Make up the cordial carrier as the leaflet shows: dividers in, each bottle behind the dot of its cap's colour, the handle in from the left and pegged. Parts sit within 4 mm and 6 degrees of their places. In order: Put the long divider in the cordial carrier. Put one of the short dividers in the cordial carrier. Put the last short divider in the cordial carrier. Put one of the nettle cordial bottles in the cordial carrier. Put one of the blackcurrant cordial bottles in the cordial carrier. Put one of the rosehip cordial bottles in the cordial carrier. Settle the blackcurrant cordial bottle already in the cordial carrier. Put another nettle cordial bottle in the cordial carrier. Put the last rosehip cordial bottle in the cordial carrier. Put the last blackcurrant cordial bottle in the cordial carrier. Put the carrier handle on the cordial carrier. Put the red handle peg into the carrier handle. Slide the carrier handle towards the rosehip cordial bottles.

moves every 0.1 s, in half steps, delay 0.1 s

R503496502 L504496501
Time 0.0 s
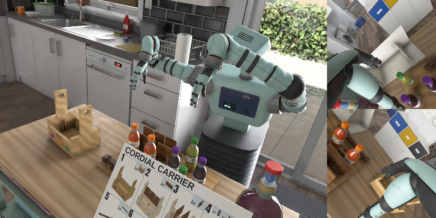C526 R484616544500600500452500412081t513490603i518589604m503590605e500608629 L541590461500600500548500588081t513510603i518411604m503410605e621572465

E510500
E535501
E568501
E597501
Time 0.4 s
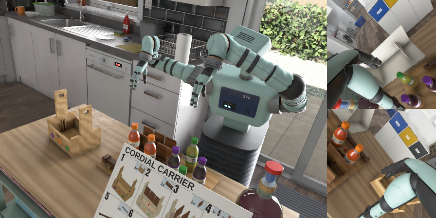C526 R484616545500600500452500412081t513490603i518589604m503590605e500608629 L541590461500600500548500588081t513510603i518411604m503410605e621572465

R503496500 E610502
E603502
E577501
hold
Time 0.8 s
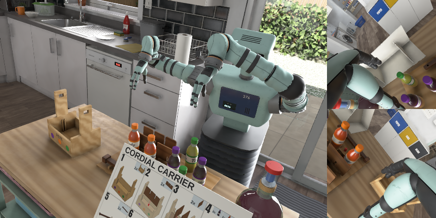C526 R484616544500600500452500412081t513490603i518589604m503590605e500608629 L541590461500600500548500588081t513510603i518411604m503410605e621572465

hold
hold
hold
hold
hold
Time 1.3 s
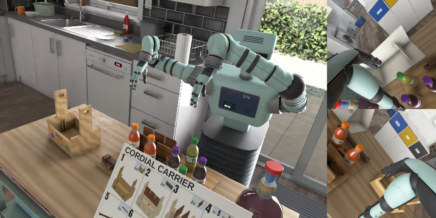C526 R484616544500600500452500412081t513490603i518589604m503590605e500608629 L541590461500600500548500588081t513510603i518411604m503410605e621572465

hold
R505482485
R509464467500502500500
R512446446500504500500 L503498501
R512434431501506502500
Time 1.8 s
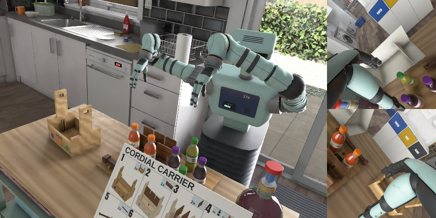C526 R485609537501600500450501413081t513490603i518589604m503590605e497600622 L541590461500600500548500588081t513510603i518411604m503410605e621572465

R515428426499506503500
R515428426498506501500
R513434433498504501500
R511442444498504501500
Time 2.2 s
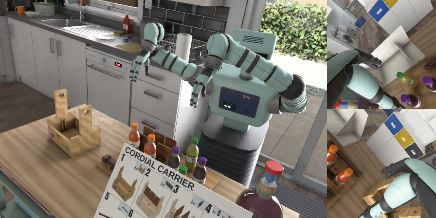C526 R486596523500600501447501415081t513490603i518589604m503590605e494588610 L541590461500600500548500588081t513510603i518411604m503410605e621572465

R510456458
R508470471499502503500
R506482487
hold
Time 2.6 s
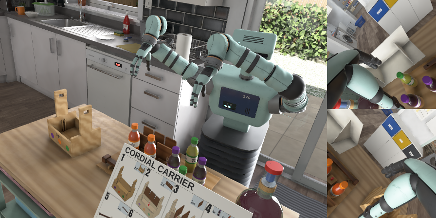C526 R487588514500600501445500416081t513490603i518589604m503590605e494580599 L541590461500600500548500588081t513510603i518411604m503410605e621572465

hold
hold
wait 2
R504496500
R507494502
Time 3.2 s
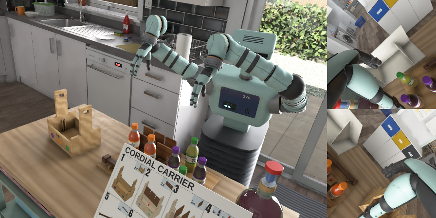C526 R487588514499600500445500416081t513490603i518589604m503590605e495579598 L541590461500600500548500588081t513510603i518411604m503410605e621572465

hold
hold
hold
R503496501 B500499498
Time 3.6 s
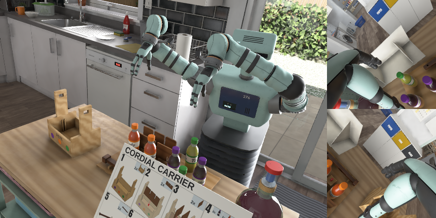C526 R488588514499600500445500416081t513490603i518589604m503590605e495579598 L541590461500600500548500588081t513510603i518411604m503410605e621572465

B502492490
B505481476
B507470461
B509461449
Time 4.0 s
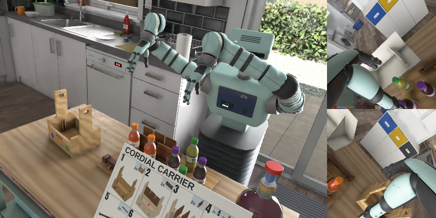C526 R482587521499600501441500419081t513490603i518589604m503590605e492579604 L532590466499600500553500585081t513510603i518411604m503410605e613572467

B510453439
B511448432
B511445429
B511446430
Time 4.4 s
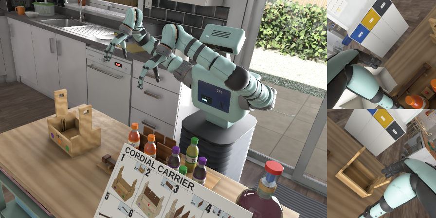C526 R449588563500600500425500434081t513490603i518589604m503590605e478579643 L486590498500600500570500571081t513510603i518411604m503410605e565572481

B510449434
B509455441
B508462451
B507472463
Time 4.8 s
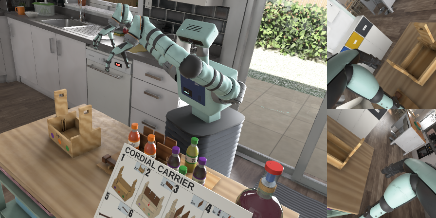C526 R431588602500600500414500449081t513490603i518589604m503590605e475579674 L455590531501600499582500558081t513510603i518411604m503410605e530572499

B504483478
B502493490
B506494490
B513487477
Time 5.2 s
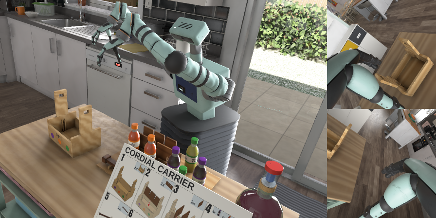C526 R428587611499600501412500453081t513490603i518589604m503590605e474579682 L449590539500600500585500553081t513510603i518411604m503410605e521572504

B521477462
B528468449
B533461439
B535457433
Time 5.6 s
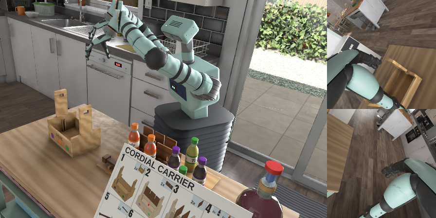C526 R414588638500600501406500467081t513490603i518589604m503590605e471579702 L424591564500600500592500540081t513510603i518411604m503410605e491573520

B536456430
B536457430
B534459434
B530464443
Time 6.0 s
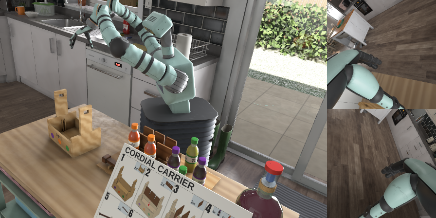C526 R405588675500600500401500485081t513490603i518589604m503590605e472579723 L401590600500600500597500522081t513510603i518411604m503410605e462572540

B525471454
B518480466
B510489481
hold
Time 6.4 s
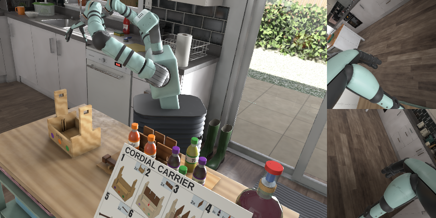C526 R401588701500600500400500498081t513490603i518589604m503590605e475579741 L387590627500600499600500510081t513510603i518411604m503410605e438572561

hold
hold
hold
hold
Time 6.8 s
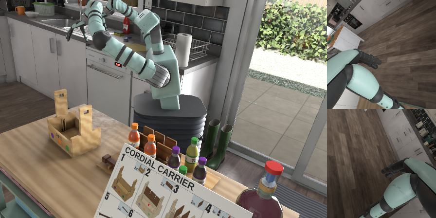C526 R402587700500600501400500498081t513490603i518589604m503590605e475579743 L389590626500600500600500509081t513510603i518411604m503410605e437572563

hold
hold
hold
hold
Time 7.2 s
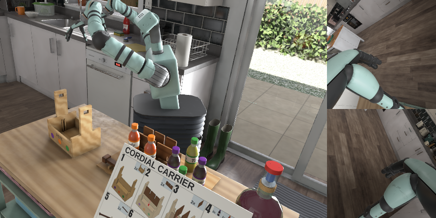C526 R402588701500600500400500498081t513490603i518589604m503590605e475579743 L388590627500600500600500509081t513510603i518411604m503410605e437572563

hold
L504502476500494498500
L504508450502488499500
L505512419505482497500
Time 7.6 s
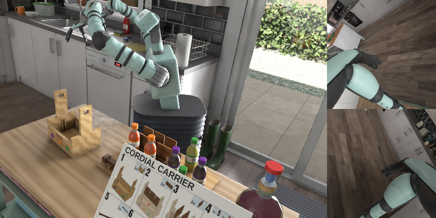C526 R402588701500600500400500498081t513490603i518589604m503590605e475579743 L388591624501600500599499513081t513510603i518411604m503410605e437572561

L506514397505478495500
L507516386504474493500
L506518388504474493500e519510422
L506518390506474493500e520516425
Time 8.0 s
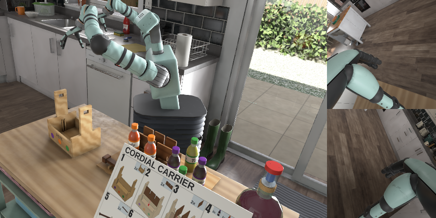C526 R402587701500600501400500498081t513490603i518589604m503590605e475579743 L388595599504600505595495532081t513510603i518411604m503410605e440573539

L506518390506474493500e526516426
L506518388504474493500e529516431
L506518388503474495500
L506518388505474495500
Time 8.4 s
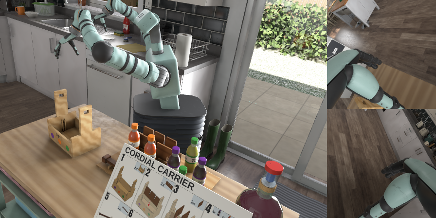C526 R402587701500600500400500498081t513490603i518589604m503590605e476579743 L389600575507599510586489549081t513510603i518411604m503410605e447576523

L506518390506474493500
L506516390504476493500
L506518390503476495500
L506518390503474495500
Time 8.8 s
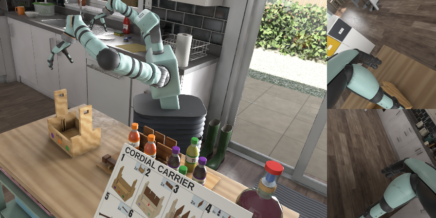C526 R402587701500600501400500498081t513490603i518589604m503590605e476579743 L389605551509598516575483564081t513510603i518411604m503410605e456579510

L506518390503474495500
L506516390505474495500e526524469
L506518390505474495500
L506518390503474495500
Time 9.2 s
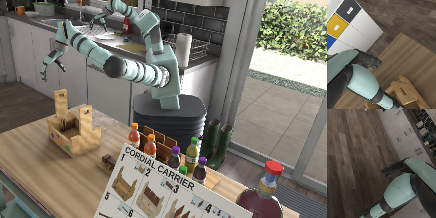C526 R402587701500600501400500498081t513490603i518589604m503590605e475579743 L389609526510597522560477577081t513510603i518411604m503410605e463584503

L505518392503474495500
L507518393503474495500
L507518393503474495500
L505518392503476495500
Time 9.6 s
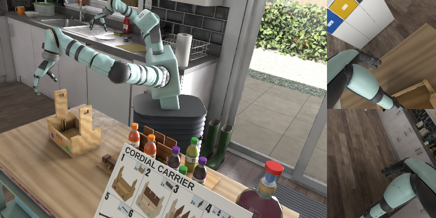C526 R402587701500600501400500498081t513490603i518589604m503590605e475579743 L389614503510596528542471586081t513510603i518411604m503410605e466587499

L505518392503476495500
L505516402503476495500
L506514417503480497500
L505510437500486498500
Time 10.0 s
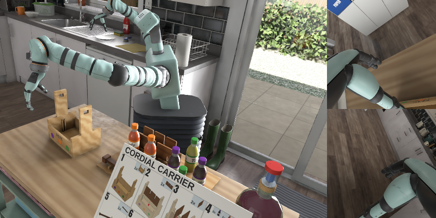C526 R402587700500600501400500498081t513490603i518589604m503590605e475579743 L389618481509594533525466591081t513510603i518411604m503410605e463589500

L504504460500490500500
L502500482500494500500
hold
hold
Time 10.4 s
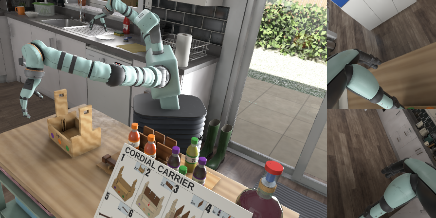C526 R402587700500600501400500498081t513490603i518589604m503590605e476579743 L390619475508594534520465592081t513510603i518411604m503410605e461590502

L501496502
hold
R502500500t500502501i500498501m500497500 L501494502
R502520500504502501500t500508501i500492501m500492500 L501486506498508501500
R504544501508504500500t500511501i500489501m500488500 L498474510495516505500
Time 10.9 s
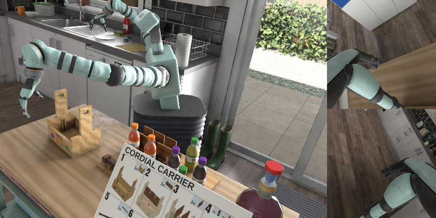C526 R402588700500600501400500498081t513491604i518588605m503588605e476580743 L389619475508594533521466592081t513510603i518411604m503410605e461590502

R504570501513508499500t500513500i500488500m500488500 L495458513492524506500
R502590500516510500500t500511500i500489500m500488500 L494446517492532508500
R502600500518510500500t500512500i500489500m500488500 L491444519492536508500
R502600500516508500500t500514500i500489500m500488500 L491444519490536508500
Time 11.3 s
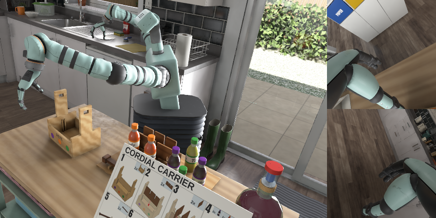C526 R402606701501599512400500505054t513506605i518572606m503572605e477583745 L388610478509596526541472587081t513510603i518411604m503410605e462587502

R502592500515508499500i500489500m500489500 L491444519490534508500
R502578500515508499500t500510499i500494499m500497499 L491442519492534508500
R502558500511506498500t500499500i500498500m500499500 L493444519492536508500
R502538499506504499500t500501500i500498500m500499500 L493444519489536510500
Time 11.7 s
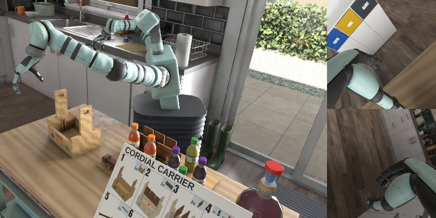C526 R402625701503597523401500511030t513519604i518561605m503562605e474583744 L385598481509598517565481574081t513510603i518411604m503410605e462584503

R502516500504502501500t501515497i500488498m500493499 L493444519489534510500
R504504501t500501500i500499500m500498500 L493444519492534508500
L491444519492536508500
R502496500 L491444519490534508500
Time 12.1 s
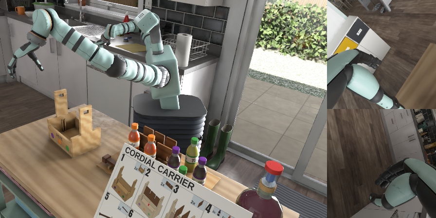C526 R402629701503597526401500512018t513526603i518554604m504558605e474583744 L383588484506599509581490558081t513510603i518411604m503410605e461581505

L494450517490530508500
L496456516492528506500
L498466510495522505500
L500476508497514503500
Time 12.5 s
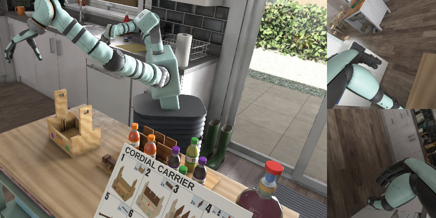C526 R402629701503597526401500512028t513519604i518559605m503560605e474583744 L381576488501600501594498535081t513510603i518411604m503410605e458576510

hold
L502494500500502502500
hold
L504498501
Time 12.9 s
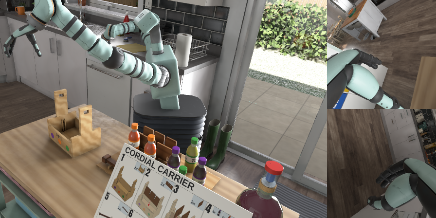C526 R402629701503597526401500512028t513519604i518559605m503560605e474583744 L380574489500600500595500530081t513510603i518411604m503410605e458575511

hold
hold
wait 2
R501498502 L506496501
L506494501
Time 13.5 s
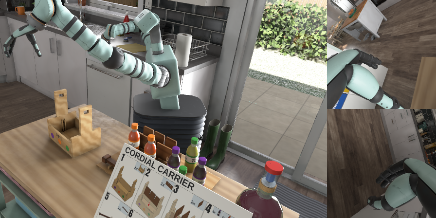C526 R402629701503597526401500512028t513519604i518559605m503560605e474583744 L381574489500600500595500530081t513510603i518411604m503410605e458575511

hold
hold
hold
B500500502
B499502508
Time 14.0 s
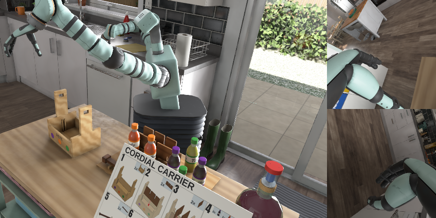C526 R401629701503597526401500512028t513519604i518559605m503560605e473583744 L381574488500600500595500530081t513510603i518411604m503410605e458575511

B497504516
B495507526
R505494497 B494509535
B492511543
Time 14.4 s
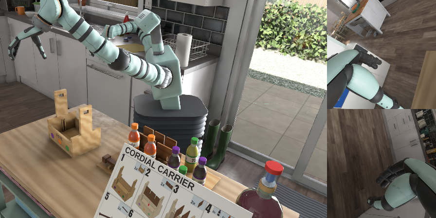C526 R399629692502597526400500506028t513519604i518559605m503560605e469583740 L391573479500600500593500536081t513510603i518411604m503410605e465575506

B491513551
B490515558
B488517564
B487518570
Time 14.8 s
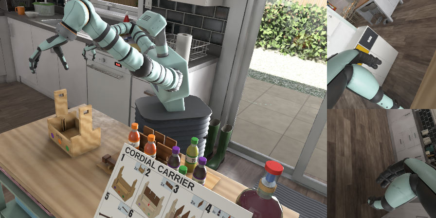C526 R393629661497597526401500487028t513519604i518559605m503560605e453583720 L426574450500600500585500553081t513510603i518411604m503410605e496575490

B487518574
B486519577
B485520579
B485520580
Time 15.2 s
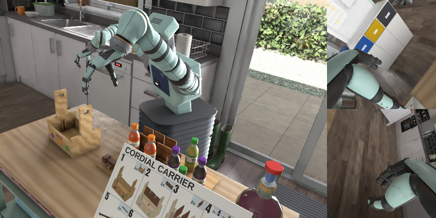C526 R394629627492597525406500467028t513519604i518559605m503560605e442583700 L469574426500600500572500569081t513510603i518411604m503410605e524575481

B485520580
B485520579
B486519576
B487518572
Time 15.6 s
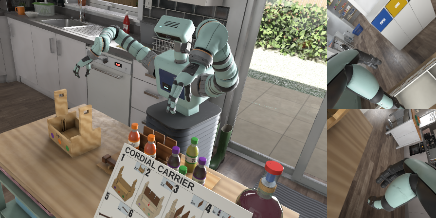C526 R407629583485597521418500443028t513519604i518559605m503560605e432583663 L533574410499600500551500586081t513510603i518411604m503410605e576575479

B488517568
B489516563
B490514557
B491513550
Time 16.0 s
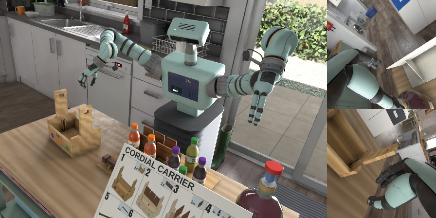C526 R421629557482597519429500429028t513519604i518559605m503560605e432583643 L575574409499600500535500594081t513510603i518411604m503410605e602575483

B492511542
B494509533
B496506524
B497504515
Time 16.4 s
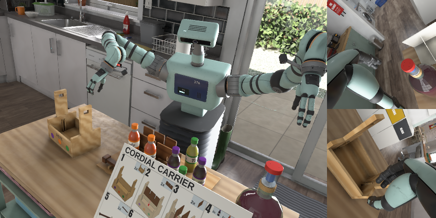C526 R433629542479597516438500421028t513519604i518559605m503560605e434583626 L605574413499600500524500597081t513510603i518411604m503410605e624575490

hold
hold
hold
hold
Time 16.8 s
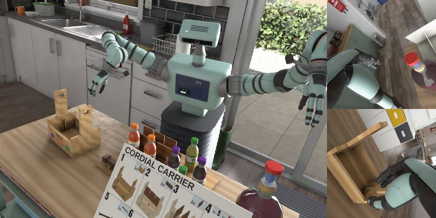C526 R435629539479597516440500420028t513519604i518559605m503560605e434583623 L608574414500600500522500598081t513510603i518411604m503410605e628575492

hold
hold
R491496517497500497500 L488508516500502500500t500495501i500505501m500506500
R477496536494500493500 L470520532500504500500t500489501i500511501m500511500
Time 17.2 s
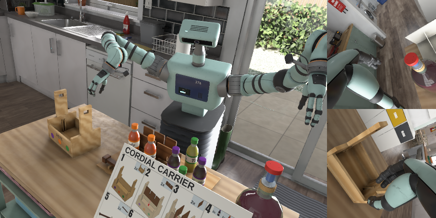C526 R434629541480597515440500420028t513519604i518559605m503560605e434584625 L607575415500600500523500597081t513509604i518413605m503412605e630577492

R465496557493500490500 L451530552500506500500t500489501i500513501m500512500
R457496571492500486500 L438540565500508500500t500488500i500511500m500512500
R452496577489500484500 L433546570501508502500t500489500i500511500m500512500
R452498575489502484500 L433548568502508501500t500489500i500510500m500512500
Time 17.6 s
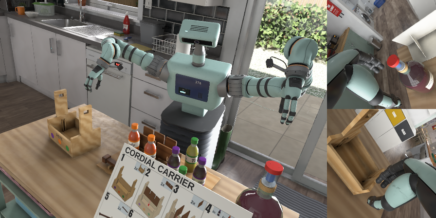C526 R427629553488599509440500420028t513519604i518559605m503560605e435593639 L597582426501600499527501596057t513496605i518427606m503426605e639582494

R456498568492502486500 L432548566502508501500t500488500i500511500m500512500
R463496557493500490500 L434550566502508501500t500490500i500505500m500505500
R471496544493500492500 L434550566502510501500t500497500i500505500m500505500
R482496530496500495500 L434546566502510501500t500497500
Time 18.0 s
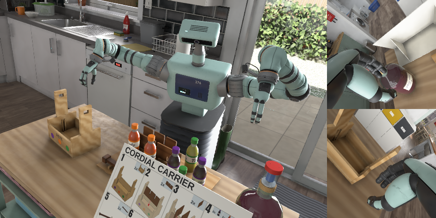C526 R417629567499600500439500420028t513519604i518559605m503560605e440610655 L581594442500600499533501594033t513483605i518438606m504438605e646586496

R493496517 L435546568502508501500t500492498i500508498m500504499
L433548568502508501500t500498500i500501500m500501500
L434548566502510501500
L434548566501510502500
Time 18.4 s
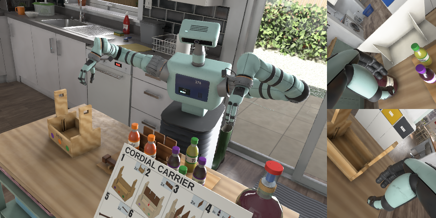C526 R416629569500600500439500420028t513519604i518559605m503560605e441611657 L566605457500600499539500592027t513480604i518441605m504440605e644587495

L434546566501508502500
R501498502 L434546566502508501500
L436544565502508499500
L436546565500508500500
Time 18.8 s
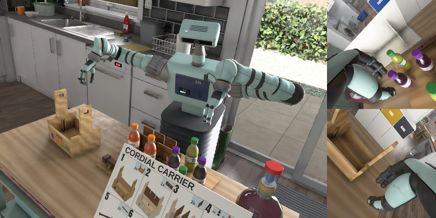C526 R416629569499600500439500420028t513519604i518559605m503560605e441611657 L552616472500600500545500590028t513481605i518440606m504440605e636588490

R502496501 L436546565501508502500
L437546567502508501500
L437544567502508499500
L436546565500510500500
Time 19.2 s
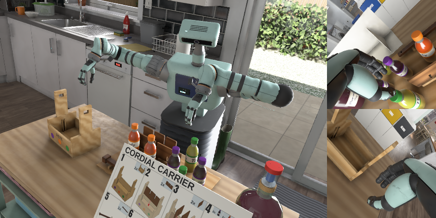C526 R416629569499600500439500420028t513519604i518559605m503560605e441611657 L537627486501600500550500587028t513481605i518440606m504440605e621589485

L436546565501510502500
L436546565501508502500
L438546565501508502500
L439544562501508502500
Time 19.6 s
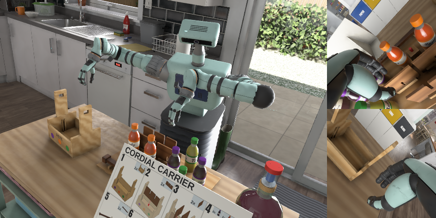C526 R416629569499600500439500420028t513519604i518559605m503560605e441611657 L523638501500600500555500583028t513481605i518440606m504440605e601592483

L444542557500508500500
L456542549500506500500e434532503
Re500492500 L475538528501504502500
L495532510501504502500
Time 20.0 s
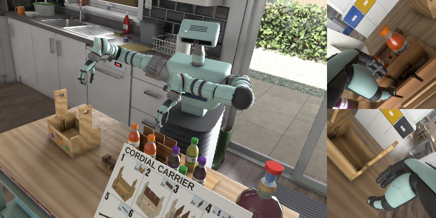C526 R416629569500600500439500420028t513519604i518559605m503560605e441611657 L513647511501600500559500581028t513481605i518440606m504440605e588595485

L503518503
hold
hold
hold
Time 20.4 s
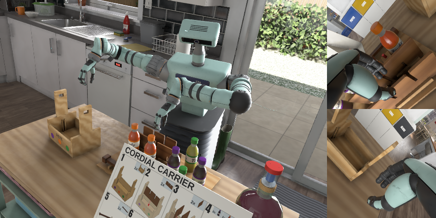C526 R416629569499600500439500420028t513519604i518559605m503560605e441610657 L513650511500600500560500580028t513481605i518440606m504440605e586599484

hold
L504496499
R506494500 L506496498
L506496498
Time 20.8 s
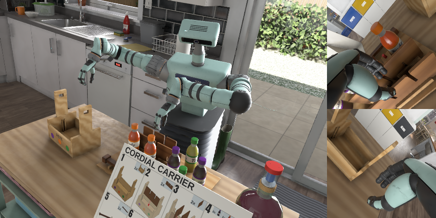C526 R416629569500600500439500420028t513519604i518559605m503560605e441610657 L513650511500600500560500580028t513481605i518440606m504440605e587599484

hold
hold
hold
L501512502t500495500i500506500m500505500
L501528502
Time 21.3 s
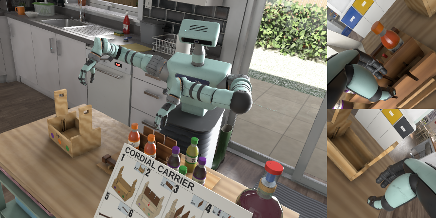C526 R416629569500600500439500420028t513519604i518559605m503560605e441610657 L513651511500600500560500580028t513481605i518440606m504441605e587600484

L500538500t500495500i500507500m500505500
L502544499500502500500t500495500i500507500m500505500
L502538501t500495500i500507500m500505500
L502528501t500495500i500507500m500505500
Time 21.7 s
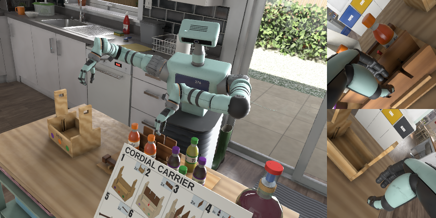C526 R416629569500600500439500420028t513519604i518559605m503560605e441610657 L513660511500600500561500580014t513475605i518449606m504447605e586607484

L502516501t500495500i500507500m500505500
L502510501t500495500i500506499m500505500
Lt500498500i500503499m500506500
Lt500499499m500506499
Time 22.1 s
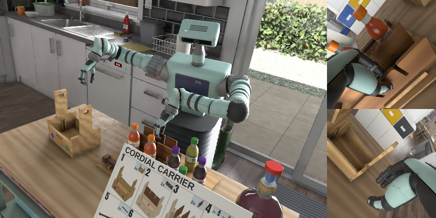C526 R416629569500600500439500420028t513519604i518559605m503560605e441610657 L513664511500600500561500579004t513471605i518455606m504453606e586609484

Lt500493498i499505498m500500499
Lt501488496i499508497m500500498
Lt501485495i499509497m500501498
Lt501487496
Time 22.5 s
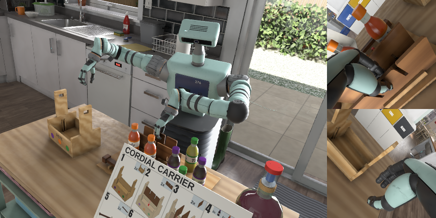C526 R416629569500600500439500420028t513519604i518559605m503560605e441610657 L513664511500600500561500579002t513470605i518456606m503454605e586610484

Lm500503499
Li499510496
hold
Re492522488
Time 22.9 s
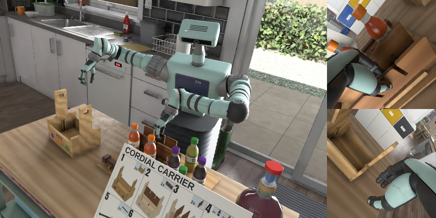C526 R416629569500600500439500420028t513519604i518559605m503560605e441610657 L513664511500600500561500580002t513469605i517456606m503455605e586610484

Re485548479
Re488554472
Re486552467
Re486556460 L502498501
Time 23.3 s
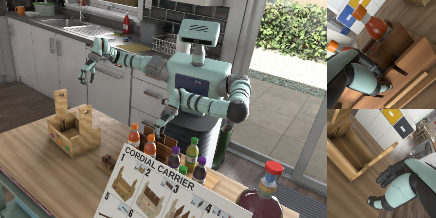C526 R416629569500600500439500420028t513519604i518559605m503560605e438621652 L513664511500600500561500580002t513469605i517456606m503455605e586610484

Re487556458
Re489554455
Re490550453
Re493548450
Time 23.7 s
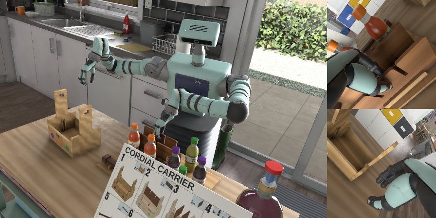C526 R416629569499600500439500420028t513519604i518559605m503560605e436631645 L513664511500600500561500580002t513469605i517456606m503455605e586610484

R506496498e494540452 L502494501
R521496487502500501500e492514467 L502476501
R542496473503502503500e488482483 L502450501
R563494454504500507500e481454485 L502420501
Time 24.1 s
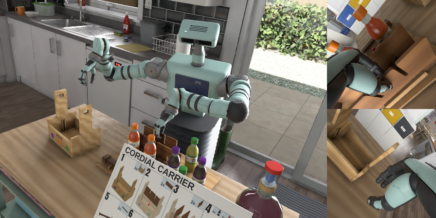C526 R418629568499600501439500420028t513519604i518559605m503560605e435638636 L513662510500600500561500580002t513470605i517456606m503455605e586608484

R580496440505500509500e474432476 L505402503
R587496436507500508500e472408462 L510394499
R587496436507498508500e477388452 L517396495
R576496446504498507500e485386457 L527414492
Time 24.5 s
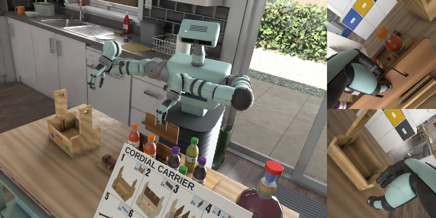C526 R435629553492599507439500421028t513519604i518559605m503560605e428616629 L514640510500600500561500580002t512469605i517456606m503455605e590590485

R561496459502500506500e497404457 L533434492
R552498464501500504500e497444440 L533444492
R556498458503500503500e488490403 L532446476
R570496448504500505500e491506367 L536448452
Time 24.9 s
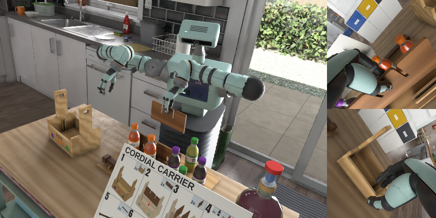C526 R447629544487599510439500421028t513519604i518559605m503560605e426602615 L520625507500600500561500579002t512469605i517456606m503455605e600583486

R582496438505498509500e506498348 L535456429
R589492434507498510500e523478349 L530466412
R591494433507500508500e541460360 L521476402
R589494436505500509500e555440379 L514482400
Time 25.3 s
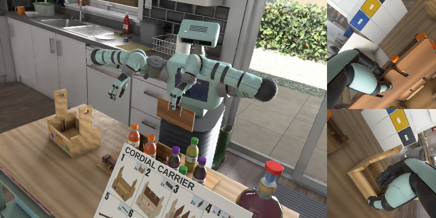C526 R464629529481597516439501421028t513519604i518559605m503560605e430597583 L526617490500600501561499579002t512469605i517456606m503455605e611587484

R588496438505500509500e570432391 L509488399
R588496438505500509500e581432401 L507492398499500502500
R587498436505498509500e592442410 L504494403
R585504435507498508500e597456419 L503498411
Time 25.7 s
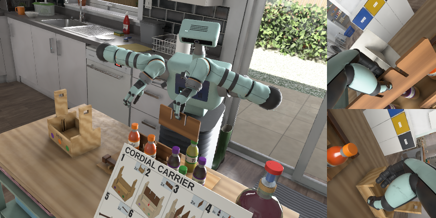C526 R480629516474594520439500421028t513519604i518559605m503560605e442584565 L527615470500600501561499579002t512469605i517456606m503455605e613592483

R580518438507500508500e599472426 L499496427
R574542447507500508500e594500430 L499498448
R557560460507500508500 L497496470
R534572475505498509500 L497496490
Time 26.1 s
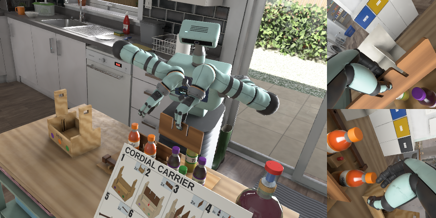C526 R497634502466590527439500421028t513519604i518559605m503560605e464577548 L527615453500600501561499579002t512469605i517456606m503455605e611597482

R516570491504498505500 Lm500502499
R506554498502500501500
R501532502501500502500
R499514504
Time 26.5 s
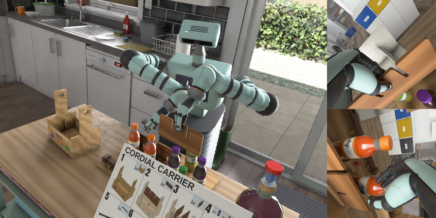C526 R502649498461587530439500421028t513519604i518559605m503560605e473585540 L527615451499600500561500579002t512469605i517456606m503454605e611597482

hold
hold
hold
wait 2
R497498503 L497496505
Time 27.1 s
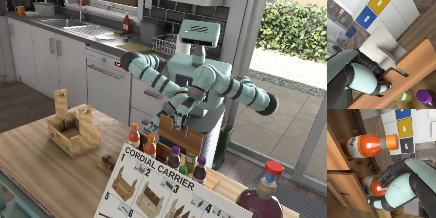C526 R502650499460587530439499421028t513519604i518559605m503560605e473586540 L527615451499600500561500579002t512469605i517456606m503454605e611597482

hold
L497496505
hold
hold
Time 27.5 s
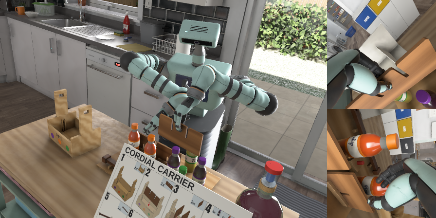C526 R501650499460587530439499421028t513519604i518559605m503560605e472586540 L527615452499600500561500579002t512469605i517456606m503454605e610597482

R501510504t500501500i500498500m500499500e494522495
R501526504502498499500t500504500i500495500m500495500
R501540504i500495500
R499544504t500504500i500495500m500495500
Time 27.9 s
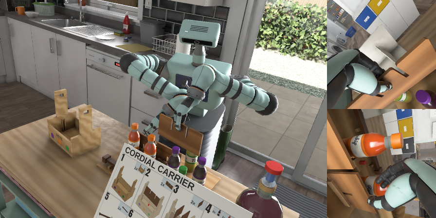C526 R502655499460587531440500420023t513521604i518556605m503557605e472591538 L527615452499600500561500579002t512469605i517456606m503454605e610597482

R499536502t500504500i500495500m500495500
R501526502t500504500i500495500m500495500
R501518504t500504500i500494500m500495500
R499510504t500504500i500494500m500495500
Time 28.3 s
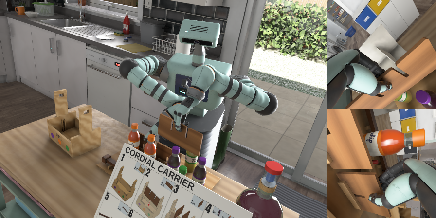C526 R502663499460586531440501420013t513526604i518550606m504551605e472595537 L527615452499600500561500579002t512469605i517456606m503454605e610597482

R499502502t500504500i500494500m500495500
Rt500504500i500494500m500495500
Rt500505500m500495500
Rt500503499m500500499
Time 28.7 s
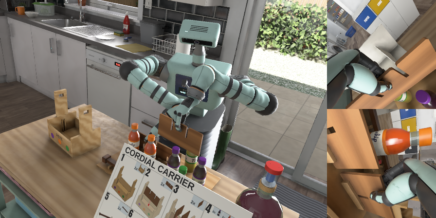C526 R502664499460587530440500420004t513529605i518545606m503545606e472596537 L527615452499600500561500579002t512469605i517456606m503454605e610597482

Rt501507497i499495497m500500498
Rt501511496i499492496m500498498
hold
hold
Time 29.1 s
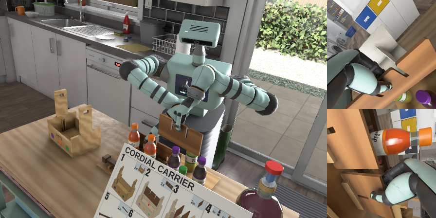C526 R502664499460587530440500420002t513530604i518544605m503545604e472596537 L527615452499600500561500579002t512469605i517456606m503454605e610597482

R501474504 L487486512500492500500
R499450504500496500500e490476509 L471476523498484501500
R496434514500486500500e474470518 L452464535498474499500
R492426528500474500500e462468526 L440458543499466498500
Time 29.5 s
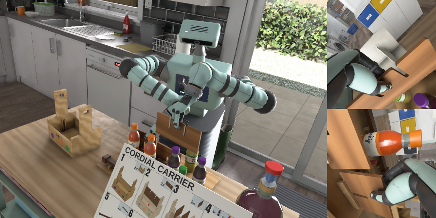C526 R502659499460587530441500419002t513530604i518544605m503545605e472592538 L524613454499600500556500583002t512469605i517456606m503454605e607594482

R489422533500468500500e453470533 L435454547500464500500
R489424534500466500500 L435452547498464501500
R491426534500464500500 L437452546498464501500
R491428534500464500500 L439456546498464501500
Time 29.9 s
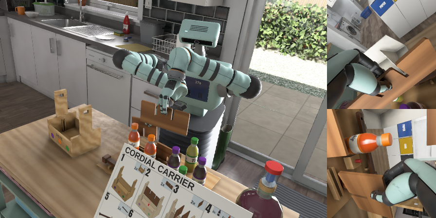C526 R500641506454587518464500407002t513530604i518544605m503545605e460583548 L509603464500600499529501596002t512469605i517456606m503454605e585578491

R491430532500464500500e449498540 L444458542498468501500
R488432531501464502500e451506538 L453462537498472501500
R488436529502464501500e451514540 L464472527498478501500
R487442525502466499500 L479480519498486501500
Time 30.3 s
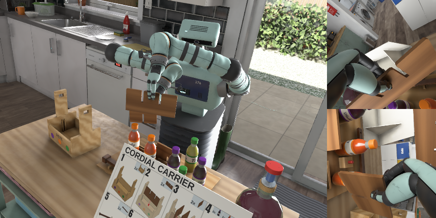C526 R497628511451587506488500401002t513530604i518544605m503545605e452582555 L498596472500600499507501600002t512469605i517456606m503454605e572572500

R483448520500466500500 L491488511498494501500
R480452516501464502500
R474454510501464502500 L504496501
R467458508501464502500
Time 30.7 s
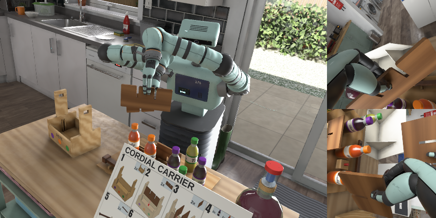C526 R492615516451587491519500402002t513530604i518544605m503545605e439589568 L494593475500600498501502600002t512469605i517456606m503454605e567570505

R462462507500464500500e463558538
R459464504500464500500
R454468499501464502500
R448472495501464502500
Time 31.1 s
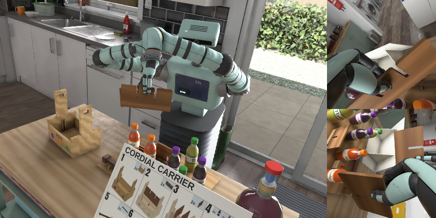C526 R485608516456587479542500409002t513530604i518544605m503545605e433597575 L494593475500600498501502600002t512469605i517456606m503454605e567570505

R445476489499464502500
R442478486499464502500e490556516
R437482485501464502500e495554506
R434486480501464502500
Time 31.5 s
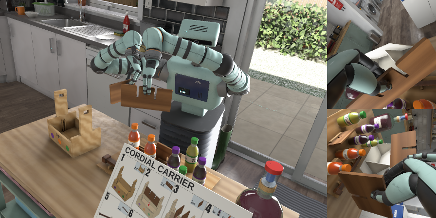C526 R470603514464587466568500427002t513530604i518544605m503545605e429611582 L494593475500600498501502600002t512469605i517456606m503454605e567570505

R435490480499468502500
R442494482499472502500
R458496485499478502500
R474496489499486502500
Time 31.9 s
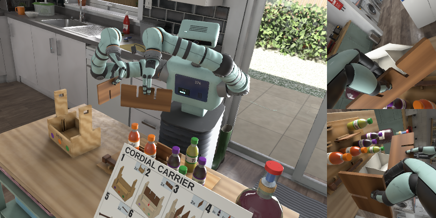C526 R456602509473587459583500445002t513530604i518544605m503545605e430617581 L494593475500600498501502600002t512469605i517456606m503454605e567570505

R488496495501494502500
Ri499493498m500497499
hold
Lt503487496m500501500
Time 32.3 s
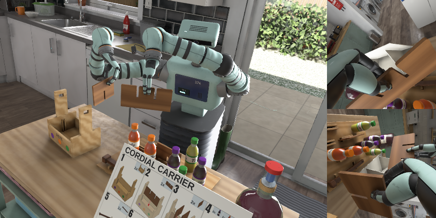C526 R453602508475587457586500449002t513530604i517544606m503545605e430617581 L494593475500600498501502600002t512469605i517456606m503454605e567570505

hold
hold
R504494501 L504498501
R506494500 L506498500
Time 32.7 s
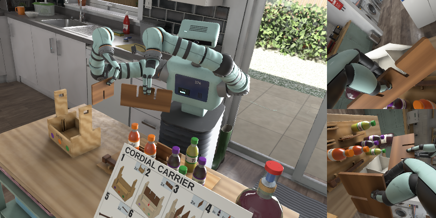C526 R453602508474587457586500449002t513530604i517544606m503545605e430617581 L494593475500600498501502600002t512469605i517456606m503453606e567570505

R506496500
L507496502t502488496m500503499
hold
hold
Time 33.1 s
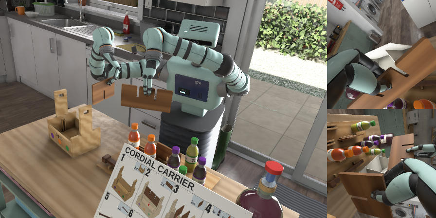C526 R454601508474587458586500449002t513530604i517544606m503545605e430617581 L495593474500600498501502600002t512469605i517456606m503453606e568570504

B500498499
B501490496
B503479490
B505466484
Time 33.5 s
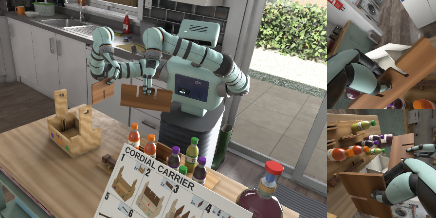C526 R452601509473587458585501448002t513530604i517544606m503545605e425617584 L493593475500600498502502600002t512469605i517456606m503454606e562570506

R487500506 B507455480
Ri500492497m501496498 B508447476
B508442473
B508439472
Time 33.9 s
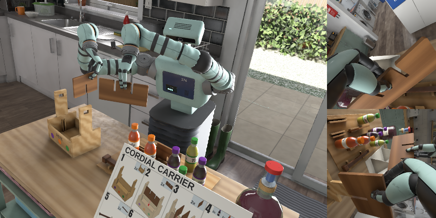C526 R424602524471587460582500442002t513530604i518544606m504545605e402617601 L462594487500600498509502600002t512469605i517456606m503454606e533570513

B508439472
B508442473
B507448476
B506457480
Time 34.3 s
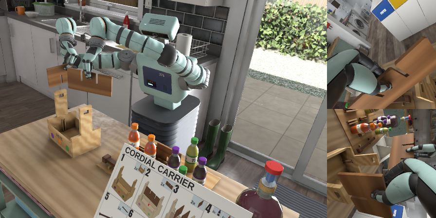C526 R392602545468587462577500436002t513530604i518544606m504545605e378617622 L428593505500600498517502599002t512469605i517456606m503454606e502570524

B505467485
B503479490
hold
hold
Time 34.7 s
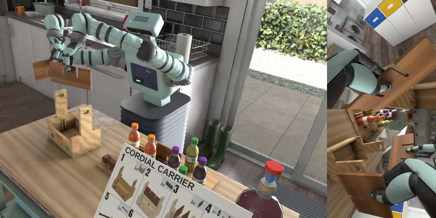C526 R378602555467587463574500433002t513530604i518544606m504545605e369616631 L411593514500600498521502598002t512469605i517456606m503454606e490570528

hold
hold
hold
hold
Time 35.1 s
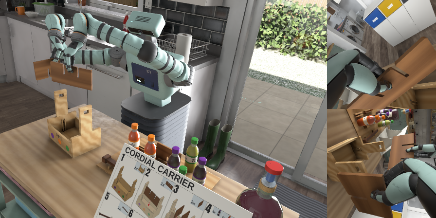C526 R379601554466587463574501433002t513530604i518544606m504545605e370617631 L413593513500600498521502598002t512469605i517456606m503454606e490570529

hold
hold
hold
hold
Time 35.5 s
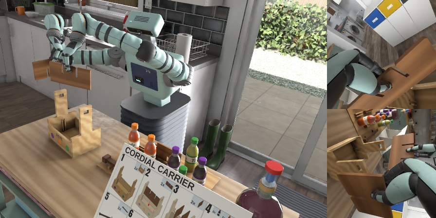C526 R379601555466587463574500433002t513530604i518544606m504545605e370617631 L412593514500600498521502598002t512469605i517456606m503454606e490570529

L499536507497500499500
L497568511495500496500
L499548507
L504514503
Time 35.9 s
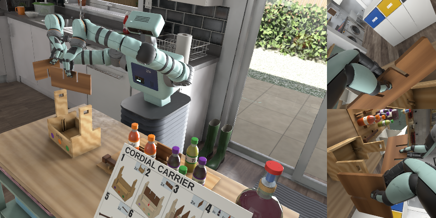C526 R379601555466587463574500433002t513530604i518544606m504545605e370617631 L412603515502600496521504598002t512469605i517456606m503454606e489573527

hold
hold
hold
hold
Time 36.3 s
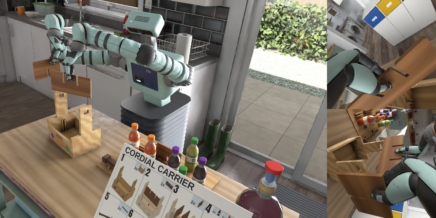C526 R379601555466587463574500433002t513530604i518544606m504545605e370617631 L412603515502600496521504598002t512469605i517456606m503454606e490573526

Rt502510497i499493497
L501496502
L503496501i500509497m501503498
hold
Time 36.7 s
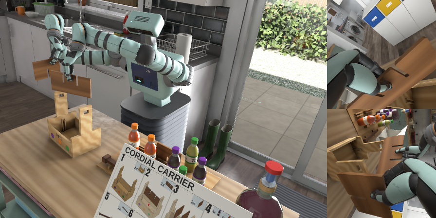C526 R379601555466587463574500433002t513530604i518544606m504545605e370617631 L411603515502600496521504598002t512469605i517456606m503454606e489573527

hold
hold
L506518499498500505500t501489496i499508497
L509542500498500508500t501490496
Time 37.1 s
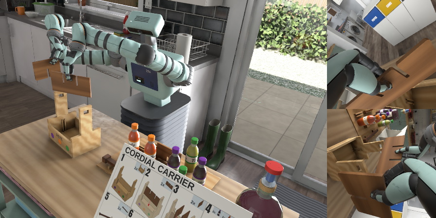C526 R379601555466587463574500433002t513530604i517544606m504545605e370617631 L412603515502600496521504598002t512469605i518456606m503454605e489573527

L508568498t501491497i499507498
L506586499501502502500
L504588500500506500500m500502499
L503578501500512500500t502491497i500506498
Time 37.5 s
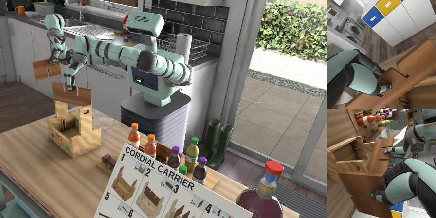C526 R379601555466587463574500433002t513530604i517544606m504545605e370617631 L412621514498600495522505597002t512470605i517456606m503454605e492582519

L504562503500522500500i500505498
L505546502501532502500
L505540502501536502500e521558466
L503540501500534500500i500503499e517558473
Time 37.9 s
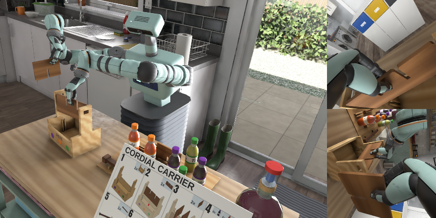C526 R379601555466587463574500433002t513530604i517544606m504545605e370617631 L412634515497600495540506591002t512471605i518458605m503454605e495592512

L503538501500530500500e516546480
L503532501500528500500
L504524503500522500500t503490497
L503514501500514500500
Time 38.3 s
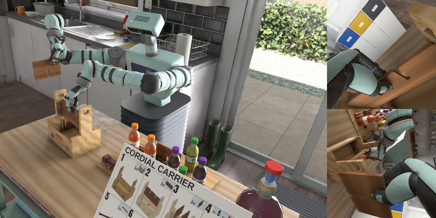C526 R379601555466587463574500433002t513530604i517544606m504545605e370617631 L412643515496600496560505580002t512471605i518458606m503454605e499600508

L503504501
L503500501503502501500
hold
hold
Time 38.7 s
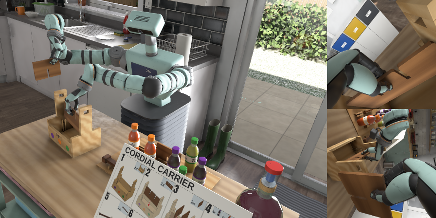C526 R379601555466587463574500433002t513530604i517544606m504545605e370617631 L412645515496600497563505577002t512471605i518457606m503454605e500602508

L504494500501486497500
L504494498503476496500
L502498499503482496500
L503502501
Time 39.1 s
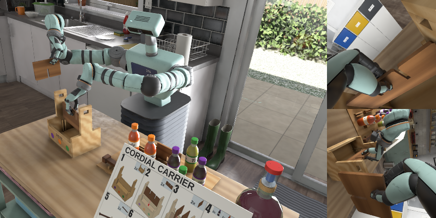C526 R379601555466587463574500433002t513530604i517544606m504545605e370617631 L412644514498600498555503584002t512471605i518457606m503454605e497600510

L504508500
L504512500
L503514501
L504514503
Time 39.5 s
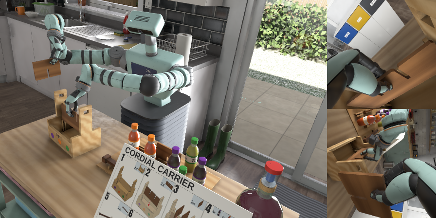C526 R379601555466587463574500433002t513530604i517544606m504545605e370617631 L412647514499600498554502584002t513471605i518457606m503454605e497602510

L504508503
L503500501
hold
hold
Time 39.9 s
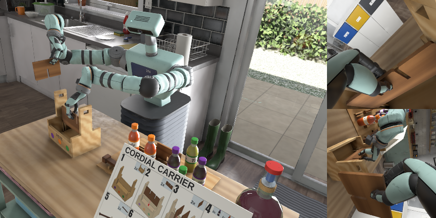C526 R379601555466587463574500433002t513530604i517544606m504545605e370617631 L412649514499600498554502584002t513471605i518457606m503454605e497602510

L504508503
L504522503499502503500
L503532501
L503538501
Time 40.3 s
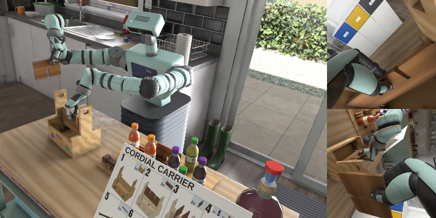C526 R379601555466587463574500433002t513530604i517544606m504545605e370617631 L412652515498600498554503584002t513470605i518457606m503454605e497604509

L503536501
L503530501
L504522500t504490497
L504514500
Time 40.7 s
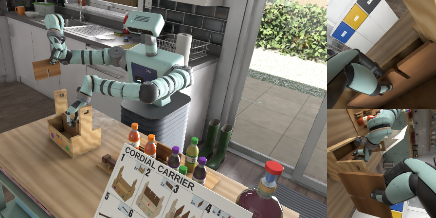C526 R379601555466587463574500433002t513530604i517544606m504545605e370617631 L412660514498600498554503584002t513470605i518457606m503454605e497609509

L504506503
hold
hold
R518494488 Lt502493498i499503499
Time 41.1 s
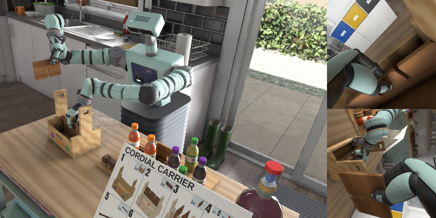C526 R379601555466587463574500433002t513530604i517544606m504545605e370617631 L412663514498600498554503584002t513470605i519457606m503454605e497611509

R538494473498500501500 L503494501t501497500i500501500m500501500
R556492456496500502500 L504490500t500501500i500499500m500499500
R570490444496500500500e517500434 L504486500t500501500m500498500
R575490442494498501500e522500427 L503476501t500502500i500498501m500498500
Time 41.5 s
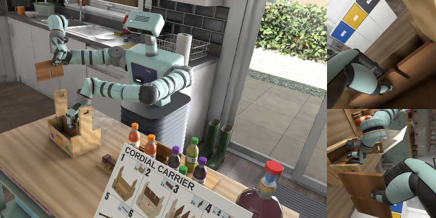C526 R387601547466586462574500433002t513530604i517544606m504545605e372615621 L412662514498600498554503584005t513472605i519456606m503453605e497610509

R575490442e526498430 L506462503t500502500i500497501m500497500
R575490442494500501500e531496431 L526440511500504500500t500505499i500494500m500495500
R575490444494500501500e534496432 L548426522502506499500t500509499i499487499m500490500
R570496449495498503500 L561424529502508499500t500513500i499483499m500486500
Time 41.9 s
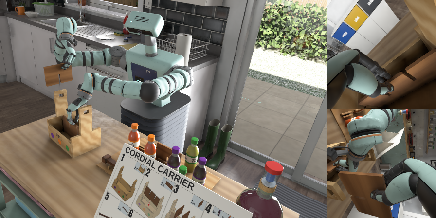C526 R403599533465584459574498433002t513530604i517544606m504545605e377613606 L416652516498600498556503583013t513475605i518452607m503448605e501603507

R556504456 L566426530502508499500t500516500i500481498m500483500
R532514476496500500500 L568426529501508497500t500516500i500482499m500484500
R512522493 L568428529501508497500t500510500i500489499m500490500
R501516502 L568428525501510497500t500504500
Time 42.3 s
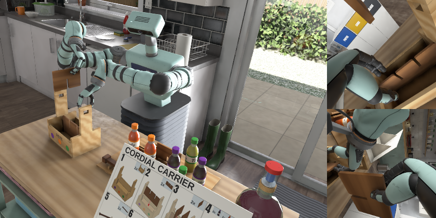C526 R412601525465583457575498433002t513530604i517544606m504545605e381614600 L428639521498600499560502580047t513491605i518432606m503431606e509594504

L569428511501510497500
L569434486502510499500
L567448460501512497500
L552468431501512497500
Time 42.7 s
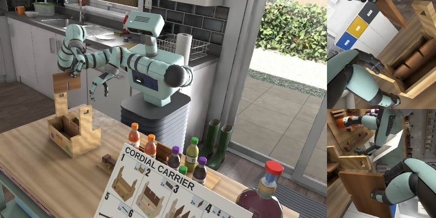C526 R412603525465583457575497434002t513530604i517544606m504545605e381617601 L445623521498600499567502574056t513495605i518426605m503427605e529585501

L535490418504512498500
L525516423502510499500
L516532441499508498500
R502496504 L510536468499506498500
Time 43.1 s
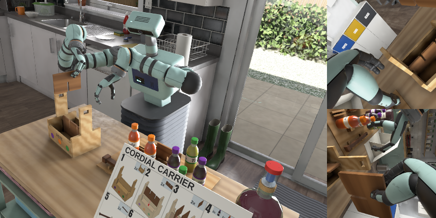C526 R412603525465583457575497434002t513530604i517544606m504545605e381617601 L451622506499600501573500569056t513495605i518426605m503427605e539591499

L504530491500504500500
L503516501
hold
hold
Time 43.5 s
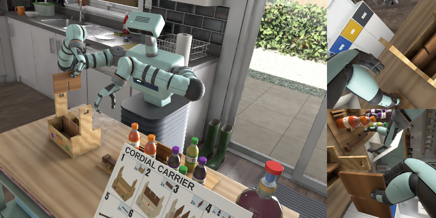C526 R412603525465583457575497434002t513530604i517544606m504545605e381617601 L452629501500600501575500566056t513495605i518426605m503427605e542596498

hold
hold
L499496503
R498498505 L497496504
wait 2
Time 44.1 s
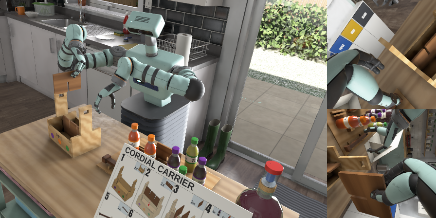C526 R412604525465583457575497434002t513530604i517544606m504545605e380617601 L452629501500600501575500566056t513495605i518426605m503427605e541596498

hold
R501516502500498500500t501509497i500494498
R500538500t501508498
R498560501500498500500i500495498m500497498e506560508
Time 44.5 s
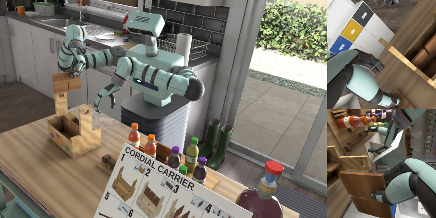C526 R412607525465583457575497434002t513530604i518544606m504545605e380620602 L452629501500600501575500566056t513495605i518426605m503427605e541596498

R499578503t501507498e509576513
R501584502e511578517
R502584504e513576520
R503578505496500505500m500498499
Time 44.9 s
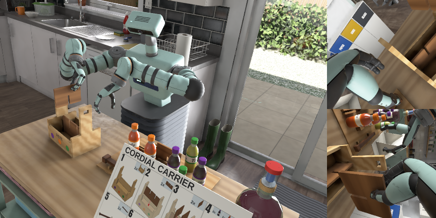C526 R412624525465583456576497435002t513530605i518544606m504545604e383637606 L452629501500600501575500566056t513495605i518426605m503427605e541596498

R506568506491500509500
R506550506491500509500
R503532505494500506500t501507498
R502514504
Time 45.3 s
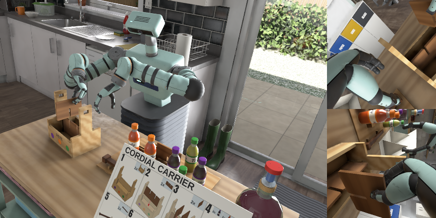C526 R412638526461579452576498435002t513530604i518544606m504545605e385648611 L452629501500600501575500566056t513495605i518426605m503427605e541596498

R503502501498500501500 L501498502
hold
hold
R502500504498500505500
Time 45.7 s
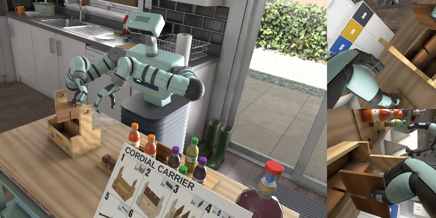C526 R412639525460578451576497435002t513530605i518544606m504545605e386649611 L452629501500600501575500566056t513495605i518426605m503427605e541596498

R502504504496502509500
R501508502
R501510502
R501516502e512520505
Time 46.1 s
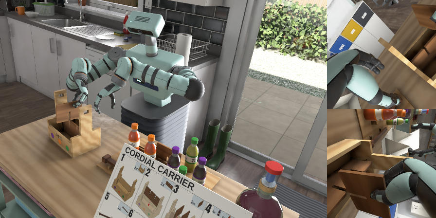C526 R412641526457575450575499434002t513530605i518544606m504545605e387651612 L452629501500600501575500566056t513495605i518426605m503427605e541596498

R502520504
R502520504
R502516504
R502508504
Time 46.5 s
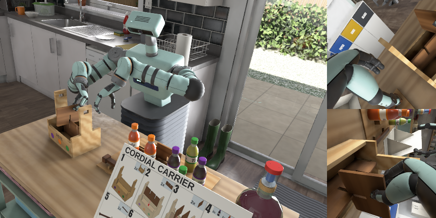C526 R412645526457575450575499434002t513530605i518544606m504545605e388654614 L452629501500600501575500566056t513495605i518426605m503427605e541596498

hold
hold
R501498502
R501500502499502503500
R501504502
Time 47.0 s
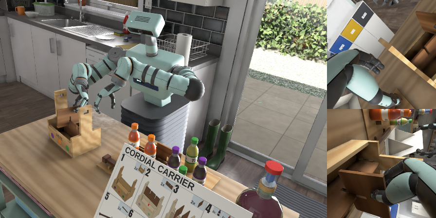C526 R412647526457575450575499434002t513530605i518544606m504545605e389655614 L452629501500600501575500566056t513495605i518426605m503427605e541596498

R502508504
R503508505
R503506505
R501506502503500496500
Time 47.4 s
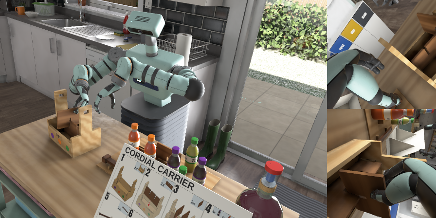C526 R413649526456575450575500433002t513530605i518544606m504545605e389657615 L452629501500600501575500566056t513495605i518426605m503427605e541596498

R499508498506500494500
R495508496508500494500
R495508496510500493500
R496504497506500494500
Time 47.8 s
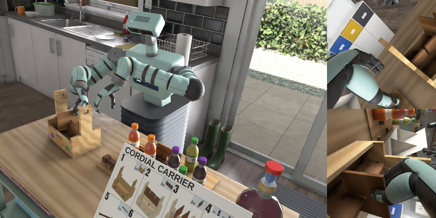C526 R412652525459579454575500433002t513530605i518544606m504545605e389656615 L452629501500600501575500566056t513495605i518426605m503427605e541596498

hold
hold
hold
R501510502
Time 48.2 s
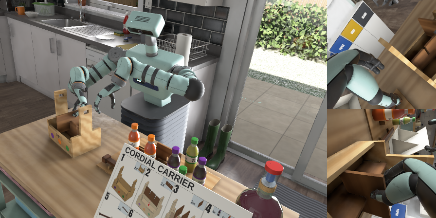C526 R412653525461581456575500433002t513530605i518544606m504545605e389656615 L452629501500600501575500566056t513495605i518426605m503427605e541596498

R501526502
R501532502e517528511
R501534502
R501530502
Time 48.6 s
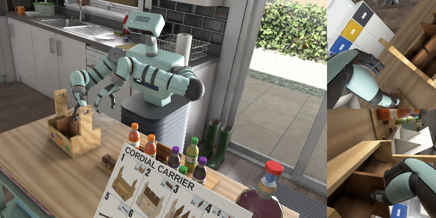C526 R412660525461581455575500434002t513530605i518544606m504545605e392661617 L452629501500600501575500566056t513495605i518426605m503427605e541596498

R501522502
hold
R501500502
hold
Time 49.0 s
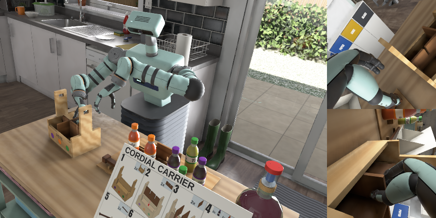C526 R412663525461580455575500434002t513530605i518544606m504545605e393663618 L452629501500600501575500566056t513495605i518426605m503427605e541596498

hold
Rt500505498i499497499m500498499 L491498487500498500500
R501494502t500502500i500499500m500499500 L477500469500496500500
R501492502t500499500i500501500m500501500 L463502452500492500500
R499488503t500499500i500501500m500502500 L454502439498490501500
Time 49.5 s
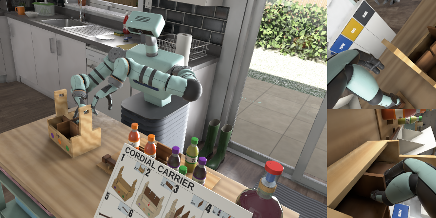C526 R412662525461581456575500433004t513529605i518545606m504545605e393663618 L447629495500600501573499569056t513495605i518426605m503427605e537597497

R499474503t500498500i500502500m500502500 L450502432497488499500
R501460502500502500500t500498500i500503500m500503500 L450502432497488499500
R501450502502512495500t500495500i500507500m500506500 L454500439496490502500
R503448501502522487500t500490499i500513499m500512500 L460500447496490502500
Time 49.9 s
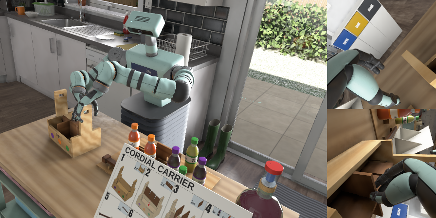C526 R411655525460581458572499431010t513526605i518549606m504549605e390658615 L435630480501600501567499575056t513495605i518426605m503427605e525600498

R503450501503528485500t500493500 L471500459498492501500
R500454500505530484500e500478470 L481500474498496501500
R502458499504530482500 L491498487
R502462499502532483500
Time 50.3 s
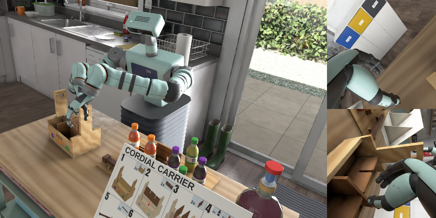C526 R412647525462587467557493418028t513519605i518559605m504559605e389654611 L430631474501600500564499577056t513495605i518426605m503427605e519601499

R499464503503532485500
R497464504505532484500
R497464506504532482500
R495464507504532482500
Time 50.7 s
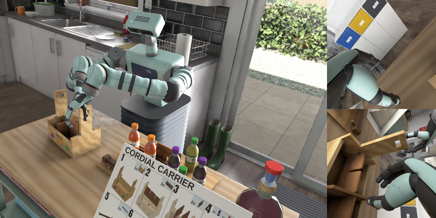C526 R411639526468593479531490405028t513519605i518560605m504559605e388646605 L430631473500600500564500577056t513495605i518426605m503427605e519601500

R492464511504530482500
R490462512505530484500
R491460514505532484500e490462490
R491458516504532482500
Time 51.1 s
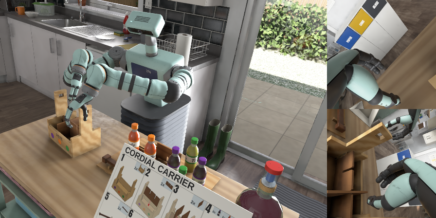C526 R409631528477597489506490401028t513519605i518560605m504559605e385637603 L430631473500600500564500577056t513495605i518426605m503427605e519601500

R487458518504532482500
R485458519505532484500
R484456522505532484500
R484456525502530483500
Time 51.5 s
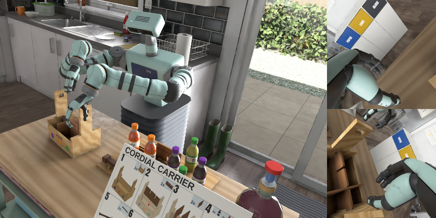C526 R406623532488599496481494402028t513519605i518560605m504559605e380624604 L430631473500600500564500577056t513495605i518426605m503427605e519601500

R484460522503528485500
R489466517504526486500e490460507
R493474513503520489500
R496484509501512493500
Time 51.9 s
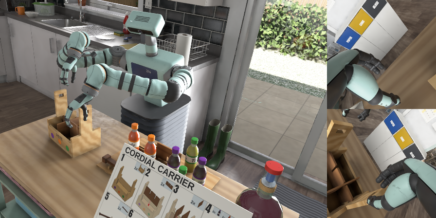C526 R404616536498600500462499407028t513519605i518560605m504559605e377614607 L430631473500600500564500577056t513495605i518426605m503427605e519601500

R498490505501506497500
hold
hold
hold
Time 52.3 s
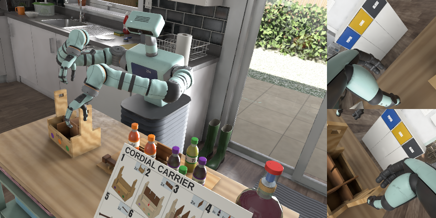C526 R403615537500600500460500408028t513519605i518560605m504559605e377613608 L430631473500600500564500577056t513495605i518426605m503427605e519601500

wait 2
B499506502
B498516506
B497528510
B496538515
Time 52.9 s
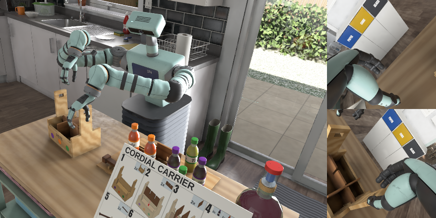C526 R409616533500600500461500408028t513519605i518560605m504559605e383613602 L437631470501600499563500578056t513495605i518426605m503427605e527601496

B494547518
B493555521
B492560523
B491563524
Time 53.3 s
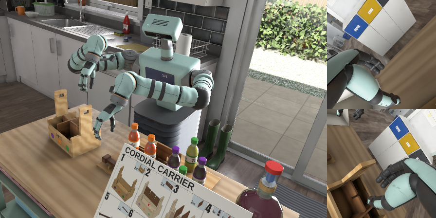C526 R437615515500600500467500406028t513519605i518560605m504559605e405613583 L469631454500600500558500582056t513495605i518426605m503427605e556601487

B491564524
B492563524
B492560523
B493555521
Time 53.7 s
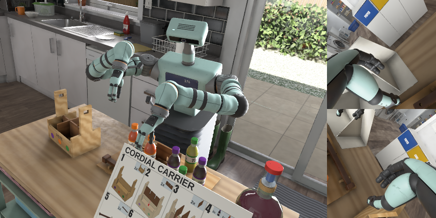C526 R471615497500600500474500403028t513519605i518560605m504559605e433613563 L507631438500600500551500586056t513495605i518426605m503427605e590601478

B494548519
B495539515
B496528511
B498517507
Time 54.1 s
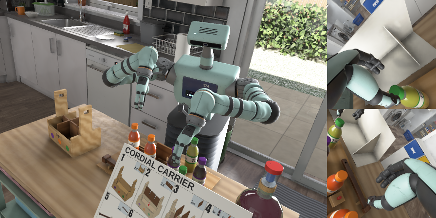C526 R492615487499600500478500402028t513519605i518560605m504559605e449613553 L531631430500600500548500588056t513495605i518426605m503427605e609601474

hold
hold
hold
hold
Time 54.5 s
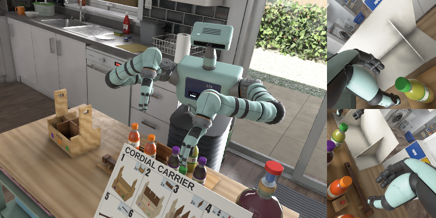C526 R494615486500600500479500402028t513519605i518560605m504559605e454613550 L533631429501600500547500588056t513495605i518426605m503427605e615601473

hold
hold
hold
hold
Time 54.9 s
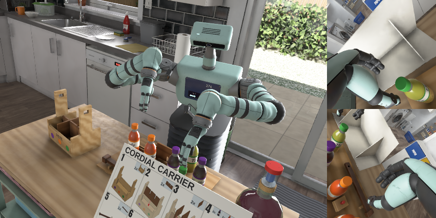C526 R495615486500600500479500402028t513519605i518560605m504559605e454613550 L534631429500600500547500588056t513495605i518426605m503427605e615601473

R502500501
R516510499501506504500
R534524496502512506500
R554542492503516510500
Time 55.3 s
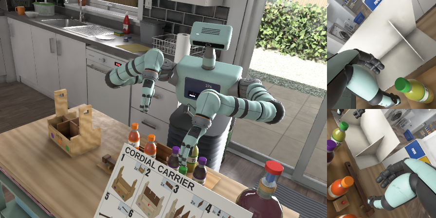C526 R497617485498600501476500403028t513519605i518560605m504559605e454612549 L533631429500600500547500588056t513495605i518426605m503427605e615601473

R570554490506520513500
R576560488506524513500e556484448
R578560488504524513500e565488445
R578560488504524513500e572482447
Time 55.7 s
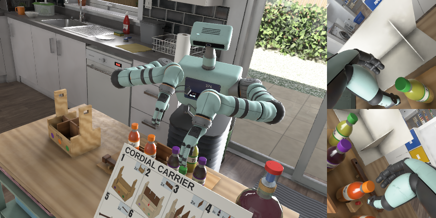C526 R513632482488599507459501409028t513519605i518560605m504559605e466607538 L534631429500600500547500588056t513495605i518426605m503427605e615601473

R574560491505524511500e578468452
R564556492505522511500e574472461
R550552494503518510500e568482469
R529542498502514508500e550494479
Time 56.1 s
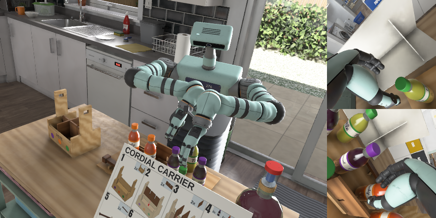C526 R527645479480597514444500417028t513519605i518560605m504559605e483599528 L534631429500600500547500588056t513495605i518426605m503427605e615601473

R511532501501510504500e526506488
R501516502
hold
R499498504500500500500
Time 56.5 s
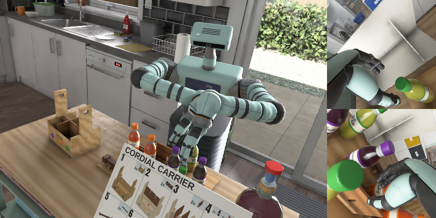C526 R528650479479597515440500420028t513519605i518560605m504559605e486599527 L534631429500600500547500588056t513495605i518426605m503427605e615601473

hold
R499498502t500504500i499499501m500498501
R499510502t500507500i499496501m500496501
R501526502i500495500m500495500
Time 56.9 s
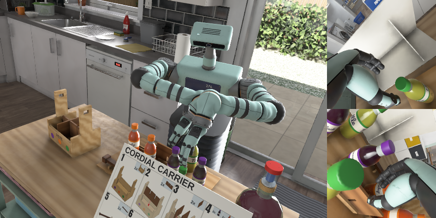C526 R528651479479597515440500420026t513521605i518560606m504558605e486600527 L534631429500600500547500588056t513495605i518426605m503427605e615601473

R501538504t500505500i500493500m500494500
R501542504500500500500t500505500i500493500m500494500
R501538504t500505500i500494500m500495500
R501528504t500505500i500493500m500494500
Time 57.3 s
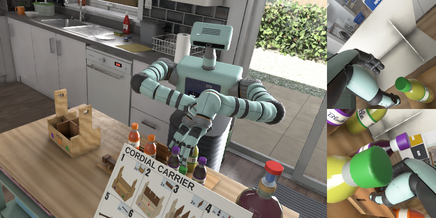C526 R529661479479596516440500420010t513528605i518551606m504551606e487606526 L534631429500600500547500588056t513495605i518426605m503427605e615601473

R501516504t500505500i500493500m500494500
R501508502t500505500i500493500m500494500
R499504502t500502499i500497499m500499499
Rt500507497i500495497m500499498
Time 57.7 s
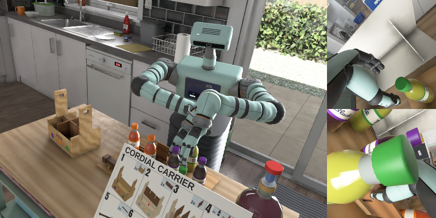C526 R529664479479597516440500420003t513530606i518545606m504546606e487609526 L534631429500600500547500588056t513495605i518426605m503427605e615601473

Rt501512495i499494497m500498498
Rt501514495i499493496
Rt501512496m500497499
Ri499492497
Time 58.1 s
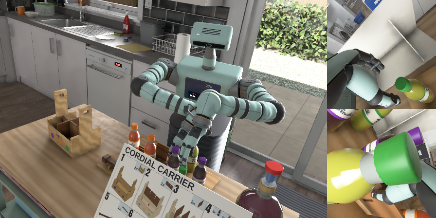C526 R529664479479597516440500420002t513532604i518546606m504546605e487609526 L534631429500600500547500588056t513495605i518426605m503427605e615601473

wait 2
R501474504e498496501 L495496506
R501446504500498500500e497476503 L490496507
R499418502500488500500e490460507 L492494507
R499396502500478500500e481456512
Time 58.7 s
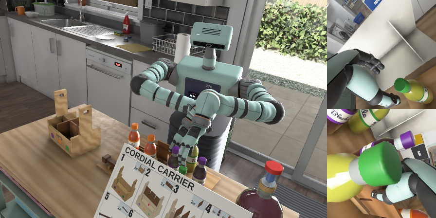C526 R529656479479597515442500419002t513532604i517546606m503547605e485603527 L533631430500600500547500588056t513495605i518426605m503427605e614601473

R499390504500472500500e479462513
R496390507500468500500e473466516
R484394515500466500500e459470525
R468398526500464500500e450482529
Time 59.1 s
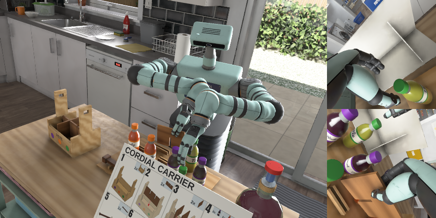C526 R528633480476597510461500408002t513532604i517546606m503547605e479593531 L532631430500600500547500588056t513495605i518426605m503427605e614601473

R453412539500464500500
R439424549501466502500
R432436553501468502500
R428448553502468499500e427524557
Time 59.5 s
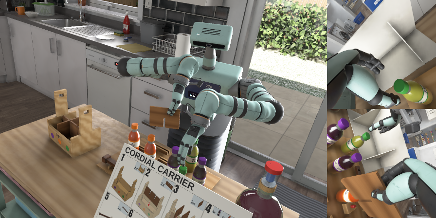C526 R519616487474597504485500401002t513532604i517546606m503547605e468592539 L532631430500600500547500588056t513495605i518426605m503427605e614601473

R424458547502468499500e436544552
R420468538502466501500
R410474528501464502500
R404476520500464500500e458568548
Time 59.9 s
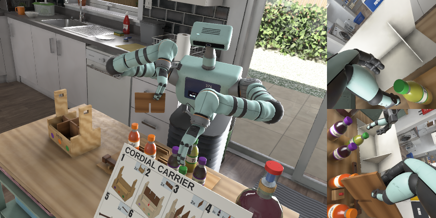C526 R500606498474597496514500401002t513532604i517546606m503547605e451602555 L532631430500600500547500588056t513495605i518426605m503427605e614601473

R397480512502466501500e471566538
R393486504502468501500e480560531
R391488499501470502500e489550520
R392492494502472501500e497540509
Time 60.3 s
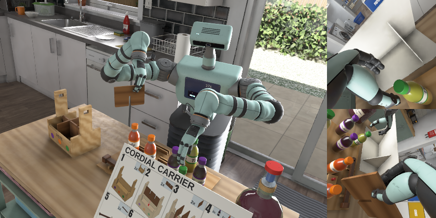C526 R477602500476597489539499408002t513532604i517546606m503547605e446614563 L532631430500600500547500588056t513495605i518426605m503427605e614601473

R395494489502474501500e502526499
R394496485500476500500
R395498483500476500500e503496495
R396500481501476502500e505480488
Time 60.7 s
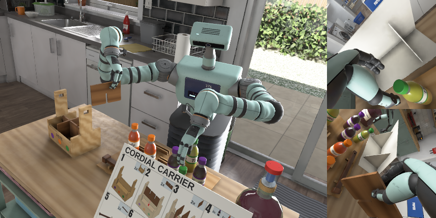C526 R453601498480597484557499418002t513532604i517546606m503547605e445616564 L532631430500600500547500588056t513495605i518426605m503427605e614601473

R405500482501476502500e508470483
R418500484501478502500e510464478
R438500489501482502500
R460500493501488502500
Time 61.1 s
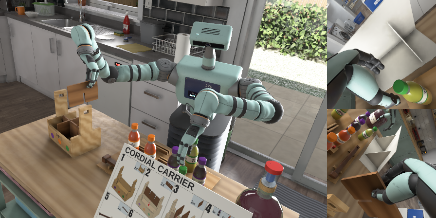C526 R433601495483597481571499430002t513532604i517546606m503547605e447609561 L532631430500600500547500588056t513495605i518426605m503427605e614601473

R484500496
hold
R502498501501500502500
hold
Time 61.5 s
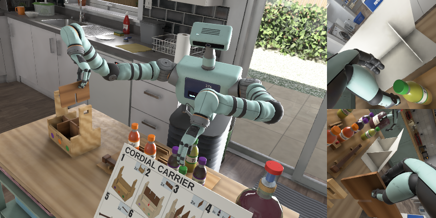C526 R429601494483597480574500433002t513532604i517546606m503547605e447607560 L532631430500600500547500588056t513495605i518426605m503427605e614601473

hold
hold
hold
R507496502 L505498503
L507498502
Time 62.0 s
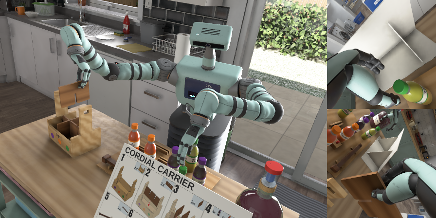C526 R429601493482597481574500433002t513532604i517546606m503547605e447607560 L532631430500600500547500588056t513495605i518426605m503427605e614601473

hold
R505496503
L502496501
hold
L502504501t500496500i500505500m500505500
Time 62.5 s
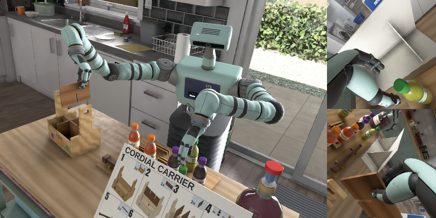C526 R430601493482597481574500433002t513532604i517546606m503547605e447607560 L533631430500600500547500588056t513495605i518426605m503427605e614601473

L502516501
L501530502501500502500i500505500m500505500
L501538502t500497500i500505500m500505500
L502536501t500497500i500505500m500505500
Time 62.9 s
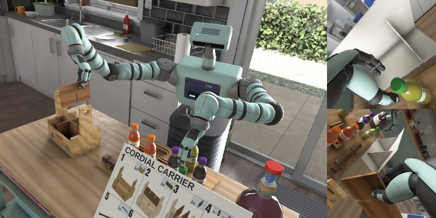C526 R430601493482597481574500433002t513532604i517546606m503547605e447607560 L532636430500600500547500588047t513492605i518432605m503432606e615604473

L502530501t500496500i500505500m500506500
L502520501t500496500i500505500m500506500
L503512503t500496500i500505500m500506500
L503506503t500495500i500505500m500506500
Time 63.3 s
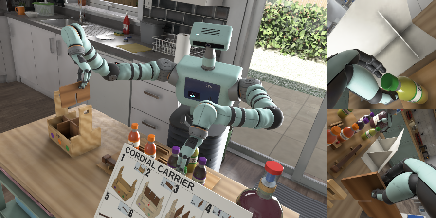C526 R430601493482597481574500433002t513532604i517546606m503547605e447607560 L532642430500600500547500588038t513488605i518437605m503438606e615607472

Lt500495500i500505500m500506500
Lt500495500i500505500m500506500
Lt500495500i500499500m500506500
Rt502510497i500491497m500496498 Lt500494500i500498500m500506500
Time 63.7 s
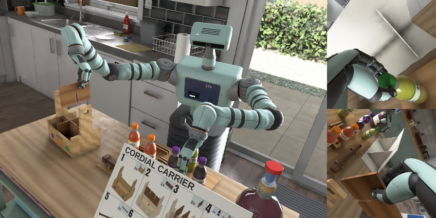C526 R430601493482597481574500433002t513532604i517546606m503547605e447607560 L532643430500600500547500588025t513482605i518443605m503446606e615608472

Lt500495499i500503500m500502499
Lt500488497i500509498m500504497
Lt501483495i499512497m501506496
Lm501507497
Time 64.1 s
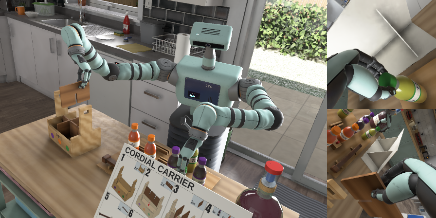C526 R430601493482597481574500433002t513532605i518545606m503546605e447607560 L532643430500600500547500588023t513480605i518444605m503446606e615608472

Lt501486497 E491500
E468500
E440500
Lt500485496i500509498 E421499
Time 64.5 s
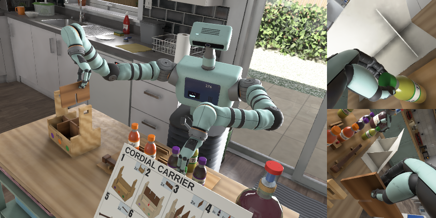C526 R430601493482597481574500433002t513532605i518545606m503546605e447607560 L532643430500600500547500588022t513480605i517444605m504447605e615608472

E425499
E449500
hold
hold
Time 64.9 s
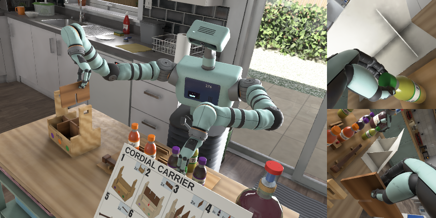C526 R430601493482597481574500433002t513532605i518545606m503546605e447607560 L532643430500600500547500588022t513480605i518444605m504447605e615608472

hold
hold
Rt502511496i499492497
hold
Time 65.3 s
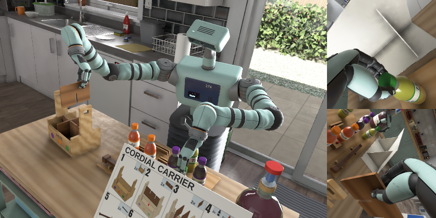C526 R430601493482597481574500433002t513532605i518545606m503546605e447607560 L532643430500600500547500588022t513480605i518444605m504447605e615608472

R502494506 L501494502
R496492521 L501482502
R491490540497500500500e482500535 L502464503
R485488565494498502500e472506558 L508442504t502484496i499511497m500507498
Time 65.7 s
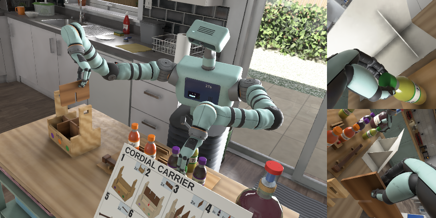C526 R429601496482596480574500433002t513532604i517546606m503546605e447607561 L532642430500600500547500588022t513480605i518444606m504447606e615607472

R480486582493498501500 L514424504t502482494i499512496m500508497
R481492579493498501500 L524410504t502480494i499513496m500509497
R484500564496498501500 L535404503
R493514536497498500500 L550404502i500513496
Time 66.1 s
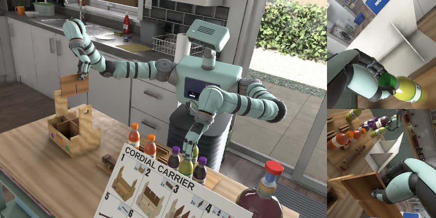C526 R424600513481595475575497434002t513532604i517546606m503546605e440610579 L537623430500600500547500588021t513480605i517445605m503448606e618597473

R500522513497500500500 L560406501
R502514503 L568412502
L572420504
L572442507
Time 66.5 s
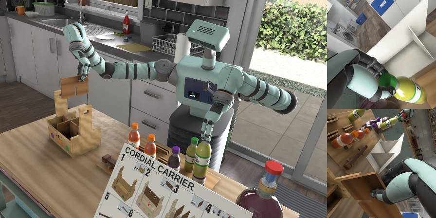C526 R423603514482595474575496434002t513532604i517546606m503546605e439614582 L551604430499600500547500588021t513480605i518445605m503448606e627589476

L568468505
L558504503500502500500
L547534501
L532564502
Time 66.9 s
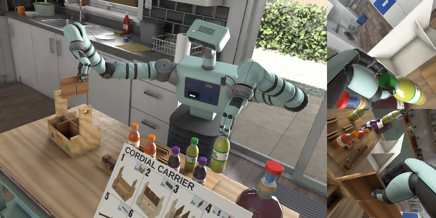C526 R423603515482595474575496434002t513532604i517546606m503546605e439614581 L563605430499600500548501588021t513480605i518445605m503448606e639590478

L520586502
L510584503
L504570502
L502552503
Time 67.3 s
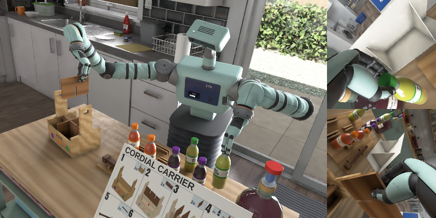C526 R423603514482595474575496434002t513532604i517546606m503546605e439614581 L566623430499600500548500588021t513480605i518445605m503448606e645598478

L502534503
L502516503
hold
hold
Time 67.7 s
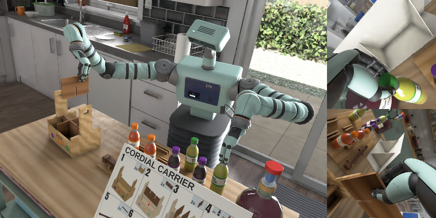C526 R423603514481595474575496434002t513532604i517546606m503546605e439614581 L566629430499600500548500588021t513480605i518445605m503448606e646601478

hold
R501516502502500499500
R501538502t502509497i500493497m500497499
R501560502502498499500e505554496
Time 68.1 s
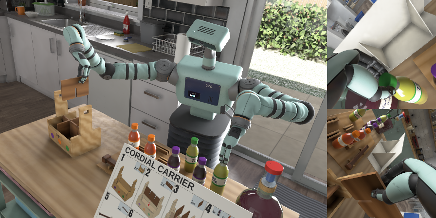C526 R423608514482595475575496434002t513532604i518546606m503546605e439617582 L566629430499600500548500588021t513480605i518445605m503448606e646601478

R501578502m500498499e509570498
R501586502t501508498e514576502
R502584503e517574502
R505578506497500505500i499494498
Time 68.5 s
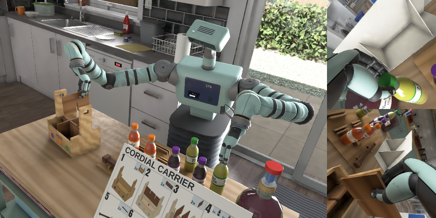C526 R423624514483595475575496434002t513531605i518545606m503547605e441629583 L566629430499600500548500588021t513480605i518445605m503448606e646601478

R507568505492500509500
R507548505491500507500 L501494502
R504532505494500505500
R502514503
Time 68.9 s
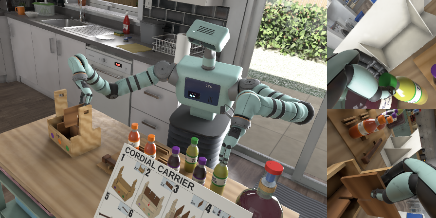C526 R424638515478593469575496434002t513532605i518546606m503547605e445644585 L566629430499600500548500588021t513480605i518445605m503448606e646601478

hold
R502496503
R502496503
R502496503498500501500
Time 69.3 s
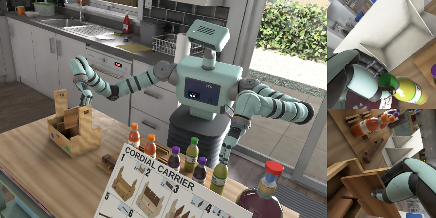C526 R424639515477592469575497434002t513532605i518546606m503547605e446646585 L566629430499600500548500588021t513480605i518445605m503448606e646601477

R502498503496502508500
R502502503496504511500
R504506502496502508500e514520489
R502510503
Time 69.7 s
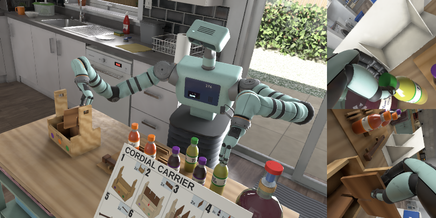C526 R424640515472590468574499433002t513532605i518546606m503547605e447648586 L566629430499600500548500588021t513480605i518445605m503448606e646601477

R502516503
R502520503
R502520503
R504516505
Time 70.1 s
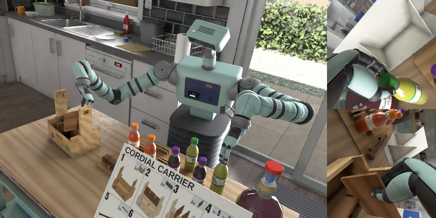C526 R424645515471590467575499433002t513532605i518546606m503547605e450652585 L566629430500600500548500588021t513480605i518445605m503448606e646601478

hold
hold
R501498502
hold
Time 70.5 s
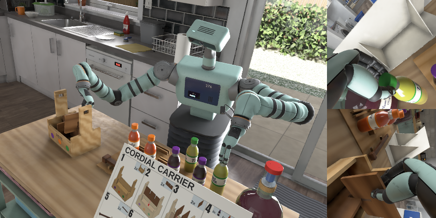C526 R424647515471590467575499433002t513532605i518546606m503547605e451654586 L566629430499600500548500588021t513480605i518445605m503448606e646601478

hold
R501498502
R501500502
R501504502
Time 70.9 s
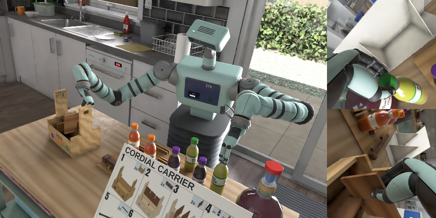C526 R424647515471590467575499433002t513532605i518546606m503547605e451654585 L566629430499600500548500588021t513480605i518445605m503448606e646601478

R502508503
R504508505
R505504506502500499500
R502504503502500496500 Lt500480494m501509496
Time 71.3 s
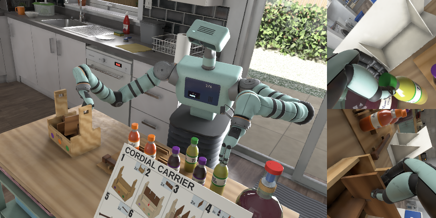C526 R424650515472590467575499433002t513532605i518546606m503547605e452656586 L566629430499600500548500588021t513480605i518445605m503448606e646601478

R499508498505500493500e503498485
R496510495508500494500
R495508494509500493500
R496504498
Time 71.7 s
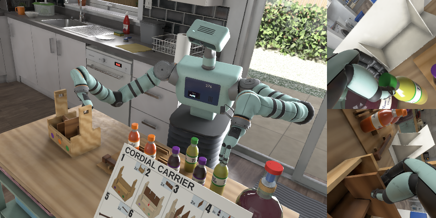C526 R424653514477593472575499433002t513532605i518546606m503547605e451654584 L566629430499600500548500588021t513480605i518445605m504448606e646601478

hold
hold
hold
hold
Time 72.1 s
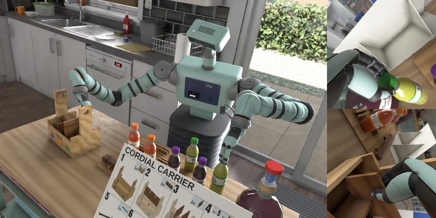C526 R423653514477594473574499433002t513532605i518546606m503547605e451654584 L566629430499600500548500588021t513480605i518445605m504448606e646601478

hold
R500496500
hold
hold
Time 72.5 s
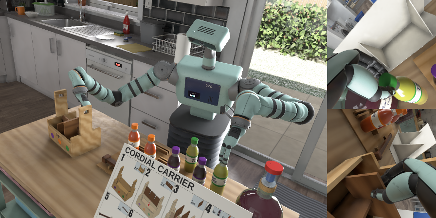C526 R423653514477594473575499433002t513532605i518546606m503547605e451654584 L566629430499600500548500588021t513480605i518445605m504448606e646601478

hold
R502508503t500508497
R502522503 Lt502480495
R501532502
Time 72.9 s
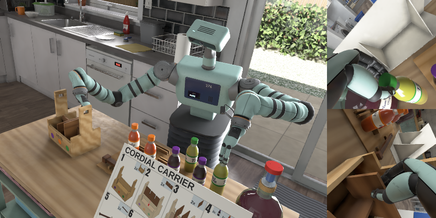C526 R423656514477594473574499433002t513532605i518546606m503547605e452656584 L566629430499600500548500588021t513480605i518445605m504448606e646601478

R501534502
R501530502
R501522502e514516489
R501510502e509508488
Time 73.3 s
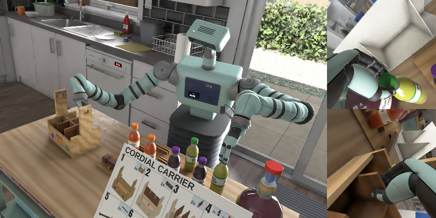C526 R423663514477594473575499433002t513532604i518546606m503547605e455660583 L566629430499600500548500588021t513480605i518445605m504448606e646601478

Re504502492
hold
hold
R501496502t500504499i500497499m500499500 L509484505
R501494502t500499500i500499500m500499500 L521472507
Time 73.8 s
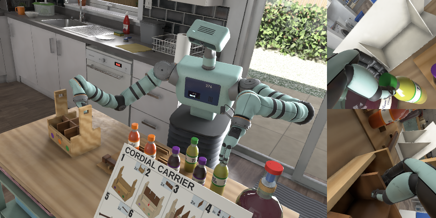C526 R423663514477593473575499433002t512532604i518546606m503547605e456660583 L566629430499600500548500588021t513480605i518445605m504448606e645601478

R501492502i500501500m500501500 L532458508500498500500
R501488502t500499500i500502500m500502500 L542448508499494498500
R501474502t500498500i500503500m500503500 L553434512500492500500
R502454503t500497500i500503500m500503500 L561424513502492499500
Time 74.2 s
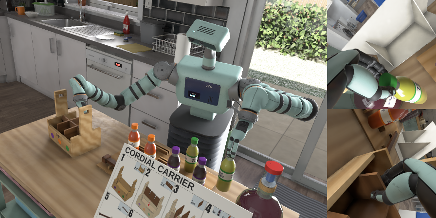C526 R423662514477594473574499433005t512530605i518547606m503548606e455660583 L572622431500600500546500589021t513480605i518445605m504448606e650597480

R502424503502502499500t500492500i500509500m500508500e471454495 L565418515502494499500
R501402502502506496500t500488500i500513500m500513500e461436493 L565420515500494500500
R501392502502508496500t500484500i500517500m500516500e459424494 L566420512500492500500
R501390502503508495500t500482500i500517500m500517500e464420493 L563422512499492498500
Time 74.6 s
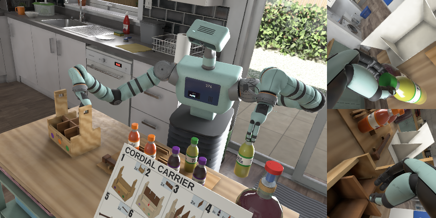C526 R423644514478594475572499431026t512520605i518558606m503559606e446646584 L587603434500600500541500591021t513480605i518445605m504448606e659588487

R503390500503508495500i500512499e469416489 L556430512499492498500
R512392496502508493500e476418486 L546444510502494499500
R530402486502510493500e487426480 L535456508502496499500
R551416475503512495500e495440474 L525468506
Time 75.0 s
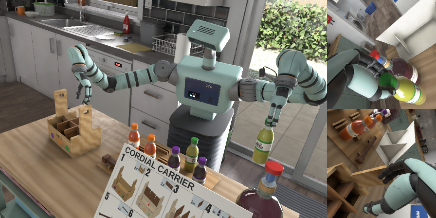C526 R425621513481596479568498426055t512505605i518573605m503573606e441627582 L599590435500600500536500593021t513480605i518445605m504448606e662584491

R574442465503512495500e502464468 L514482504
R586470457502510493500e509486463
R592490452502508493500e515502458 L500494503
R595504453501508494500t500501500e518512452
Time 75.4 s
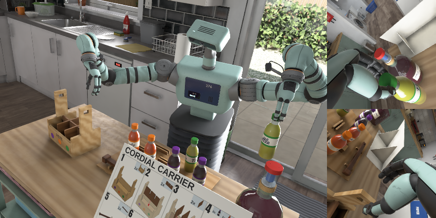C526 R441611504483597484561498421056t512504605i518573605m503573606e442622575 L601588436501600500535499594021t513480605i518445605m504448606e662583491

R595510453501508494500e520514451
R595512453502508493500e525512447
R598512453502506493500e529510444
R598510453501506494500e533508441
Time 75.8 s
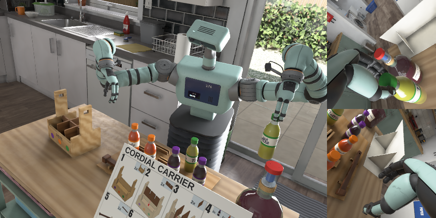C526 R459613494485598487556498417056t512505605i518573605m503573606e445623567 L601588436501600500535499594021t513480605i518445605m504448606e662584491

R595510453502508496500e535506441
R594510454502508496500e540504441
R594510454501508494500e544504440
R595512453502508493500e550504440
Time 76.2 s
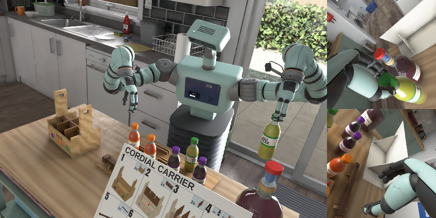C526 R483616482488599491550498414055t512505605i518573605m503573606e454623551 L601588436501600500535499594021t513480605i518445605m504448606e662584491

R594510454502508493500e555502441
R594508454501508494500e559500443
R595510456501506494500e563500445
R594510454502506496500e567498447
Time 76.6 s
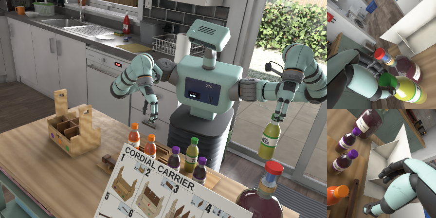C526 R504619471492599494545498410055t512505605i518573605m503573606e466622539 L601588436501600500535499594021t513480605i518445605m504448606e662583491

R594510454502508496500e573496450
R594510454501508494500e575496456
R592510455501508494500e577494459
R592512455501508494500
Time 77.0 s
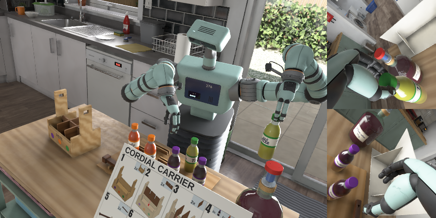C526 R524622459495600497539499408055t512505605i518573605m503573606e482620528 L601588436501600500535499594021t513480605i518445605m504448606e662583491

R594512454501508494500
R592510455501508494500e581472474
R581512461501508494500e572466481
R566516468502506496500
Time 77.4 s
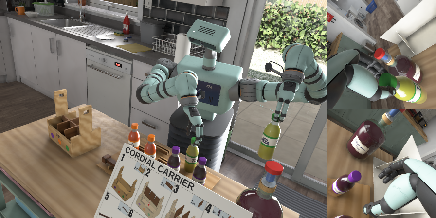C526 R545625448498600499533500406055t512505605i518573605m503573606e499613522 L601588436501600500535499594021t513480605i518445605m504448606e662583491

R539524482500504497500
R512530496499504496500
R500518503
hold
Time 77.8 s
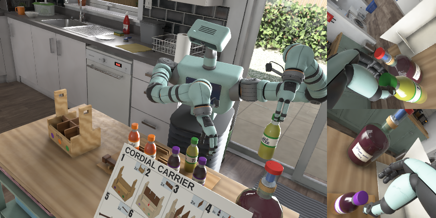C526 R552631444500600501530500404055t512505605i518573605m503573606e504615522 L601588436501600500535499594021t513480605i518445605m504448606e662583491

hold
hold
hold
hold
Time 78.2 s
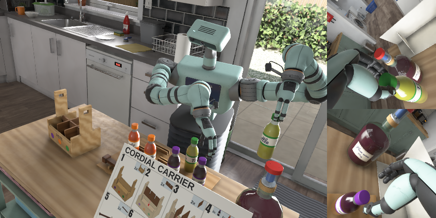C526 R552631445501600500530500405055t512505605i518573605m503573606e504615522 L601588436501600500535500594021t513480605i518445605m504448606e662583491

R495498504 L495494504
R495496507 L494492505
hold
R497496505
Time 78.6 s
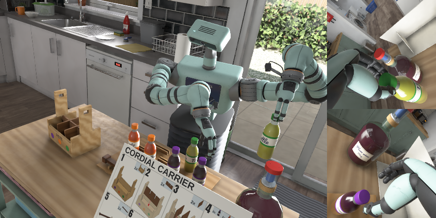C526 R552631445501600500530500405055t512505605i518573605m503573606e503615522 L601588436501600500535499594021t513480605i518445605m504448606e662583491

hold
hold
R499510506t500504500i500494500m501495500
R499524506498500501500
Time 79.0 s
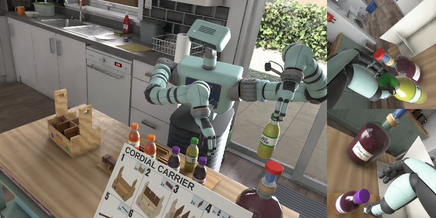C526 R552631445501600500530500405055t512505605i518573605m503573606e503616522 L601588436501600500535500594021t513480605i518445605m504448606e662583491

R497534505i500495500m500495500
R497538505t500503500i500495500m500495500
R497532505t500503500i500495500m500495500
R498522504t500504500i500495500m500494500
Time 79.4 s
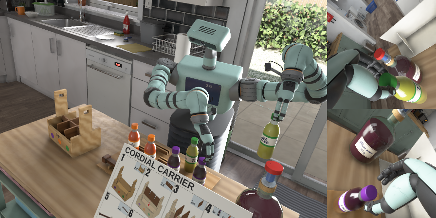C526 R551639445500600500530500405045t512509605i518567605m503567606e502620523 L601588436501600500535499594021t513480605i518445605m504448606e662583491

R498514504t500504500i500495500m500494500
R498508504t500504500i500495500m500494500 Lt502480494
Rt500505500i500495500m500494500
Rt500505500i500495500m500494500
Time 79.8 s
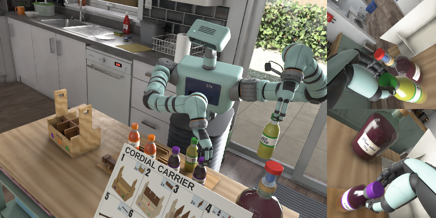C526 R551643445500600500530500405032t513514605i518559605m504559606e501623523 L601588436501600500535500594021t513480605i518445605m504448606e662583491

Rt500506500i500501500m500494500
Rt500506500i500502500m500494500
Rt500501499i500499500m500499499
Rt500506498i500494499m500497498
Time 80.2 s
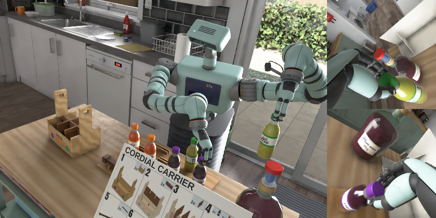C526 R551643445500600500530500405025t513519605i518559605m503554606e501623523 L601588436501600500535499594021t514480605i518445605m504448606e662583491

Rt501512497i500490498m500495497
Rt501517496i499489497m500493497
Rt501513497i499492498m500495498
R499482506
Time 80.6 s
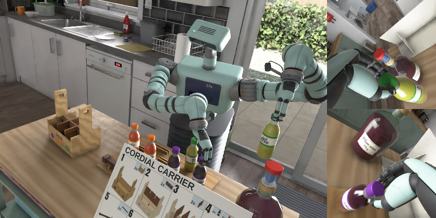C526 R551643445500600500530500405021t513520604i518556605m503553605e501623523 L601588436501600500535499594021t514480605i518445605m504448606e662583491

R499464506
R500444503500502500500t501514497i500491498
R498424504500506500500t501515496i500489497m501494498 L499494506
R499406506500510500500t501517495i499488496
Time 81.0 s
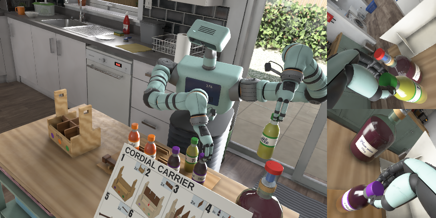C526 R551637445500600500529500404021t513520604i518556605m503553605e502619523 L601588436501600500535499594021t514480605i518445605m504448606e662583491

R498394507498512501500t501518495m501493498
R492390509498514501500i499488496
R483394511500516500500
R471402518500516500500
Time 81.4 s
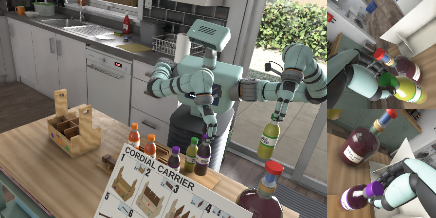C526 R550613445500600500519500402021t513520604i518556605m504552605e506601522 L601588436501600500535499594021t514480605i518445605m504448606e662583491

R457410523500518500500
R442424530500518500500
R430438537500516500500
R419452543500516500500
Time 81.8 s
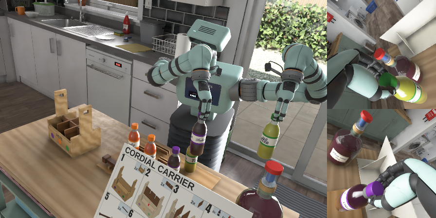C526 R542598449500600500508500400021t513520604i518556605m504552605e503594523 L601588436500600500535499594021t514480605i518445605m504448606e662583491

R411464545500516500500
R405474547500514500500
R403480548501514502500
R403484548501514502500
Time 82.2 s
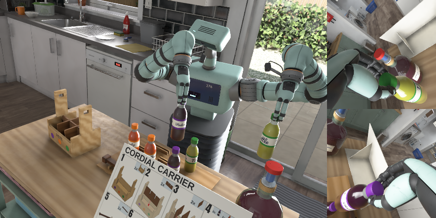C526 R520590460500600499495499400021t513520604i518556605m504552605e483592529 L601588436501600500535499594021t514480605i518445605m504448606e662583491

R404484550500514500500
R404484550502514499500
R403484548503514500500
R405484547501514502500
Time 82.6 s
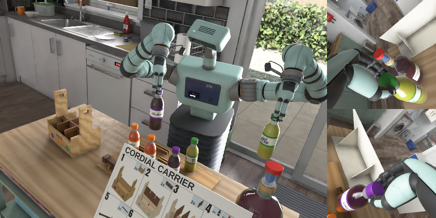C526 R502587469500600499485499401021t513520604i518556605m504552605e471592537 L601588436500600500535499594021t514480605i518445605m504448606e662583491

R405484547500514500500e449504542
R405484547502514499500e455504543
R403484548503514500500e458504546
R403482548501514502500
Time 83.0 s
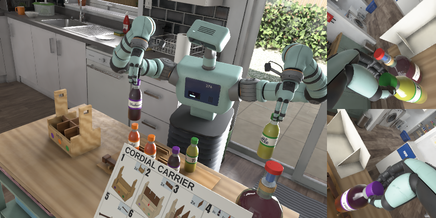C526 R481585478500600500475500403021t513520604i518556605m504552605e459591548 L601588436501600500535499594021t514480605i518445605m504448606e662583491

R405482547500516500500
R406482546500516500500
R408484548500514500500e476508537
R408482548501514502500
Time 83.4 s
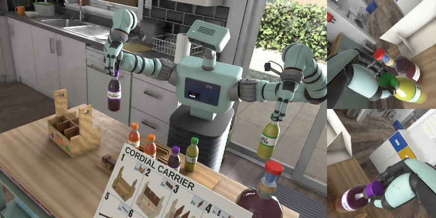C526 R458582490500600500463500407021t513520604i518556605m504552605e449591561 L601588436501600500535500594021t514480605i518445605m504448606e662584491

R405482547501514502500
R408482548498514501500
R408484548498514501500 Lt500480494
R408482548501514502500e496498514
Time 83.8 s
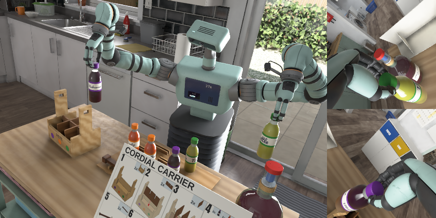C526 R437579500500600500453500412021t513520604i518556605m504552605e445591570 L600588436501600500535499594021t514480605i518445605m504448606e662584491

R408482548501514502500e499500508
R409484546501514502500e501494504
R409486546501516502500e503494500
R414496543498516501500
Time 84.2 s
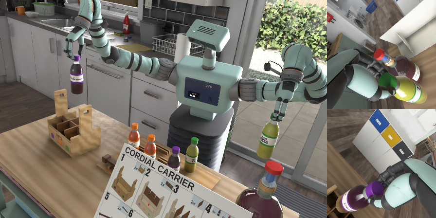C526 R416576510500600500444501417021t513520604i518556605m504552605e445589572 L600588436501600500535499594021t513480605i518445605m504448606e662583491

R423506538498514501500
R435514534501516502500
R450514527501518502500
R469516519500512503500
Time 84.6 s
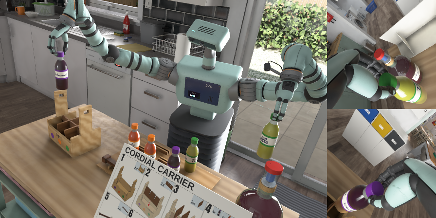C526 R399579518501600500435501424021t513520604i518556605m504552605e444589574 L600588436501600500535499594021t513480605i518445605m504448606e662583491

R484516512
R495508507
hold
hold
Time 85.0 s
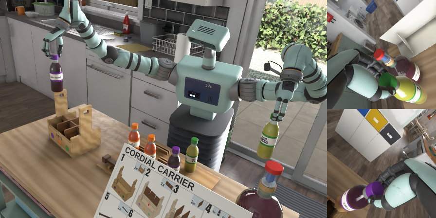C526 R395583520500600500432500427021t513520604i518556605m504552605e443591576 L600588436501600500535499594021t513480605i518445605m504448606e662583491

hold
hold
R505496503
R508496504
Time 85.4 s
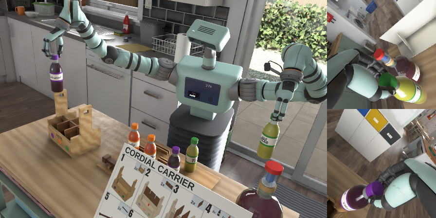C526 R395583520500600500432500427021t513520604i518556605m504552605e443591576 L600588436501600500535499594021t513480605i518445605m504448606e662583491

hold
hold
hold
R504516505
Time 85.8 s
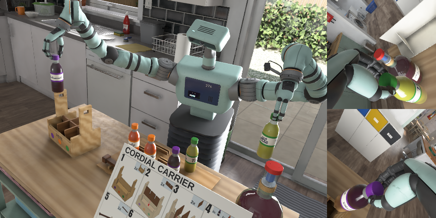C526 R396583520500600500432500427021t513520604i518556605m504552605e443592576 L600588436501600500535499594021t513480605i518445605m504448606e662583491

R501542504
R499572506
R499592506
R498600507
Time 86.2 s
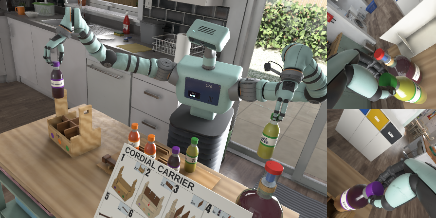C526 R396596520499600500432500427021t513520604i518556605m504552605e439603585 L600588436501600500535499594021t513480605i518445605m504448606e662583491

R499600506
R501598504e496566534
R502598503
R502596503
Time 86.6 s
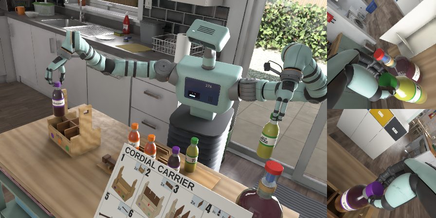C526 R395619520499600500432500427021t513520604i518556605m504552605e438617594 L600588436501600500535500594021t513480605i518445605m504448606e662583491

R502588503
R502568503
R502548503
R504530502
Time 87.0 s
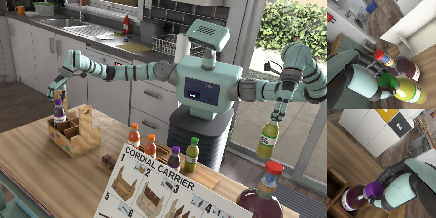C526 R395637520500600500432500427021t513520604i518556605m504552605e439626599 L600587436501600500535499594021t513480605i518445605m504448606e662583491

R504514502
R502502503
R502496503
hold
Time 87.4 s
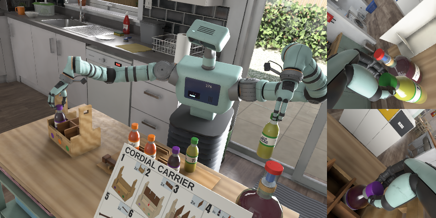C526 R395642520500600500432500427021t513520604i518556605m504552605e439627600 L600588436501600500535499594021t513480605i518445605m504448606e662583491

hold
hold
hold
hold
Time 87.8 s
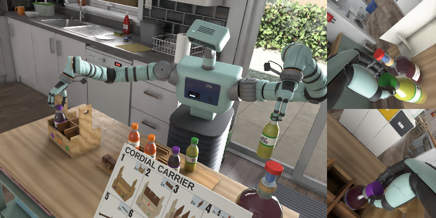C526 R395642520500600500432500427021t513520604i518556605m504552605e439627600 L600588436501600500535499594021t513480605i518445605m504448606e662583491

R501492502
hold
hold
hold
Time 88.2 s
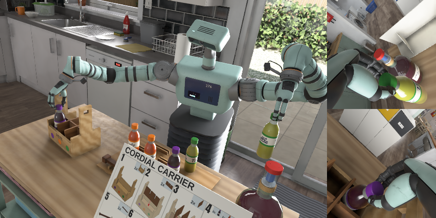C526 R395641520500600500432500427021t513520604i518556605m504552605e439627599 L600588436501600500535499594021t513480605i518445605m504448606e662583491

Rt500518495m500494497
R501494504
hold
R500494503
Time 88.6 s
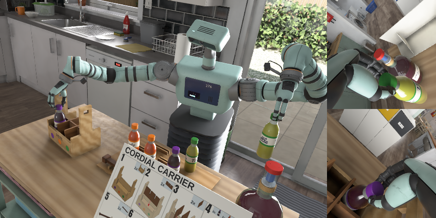C526 R395641520500600500432500427021t512521604i518556605m503552605e439627600 L600588436501600500535499594021t513480605i518445605m504448606e662583491

R500494503
R501494504
R501494504
hold
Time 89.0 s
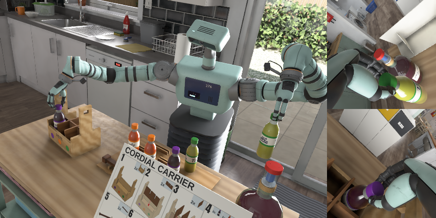C526 R394642521500600500432500427021t512521604i518556605m503552605e439627600 L600588436501600500535499594021t513480605i518445605m504448606e662583491

hold
R502498503t501514496i500491497m500495498
Rt500505499i500497499m500498499
R502494503t500499500i500501500m500501500
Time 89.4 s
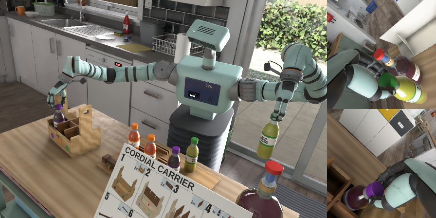C526 R394642521500600500432500427021t512520604i518556605m503552605e439627600 L600588436501600500535499594021t513480605i518445605m504448606e662583491

R502486503t500499500m500501500 Lt502480494
R504468502t500498500i500502500m500502500
R510456503t500498500i500502500m500503500
R542458505500496500500t500495500i500506500m500507500e498488501
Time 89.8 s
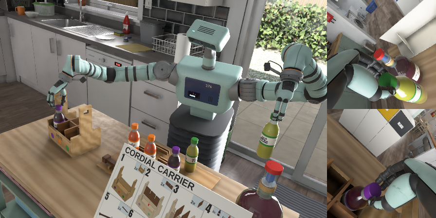C526 R395638521500600500432500427025t512518604i518558605m503555605e438625599 L600587436501600500535500594021t514480605i518445605m504448606e662583491

R578466505500494500500t501491500i500511500m500513500
R596474506499494498500t501487500i500514500m500516500
R605482507499492498500t501491500
R605486507500492500500
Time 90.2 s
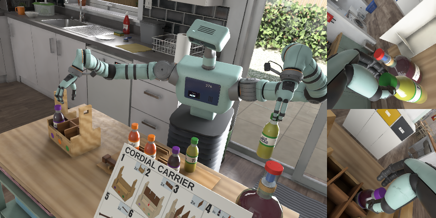C526 R411632521499600500435499424050t512508605i518571605m503569606e438621605 L600588436501600500535499594021t514480605i518445605m504448606e662583491

R605486507500492497500e499480511
R605484504500492497500e498478501
R605484501500494497500e498472494
R606486498500494497500e498468484
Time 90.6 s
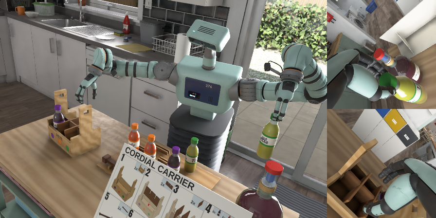C526 R434629521499600500439499421056t513505604i518574605m503573605e438615607 L600588436501600500535499594021t514480605i518445605m504448606e662583491

R605488494500492497500e498472468
R603488488500492497500e499478450
R602488478499492498500e499488432
R597490464499490498500e505496409
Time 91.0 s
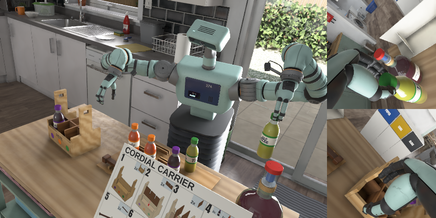C526 R456627518499600500443500418056t513505604i518574605m503573605e438610598 L601588436501600500535500594021t514480605i518445605m504448606e662583491

R592490452500488497500e511500397
R585494443500490497500e518504391
R576496435499492498500e527508392
R566500438499492498500e531512404
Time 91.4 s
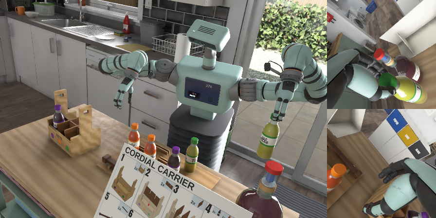C526 R473626508500600500448500414056t513505604i518574605m503573605e439609581 L601588436501600500535500594021t514480605i518445605m504448606e662583491

R554506449497492500500
R533518471
R511524491499496498500
R500518503
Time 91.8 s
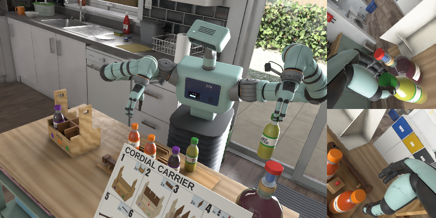C526 R485629496500600500453500412056t513505604i518574605m503573605e445613565 L601588436501600500535499594021t514480605i518445605m504448606e662584491

hold
hold
hold
hold
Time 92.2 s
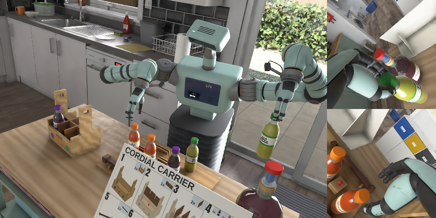C526 R485631496501600500454500411056t513505604i518574605m503573605e444614565 L601588436501600500535500594021t514480605i518445605m504448606e662584491

hold
R498498504
hold
R498496504 Lt500480494
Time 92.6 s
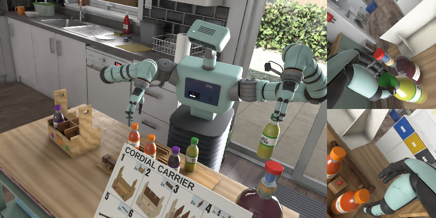C526 R484631496501600500454500411056t513505604i518574605m503573605e444614566 L601588436501600500535499594021t514480605i518445605m504448606e662584491

hold
hold
R500510503t500504500i500497500m501497500
R500524503t500506500i500495500m501495500
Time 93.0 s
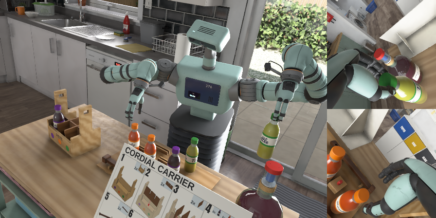C526 R484631496500600500454500411056t513505604i518574605m503573605e444615566 L601588436501600500535500594021t513480605i518445605m504448606e662584491

R501536504501502502500i500495500m500495500
R501540504t500505500i500495500m500495500e504538499
R500534503t500504500i500495500m500495500
R500526503t500504500i500495500m500495500
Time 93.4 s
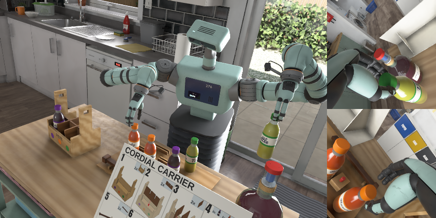C526 R484640496500600500453500412043t513511605i518567605m504567605e445621566 L601588436501600500535499594021t513480605i518445605m504448606e662583491

R501516502t500504500i500495500m500495500
R500508503t500504500i500495500m500495500
R500502503t500504500i500495500m500495500
Rt500504500i500495500m500495500
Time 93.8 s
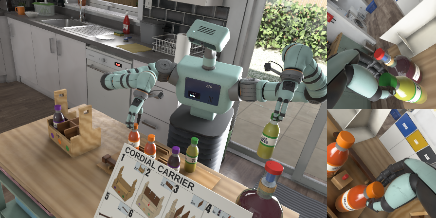C526 R484643496500600500453500412032t513516605i518561605m504560605e445623567 L601588436501600500535500594021t513480605i518445605m504448606e662583491

Rt500504500i500495500m500495500
Rt500504500i500495500m500494500
Rt500505500i500501500m500494500
R501498504t500502500i499498500m500499500
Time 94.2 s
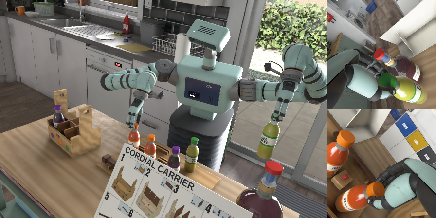C526 R484643496500600500453500412025t513519605i518557606m504555606e445623567 L601588436501600500535499594021t513480605i518445605m504448606e662583491

Rt500509498i499494498m500498498
Rt501514496i499489497m500496497
R500496503m500495498
R499482506
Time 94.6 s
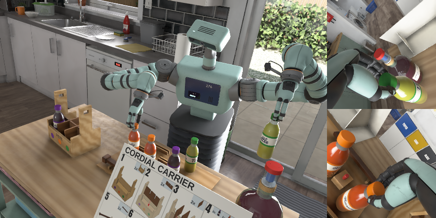C526 R484643496500600500453500412022t513521604i518556605m503554605e445623567 L601588436501600500535499594021t513480605i518445605m504448606e662583491

R500468513
R500450523t501515496i500489497
R502436532t501517495i500488496m500494498
R503422543t501518494i500487496
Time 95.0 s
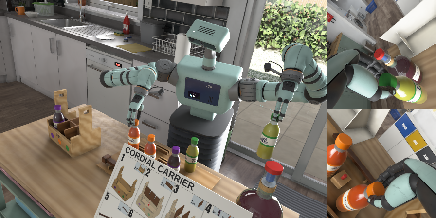C526 R484638498500600500453500412022t513521604i518556605m503554605e444618568 L601588436501600500535499594021t513480605i518445605m504448606e662583491

R502414554e491434525
R498414562
R494416566500500500500
R481418563
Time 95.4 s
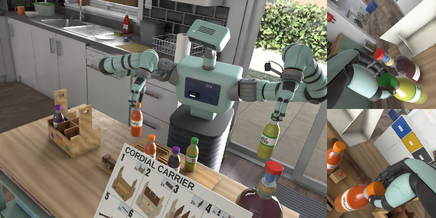C526 R485619511500600500453500412021t513521604i519556605m503554605e441599578 L601588436501600500535499594021t513480605i518445605m504448606e662583491

R468422556
R452430546e493480556
R435438534
R420450518
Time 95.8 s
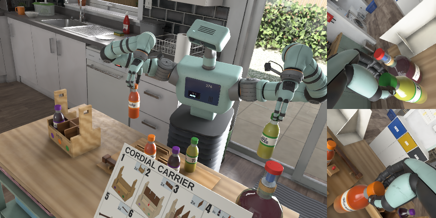C526 R476604522500600500453499412021t513521604i519556605m503554605e440593592 L601587436501600500535500594021t513480605i518445605m504448606e662583491

R408460506500500500500
R402470496
R402478488e495526497
R400484483e494532482
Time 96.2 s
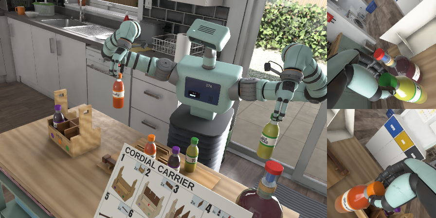C526 R456597522501600500453500411021t513521604i519556605m503554605e439596597 L600588436501600500535499594021t513480605i518445605m504448606e662583491

R399490478e496532472
R401492474e498532458
R402494473
R402496473
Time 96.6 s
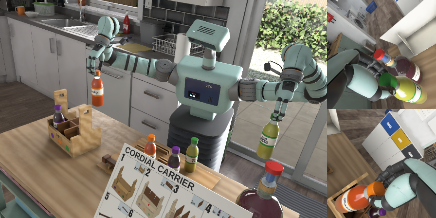C526 R434595517501600500454500411021t513521604i519556605m503554605e438602590 L600587436501600500535500594021t513480605i518445605m504448606e662583491

R405496473
R417496476
R433498479
R452498484
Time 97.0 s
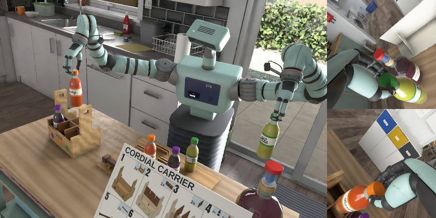C526 R413595512501600500453501411021t513521604i519556605m503554605e440603580 L600588436501600500535500594021t513480605i518445605m504448606e662583491

R469496489
R485494497t502517495i498487496m501494497
R497494500
hold
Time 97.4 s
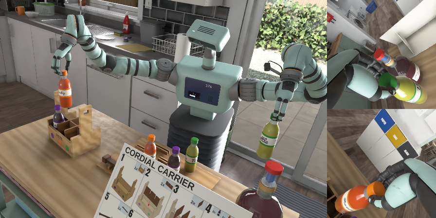C526 R407596510500600500453500412021t513521604i518556605m503554605e441603576 L600588436501600500535500594021t513480605i518445605m504448606e662583491

hold
hold
hold
R505494503
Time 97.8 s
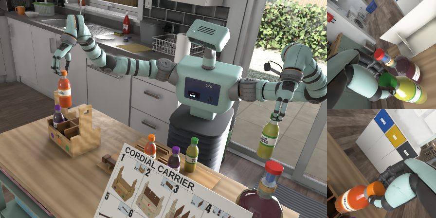C526 R407596509500600500453500412021t513521604i518556605m503554605e441603576 L600588436501600500535499594021t513480605i518445605m504448606e662583491

hold
hold
hold
R504516502e500522497
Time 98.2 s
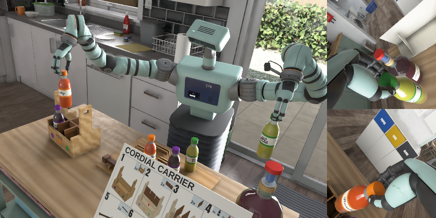C526 R407595509500600500453500412021t513521604i518556605m503554605e441603576 L600588436501600500535499594021t513480605i518445605m504448606e662583491

R504542502e496542508
R502570503e493558523
R502588503e494568528
R502596503e498572530
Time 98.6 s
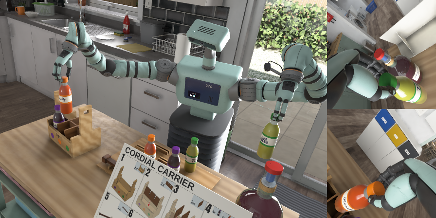C526 R407608509499600500453499412021t513521604i518556605m503554605e439615581 L600588436501600500535499594021t513480605i518445605m504448606e662583491

R502598503498498501500e501572527
R502592503e506568523
R502584503499500498500e508560517
R502568503
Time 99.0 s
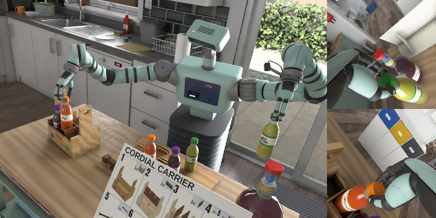C526 R407630509499600499454498411021t513521604i518556605m503554605e440629588 L600587436501600500535500594021t513480605i518445605m504448606e662583491

R502548503
R504528502
R504514502 Lt502480494
hold
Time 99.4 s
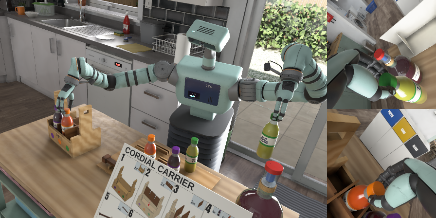C526 R408640509500600499454499411021t513521604i518556605m503554605e441634590 L600588436501600500535499594021t513480605i518445605m504448606e662584491

R501496502
hold
hold
hold
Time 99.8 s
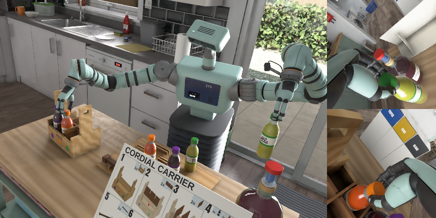C526 R408642509500600499454499411021t513521604i518556605m503554605e441635590 L600588436501600500535499594021t514480605i518445605m504448606e662584491

R501492504
hold
R500494503
R498494504
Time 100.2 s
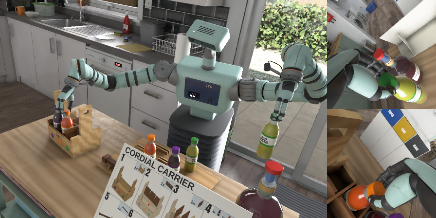C526 R407641509500600499454499411021t513521604i518556605m503554605e441635590 L600588436501600500535499594021t514480605i518445605m504448606e662584491

Rt500517495
hold
hold
R502500503t500509498i500493498m500497499
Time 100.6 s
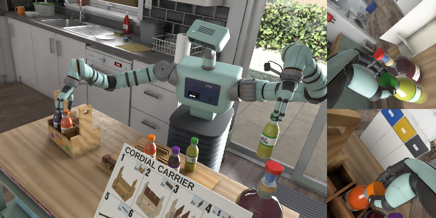C526 R407641509500600499454499411021t512521604i518556605m503554605e441634590 L600588436501600500535499594021t514480605i518445605m504448606e662584491

Rt501500500i500501500m500499500
R501494502t501499500m500501500
R501486502t501499500i500502500m500502500
R502470503t500499500i500502500m500502500
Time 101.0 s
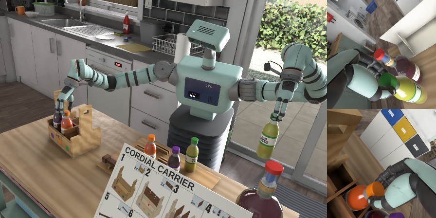C526 R407642509500600499454499411025t513519604i518558605m503555605e441634590 L600588436501600500535500594021t514480605i518445605m504448606e662583491

R498456507500502500500t500498500i500503500m500503500
R474454528501512502500t500492500i500508500m500510500
R452458548503524500500t500490500i500510500m500513500
R445472553502528499500
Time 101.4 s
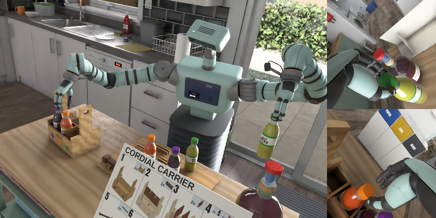C526 R403633513499600499448499415036t513514604i518564605m503562605e439628592 L601588436501600500535499594021t514480605i518445605m504448606e662584491

R450488547500526500500t500496500e497490512
R472508530501520502500t500499500e501506507
R491520512501514502500e502514503
R500514503500508500500
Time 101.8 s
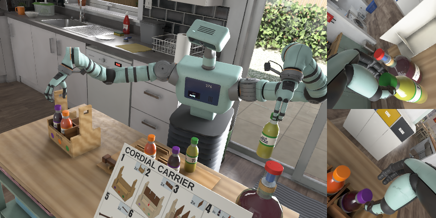C526 R395633521500600500434500425048t513509604i518569605m503570605e439628595 L600588436501600500535500594021t514480605i518445605m504448606e662583491

hold
hold
R502498503
Rt500504500i500497500m501497500
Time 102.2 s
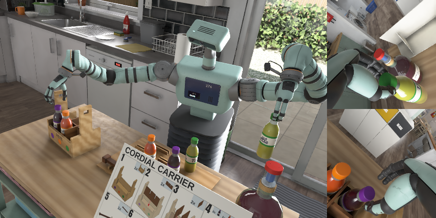C526 R394635521500600500432500426048t513509604i518569605m503570605e439628595 L600588436501600500535500594021t514480605i518445605m504448606e662583491

R502506503t500506500i500495500m501495500 Lt500480494
R501518504i500495500m500495500
R500526503t500504500i500495500m500495500
R500528503t500504500i500495500m500495500
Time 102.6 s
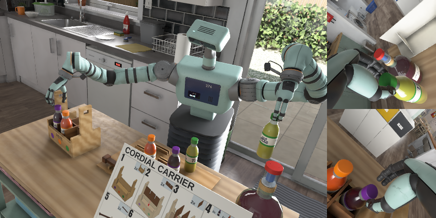C526 R394639521500600500432500426037t513515604i518564605m503564605e439630596 L600588436501600500535499594021t513480605i518445605m504448606e662583491

R502520503t500504500i500495500m500495500
R502510503t500504500i500495500m500495500
R502504503t500504500i500495500m500495500
Rt500504500i500500499m500495500
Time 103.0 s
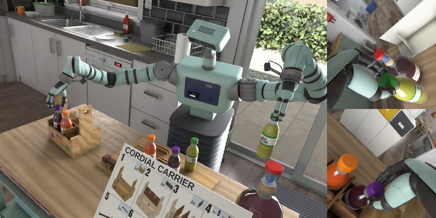C526 R394642521500600500432500426027t513519604i518558606m504558605e440632597 L600588436501600500535500594021t513480605i518445605m504448606e662583491

Rt500504500i500501500m500495500
Rt499500500i500499500m500499500
Rt500506498i500494499m500498498
Rt501512497i499490498m500496498
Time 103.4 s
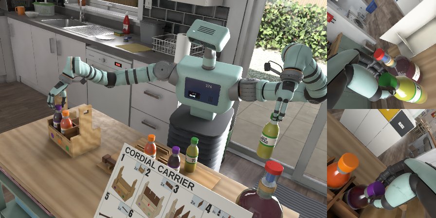C526 R394642521500600500432500426025t513520605i518558605m504556606e440632597 L600588436501600500535500594021t513480605i518445605m504448606e662583491

Rt501513497m500495498
Rt501513497
Ri500491498
Rt501513497
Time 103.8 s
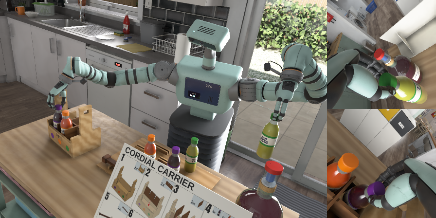C526 R394642521500600500432500426022t513521604i517557605m503556605e440633597 L600588436501600500535499594021t513480605i518445605m504448606e662583491

R503494500t501514496i500490497m500495498
R506494501
R507492499
Rt501516495i499490497m501494498
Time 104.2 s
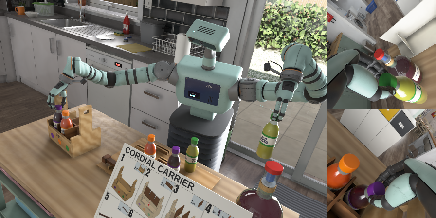C526 R395642521500600500432500426022t513521604i518557605m503556605e440632597 L600588436501600500535499594021t513480605i518445605m504448606e662583491

R506492501t501517495i499489497
Rt501518495i499488497
hold
hold
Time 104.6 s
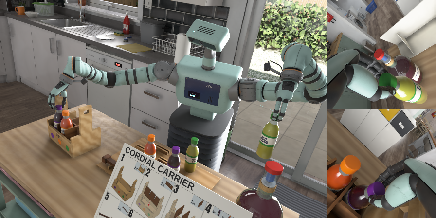C526 R395642521500600500432500426022t513522604i518557606m504556605e440632597 L600587436501600500535500594021t513480605i518445605m504448606e662583491

Rm500493498
Rt501513496i500491497m500495498
Rt500505499i500497499m500498499
Rt500499500i500501500m500501500
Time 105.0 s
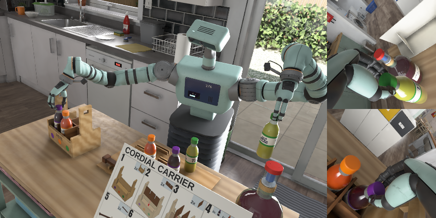C526 R395642521500600500432500426023t513521604i518557605m503556605e440632597 L600588436501600500535499594021t513480605i518445605m504448606e662583491

Rt500499500i500501500m500501500
R502488503t500499500i500502500m500502500
R502470503t500498500i500502500m500503500
R501450502t500495500i500506500m500506500
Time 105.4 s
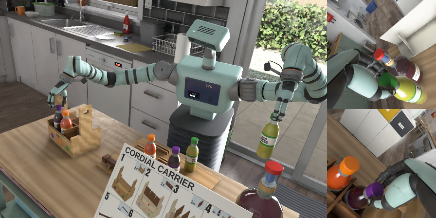C526 R395639521500600500432500426027t512519604i518560606m503559605e440631596 L600588436501600500535500594021t513480605i518445605m504448606e662583491

R503422500500498500500t500490500i500510500m500510500
R509404498500496500500t500487500i500513500m500513500
R533410484500496500500
R561432464500494500500e502468458
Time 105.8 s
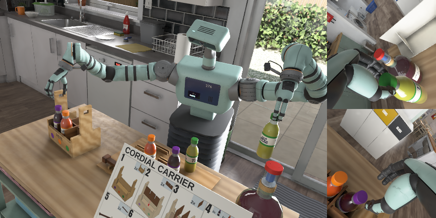C526 R398622519500600500434500425052t512507605i518572606m503571605e438620591 L600587436501600500535500594021t513480605i518445605m504448606e662583491

R580460452e505486455
R589482445500496500500m500501500e507496457
R593492444500496500500e508500455
R593496444500494500500
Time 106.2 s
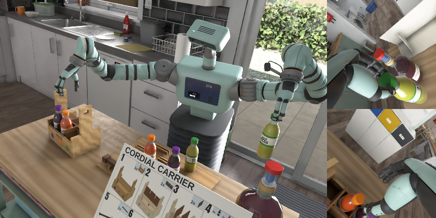C526 R417617506499600501436500423056t512505604i518574606m503573605e439618583 L600588436501600500535499594021t513480605i518445605m504448606e662584491

R593496447499494498500
R596498450499496498500
R596498454499494498500e519500447
R597498459499494498500e521500445
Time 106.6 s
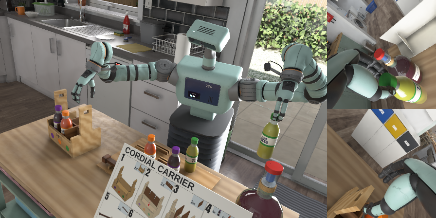C526 R437617494499600501440500420056t512505604i518574606m503573605e442616572 L601588436501600500535500594021t513480605i518445605m504448606e662583491

R601500463499496498500e522496447
R604502467499496498500
R603502472499494498500
R605504478500494500500
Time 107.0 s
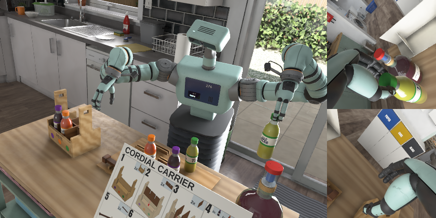C526 R457618486499600500442500419056t512505604i518574606m503573605e445614564 L601588436501600500535499594021t513480605i518445605m504448606e662583491

R606504483500496500500e530488451
R606502485499496498500e533488448
R608504488499494498500e537486447
R608506491e540484451
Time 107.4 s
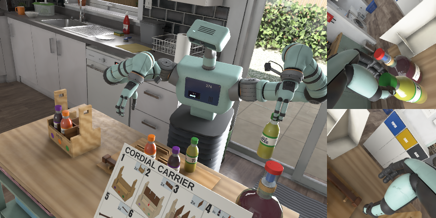C526 R484620481499600500445500416056t512505604i518574606m503573605e453609551 L601588436501600500535499594021t513480605i518445605m504448606e662584491

R606504495499496498500e542480454
R606504498499496498500e547480453
R607506500499496498500e553482451
R607506500500494497500e558482451
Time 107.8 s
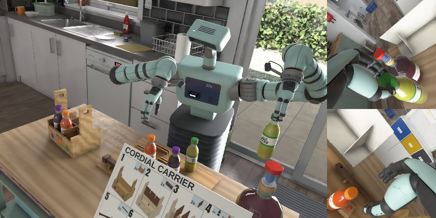C526 R507622479499600500447499415056t512505604i518574606m503573605e463603541 L601588436501600500535499594021t513480605i518445605m504448606e662583491

R607506500e562482453
R607506500500496500500e571486454
R605506501500494500500e575486459
R605506504499494498500e574474467
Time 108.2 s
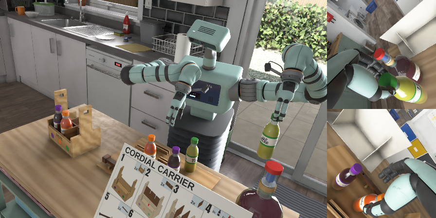C526 R528624478499600501450500413056t512505604i518574606m503573605e474599533 L601588436501600500535499594021t513480605i518445605m504448606e662583491

R595510504499496498500
R577512500499496498500
R546520500
R515528503499498498500
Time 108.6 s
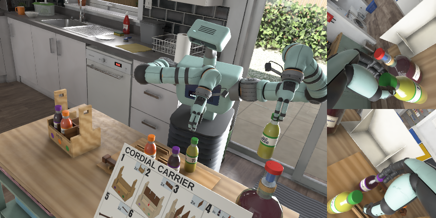C526 R548628477499600500453500412056t512505604i518574606m503573605e491595526 L601588436500600500535499594021t513480605i518445605m504448606e662583491

R501518504
Lt502480494m500509495
R498496504
hold
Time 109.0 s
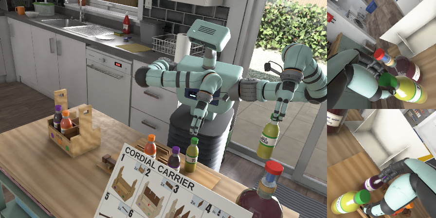C526 R548631477500600500453500412056t512505604i518574606m503573605e491597526 L601588436501600500535500594021t514480605i518445605m503448605e662583491

hold
hold
R495496504
R494496505
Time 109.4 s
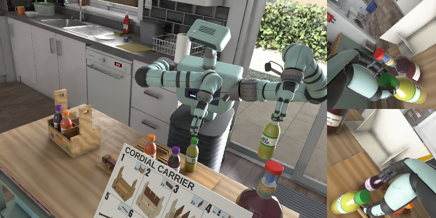C526 R548631477500600500453500412056t512505604i518574606m503573605e490597526 L601588436501600500535499594021t514480605i518445605m503448605e662583491

R495496504
hold
hold
R499510506t500502500m500498500
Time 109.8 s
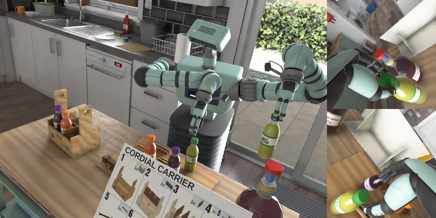C526 R548630477500600500453500412056t512505604i518574606m503573605e490597526 L601588436501600500535500594021t514480605i518445605m503448605e662583491

R499526506t500506500i500496500m500495500
R498536504m500495500e496540495
R497542505t500505500m500495500e495546497
R497536505t500505500i500496500m500495500 Lt500480494m501508497
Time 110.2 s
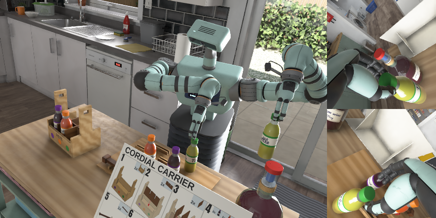C526 R548639478500600500453500412046t513510604i518570606m503568605e489604525 L601588436501600500535499594021t514480605i518445605m503448605e662584491

R499524506i500496500m500495500
R501516504t500504500i500496500m500495500
R501508504t500504500i500495500m500495500
Rt500504500i500495500m500495500
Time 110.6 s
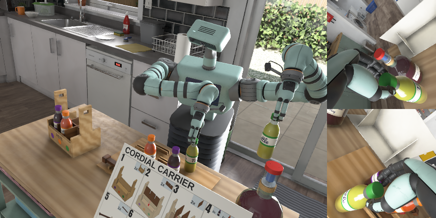C526 R548643478499600500453500412037t513515604i518566606m503563605e489606525 L601588436500600500535500594021t513480605i518445605m504448606e662583491

Rt500504500i500494500m500495500
Rt500504500i500494500m500495500
Rt500504500i500494500m500495500
Rt500504500i500493500m500494500
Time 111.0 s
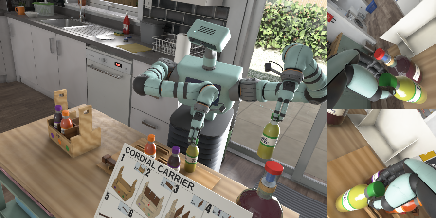C526 R548643478500600500453500412025t513519605i518558606m503556606e489607525 L601588436501600500535499594021t513480605i518445605m504448606e662583491

Rt500501500i500498500m500499500
R498498504t501508498i499495498m500498498
Rt501515496i499491497m500496498
Rt502519494i499488496m500494497
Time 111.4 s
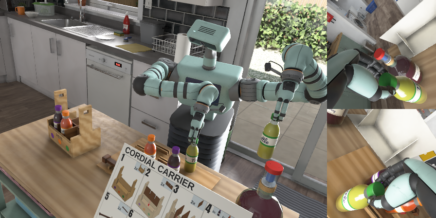C526 R547643478500600500453500412022t513521604i518557605m503555605e489607525 L601588436501600500535499594021t513480605i518445605m504448606e662583491

Rt501518495i500487496
R501496504t501512497i500490497m501495499
hold
hold
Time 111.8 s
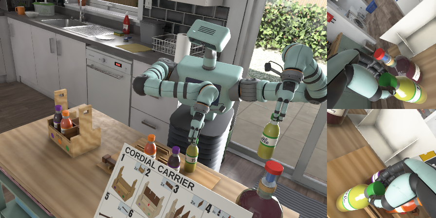C526 R548643478500600500453500412022t513521604i518556605m504555605e489607525 L601588436501600500535499594021t513480605i518445605m504448606e662583491

Rt501513497
hold
hold
R497482505
R492466509
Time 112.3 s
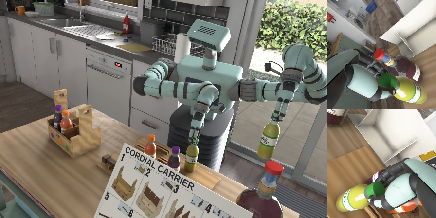C526 R548643478499600500453500412022t513521604i518556605m504554605e489607525 L601588436501600500535499594021t513480605i518445605m504448606e662583491

R481450515t501515496m500495498
R471434521t501517495i499489497
R460418527t501518495i499488497m500494498e463456521
R449410532t501519494i499487496m500494497
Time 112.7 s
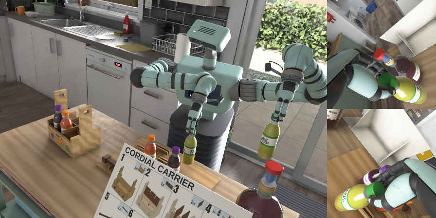C526 R542630482500600500453500412022t513521604i518556605m504554605e483596529 L601588436500600500535500594021t513480605i518445605m504448606e662583491

R443410537
R437410540
R434412542e447454549
R433414541e447464549
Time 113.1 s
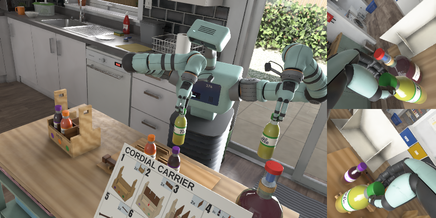C526 R530614488500600500453500412021t512521604i518556605m503554605e475586536 L601588436500600500535499594021t513480605i518445605m504448606e662583491

R431416539
R427418537
R423420535500500500500e455468566
R419426533e456476568
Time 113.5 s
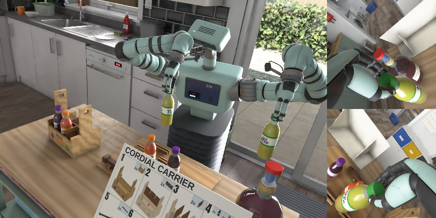C526 R513594497500600500454500411021t512521604i518556605m503554605e462575553 L601588436500600500535499594021t513480605i518445605m504448606e662583491

R413432528e462490558
R407436525e464502551
R404446520e467506549
R400454515e470506549
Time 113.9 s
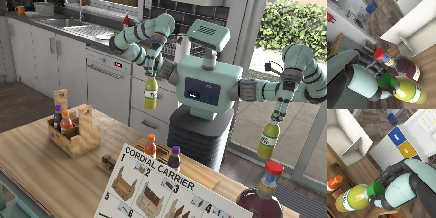C526 R496583502500600500454500411021t512521604i518556605m503554605e456574563 L601588436500600500535500594021t513480605i518445605m504448606e662583491

R396460511500500500500
R395468506
R394476502
R392482499
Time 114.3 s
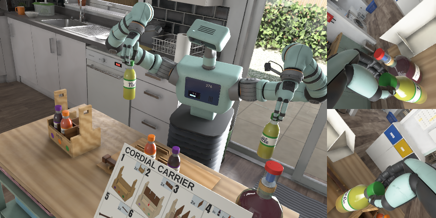C526 R473576504501600500454500411021t512521604i518556605m503554605e450576573 L601588436501600500535500594021t513480605i518445605m504448606e662583491

R392488496e488532497
R393492493e492534486
R393494490e497530480
R394496489t503519494
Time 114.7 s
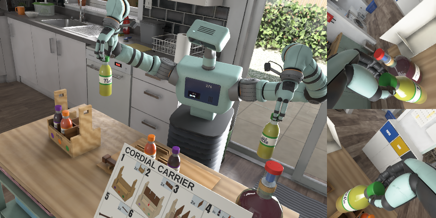C526 R445574502501600500454501411021t512521604i518556605m503554605e447584573 L600588436501600500535500594021t513480605i518445605m504448606e662583491

R400508490
R410518492
R425522493
R442522495
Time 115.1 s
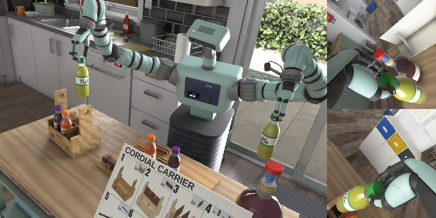C526 R426577500502600500454501411021t513521604i518556605m503554605e447587570 L600588436501600500535500594021t513480605i518445605m504448606e662583491

R462522497
R480518498
R493508501
hold
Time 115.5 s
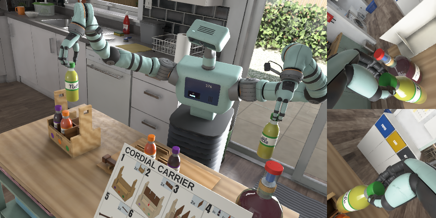C526 R418583499501600500454500411021t513521604i518556605m503554605e446590569 L600588436501600500535499594021t513480605i518445605m504448606e662583491

hold
hold
hold
hold
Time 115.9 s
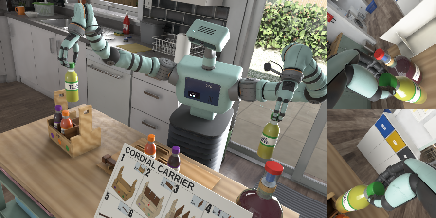C526 R418583499501600500454500411021t513521604i518556605m503554605e446590569 L600588436501600500535500594021t513480605i518445605m504448606e662583491

R505496503
hold
hold
hold
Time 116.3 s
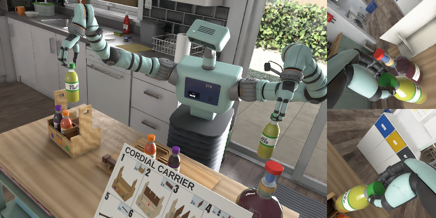C526 R419583499501600500454500411021t513521604i518556605m503554605e446591569 L600588436501600500535499594021t513480605i518445605m504448606e662583491

R504516502
R506542501
R504570502
R503590500
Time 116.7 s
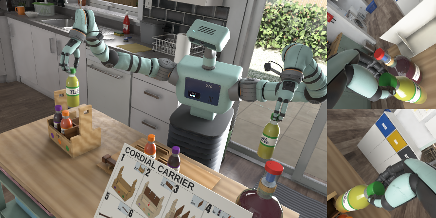C526 R419593499500600500454500411021t513521604i518556605m503554605e443597573 L601588436501600500535499594021t513480605i518445605m504448606e662583491

R503600500500500500500t501519495m500494499e483570526
R506600501
R504598502
R502598503
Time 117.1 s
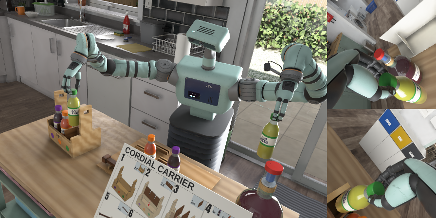C526 R420616498500600500454500411021t513521605i518556605m503554606e439611581 L600588436501600500535499594021t513480605i518445605m504448606e662584491

R502594503
R502588503 Lt502480494i498513495
R502568503
R502548503
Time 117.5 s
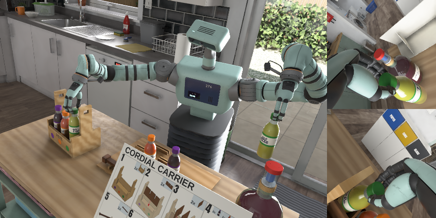C526 R420636498500600500454500411021t513521605i518556605m503554606e439621587 L600588436501600500535499594021t514480605i517445605m504448606e662584491

R502530503
R502516503
hold
hold
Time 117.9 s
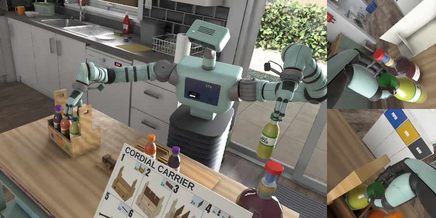C526 R420641498500600500454500411021t513521605i518556605m503554606e439624588 L600588436501600500535499594021t514480605i516445605m504448606e662584491

R501494502
hold
Lt500480494i500512496
hold
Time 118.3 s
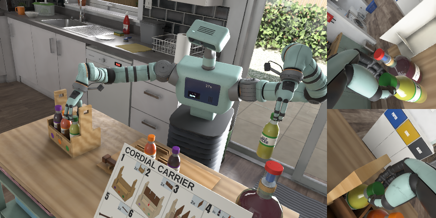C526 R420641498500600500454500411021t513521605i518556605m503554606e439624588 L600588436501600500535499594021t514480605i516445605m504448606e662584491

hold
R500492503
hold
hold
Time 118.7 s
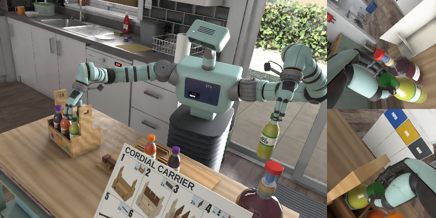C526 R420641498500600500454500411021t513521605i518556605m503554606e439624588 L600588436501600500535499594021t514480605i517445605m504448606e662584491

R502494503
hold
R502498503t500510497i499493498m501497498 Lt499480494
R502502503t499500500i500499500m500499500
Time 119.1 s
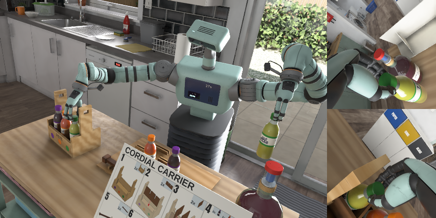C526 R420642498500600500454500411022t513521605i518556605m503554606e439624588 L600588436501600500535499594021t513480605i517445605m504448606e662584491

Rt500499500i500501500m500501500
R502490503t500499500i500502500m500502500
R501476504t500499500i500502500m500502500
R500458503t500498500i500503500m500503500
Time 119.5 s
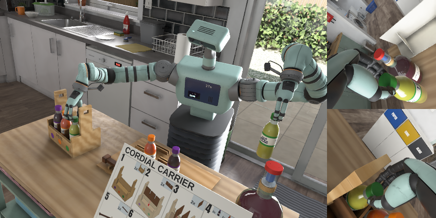C526 R420641498500600500454500411026t512519605i518558606m503556606e439624588 L600588436501600500535500594021t513480605i517445605m504448606e662584491

R501434502t500493500i500507500m500509500e502476473
R501408502t500488500i500512500m500514500
R513396500t500488499i500512499m500514499
R530398496
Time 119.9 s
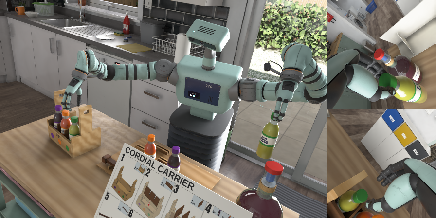C526 R421622498500600500454500411049t512509605i518570606m503570606e439615583 L600588436501600500535499594021t513480605i517445605m504448606e662583491

R558422490t500496500
R585458481
R602488478
R607506477500500500500
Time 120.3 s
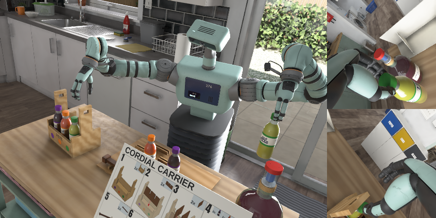C526 R437612493500600500453500412056t512505605i518573605m503574605e440608577 L601588436501600500535499594021t513480605i517445605m504448606e662583491

R607516477e513506459
R607518477e517508454
R607520477e520504451
R607518477e523500449
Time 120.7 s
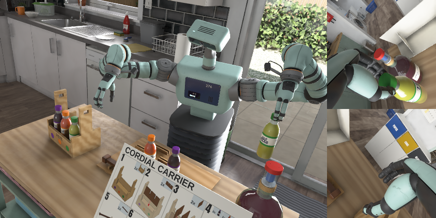C526 R458616488499600500453500412056t512505605i518573605m503574605e442608570 L601588436501600500535499594021t513480605i517445605m504448606e662583491

R605518478e530498441
R604518477e534498440
R604518477e538498439
R605518478e546496436
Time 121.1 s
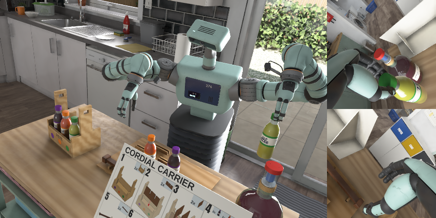C526 R481621482499600500453500412056t512505605i518573605m503574605e448607558 L601588436501600500535499594021t513480605i517445605m504448606e662583491

R599520480e548498439
R588520482e546502446
R563522489e534510463
R528530496e516522482
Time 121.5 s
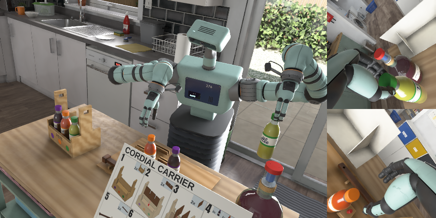C526 R503627476499600500453500412056t512505605i518573605m503574605e459606544 L601588436501600500535499594021t513480605i517445605m504448606e662584491

R505524503e505524496
hold
R498498504
hold
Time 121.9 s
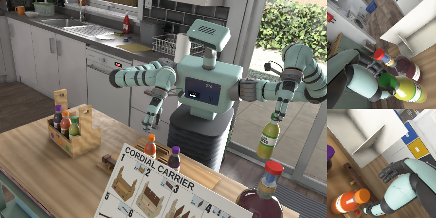C526 R504631476500600500453500412056t512505605i518573605m503574605e460609543 L601588436501600500535499594021t513480605i517445605m504448606e662583491

hold
hold
hold
R497498505
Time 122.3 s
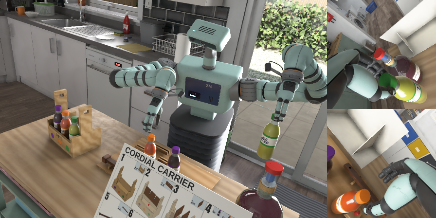C526 R504631476500600500453500411056t512505605i518573605m503574605e460609543 L601588436501600500535499594021t513480605i517445605m504448606e662583491

R495498504
hold
hold
hold
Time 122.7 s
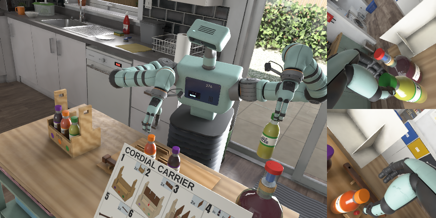C526 R503631476500600500454500411056t512505605i518573605m503574605e460609544 L601588436501600500535500594021t513480605i517445605m504448606e662583491

R499508506t500504500i499493501m500495500
R499524506
R499534506t500504500m500495500
R499538506t500504500i500495500m500495500
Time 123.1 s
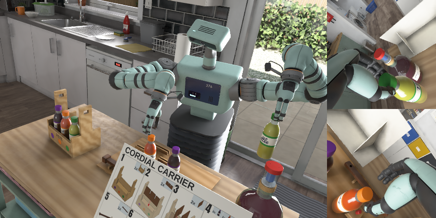C526 R503635476500600500453500411048t512508605i517568606m503570605e459611544 L601588436501600500535499594021t512480605i517445605m504448606e662583491

R498534504t500504500i500495500m500495500
R500524503t500504500i500494500m500495500
R501516504t500504500i500494500m500495500
R501508504t500504500i500493500m500495500
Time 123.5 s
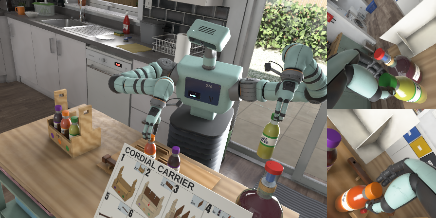C526 R503643476500600500453500411036t513513605i517560606m503563605e459617545 L601588436501600500535499594021t512480605i517445605m504448606e662583491

R498502504t500505500i500493500m500495500
Rt500505500i500499500m500495500
Rt500505500m500495500
Rt500505500m500495500
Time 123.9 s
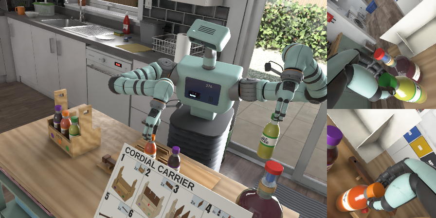C526 R503643476500600500453500411027t513517605i517557606m503557605e459617545 L601588436501600500535499594021t512480605i517445605m504448606e662583491

Rt500506500m500495500
Rt500504499i500495499m500499500
Rt501510497i500490497m501497498
Rt501517495i500486496m501495497
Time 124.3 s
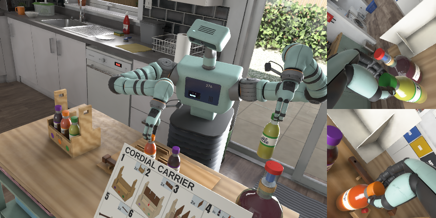C526 R503643476500600500453500411023t513520605i518557606m503555605e459617545 L601588436501600500535499594021t512480605i517445605m504448606e662583491

R500494503
R501480504t501513497i499490498m500496499
R501464504498502501500
R499444506498504501500t502515496i499490497
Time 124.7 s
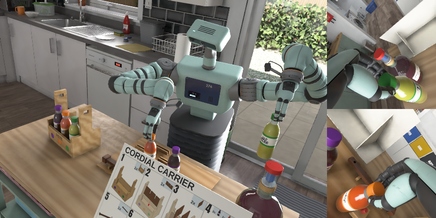C526 R503640476500600500453500412022t513520604i518556606m503555605e459615545 L601588436501600500535499594021t513480605i517445605m504448606e662583491

R496428508500506500500t502517495i499488496m500495498
R491410517500512500500t502519494i499487495m500494497e503438498
R485402527500520500500
R477406539500522500500i500487496
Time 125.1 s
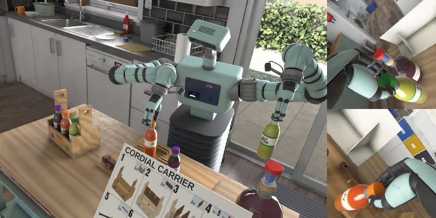C526 R501623479500600500445500417022t513521604i517556605m503554605e459600545 L601588436501600500535499594021t512480605i517445605m504448606e662584491

R468414553500522500500 Li501512497m500508496
R458426566500520500500
R450436575500518500500
R441448577500520500500e467462572
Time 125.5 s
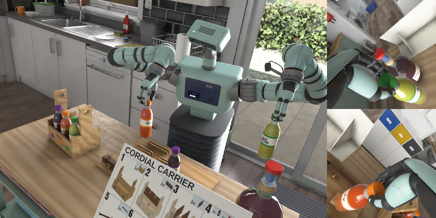C526 R495609490500600499434499425021t513521604i518556606m503554605e456586553 L601588436500600500535500594021t512480605i519445606m503448606e662583491

R434456575500524500500e473468572
R425462567503524500500e476464583
R417468560503524500500
R411470555500524500500
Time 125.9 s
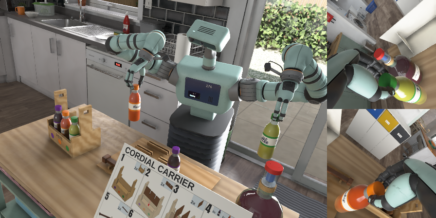C526 R477600507500600500421500439021t513521604i518556606m503554605e449576576 L601588436500600500535499594021t512480605i519445606m503448606e662583491

R405476547500522500500
R400482538501520502500 Lt502480493i499511496
R396486533501518502500
R396488526501518502500
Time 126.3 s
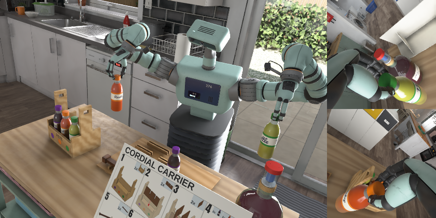C526 R459596515500600500413500450021t513521604i518556606m503554605e445578587 L601588436501600500535500594021t512480605i519445605m503448606e662583491

R395490522501518502500
R395492519500516503500
R397494518498514501500 Lt503480495
R410494515498516501500
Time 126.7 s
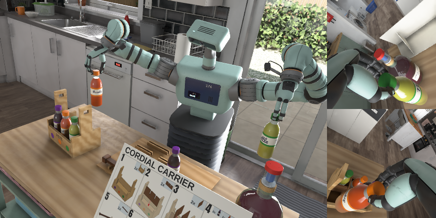C526 R433595520501600500407501463021t513521604i518556606m503554605e443582597 L600588436501600500535500594021t512480604i519445605m503448605e662583491

R426494510500516503500
R444496506500510503500
R462496504
R482494504
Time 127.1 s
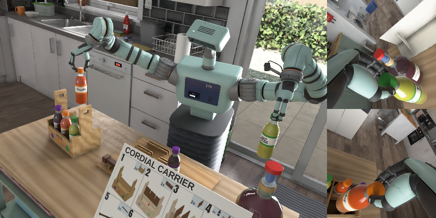C526 R420595522500600500404500470021t513521604i518556606m503554605e443584597 L600588436501600500535500594021t513480605i519445605m503448605e662583491

R497494502
hold
hold
hold
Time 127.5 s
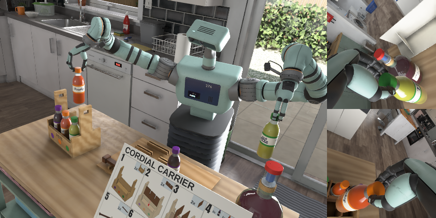C526 R419595522500600500405500470021t513521604i518556606m503554605e442584597 L600588436501600500535500594021t513480605i519445605m503448605e662583491

hold
R504496502
R507496502
hold
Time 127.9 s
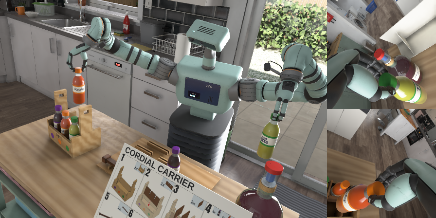C526 R419595521500600500405500470021t513521604i518556606m503554605e442584597 L600588436501600500535499594021t513480605i519445605m503448605e662583491

hold
hold
R501516502
R501542502
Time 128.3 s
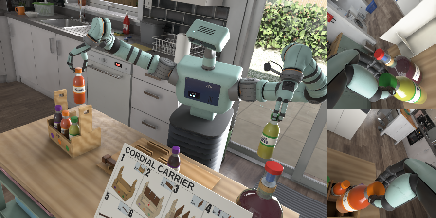C526 R419597521499600500405499470021t513521604i518556606m503554605e442585597 L600588436501600500535500594021t513480605i519445605m503448605e662583491

R500568503500502500500
R500586503
R500596503
R501596502 Lt503479494i498512496
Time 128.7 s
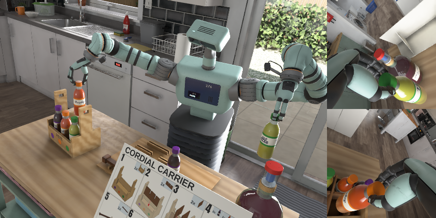C526 R419616521499600500404499471021t513521604i518556606m503554605e441589602 L600588436501600500535499594021t513480605i519445605m503448605e662583491

R502592503
R502584503
R502564503
R502546503t503518494i499486495m501495498
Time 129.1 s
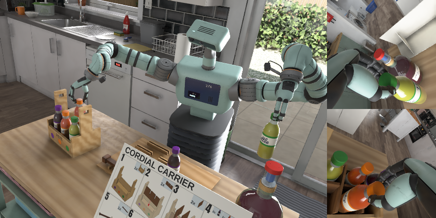C526 R419636521499600500404499471021t513521604i518556606m503554605e440593604 L600588436501600500535499594021t514480605i518445605m503448605e662583491

R502528503
R502514503
hold
R501496502
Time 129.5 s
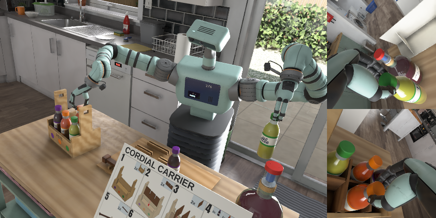C526 R419641521500600500404500471022t513521604i518556605m504554605e440594604 L600588436501600500535499594021t514480605i518445605m503448605e662583491

hold
hold
R502500503t502514497i499490497m500496499 Lt500480494m500507497
Rt501505499i499496499m500499499
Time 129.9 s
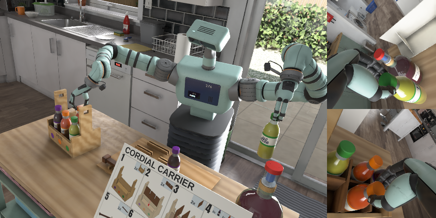C526 R419641521500600500404500471022t513521604i518556605m504554605e440594604 L600588436501600500535499594021t514480605i518445605m503448605e662583491

R500494503t500499500i500501500m500501500
R500484503t500499500i500501500
R502468503t500499500i500502500m500502500
R507450502500498500500t500498500i500502500m500503500
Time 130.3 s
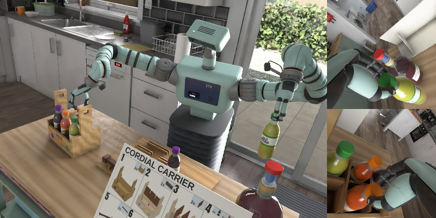C526 R419639521499600500404499471025t513519604i518558605m504556605e440594604 L600588436501600500535500594021t513480605i518445605m502448605e662583491

R519434498500492500500t500495500i500506500m500507500
R538428496500486500500t500490500i500511500m500512500
R568450492500484500500t499487500i500513500m500514501
R594478487500484500500t499491500
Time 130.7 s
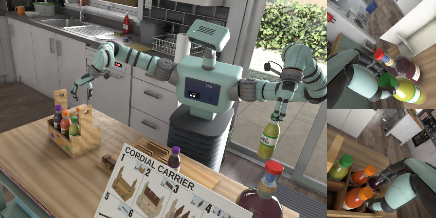C526 R427626520499600500407499463046t513510604i518568606m503568605e441591604 L600588436501600500535499594021t513480605i518445605m502448605e662583491

R604494484500484500500m500506500
R606498483502484499500i499502500
R607498484502482499500
R607498484500482497500
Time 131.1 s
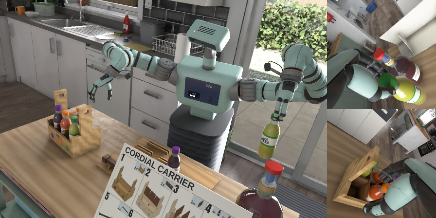C526 R450625515499600500413499451056t512505604i518573606m503574605e440590595 L601588436501600500535499594021t513480605i518445605m502448605e662583491

R606498480500484497500
R607498477499484498500
R604498471500484500500
R601498466502484499500
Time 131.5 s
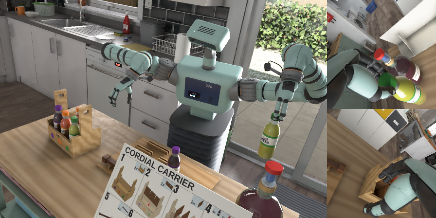C526 R473626509499600500419499441056t512505604i517573606m503574605e443588579 L601588436501600500535500594021t513480605i518445605m502448605e662583491

R597498459500482497500
R594498454499482498500
R590496446499482498500e545510408
R585496440499482498500
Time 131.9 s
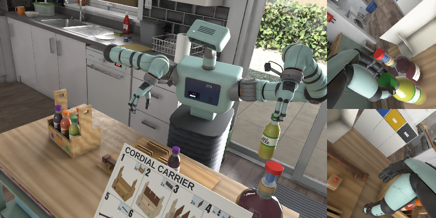C526 R494626498499600500428500431056t512505604i517573606m503574605e452587560 L601588436501600500535500594021t513480605i518445605m502448605e662584491

R579498432499482498500 Lt500480494m501507497
R574496429499482498500
R569498425499482498500
R565498421497482500500e562542433
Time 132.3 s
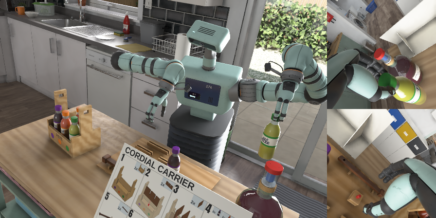C526 R511626481499600501438501422056t512505604i517573606m503574605e464589543 L601588436501600500535500594021t513480605i518445605m503448605e662584491

R562498418497482500500e567546437
R561498419499482498500e571540444
R555504428499484498500e566538455
R544506440496486498500e557534465
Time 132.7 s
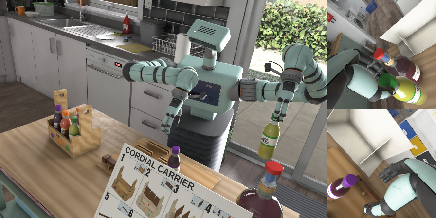C526 R523626465500600502447501415056t512505604i517573606m503574605e476595532 L601588436501600500535499594021t512480605i518445605m503448605e662583491

R524518466496490498500
R505526491497492500500
R497516502
hold
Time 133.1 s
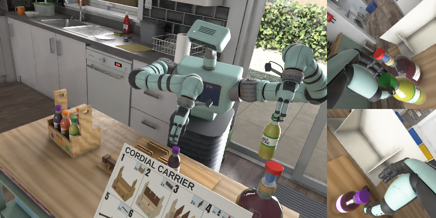C526 R528631458500600501454500411056t512505604i517573606m503574605e483602528 L601588436501600500535500594021t512480605i518445605m503448605e662583491

hold
hold
hold
hold
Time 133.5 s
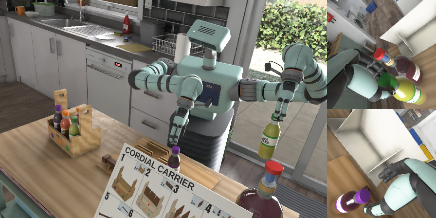C526 R528631458500600500454500411056t512505604i517573606m503574605e483602528 L601588436500600500535500594021t512480605i518445605m503448605e662583491

R495496504
R494496505
hold
hold
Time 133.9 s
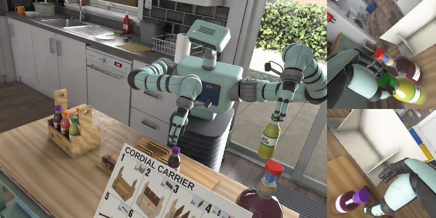C526 R527631458500600500454500411056t512505604i517573606m503574605e483602528 L601588436501600500535500594021t512480605i518445605m503448605e662583491

hold
R498510504t500505500i500497500m500496500
R498524504t500506500m500495500
R499536506i500497500m500495500
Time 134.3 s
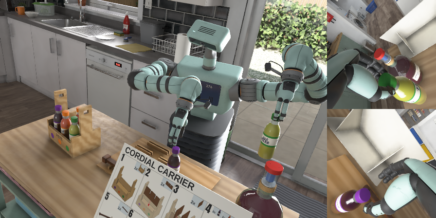C526 R527634458500600500454500411050t512509604i517571606m503571605e482604528 L601588436500600500535500594021t512480605i518445605m503448605e662583491

R499540506499500498500t500505500i500496500m500495500
R498534504t500504500m500495500
R498524504t500504500i500496500m500495500
R501516504t500504500i500495500m500495500
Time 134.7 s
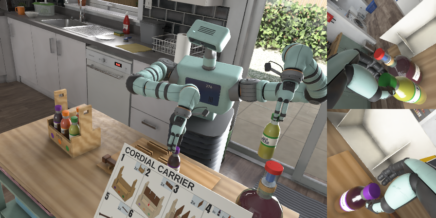C526 R527642459500600500454500411040t513514604i517567606m504565605e481608528 L601588436501600500535499594021t512480605i518445605m503448605e662583491

R501508504t500504500i500495500m500495500
Rt500504500i500494500m500495500
R498498504t500504500i500494500m500495500
Rt500504500i500494500m500495500
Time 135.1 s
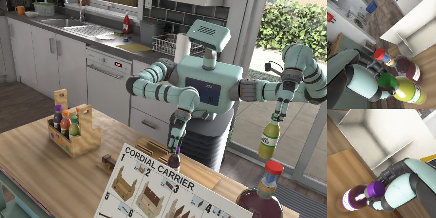C526 R527643459500600500454500411030t513517604i517561606m504559605e481609528 L601588436501600500535500594021t512480605i518445605m503448605e662583491

Rt500504500i500494500m500495500
Rt500504500i500499500m500495500
Rt500503500i500496499m500499500
Rt501510498i500492498m500498499
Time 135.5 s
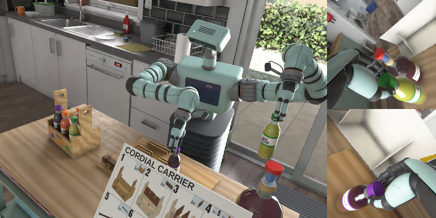C526 R527643459500600500454500411024t513520605i517558606m503555606e481609528 L601588436501600500535499594021t512480605i518445605m503448605e662583491

Rt501517495i500487496m500495497
R498494504t502519494i500486496m500494497
R496482508t502520494i499485496m500493498
R493468513
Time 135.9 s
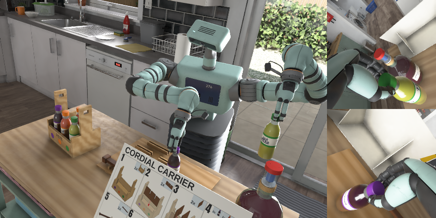C526 R527643459500600500454500411021t513521604i518556606m503554605e481609528 L601588436501600500535499594021t512480605i518445605m503448605e662584491

R485452522i499485495
R476438531498496501500
R466428544500494500500
R459422555500492500500
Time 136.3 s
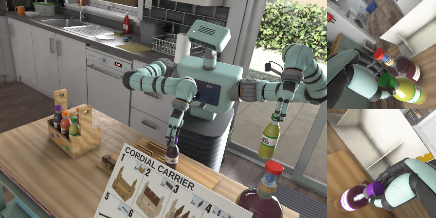C526 R523633464500600499455499411021t513521605i518556606m503553605e477604531 L601588436500600500535500594021t512480605i518445605m503448605e662583491

R450422562500490500500
R446424568500490500500e444468549
R445426569501490502500e447472552
R443428570503490500500
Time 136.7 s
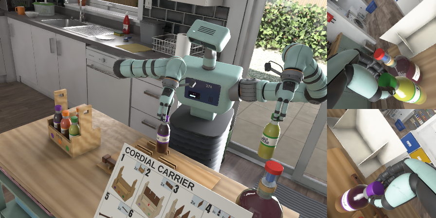C526 R511615479500600499463499407021t513521605i518556606m503553605e462594544 L601588436500600500535500594021t512480605i518445605m503448605e662583491

R441430570503490500500
R439430568500490500500
R436434568500490500500
R430436566503490500500e462490568
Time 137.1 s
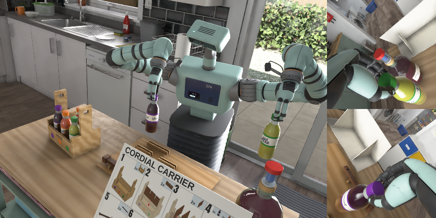C526 R499602494500600499470499405021t513521605i518556606m503553605e451587560 L601588436500600500535499594021t512480605i518445605m503448605e662584491

R424442562503488500500e464502567
R420446560500488500500
R415452557500490500500
R410456554503490500500
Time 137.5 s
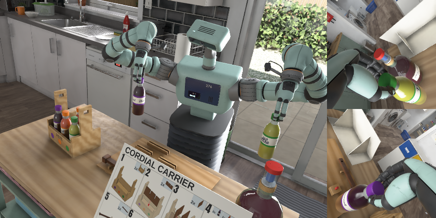C526 R482591506500600499478499402021t513521605i518556606m503553605e444587576 L601588436501600500535499594021t512480605i518445605m503448605e662583491

R407462550501490502500
R405468547500490500500e485514555
R402474544500490500500e488520546
R400478541501490502500
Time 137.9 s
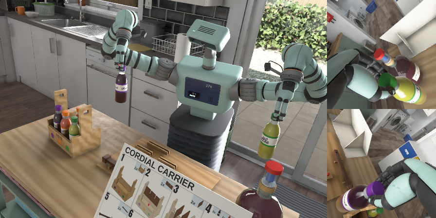C526 R461585517501600499486499401021t513521605i518556606m503553605e441590590 L601588436501600500535500594021t512480605i518445605m503448605e662583491

R399484537501490502500
R396486533500490500500
R395490532500492500500
R396492529500492503500
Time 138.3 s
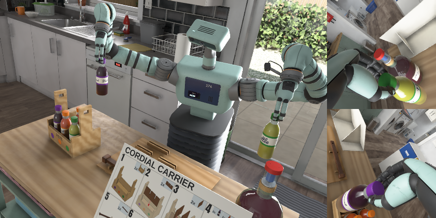C526 R438582524501600499494500400021t513521605i518556606m503553605e440592597 L600588436501600500535499594021t512480605i518445605m503448605e662583491

R394494527500492503500
R397496525501492502500
R411498522501490502500
R428496519501490502500
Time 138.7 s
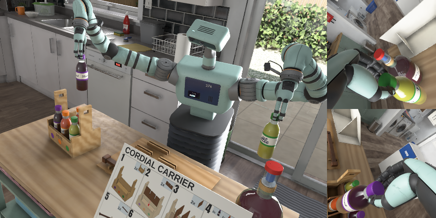C526 R418582529501600499500499400021t513521605i518556606m503553605e440592596 L600588436501600500535500594021t512480605i518445605m503448605e662583491

R448496515
R466496512
R482496506
hold
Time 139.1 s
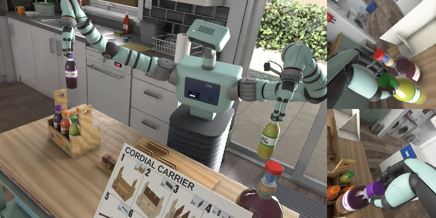C526 R407582532501600500504500400021t513521605i518556606m503553605e441590591 L600588436501600500535500594021t512480605i518445605m503448605e662583491

hold
hold
hold
hold
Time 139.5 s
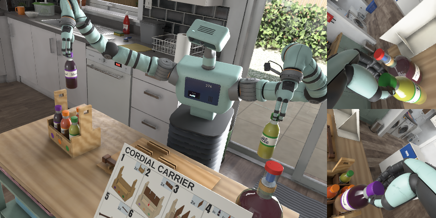C526 R407582532500600500503500400021t513521605i518556606m503553605e441589590 L600588436501600500535499594021t512480605i518445605m503448605e662583491

R507494502
hold
R505494503
hold
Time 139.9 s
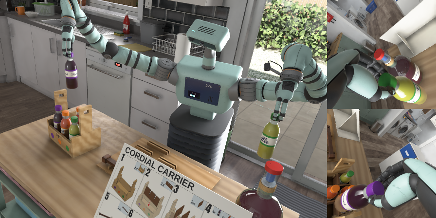C526 R407582532500600500503500400021t513521605i518556606m503553605e441589590 L600588436501600500535499594021t512480605i518445605m503448605e662583491

hold
R502516503e496522501
R501544504498500501500e488546517
R498572507e484558538
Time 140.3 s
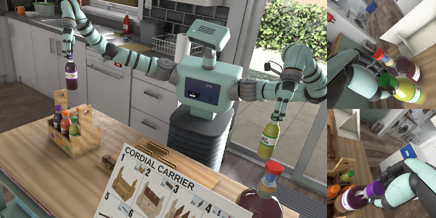C526 R407586532500600500503500400021t513521605i518556606m503553605e440591591 L600588436501600500535499594021t512480605i518445605m503448605e662583491

R498590507
R498598507500498500500
R499602506
R501604504e498570530
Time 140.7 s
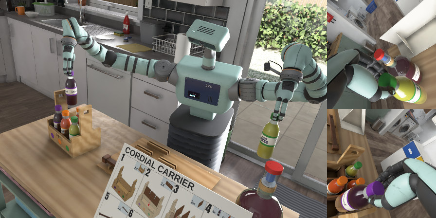C526 R406609532499600499504499400021t513521605i518556606m503553605e438607604 L600587436501600500535500594021t512480605i518445605m503448605e662583491

R502602503e501574520
R502598503
R502588503
R504570505
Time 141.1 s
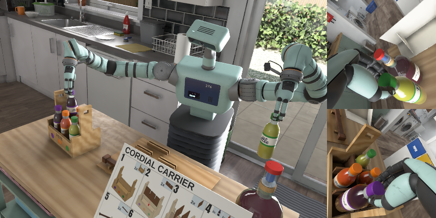C526 R406630532500600499504499400021t513521605i518556606m503553605e438619608 L600588436501600500535499594021t512480605i518445605m503448605e662584491

R504550505
R504530502
R503514500
R503504500
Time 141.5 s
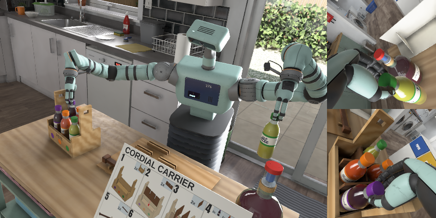C526 R406641533500600499504499400021t513521605i518556606m503553605e440628610 L600587436501600500535500594021t512480605i518445605m503448605e662584491

hold
hold
hold
R502498503t501511498i499493498m501497499
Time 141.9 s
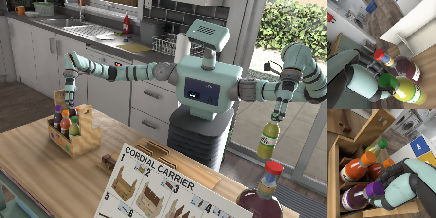C526 R406641532500600500504500400021t513521605i518556606m503553605e440628610 L600588436501600500535499594021t512480605i518445605m503448605e662584491

R502500503t499500500i500499500m500499500
R502494503t500499500i500501500m500501500 Li499513496m501507498
R502486503t500499500i500502500m500502500
R502470503t500499500i500502500m500503500
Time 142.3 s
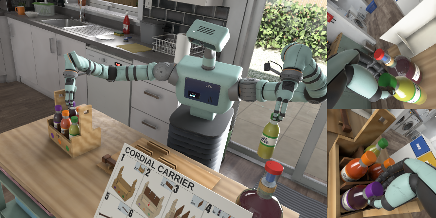C526 R406641532500600499504499400025t512519605i518558606m503555606e440628611 L600588436501600500535500594021t512480605i517445605m503447606e662584491

R502450503t500498500i500502500m500503500
R502424503500506500500t500493500i500507500m500509500e493458485
R508408501500512500500t500491500i500510500m500512500
R531412494500516500500
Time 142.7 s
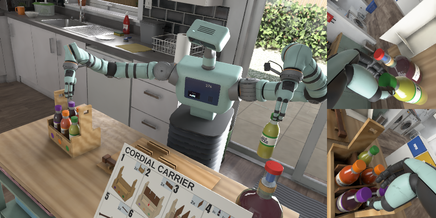C526 R407626532500600500500500400038t512513605i518565606m503564606e438619609 L600587436501600500535499594021t512480605i517445605m503447606e662583491

R557428485500518500500t500497499i500504499
R581454477498516501500
R593478472498514501500
R599492470499512498500e500484497
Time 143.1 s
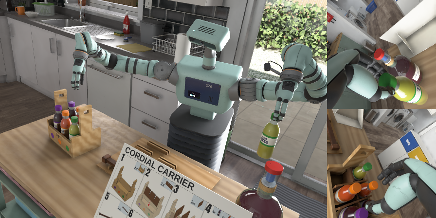C526 R422616527499600500487500401046t512510604i518568605m503569606e439609611 L600588436501600500535499594021t512480605i517445605m503447606e662583491

R599498470499512498500e500482490
R596502467499514498500e498482478
R595506463499514498500e496490462
R592514455499514498500e494502441
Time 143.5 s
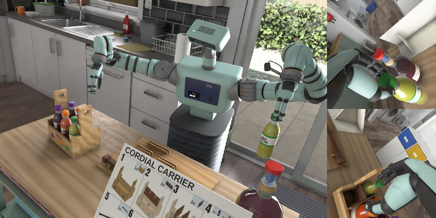C526 R443617519499600500476500403046t512510604i518568605m503569606e438605607 L600588436501600500535500594021t512480605i517445605m503447606e662584491

R587520449499516498500e495514423
R579530442499516498500e497524413
R570538437499514498500e504530405
R559544433499514498500e511536404
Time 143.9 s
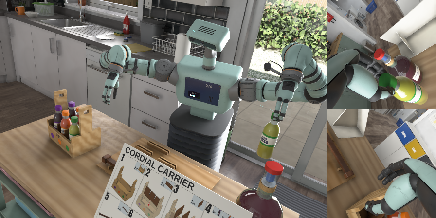C526 R458623508499600500466500406046t512510604i518568605m503569606e438607595 L601588436501600500535500594021t512480605i517445605m503447606e662583491

R549548430497514500500
R541554429497514500500
R535558429499514498500
R529560426499514498500
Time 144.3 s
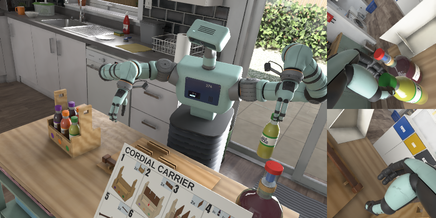C526 R469636489500600500455500411046t512510604i518568605m503569606e443616570 L601588436501600500535500594021t512480605i517445605m503447606e662583491

R524562427498514501500
R524562427498514501500
R524562430497514500500
R520560438497512500500
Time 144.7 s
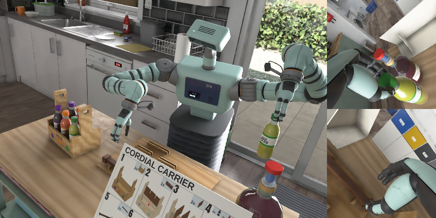C526 R474648474499600501446500416046t512510604i518568605m503569606e449622559 L601588436501600500535500594021t512480605i517445605m503447606e662583491

R514554450499510498500
R509546473499508498500
R502536493498506501500
R497520502
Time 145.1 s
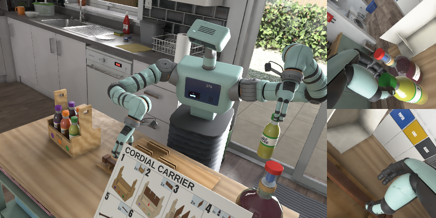C526 R477661465499600500440500420046t512510604i518568605m503569606e457630550 L601588436501600500535500594021t512480605i517445605m503447606e662583491

hold
hold
hold
hold
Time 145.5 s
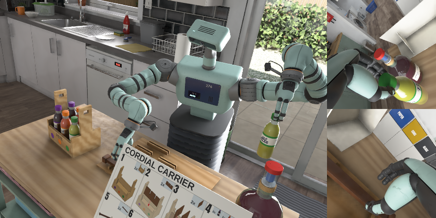C526 R477662465499600500440500420046t512510604i518568605m503569606e457630550 L601588436501600500535500594021t512480605i517445605m503447606e662583491

Lt502480494m501508496
R498496504
R495496504
hold
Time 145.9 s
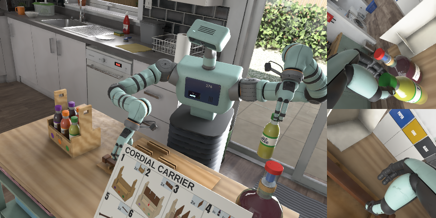C526 R477662465499600500440500420046t512510604i518568605m503569606e457630550 L601588436501600500535500594021t513480605i517445605m504447606e662583491

hold
hold
R500512503t501506500i500495500m500495499
R501528502499500498500
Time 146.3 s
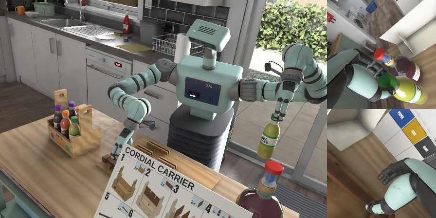C526 R476663465499600500440500420044t512511604i518567605m503568605e457631550 L601588436501600500535500594021t513480605i517445605m504447606e662583491

R501542502i500495500m500495500
R500546503t500504500i500496500m500496500
R500538503i500496500m500496500
R500528503t500503500i500496500m500495500
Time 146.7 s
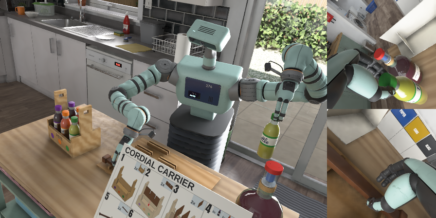C526 R477672464500600500440500420033t513517604i518562605m503562605e458635551 L601588436501600500535499594021t513480605i517445605m504447606e662583491

R500518503t500503500i500496500m500495500
R500510503t500503500i500496500m500495500
R500504503t500503500i500496500m500495500
Rt500503500i500496500m500495500
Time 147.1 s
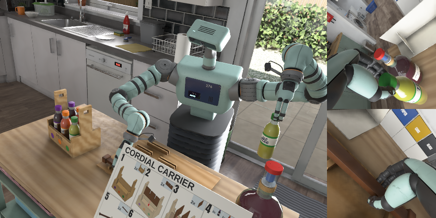C526 R477676464500600500440500420024t513520604i518557605m503556605e459638552 L601588436501600500535500594021t513480605i517445605m504447606e662583491

Rt500504500i500496500m500495500
Rt500501500i500496500m501500500
Rt500499500i500496500m500501500
Rt500503499i500499499m500498499
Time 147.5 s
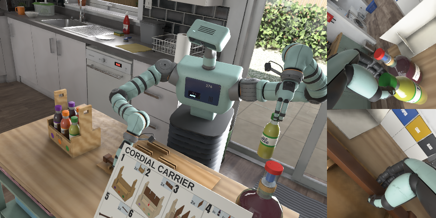C526 R477676464500600500440500420020t513521604i518553605m504554605e459638552 L601588436501600500535500594021t513480605i517445605m504447606e662583491

Rt500508498i499497499m500496499
Rt501513497i499495498m500495498
R500492503m500496499
R501472504i500494498
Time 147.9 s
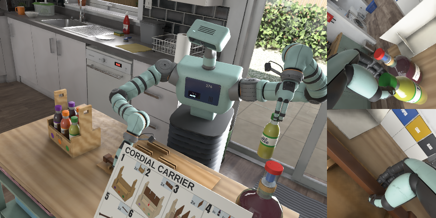C526 R477676464500600500440500420018t513522604i517553605m503553605e459638552 L601588436501600500535499594021t513480605i517445605m504447606e662583491

R500448503t500510498
R498422504
R498398504502496499500
R490392510502494499500
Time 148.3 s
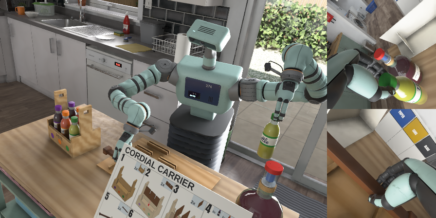C526 R477660465500600500441500419018t513522604i518553605m503553605e457630550 L601588436501600500535500594021t513480605i517445605m504447606e662583491

R476394519500494500500
R465400527
R455406533500496500500
R449410538500494500500
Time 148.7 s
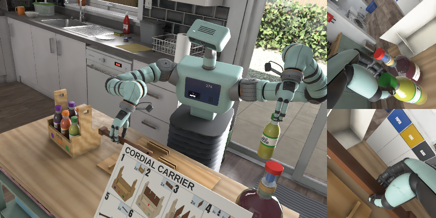C526 R469639469500600500444500417018t513522604i518553605m503553605e452619554 L601588436501600500535499594021t513480605i517445605m504447606e662583491

R445412541
R443414540500496500500
R444416539500496500500
R449424538500496500500
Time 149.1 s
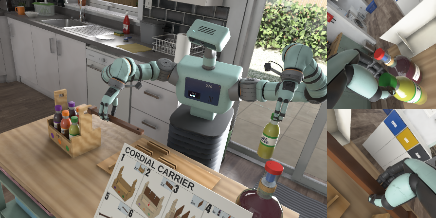C526 R459623477500600500447500415018t513522604i518553605m503553605e448612559 L601588436501600500535500594021t513480605i517445605m504447606e662583491

R456432535500496500500
R467448526
R478462517500498500500
R490480510
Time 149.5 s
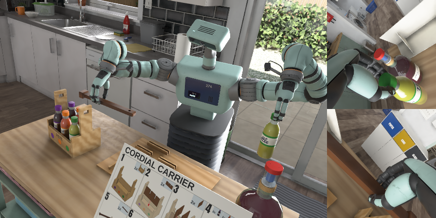C526 R450609483501600500449500414018t513522604i518553605m503553605e445604566 L601588436501600500535500594021t513480605i517445605m504447606e662583491

R497492505
hold
hold
hold
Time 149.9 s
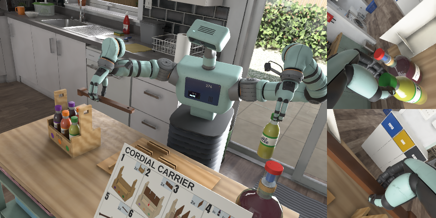C526 R449609484500600500449500414018t513522604i518553605m503553605e445603566 L601588436501600500535499594021t513480605i517445605m504447606e662583491

hold
R502498503
hold
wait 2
B500497499
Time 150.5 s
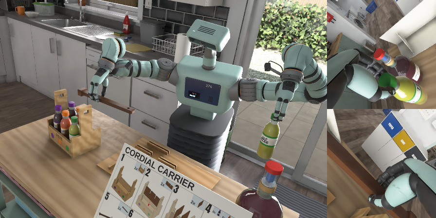C526 R450609484500600500449500414018t513522604i518553605m503553605e445604566 L601588436501600500535500594021t513480605i517445605m504447606e662583491

B500488494
Rm500495498 B500475487
B499462481
B499451476
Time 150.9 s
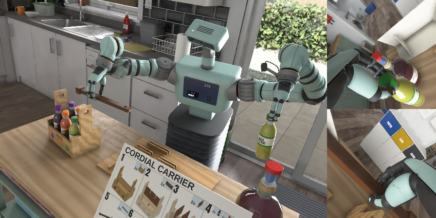C526 R444608487500600500448500415018t513522604i518553605m503553605e439604571 L595588437500600501537499593021t513480605i517445605m504447606e655583492

B498443472
B498439470
R506494503 B498439469
B498441470
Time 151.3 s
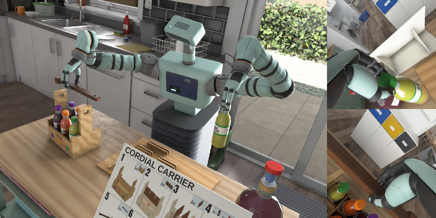C526 R408609514501600500440500420018t513522604i518553605m503552605e410603600 L553587450501600500546500589021t513480605i517445605m504447606e616583499

Lt503480494m500508497 B498446472
B499454476
B499464482
B500476488
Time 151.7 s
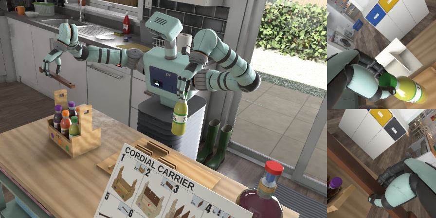C526 R382609539501600499434500425018t513522604i518553605m503552605e392603621 L521587463501600500553500585021t514480605i517445605m504448606e591583505

B500490495
hold
hold
Lt500480494m500507497
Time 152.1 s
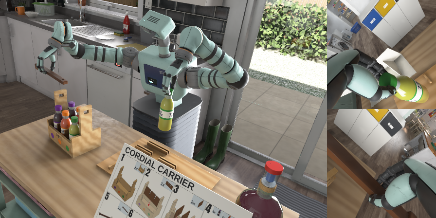C526 R378609542500600500433500426018t513522604i518553605m503552605e390603624 L516588465501600500554499584021t514480605i517445605m503448606e588583506

hold
hold
hold
hold
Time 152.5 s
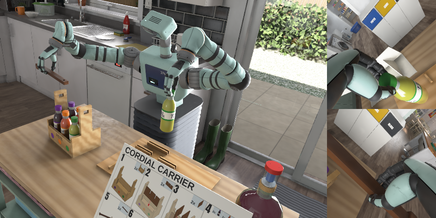C526 R378609543500600500433500426018t513522604i518553605m503552605e390604624 L516587465501600500554500584021t514480605i517445605m503448606e588583506

hold
hold
L487492510
L471490520
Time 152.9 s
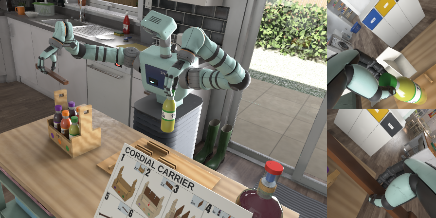C526 R378609542500600500433500426018t513522604i518553605m503552605e390604624 L516588465501600500554500584021t513480605i517445605m503448606e587583506

L456486528500506500500
L442484532500510500500
L427484541500512500500
L413482548499512502500
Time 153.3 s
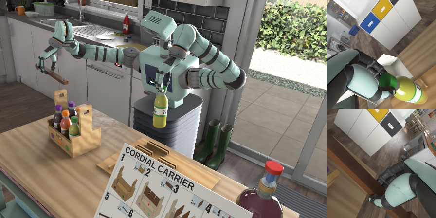C526 R378609543500600500433500426018t513522604i518553605m503552605e390604624 L505586471501600500558499582021t513480605i517445605m503448606e578581504

L409480549499512502500t500480494i500514495
L409480549500512500500
L408480551502512501500
L411480551500514503500
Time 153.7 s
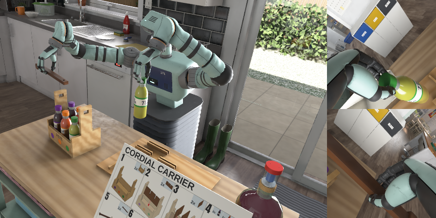C526 R378609543500600500433500426018t513522604i518553605m503552605e390603624 L485583481501600500565499576021t513480605i518445605m503448606e561577503

L411480551499514502500
L411482551499512502500
L411482548499512502500
L411480548499512502500
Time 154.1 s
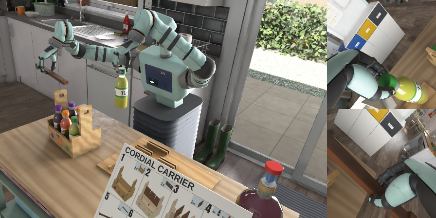C526 R378609543500600500433500426018t513522604i518553605m503552605e390603624 L464579492501600500572499569021t512480605i518445605m503448606e543573506

L412480549500512503500
L412484549500512503500
L418494546499512502500
L426504542499514502500
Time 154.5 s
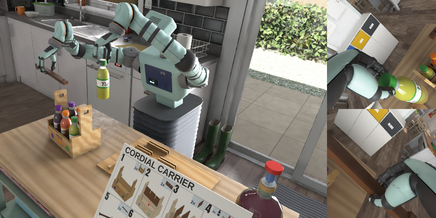C526 R378609543500600500433500426018t513522604i518553605m503552605e390603624 L444577503501600500578499562021t512480605i518445605m503448606e524570515

L439510533500514503500
L453514526500514503500
L470518517
L485516511499504502500
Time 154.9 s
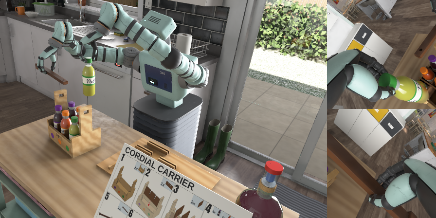C526 R378609543500600500433500426018t513522604i518553605m503552605e390603624 L431580510501600500584499554021t512480605i518445605m503448606e515573519

L496508507
hold
hold
hold
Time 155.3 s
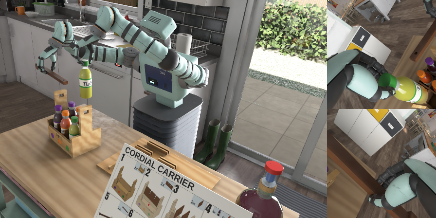C526 R378609543500600500433500426018t513522604i518553605m503552605e390603624 L429583511500600500585500553021t512480605i518445605m503448606e515574519

hold
Ri500495499m501495498
L508494499
hold
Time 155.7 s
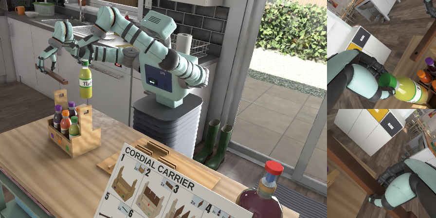C526 R378609543501600500433500426018t513522604i518553605m503552605e390603624 L429583511500600500585500553021t512480605i518445605m503448606e515574519

L507496501
hold
hold
L506516502
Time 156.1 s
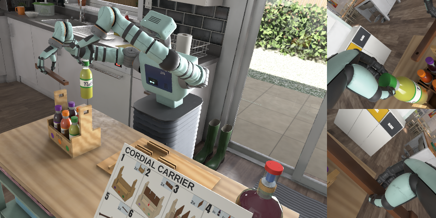C526 R378609543500600500433500426018t513522604i518553605m504552605e390603624 L430583510500600500585500553021t512480605i518445605m503448606e515574519

L507544501
L508570496
L508590496
L508598499
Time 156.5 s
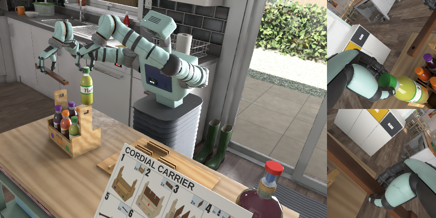C526 R378609543501600500433500426018t513522604i518553605m504552605e390603624 L430593510500600500585500553021t512480605i518445605m503448606e518579514

L507598501
L506598502
L504598501
L504594501
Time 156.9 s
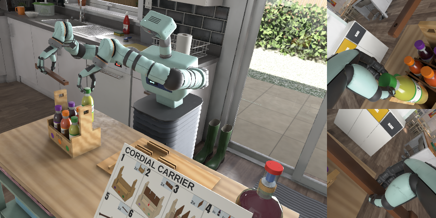C526 R378609543501600500433500426018t513522604i518553605m504552605e390603624 L431619510500600500585500553021t512480605i518445605m503448606e522595506

L504586501
L503570503
L503550503
L504528501
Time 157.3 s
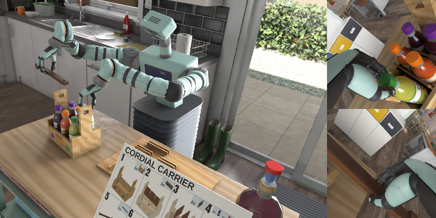C526 R378609543501600500433500426018t513522604i518553605m504552605e390603624 L431637510500600500585500553021t512480605i518445605m503448606e523605504

L504514501
hold
hold
L503494500
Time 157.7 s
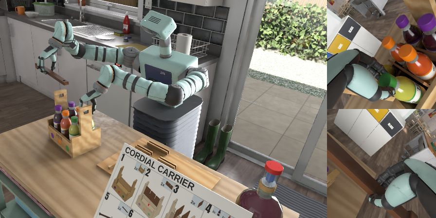C526 R378609543500600500433500426018t513522604i518553605m504552605e390603624 L431641510500600500585500553021t512480605i518445605m503448606e523606504

hold
hold
hold
hold
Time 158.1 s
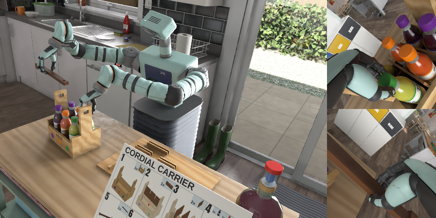C526 R378609543501600500433500426018t513522604i518553605m504552605e390603624 L431641510500600500585500553021t512480605i518445605m503448606e523606504

hold
hold
L502494501 E508500
E529500
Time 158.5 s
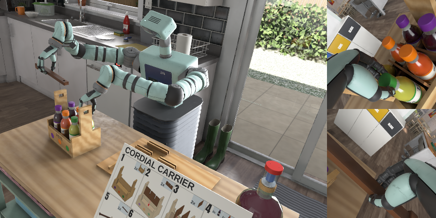C526 R378609543500600500433500426018t513522604i518553605m504552605e390603624 L430641510500600500585500553021t512480605i518445605m503448606e523606504

E551500
E561500
E549500
L504494502
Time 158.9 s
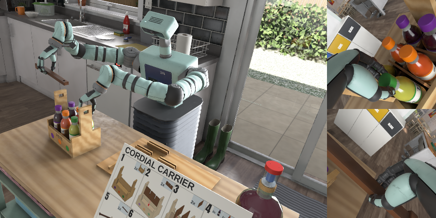C526 R378609543500600500433500426018t513522604i518553605m504552605e390603624 L430641510500600500585500553021t512480605i518445605m503448606e523606504

hold
hold
hold
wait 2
L504498502t502482495i499512496
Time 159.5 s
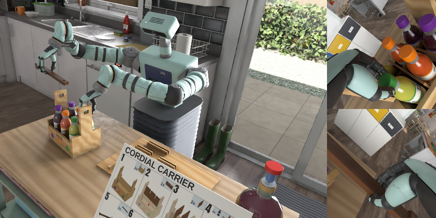C526 R378609543500600500433500426018t513522604i518553605m504552605e390603624 L430641510500600500585500553021t512480605i518445605m503448606e523606504

L504502502t501492499i500505499m500503499
L503496501t500501500i500499500m500499500
L503486501
L504468502t500501500i500498500m500498500
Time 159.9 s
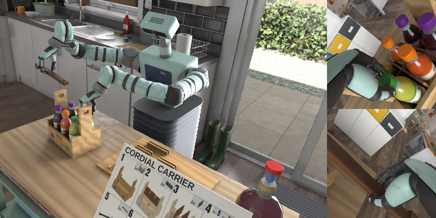C526 R378609543500600500433500426018t513522604i518553605m504552605e390603624 L430641510500600500585500553024t513482605i518444606m503447606e523606504

Rt502511497 L504450502501498502500t500502500i500498500m500498500
L503426501501496502500m500497500
L504406499500494500500t500499500m500495500
L515400497500492500500t500497500
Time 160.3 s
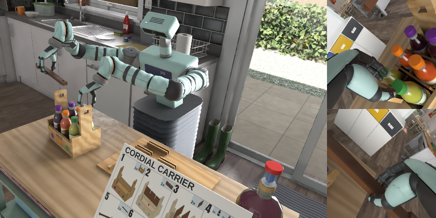C526 R378609543500600500433500426018t514523604i518553605m504552605e390603624 L431626510499600500583500555028t512483605i518442606m503443606e522598505

L529412492500490500500
Rt500510498 L556456478500490500500
L579502467500490500500
L586532462500492500500
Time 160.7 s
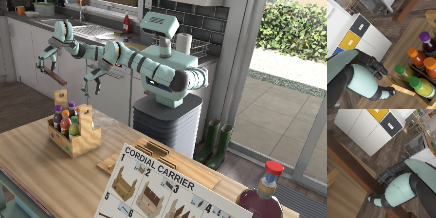C526 R378609543501600499433500426018t514522604i518553605m504552605e390604624 L441616505499600500579501561027t513481605i518442606m503441606e531592502

L584548464500494500500
L581554466499494498500
L579556467501492497500
L579554467502492499500m501501500e574540488
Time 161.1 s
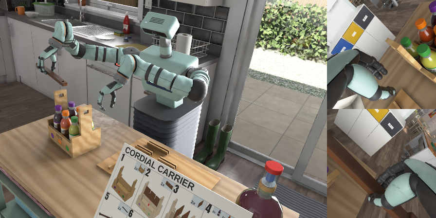C526 R378609543501600500433500426018t514522605i518553605m504552605e390604624 L458628497499600500576501566027t513481605i518442606m503441606e549598497

L579554467500494500500
L579554467500494500500
Rt499510497 L579554467501492497500
L579554467501492497500
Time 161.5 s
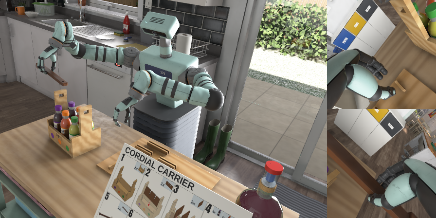C526 R378609543500600500433500426018t514522605i518553605m504552605e390603624 L475641489499600500572501569026t513481605i518442606m504442606e567605496

L576554469500494500500
L567552473500494500500
L557548477502494499500
L532540487502496499500
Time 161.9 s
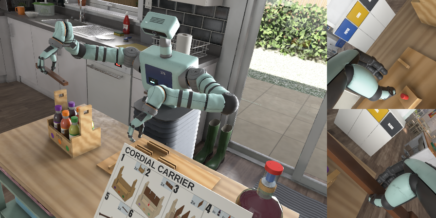C526 R378609543500600500433500426018t513522604i518553605m504552605e390604624 L489651482499600500569501572026t513481605i518442606m504442606e579608498

L512532496500496500500
L501518502
hold
hold
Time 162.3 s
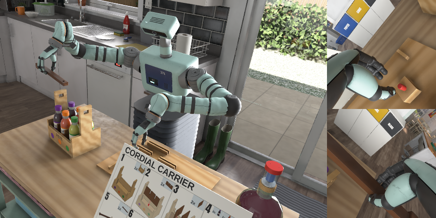C526 R378609543500600500433500426018t513522604i518553605m504552605e390604624 L491658481499600500567500574026t513481605i518442606m504442606e583611499

hold
hold
hold
L499496503
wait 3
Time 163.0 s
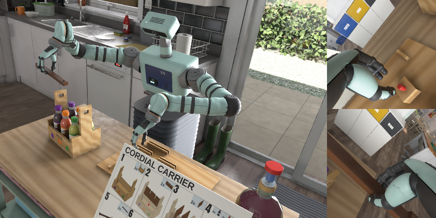C526 R378609543500600500433500426018t513522604i518553605m504552605e390604624 L491658481499600500567500574026t513481605i518442606m504442606e583611499

L499510503t500493500i500506500m500506500
L499526503499502498500
L499536503t500494499i500506499m500507499
L499540503t500494499i500506499m500507499
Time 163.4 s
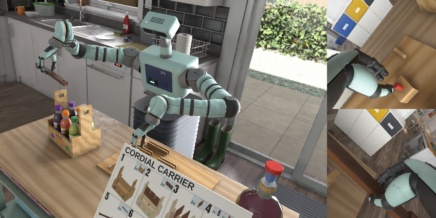C526 R378609543500600500433500426018t513522604i518553605m504552605e390604624 L491663482500600500568500573014t513474605i518447605m504448606e582614499

L499534503t500495500i500505500m500506500
L502524503m500505500
L502516503t500496500i500504500m500505500
L501510502t500500499i500504500m500501500
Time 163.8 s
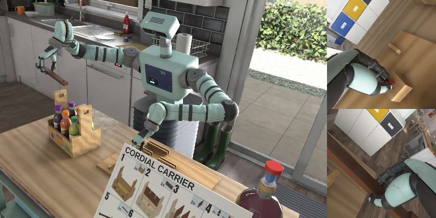C526 R378609543500600500433500426018t513522604i518553605m504552605e390603624 L491669482500600500568500573006t513471605i518452606m504453606e582617499

L501504502t500494498i499503499m500501499
hold
hold
Li500502499m500502499
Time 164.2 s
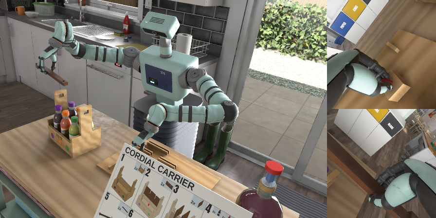C526 R378609543500600500433500426018t513522604i518553605m504552605e390604624 L491670482500600500568500573005t513470605i517452606m503453606e582618499

Li500503499
hold
hold
R487496516 L501476502
R471496535 L501452502
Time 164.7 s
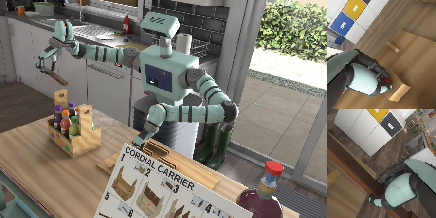C526 R377609544500600500433500426018t513522604i518553605m504552605e390604625 L491669482500600500568500573005t513470604i518452606m503453606e582617499

R453498555497498499500 L499426503
R441500565 L499410503
R436510569 L499426503
R439526567497500499500 L501454502
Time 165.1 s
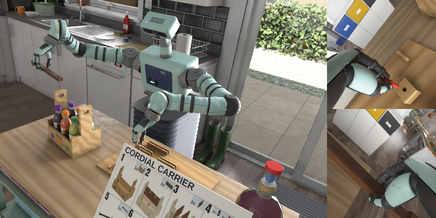C526 R365610557501600498433499425018t513522604i518553605m504552605e389605638 L491653482500600500568500573005t513470604i518452606m503453606e582609499

R450548554497498499500 L500476500
R461562542498498501500e501542550
R474568530498498501500e502544538
R488566518 L503498501
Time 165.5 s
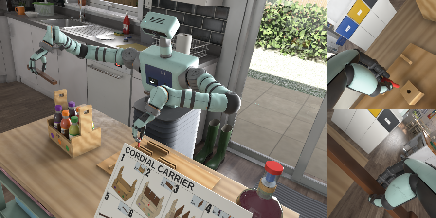C526 R356624566501600496434497425018t513522604i518553605m504552605e389613650 L490650482500600500568500573005t513470604i518452606m503453606e582608499

R496552508498500501500
R501534502
R504516502
hold
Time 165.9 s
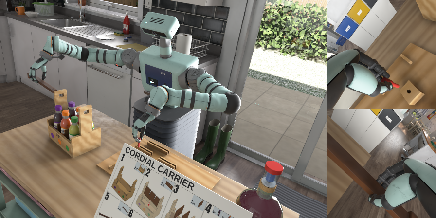C526 R355633567500600495434497425018t513522604i518553605m504552605e389617654 L491650482500600500568500573005t513470604i518452606m503453606e582608499

hold
R503496501
hold
hold
R517496486499498498500
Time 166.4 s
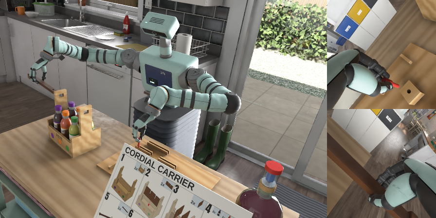C526 R355633567500600495434497425018t513522604i518553605m504552605e389617653 L491650482500600500568500573005t513470604i518452606m503453606e582608499

R529496472498498497500t499509498m500496498
R528496473t499508498
R522496482i499496498
R516496489m500496499
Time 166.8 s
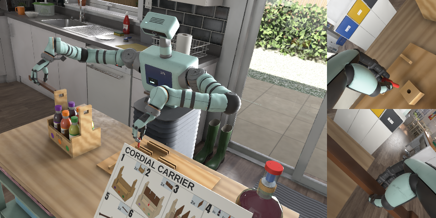C526 R360633562502600495435497424018t513522604i518553605m504552605e389618649 L491650482500600500568500573005t513470604i518452606m503453606e582608499

R514496493i500496499
R514496493
R515496490t500508498
R517496486
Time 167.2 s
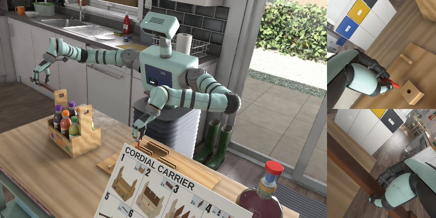C526 R362633560502600494435497424018t513522604i518553605m503553605e389618648 L491650482500600500568500573005t513470604i518452606m503453606e582608499

R520496486500498500500
R514496493
hold
hold
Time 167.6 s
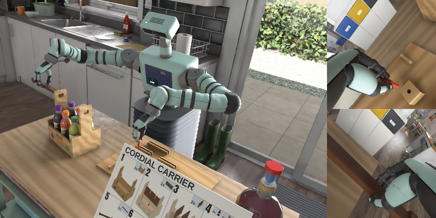C526 R365633557502600495436497424018t513522604i518553605m503553605e389618646 L491650482500600500568500573005t513470604i518452606m503453606e582608499

hold
R515496490
R531496478500502500500
R545494466501502502500
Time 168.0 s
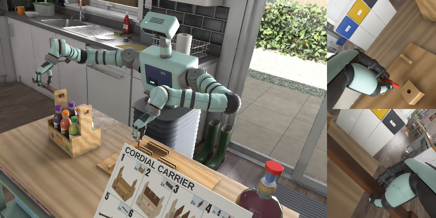C526 R368633555502600495435497424018t513522604i518553605m503553605e389618643 L491650482500600500568500573005t513470604i518452606m503453606e582608499

R555494457
R561494451
R561496451
R556496454e509510443
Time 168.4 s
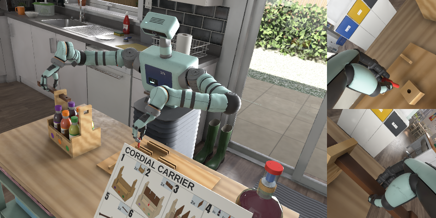C526 R380632544501600495435497424018t513522604i518553605m503553605e389618632 L491650482500600500568500573005t513470604i518452606m503453606e582608499

R547496463
R537496472
R526496482
R514496493 Lt501496499i500504498
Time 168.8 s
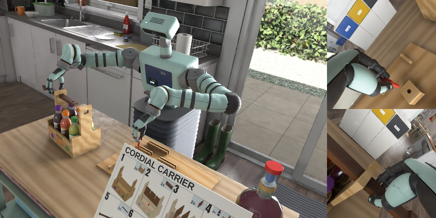C526 R388632537501600495435497424018t513522604i518553605m503553605e390619625 L491650482500600500568500573005t513470604i518452606m503453606e582608499

hold
Rt501507498
R499496503
hold
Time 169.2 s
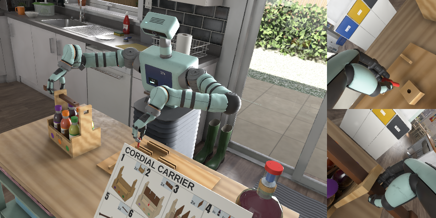C526 R389632536501600495435497424018t513522604i518553605m503552605e390618624 L491650482500600500568500573005t513471605i518452605m503453606e582608499

hold
Rt500504499i500498499m500498499
Rt499500500i500501500m500501500
R501492502t500499500
R501486502t500499500i500502500m500502500
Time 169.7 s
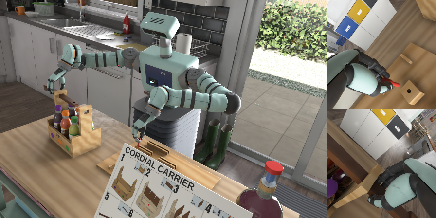C526 R389632536501600495435497424020t513521604i518554605m503553605e390618624 L491650482500600500568500573005t513471605i518452605m503453606e582608499

R502474503t500498500i500502500m500502500
R502458503500502500500t500497500i500503500m500503500
R503432501t500492500i500510500m500510500
R508416494503502501500t500489500i500513500m500513500
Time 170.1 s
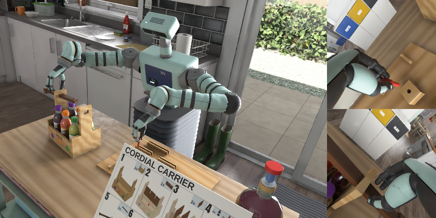C526 R389625536501600495434497425026t513518604i518557605m503556605e391613622 L491650482500600500568500573005t513471605i518452605m503453606e582608499

R533444474504504502500t500493500
R561486455504504502500
R567512449504502502500
R560522453503502501500e528510442
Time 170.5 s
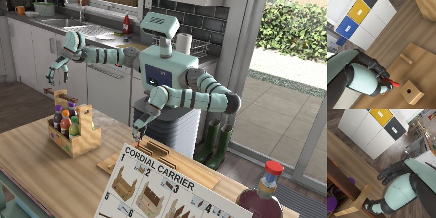C526 R396617530500600498433498426045t513510604i518568605m503568606e393606613 L491650482500600500568500573005t513471605i518452605m503453606e582608499

R545518466
R530512479500502500500
R514506493 L501496504
R506498501
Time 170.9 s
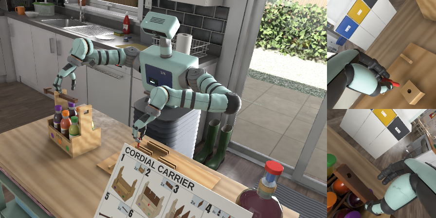C526 R406621521500600500432500427046t513510604i518569605m503568606e398607603 L491650482500600500568500573005t513471605i518452605m503453606e582608499

hold
hold
R499498503
hold
R499502503498498497500t500506500i499495500m500495500
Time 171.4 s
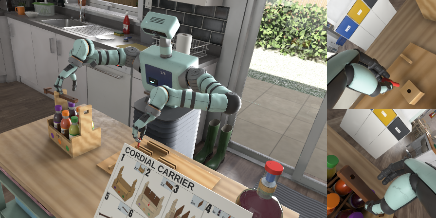C526 R406621521500600500432500427046t513510604i518569605m503568606e398607603 L491650482500600500568500573005t513471605i518452605m503453606e582608499

R497510507494498492500
R496520508491496487500i500495500m500495500 Lt499496499i499503500
R494530509487496485500t500504500i500495500m500494500
R496528508488498486500t500503500i500495500m500494500
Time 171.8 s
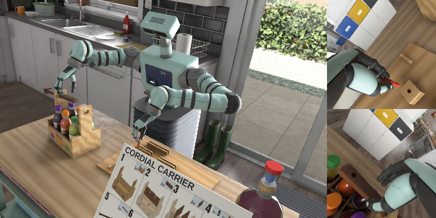C526 R406624522506600496433501426036t513515604i518564605m503564606e397611606 L491650482500600500568500573005t513471605i518452605m503453606e582608499

R499520506t500503500i500495500m500494500
R502510503t500503500i500495500m500494500
Rt500504500i500495500m500494500
Ri500495500m500494500
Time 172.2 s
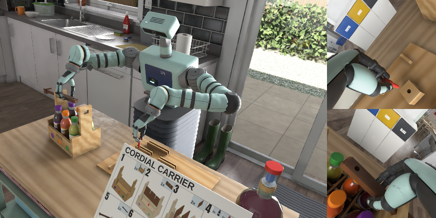C526 R405630522512599490434501425025t513519604i518557605m503555606e395616610 L491650482500600500568500573005t512471605i517452606m503453606e582608499

R499496503t500504500i500495500m500494500
Rt500499500i500495500m500499499
Ri500495500
Rt500502500i500499500m500497499
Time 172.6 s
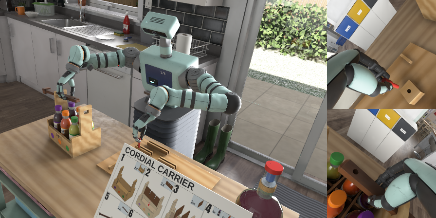C526 R405629522512599491434501425020t513519605i518551606m503552606e395616610 L491650482500600500568500573005t512471605i517452606m503453606e582608499

Rt500508499i500498499m500496499
Rt501512498i500496498m500495499
R505498497502502503500t501513497i500494498
R513502486506506508500t501511497i500495498m501495498
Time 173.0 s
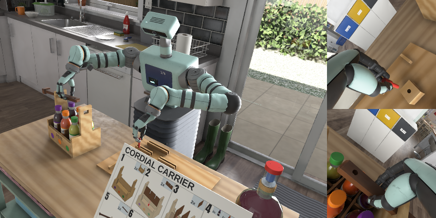C526 R405629522512599491434501425018t513520605i518551605m503552606e395616610 L491650482500600500568500573005t512471605i517452606m503453606e582608499

R521506478511510512500t501510498
R529508468513512515500
R534506464509510513500t500509498m500495498
R537502469505506507500
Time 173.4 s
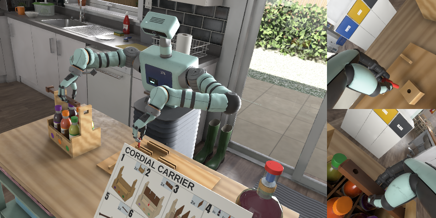C526 R410632516502600499428500430018t513521605i518551605m504551606e401612598 L491650482500600500568500573005t512471605i517452606m503453606e582608499

R533498474
R528496481i499496499
R525496483
R523496484
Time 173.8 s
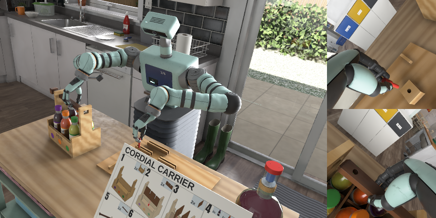C526 R416632510500600500427500432018t513520605i518551605m504551606e406611592 L491650482500600500568500573005t512471605i517452606m503453606e582608499

R523496484
R525496480
R525496480
R523496484 Lt501495499i500503498
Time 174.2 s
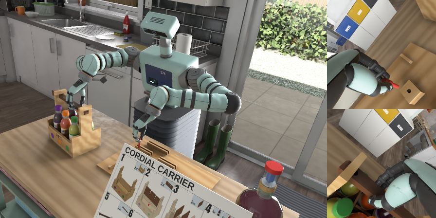C526 R421632506500600500427500432018t512520604i517550605m504551606e409610588 L491650482500600500568500573005t512471605i517452606m503453606e582608499

R516498489
R510498493
R506496498t503510498i500497499
hold
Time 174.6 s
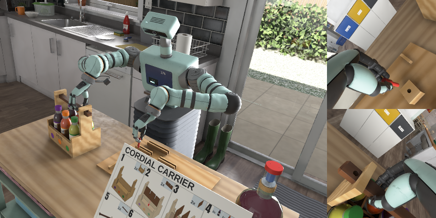C526 R424632503500600500427500432018t511520604i517550605m504551605e413610585 L491650482500600500568500573005t512471605i518452605m503453606e582608499

hold
hold
Rt502505499i500498499m500498499 L485484506
R503494501t499500500i500499500m500499500 L464468511
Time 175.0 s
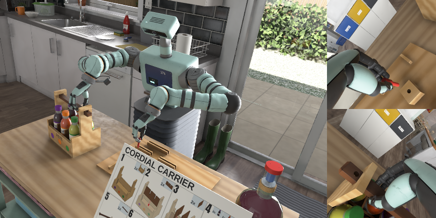C526 R424632502500600500427500432018t511520604i517550605m504551606e413610585 L490650482500600500568500573005t513471605i518452605m503453606e582608499

R501490502t500499500i500501500m500501500 L441454514
R499486503t500499500i500502500m500502500 L425442518501500502500
R499474506t501498500i500503500m500503500 L418436523
R497462509500498500500t501498500i500503500m500503500 L418436523
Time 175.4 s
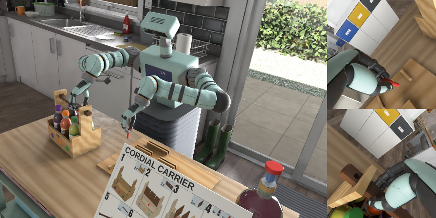C526 R425629502500600500427500432023t511518605i518552605m503553606e413608584 L474638485500600501568500573005t513471605i518452605m503453606e565604496

R484456523500486500500t501493500i500511500m500511500 L420436521501500502500
R471456539500474500500t501489500i500515501m500515500 L418436523
R461462549500468500500i500514500m500514499e458512541 L418436523499500503500
R460468552499468498500t501496500 L418436523
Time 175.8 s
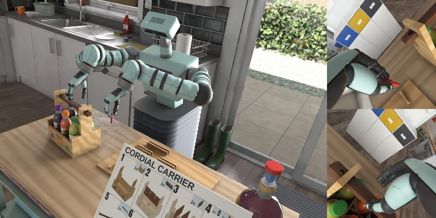C526 R419621509500600500439500420046t512508605i518567606m503568606e407607591 L456624490499600502568499573005t513471605i518452605m503453606e545597497

R463470548500470500500 L420438521499500503500
R468472542500472500500m500501500 L422438520
R478480532500478500500i500501500 L429444517499500503500
R486486522500486500500 L440458515
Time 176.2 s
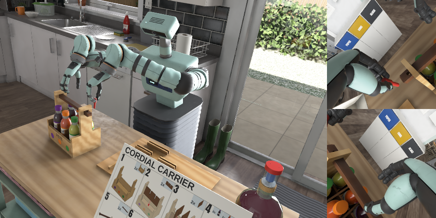C526 R412616518500600499457499410050t512508605i518570605m503571605e400608600 L439612494498600502568499573005t513471605i518452605m503453606e527590504

R494492512 L465490510499500503500
R501496504500498500500 L490516502
R504496499 L502516499
hold
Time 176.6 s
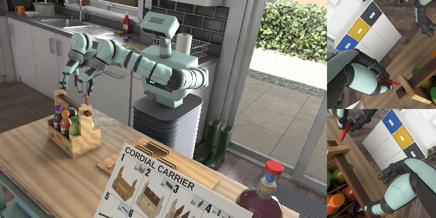C526 R411615519500600499460499408051t513508605i518570605m503571605e399609602 L434613496498600502568500573005t513471605i518452605m503453606e522591507

L504498502501500502500
hold
hold
L503498501
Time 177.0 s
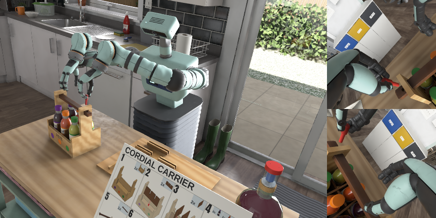C526 R411615519500600499460499408051t513508605i518570605m503571605e399609602 L434613496497600503568500573005t513471605i518452605m503453606e523591506

L504498499
L504498499
hold
hold
L504504502501502497500
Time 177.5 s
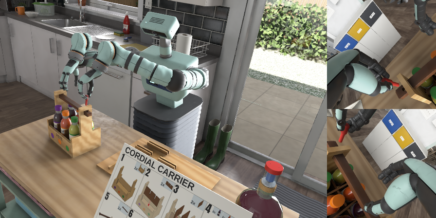C526 R411615519500600499460499408051t513508605i518570605m503571605e399609602 L434613495497600503568500573005t513471605i518452605m503453606e523591506

L503512501501502494500
L501520502500500493500
L501522502500500493500
L503518501
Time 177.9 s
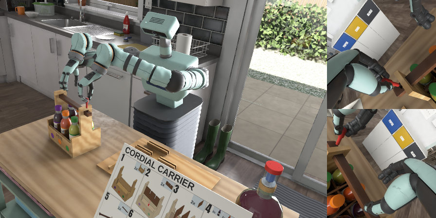C526 R411615519500600499460499408051t513508605i518570605m503571605e399609602 L434617495502600503568496573005t513471605i518452605m503453606e522593506

L503510501
hold
L502498503
L502498503
hold
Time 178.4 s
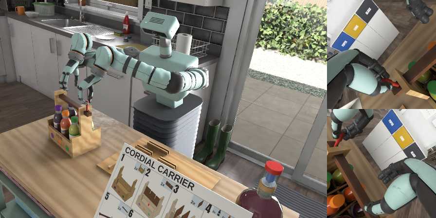C526 R411615519500600499460499408051t513508605i518570605m503571605e399609602 L434619495502600503568496573005t513471605i518452605m503453606e522594506

hold
hold
hold
L502494503
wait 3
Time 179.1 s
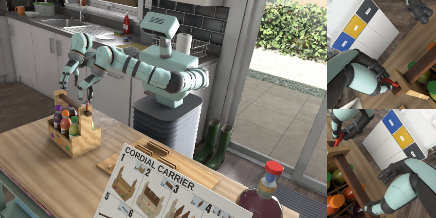C526 R411615519500600499460499408051t513508605i518570605m503571605e399609602 L434619495502600503568496573005t513471605i518452605m503453606e522593506

L503500501
L504504499501498502500
L504504499
L503504501
L501506502
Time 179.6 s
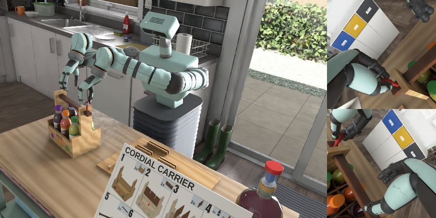C526 R411615519500600499460499408051t513508605i518570605m503571605e399609602 L434620495502600504568496573005t513471605i518452605m503453606e522594506

L502506503i500502499
L504504502
hold
hold
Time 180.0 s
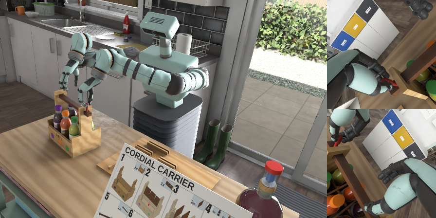C526 R411615519500600499460499408051t513508605i518570605m503571605e399609602 L434622495502600504568496573005t513470605i518452605m503453606e522595505

L501496502
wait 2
L504496502
hold
L503500501
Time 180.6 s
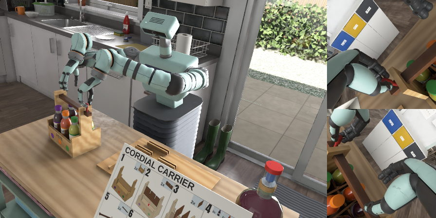C526 R411615519500600499460499408051t513508605i518570605m503571605e399609602 L434622495502600504568496573005t513470605i518452605m503453606e522595506

L503504501
L503506501
L503506501
L504504502
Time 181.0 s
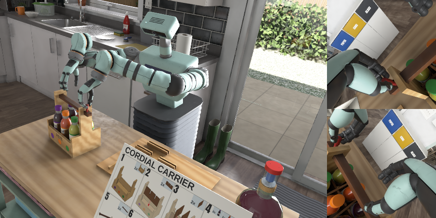C526 R411615519500600499460499408051t513508605i518570605m503571605e399609602 L434624495502600504568496573005t513470605i518452605m503453606e522596505

hold
hold
L501496502
hold
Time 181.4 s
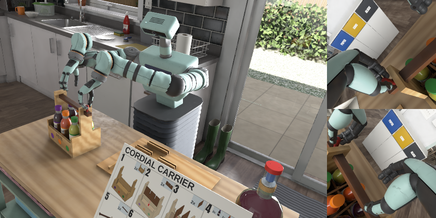C526 R411615519500600499460499408051t513508605i518570605m503571605e399609602 L434624495502600504568496573005t513470605i518452605m503453606e523596505

Lt500496499i500502500m500501499
Lt500499500i500501500m500501500
Lt500501500i500499500m500499500
Lt500501500m500499500
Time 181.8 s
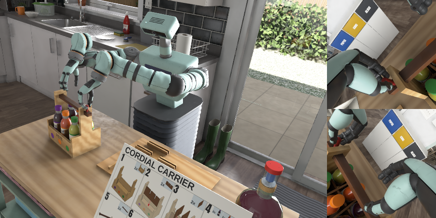C526 R411615519500600499460499408051t513508605i518570605m503571605e399609602 L434624495502600504568496573007t513471605i518451605m503453606e522596505

Lt500502500i500498500m500498500
Lt500503500i500497500m500497500
Lt500506500i500494500m500493500
Lt500510499i500489500m500488499
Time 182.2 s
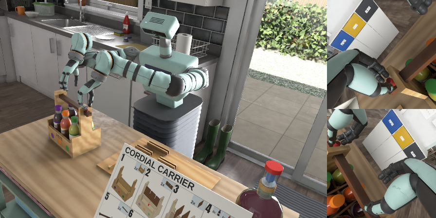C526 R411615519500600499460499408051t513508605i518570605m503571605e399609602 L434624495502600504568496573012t513474605i518449605m503450606e522596505

Lt500513499i500485500m500485499
Li500490500
hold
Lt500502500m500499500
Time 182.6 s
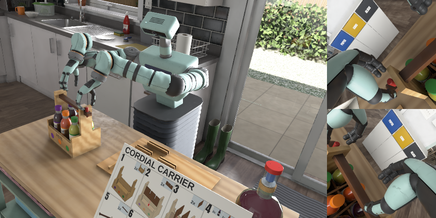C526 R411615519500600499460499408051t513508605i518570605m503571605e399609602 L434624495502600504568496573040t512486604i518434605m503434605e522596505

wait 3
L504494502
L504488502
L501476502
L505462507
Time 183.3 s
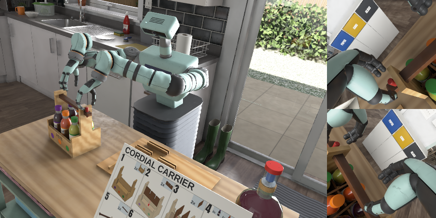C526 R411615519500600499460499408051t513508605i518570605m503571605e399609602 L434623495502600504568496573040t512487604i518434605m503435605e522595506

L521454527
L537452550
L548460566
L557470575
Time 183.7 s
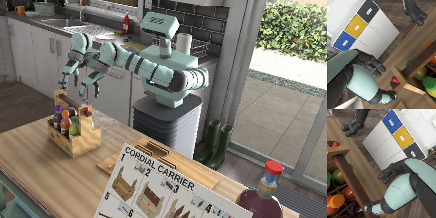C526 R411615519500600499460499408051t513508605i518570605m503571605e399609602 L438615500502600503568496573040t512487604i518434605m503435605e525590505

L556476578
L555478576
L552478571
L546480563
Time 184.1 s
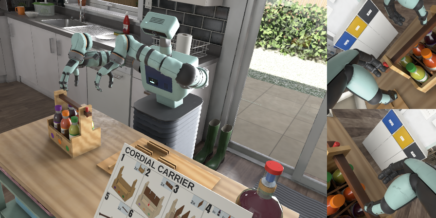C526 R411615519500600499460499408051t513508605i518570605m503571605e399609602 L450610516501600503568497573040t512487604i518434605m503435605e534582504

L534484549
L523490533
L513494515
L506496505
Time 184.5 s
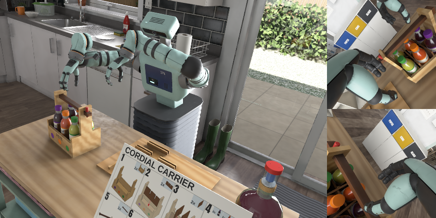C526 R411615519500600499460499408051t513508605i518570605m503571605e399609601 L458607527501600503568497573040t512487604i518434605m503435605e538575506

hold
hold
R502476503t500503500i500497500m500497500
R505454507t500505500i500495500m500495500
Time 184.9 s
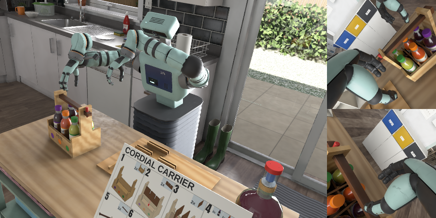C526 R411613519500600499460499408049t513508605i518570605m503570605e399607601 L458607527502600504568496573040t512487604i518434605m503435605e538575506

R522448528
R536450553503500501500t500503500m500499500
R542460564t500501500m500499500
R543472562t500502500i500498500m500499500
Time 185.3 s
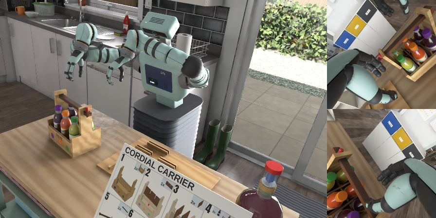C526 R418604528500600500460500408041t513512605i518566605m503567605e398599606 L458607527502600504568496573040t512487604i518434605m503435605e538575506

R534482549t500507499i500495500m500497500
R523488533t500501500i500501500m500499500e496490512 L501498502
R513494518t500498500i500502500e500500500
Rt500497500
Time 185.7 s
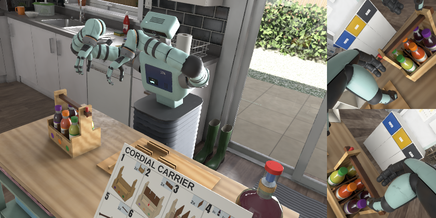C526 R423601535500600500460500408036t513515604i518564605m503565605e396595610 L458606527502600504568496573040t512487604i518434605m503435605e538575506

hold
hold
hold
hold
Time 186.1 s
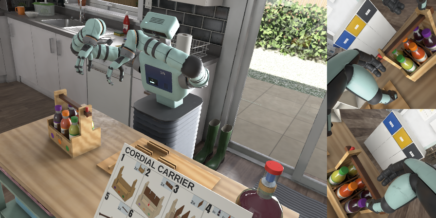C526 R423601536500600500460500408040t513513604i518566605m503565605e396595610 L458607527502600504568496573040t512487604i518434605m503435605e538575506

hold
hold
hold
hold
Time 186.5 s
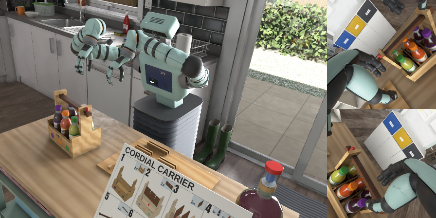C526 R423601536500600500460500408040t513513604i518566605m503565605e396595610 L458607527502600504568496573040t512487604i518434605m503435605e538575506

hold
hold
hold
hold
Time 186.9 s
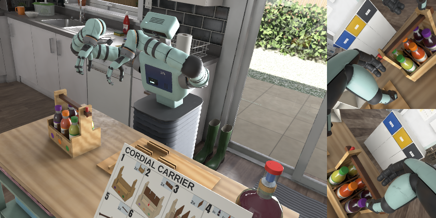C526 R423601536500600500460500408040t513513604i518566605m503565605e396595610 L458607527502600504568496573040t512487604i518434605m503435605e538575506

done
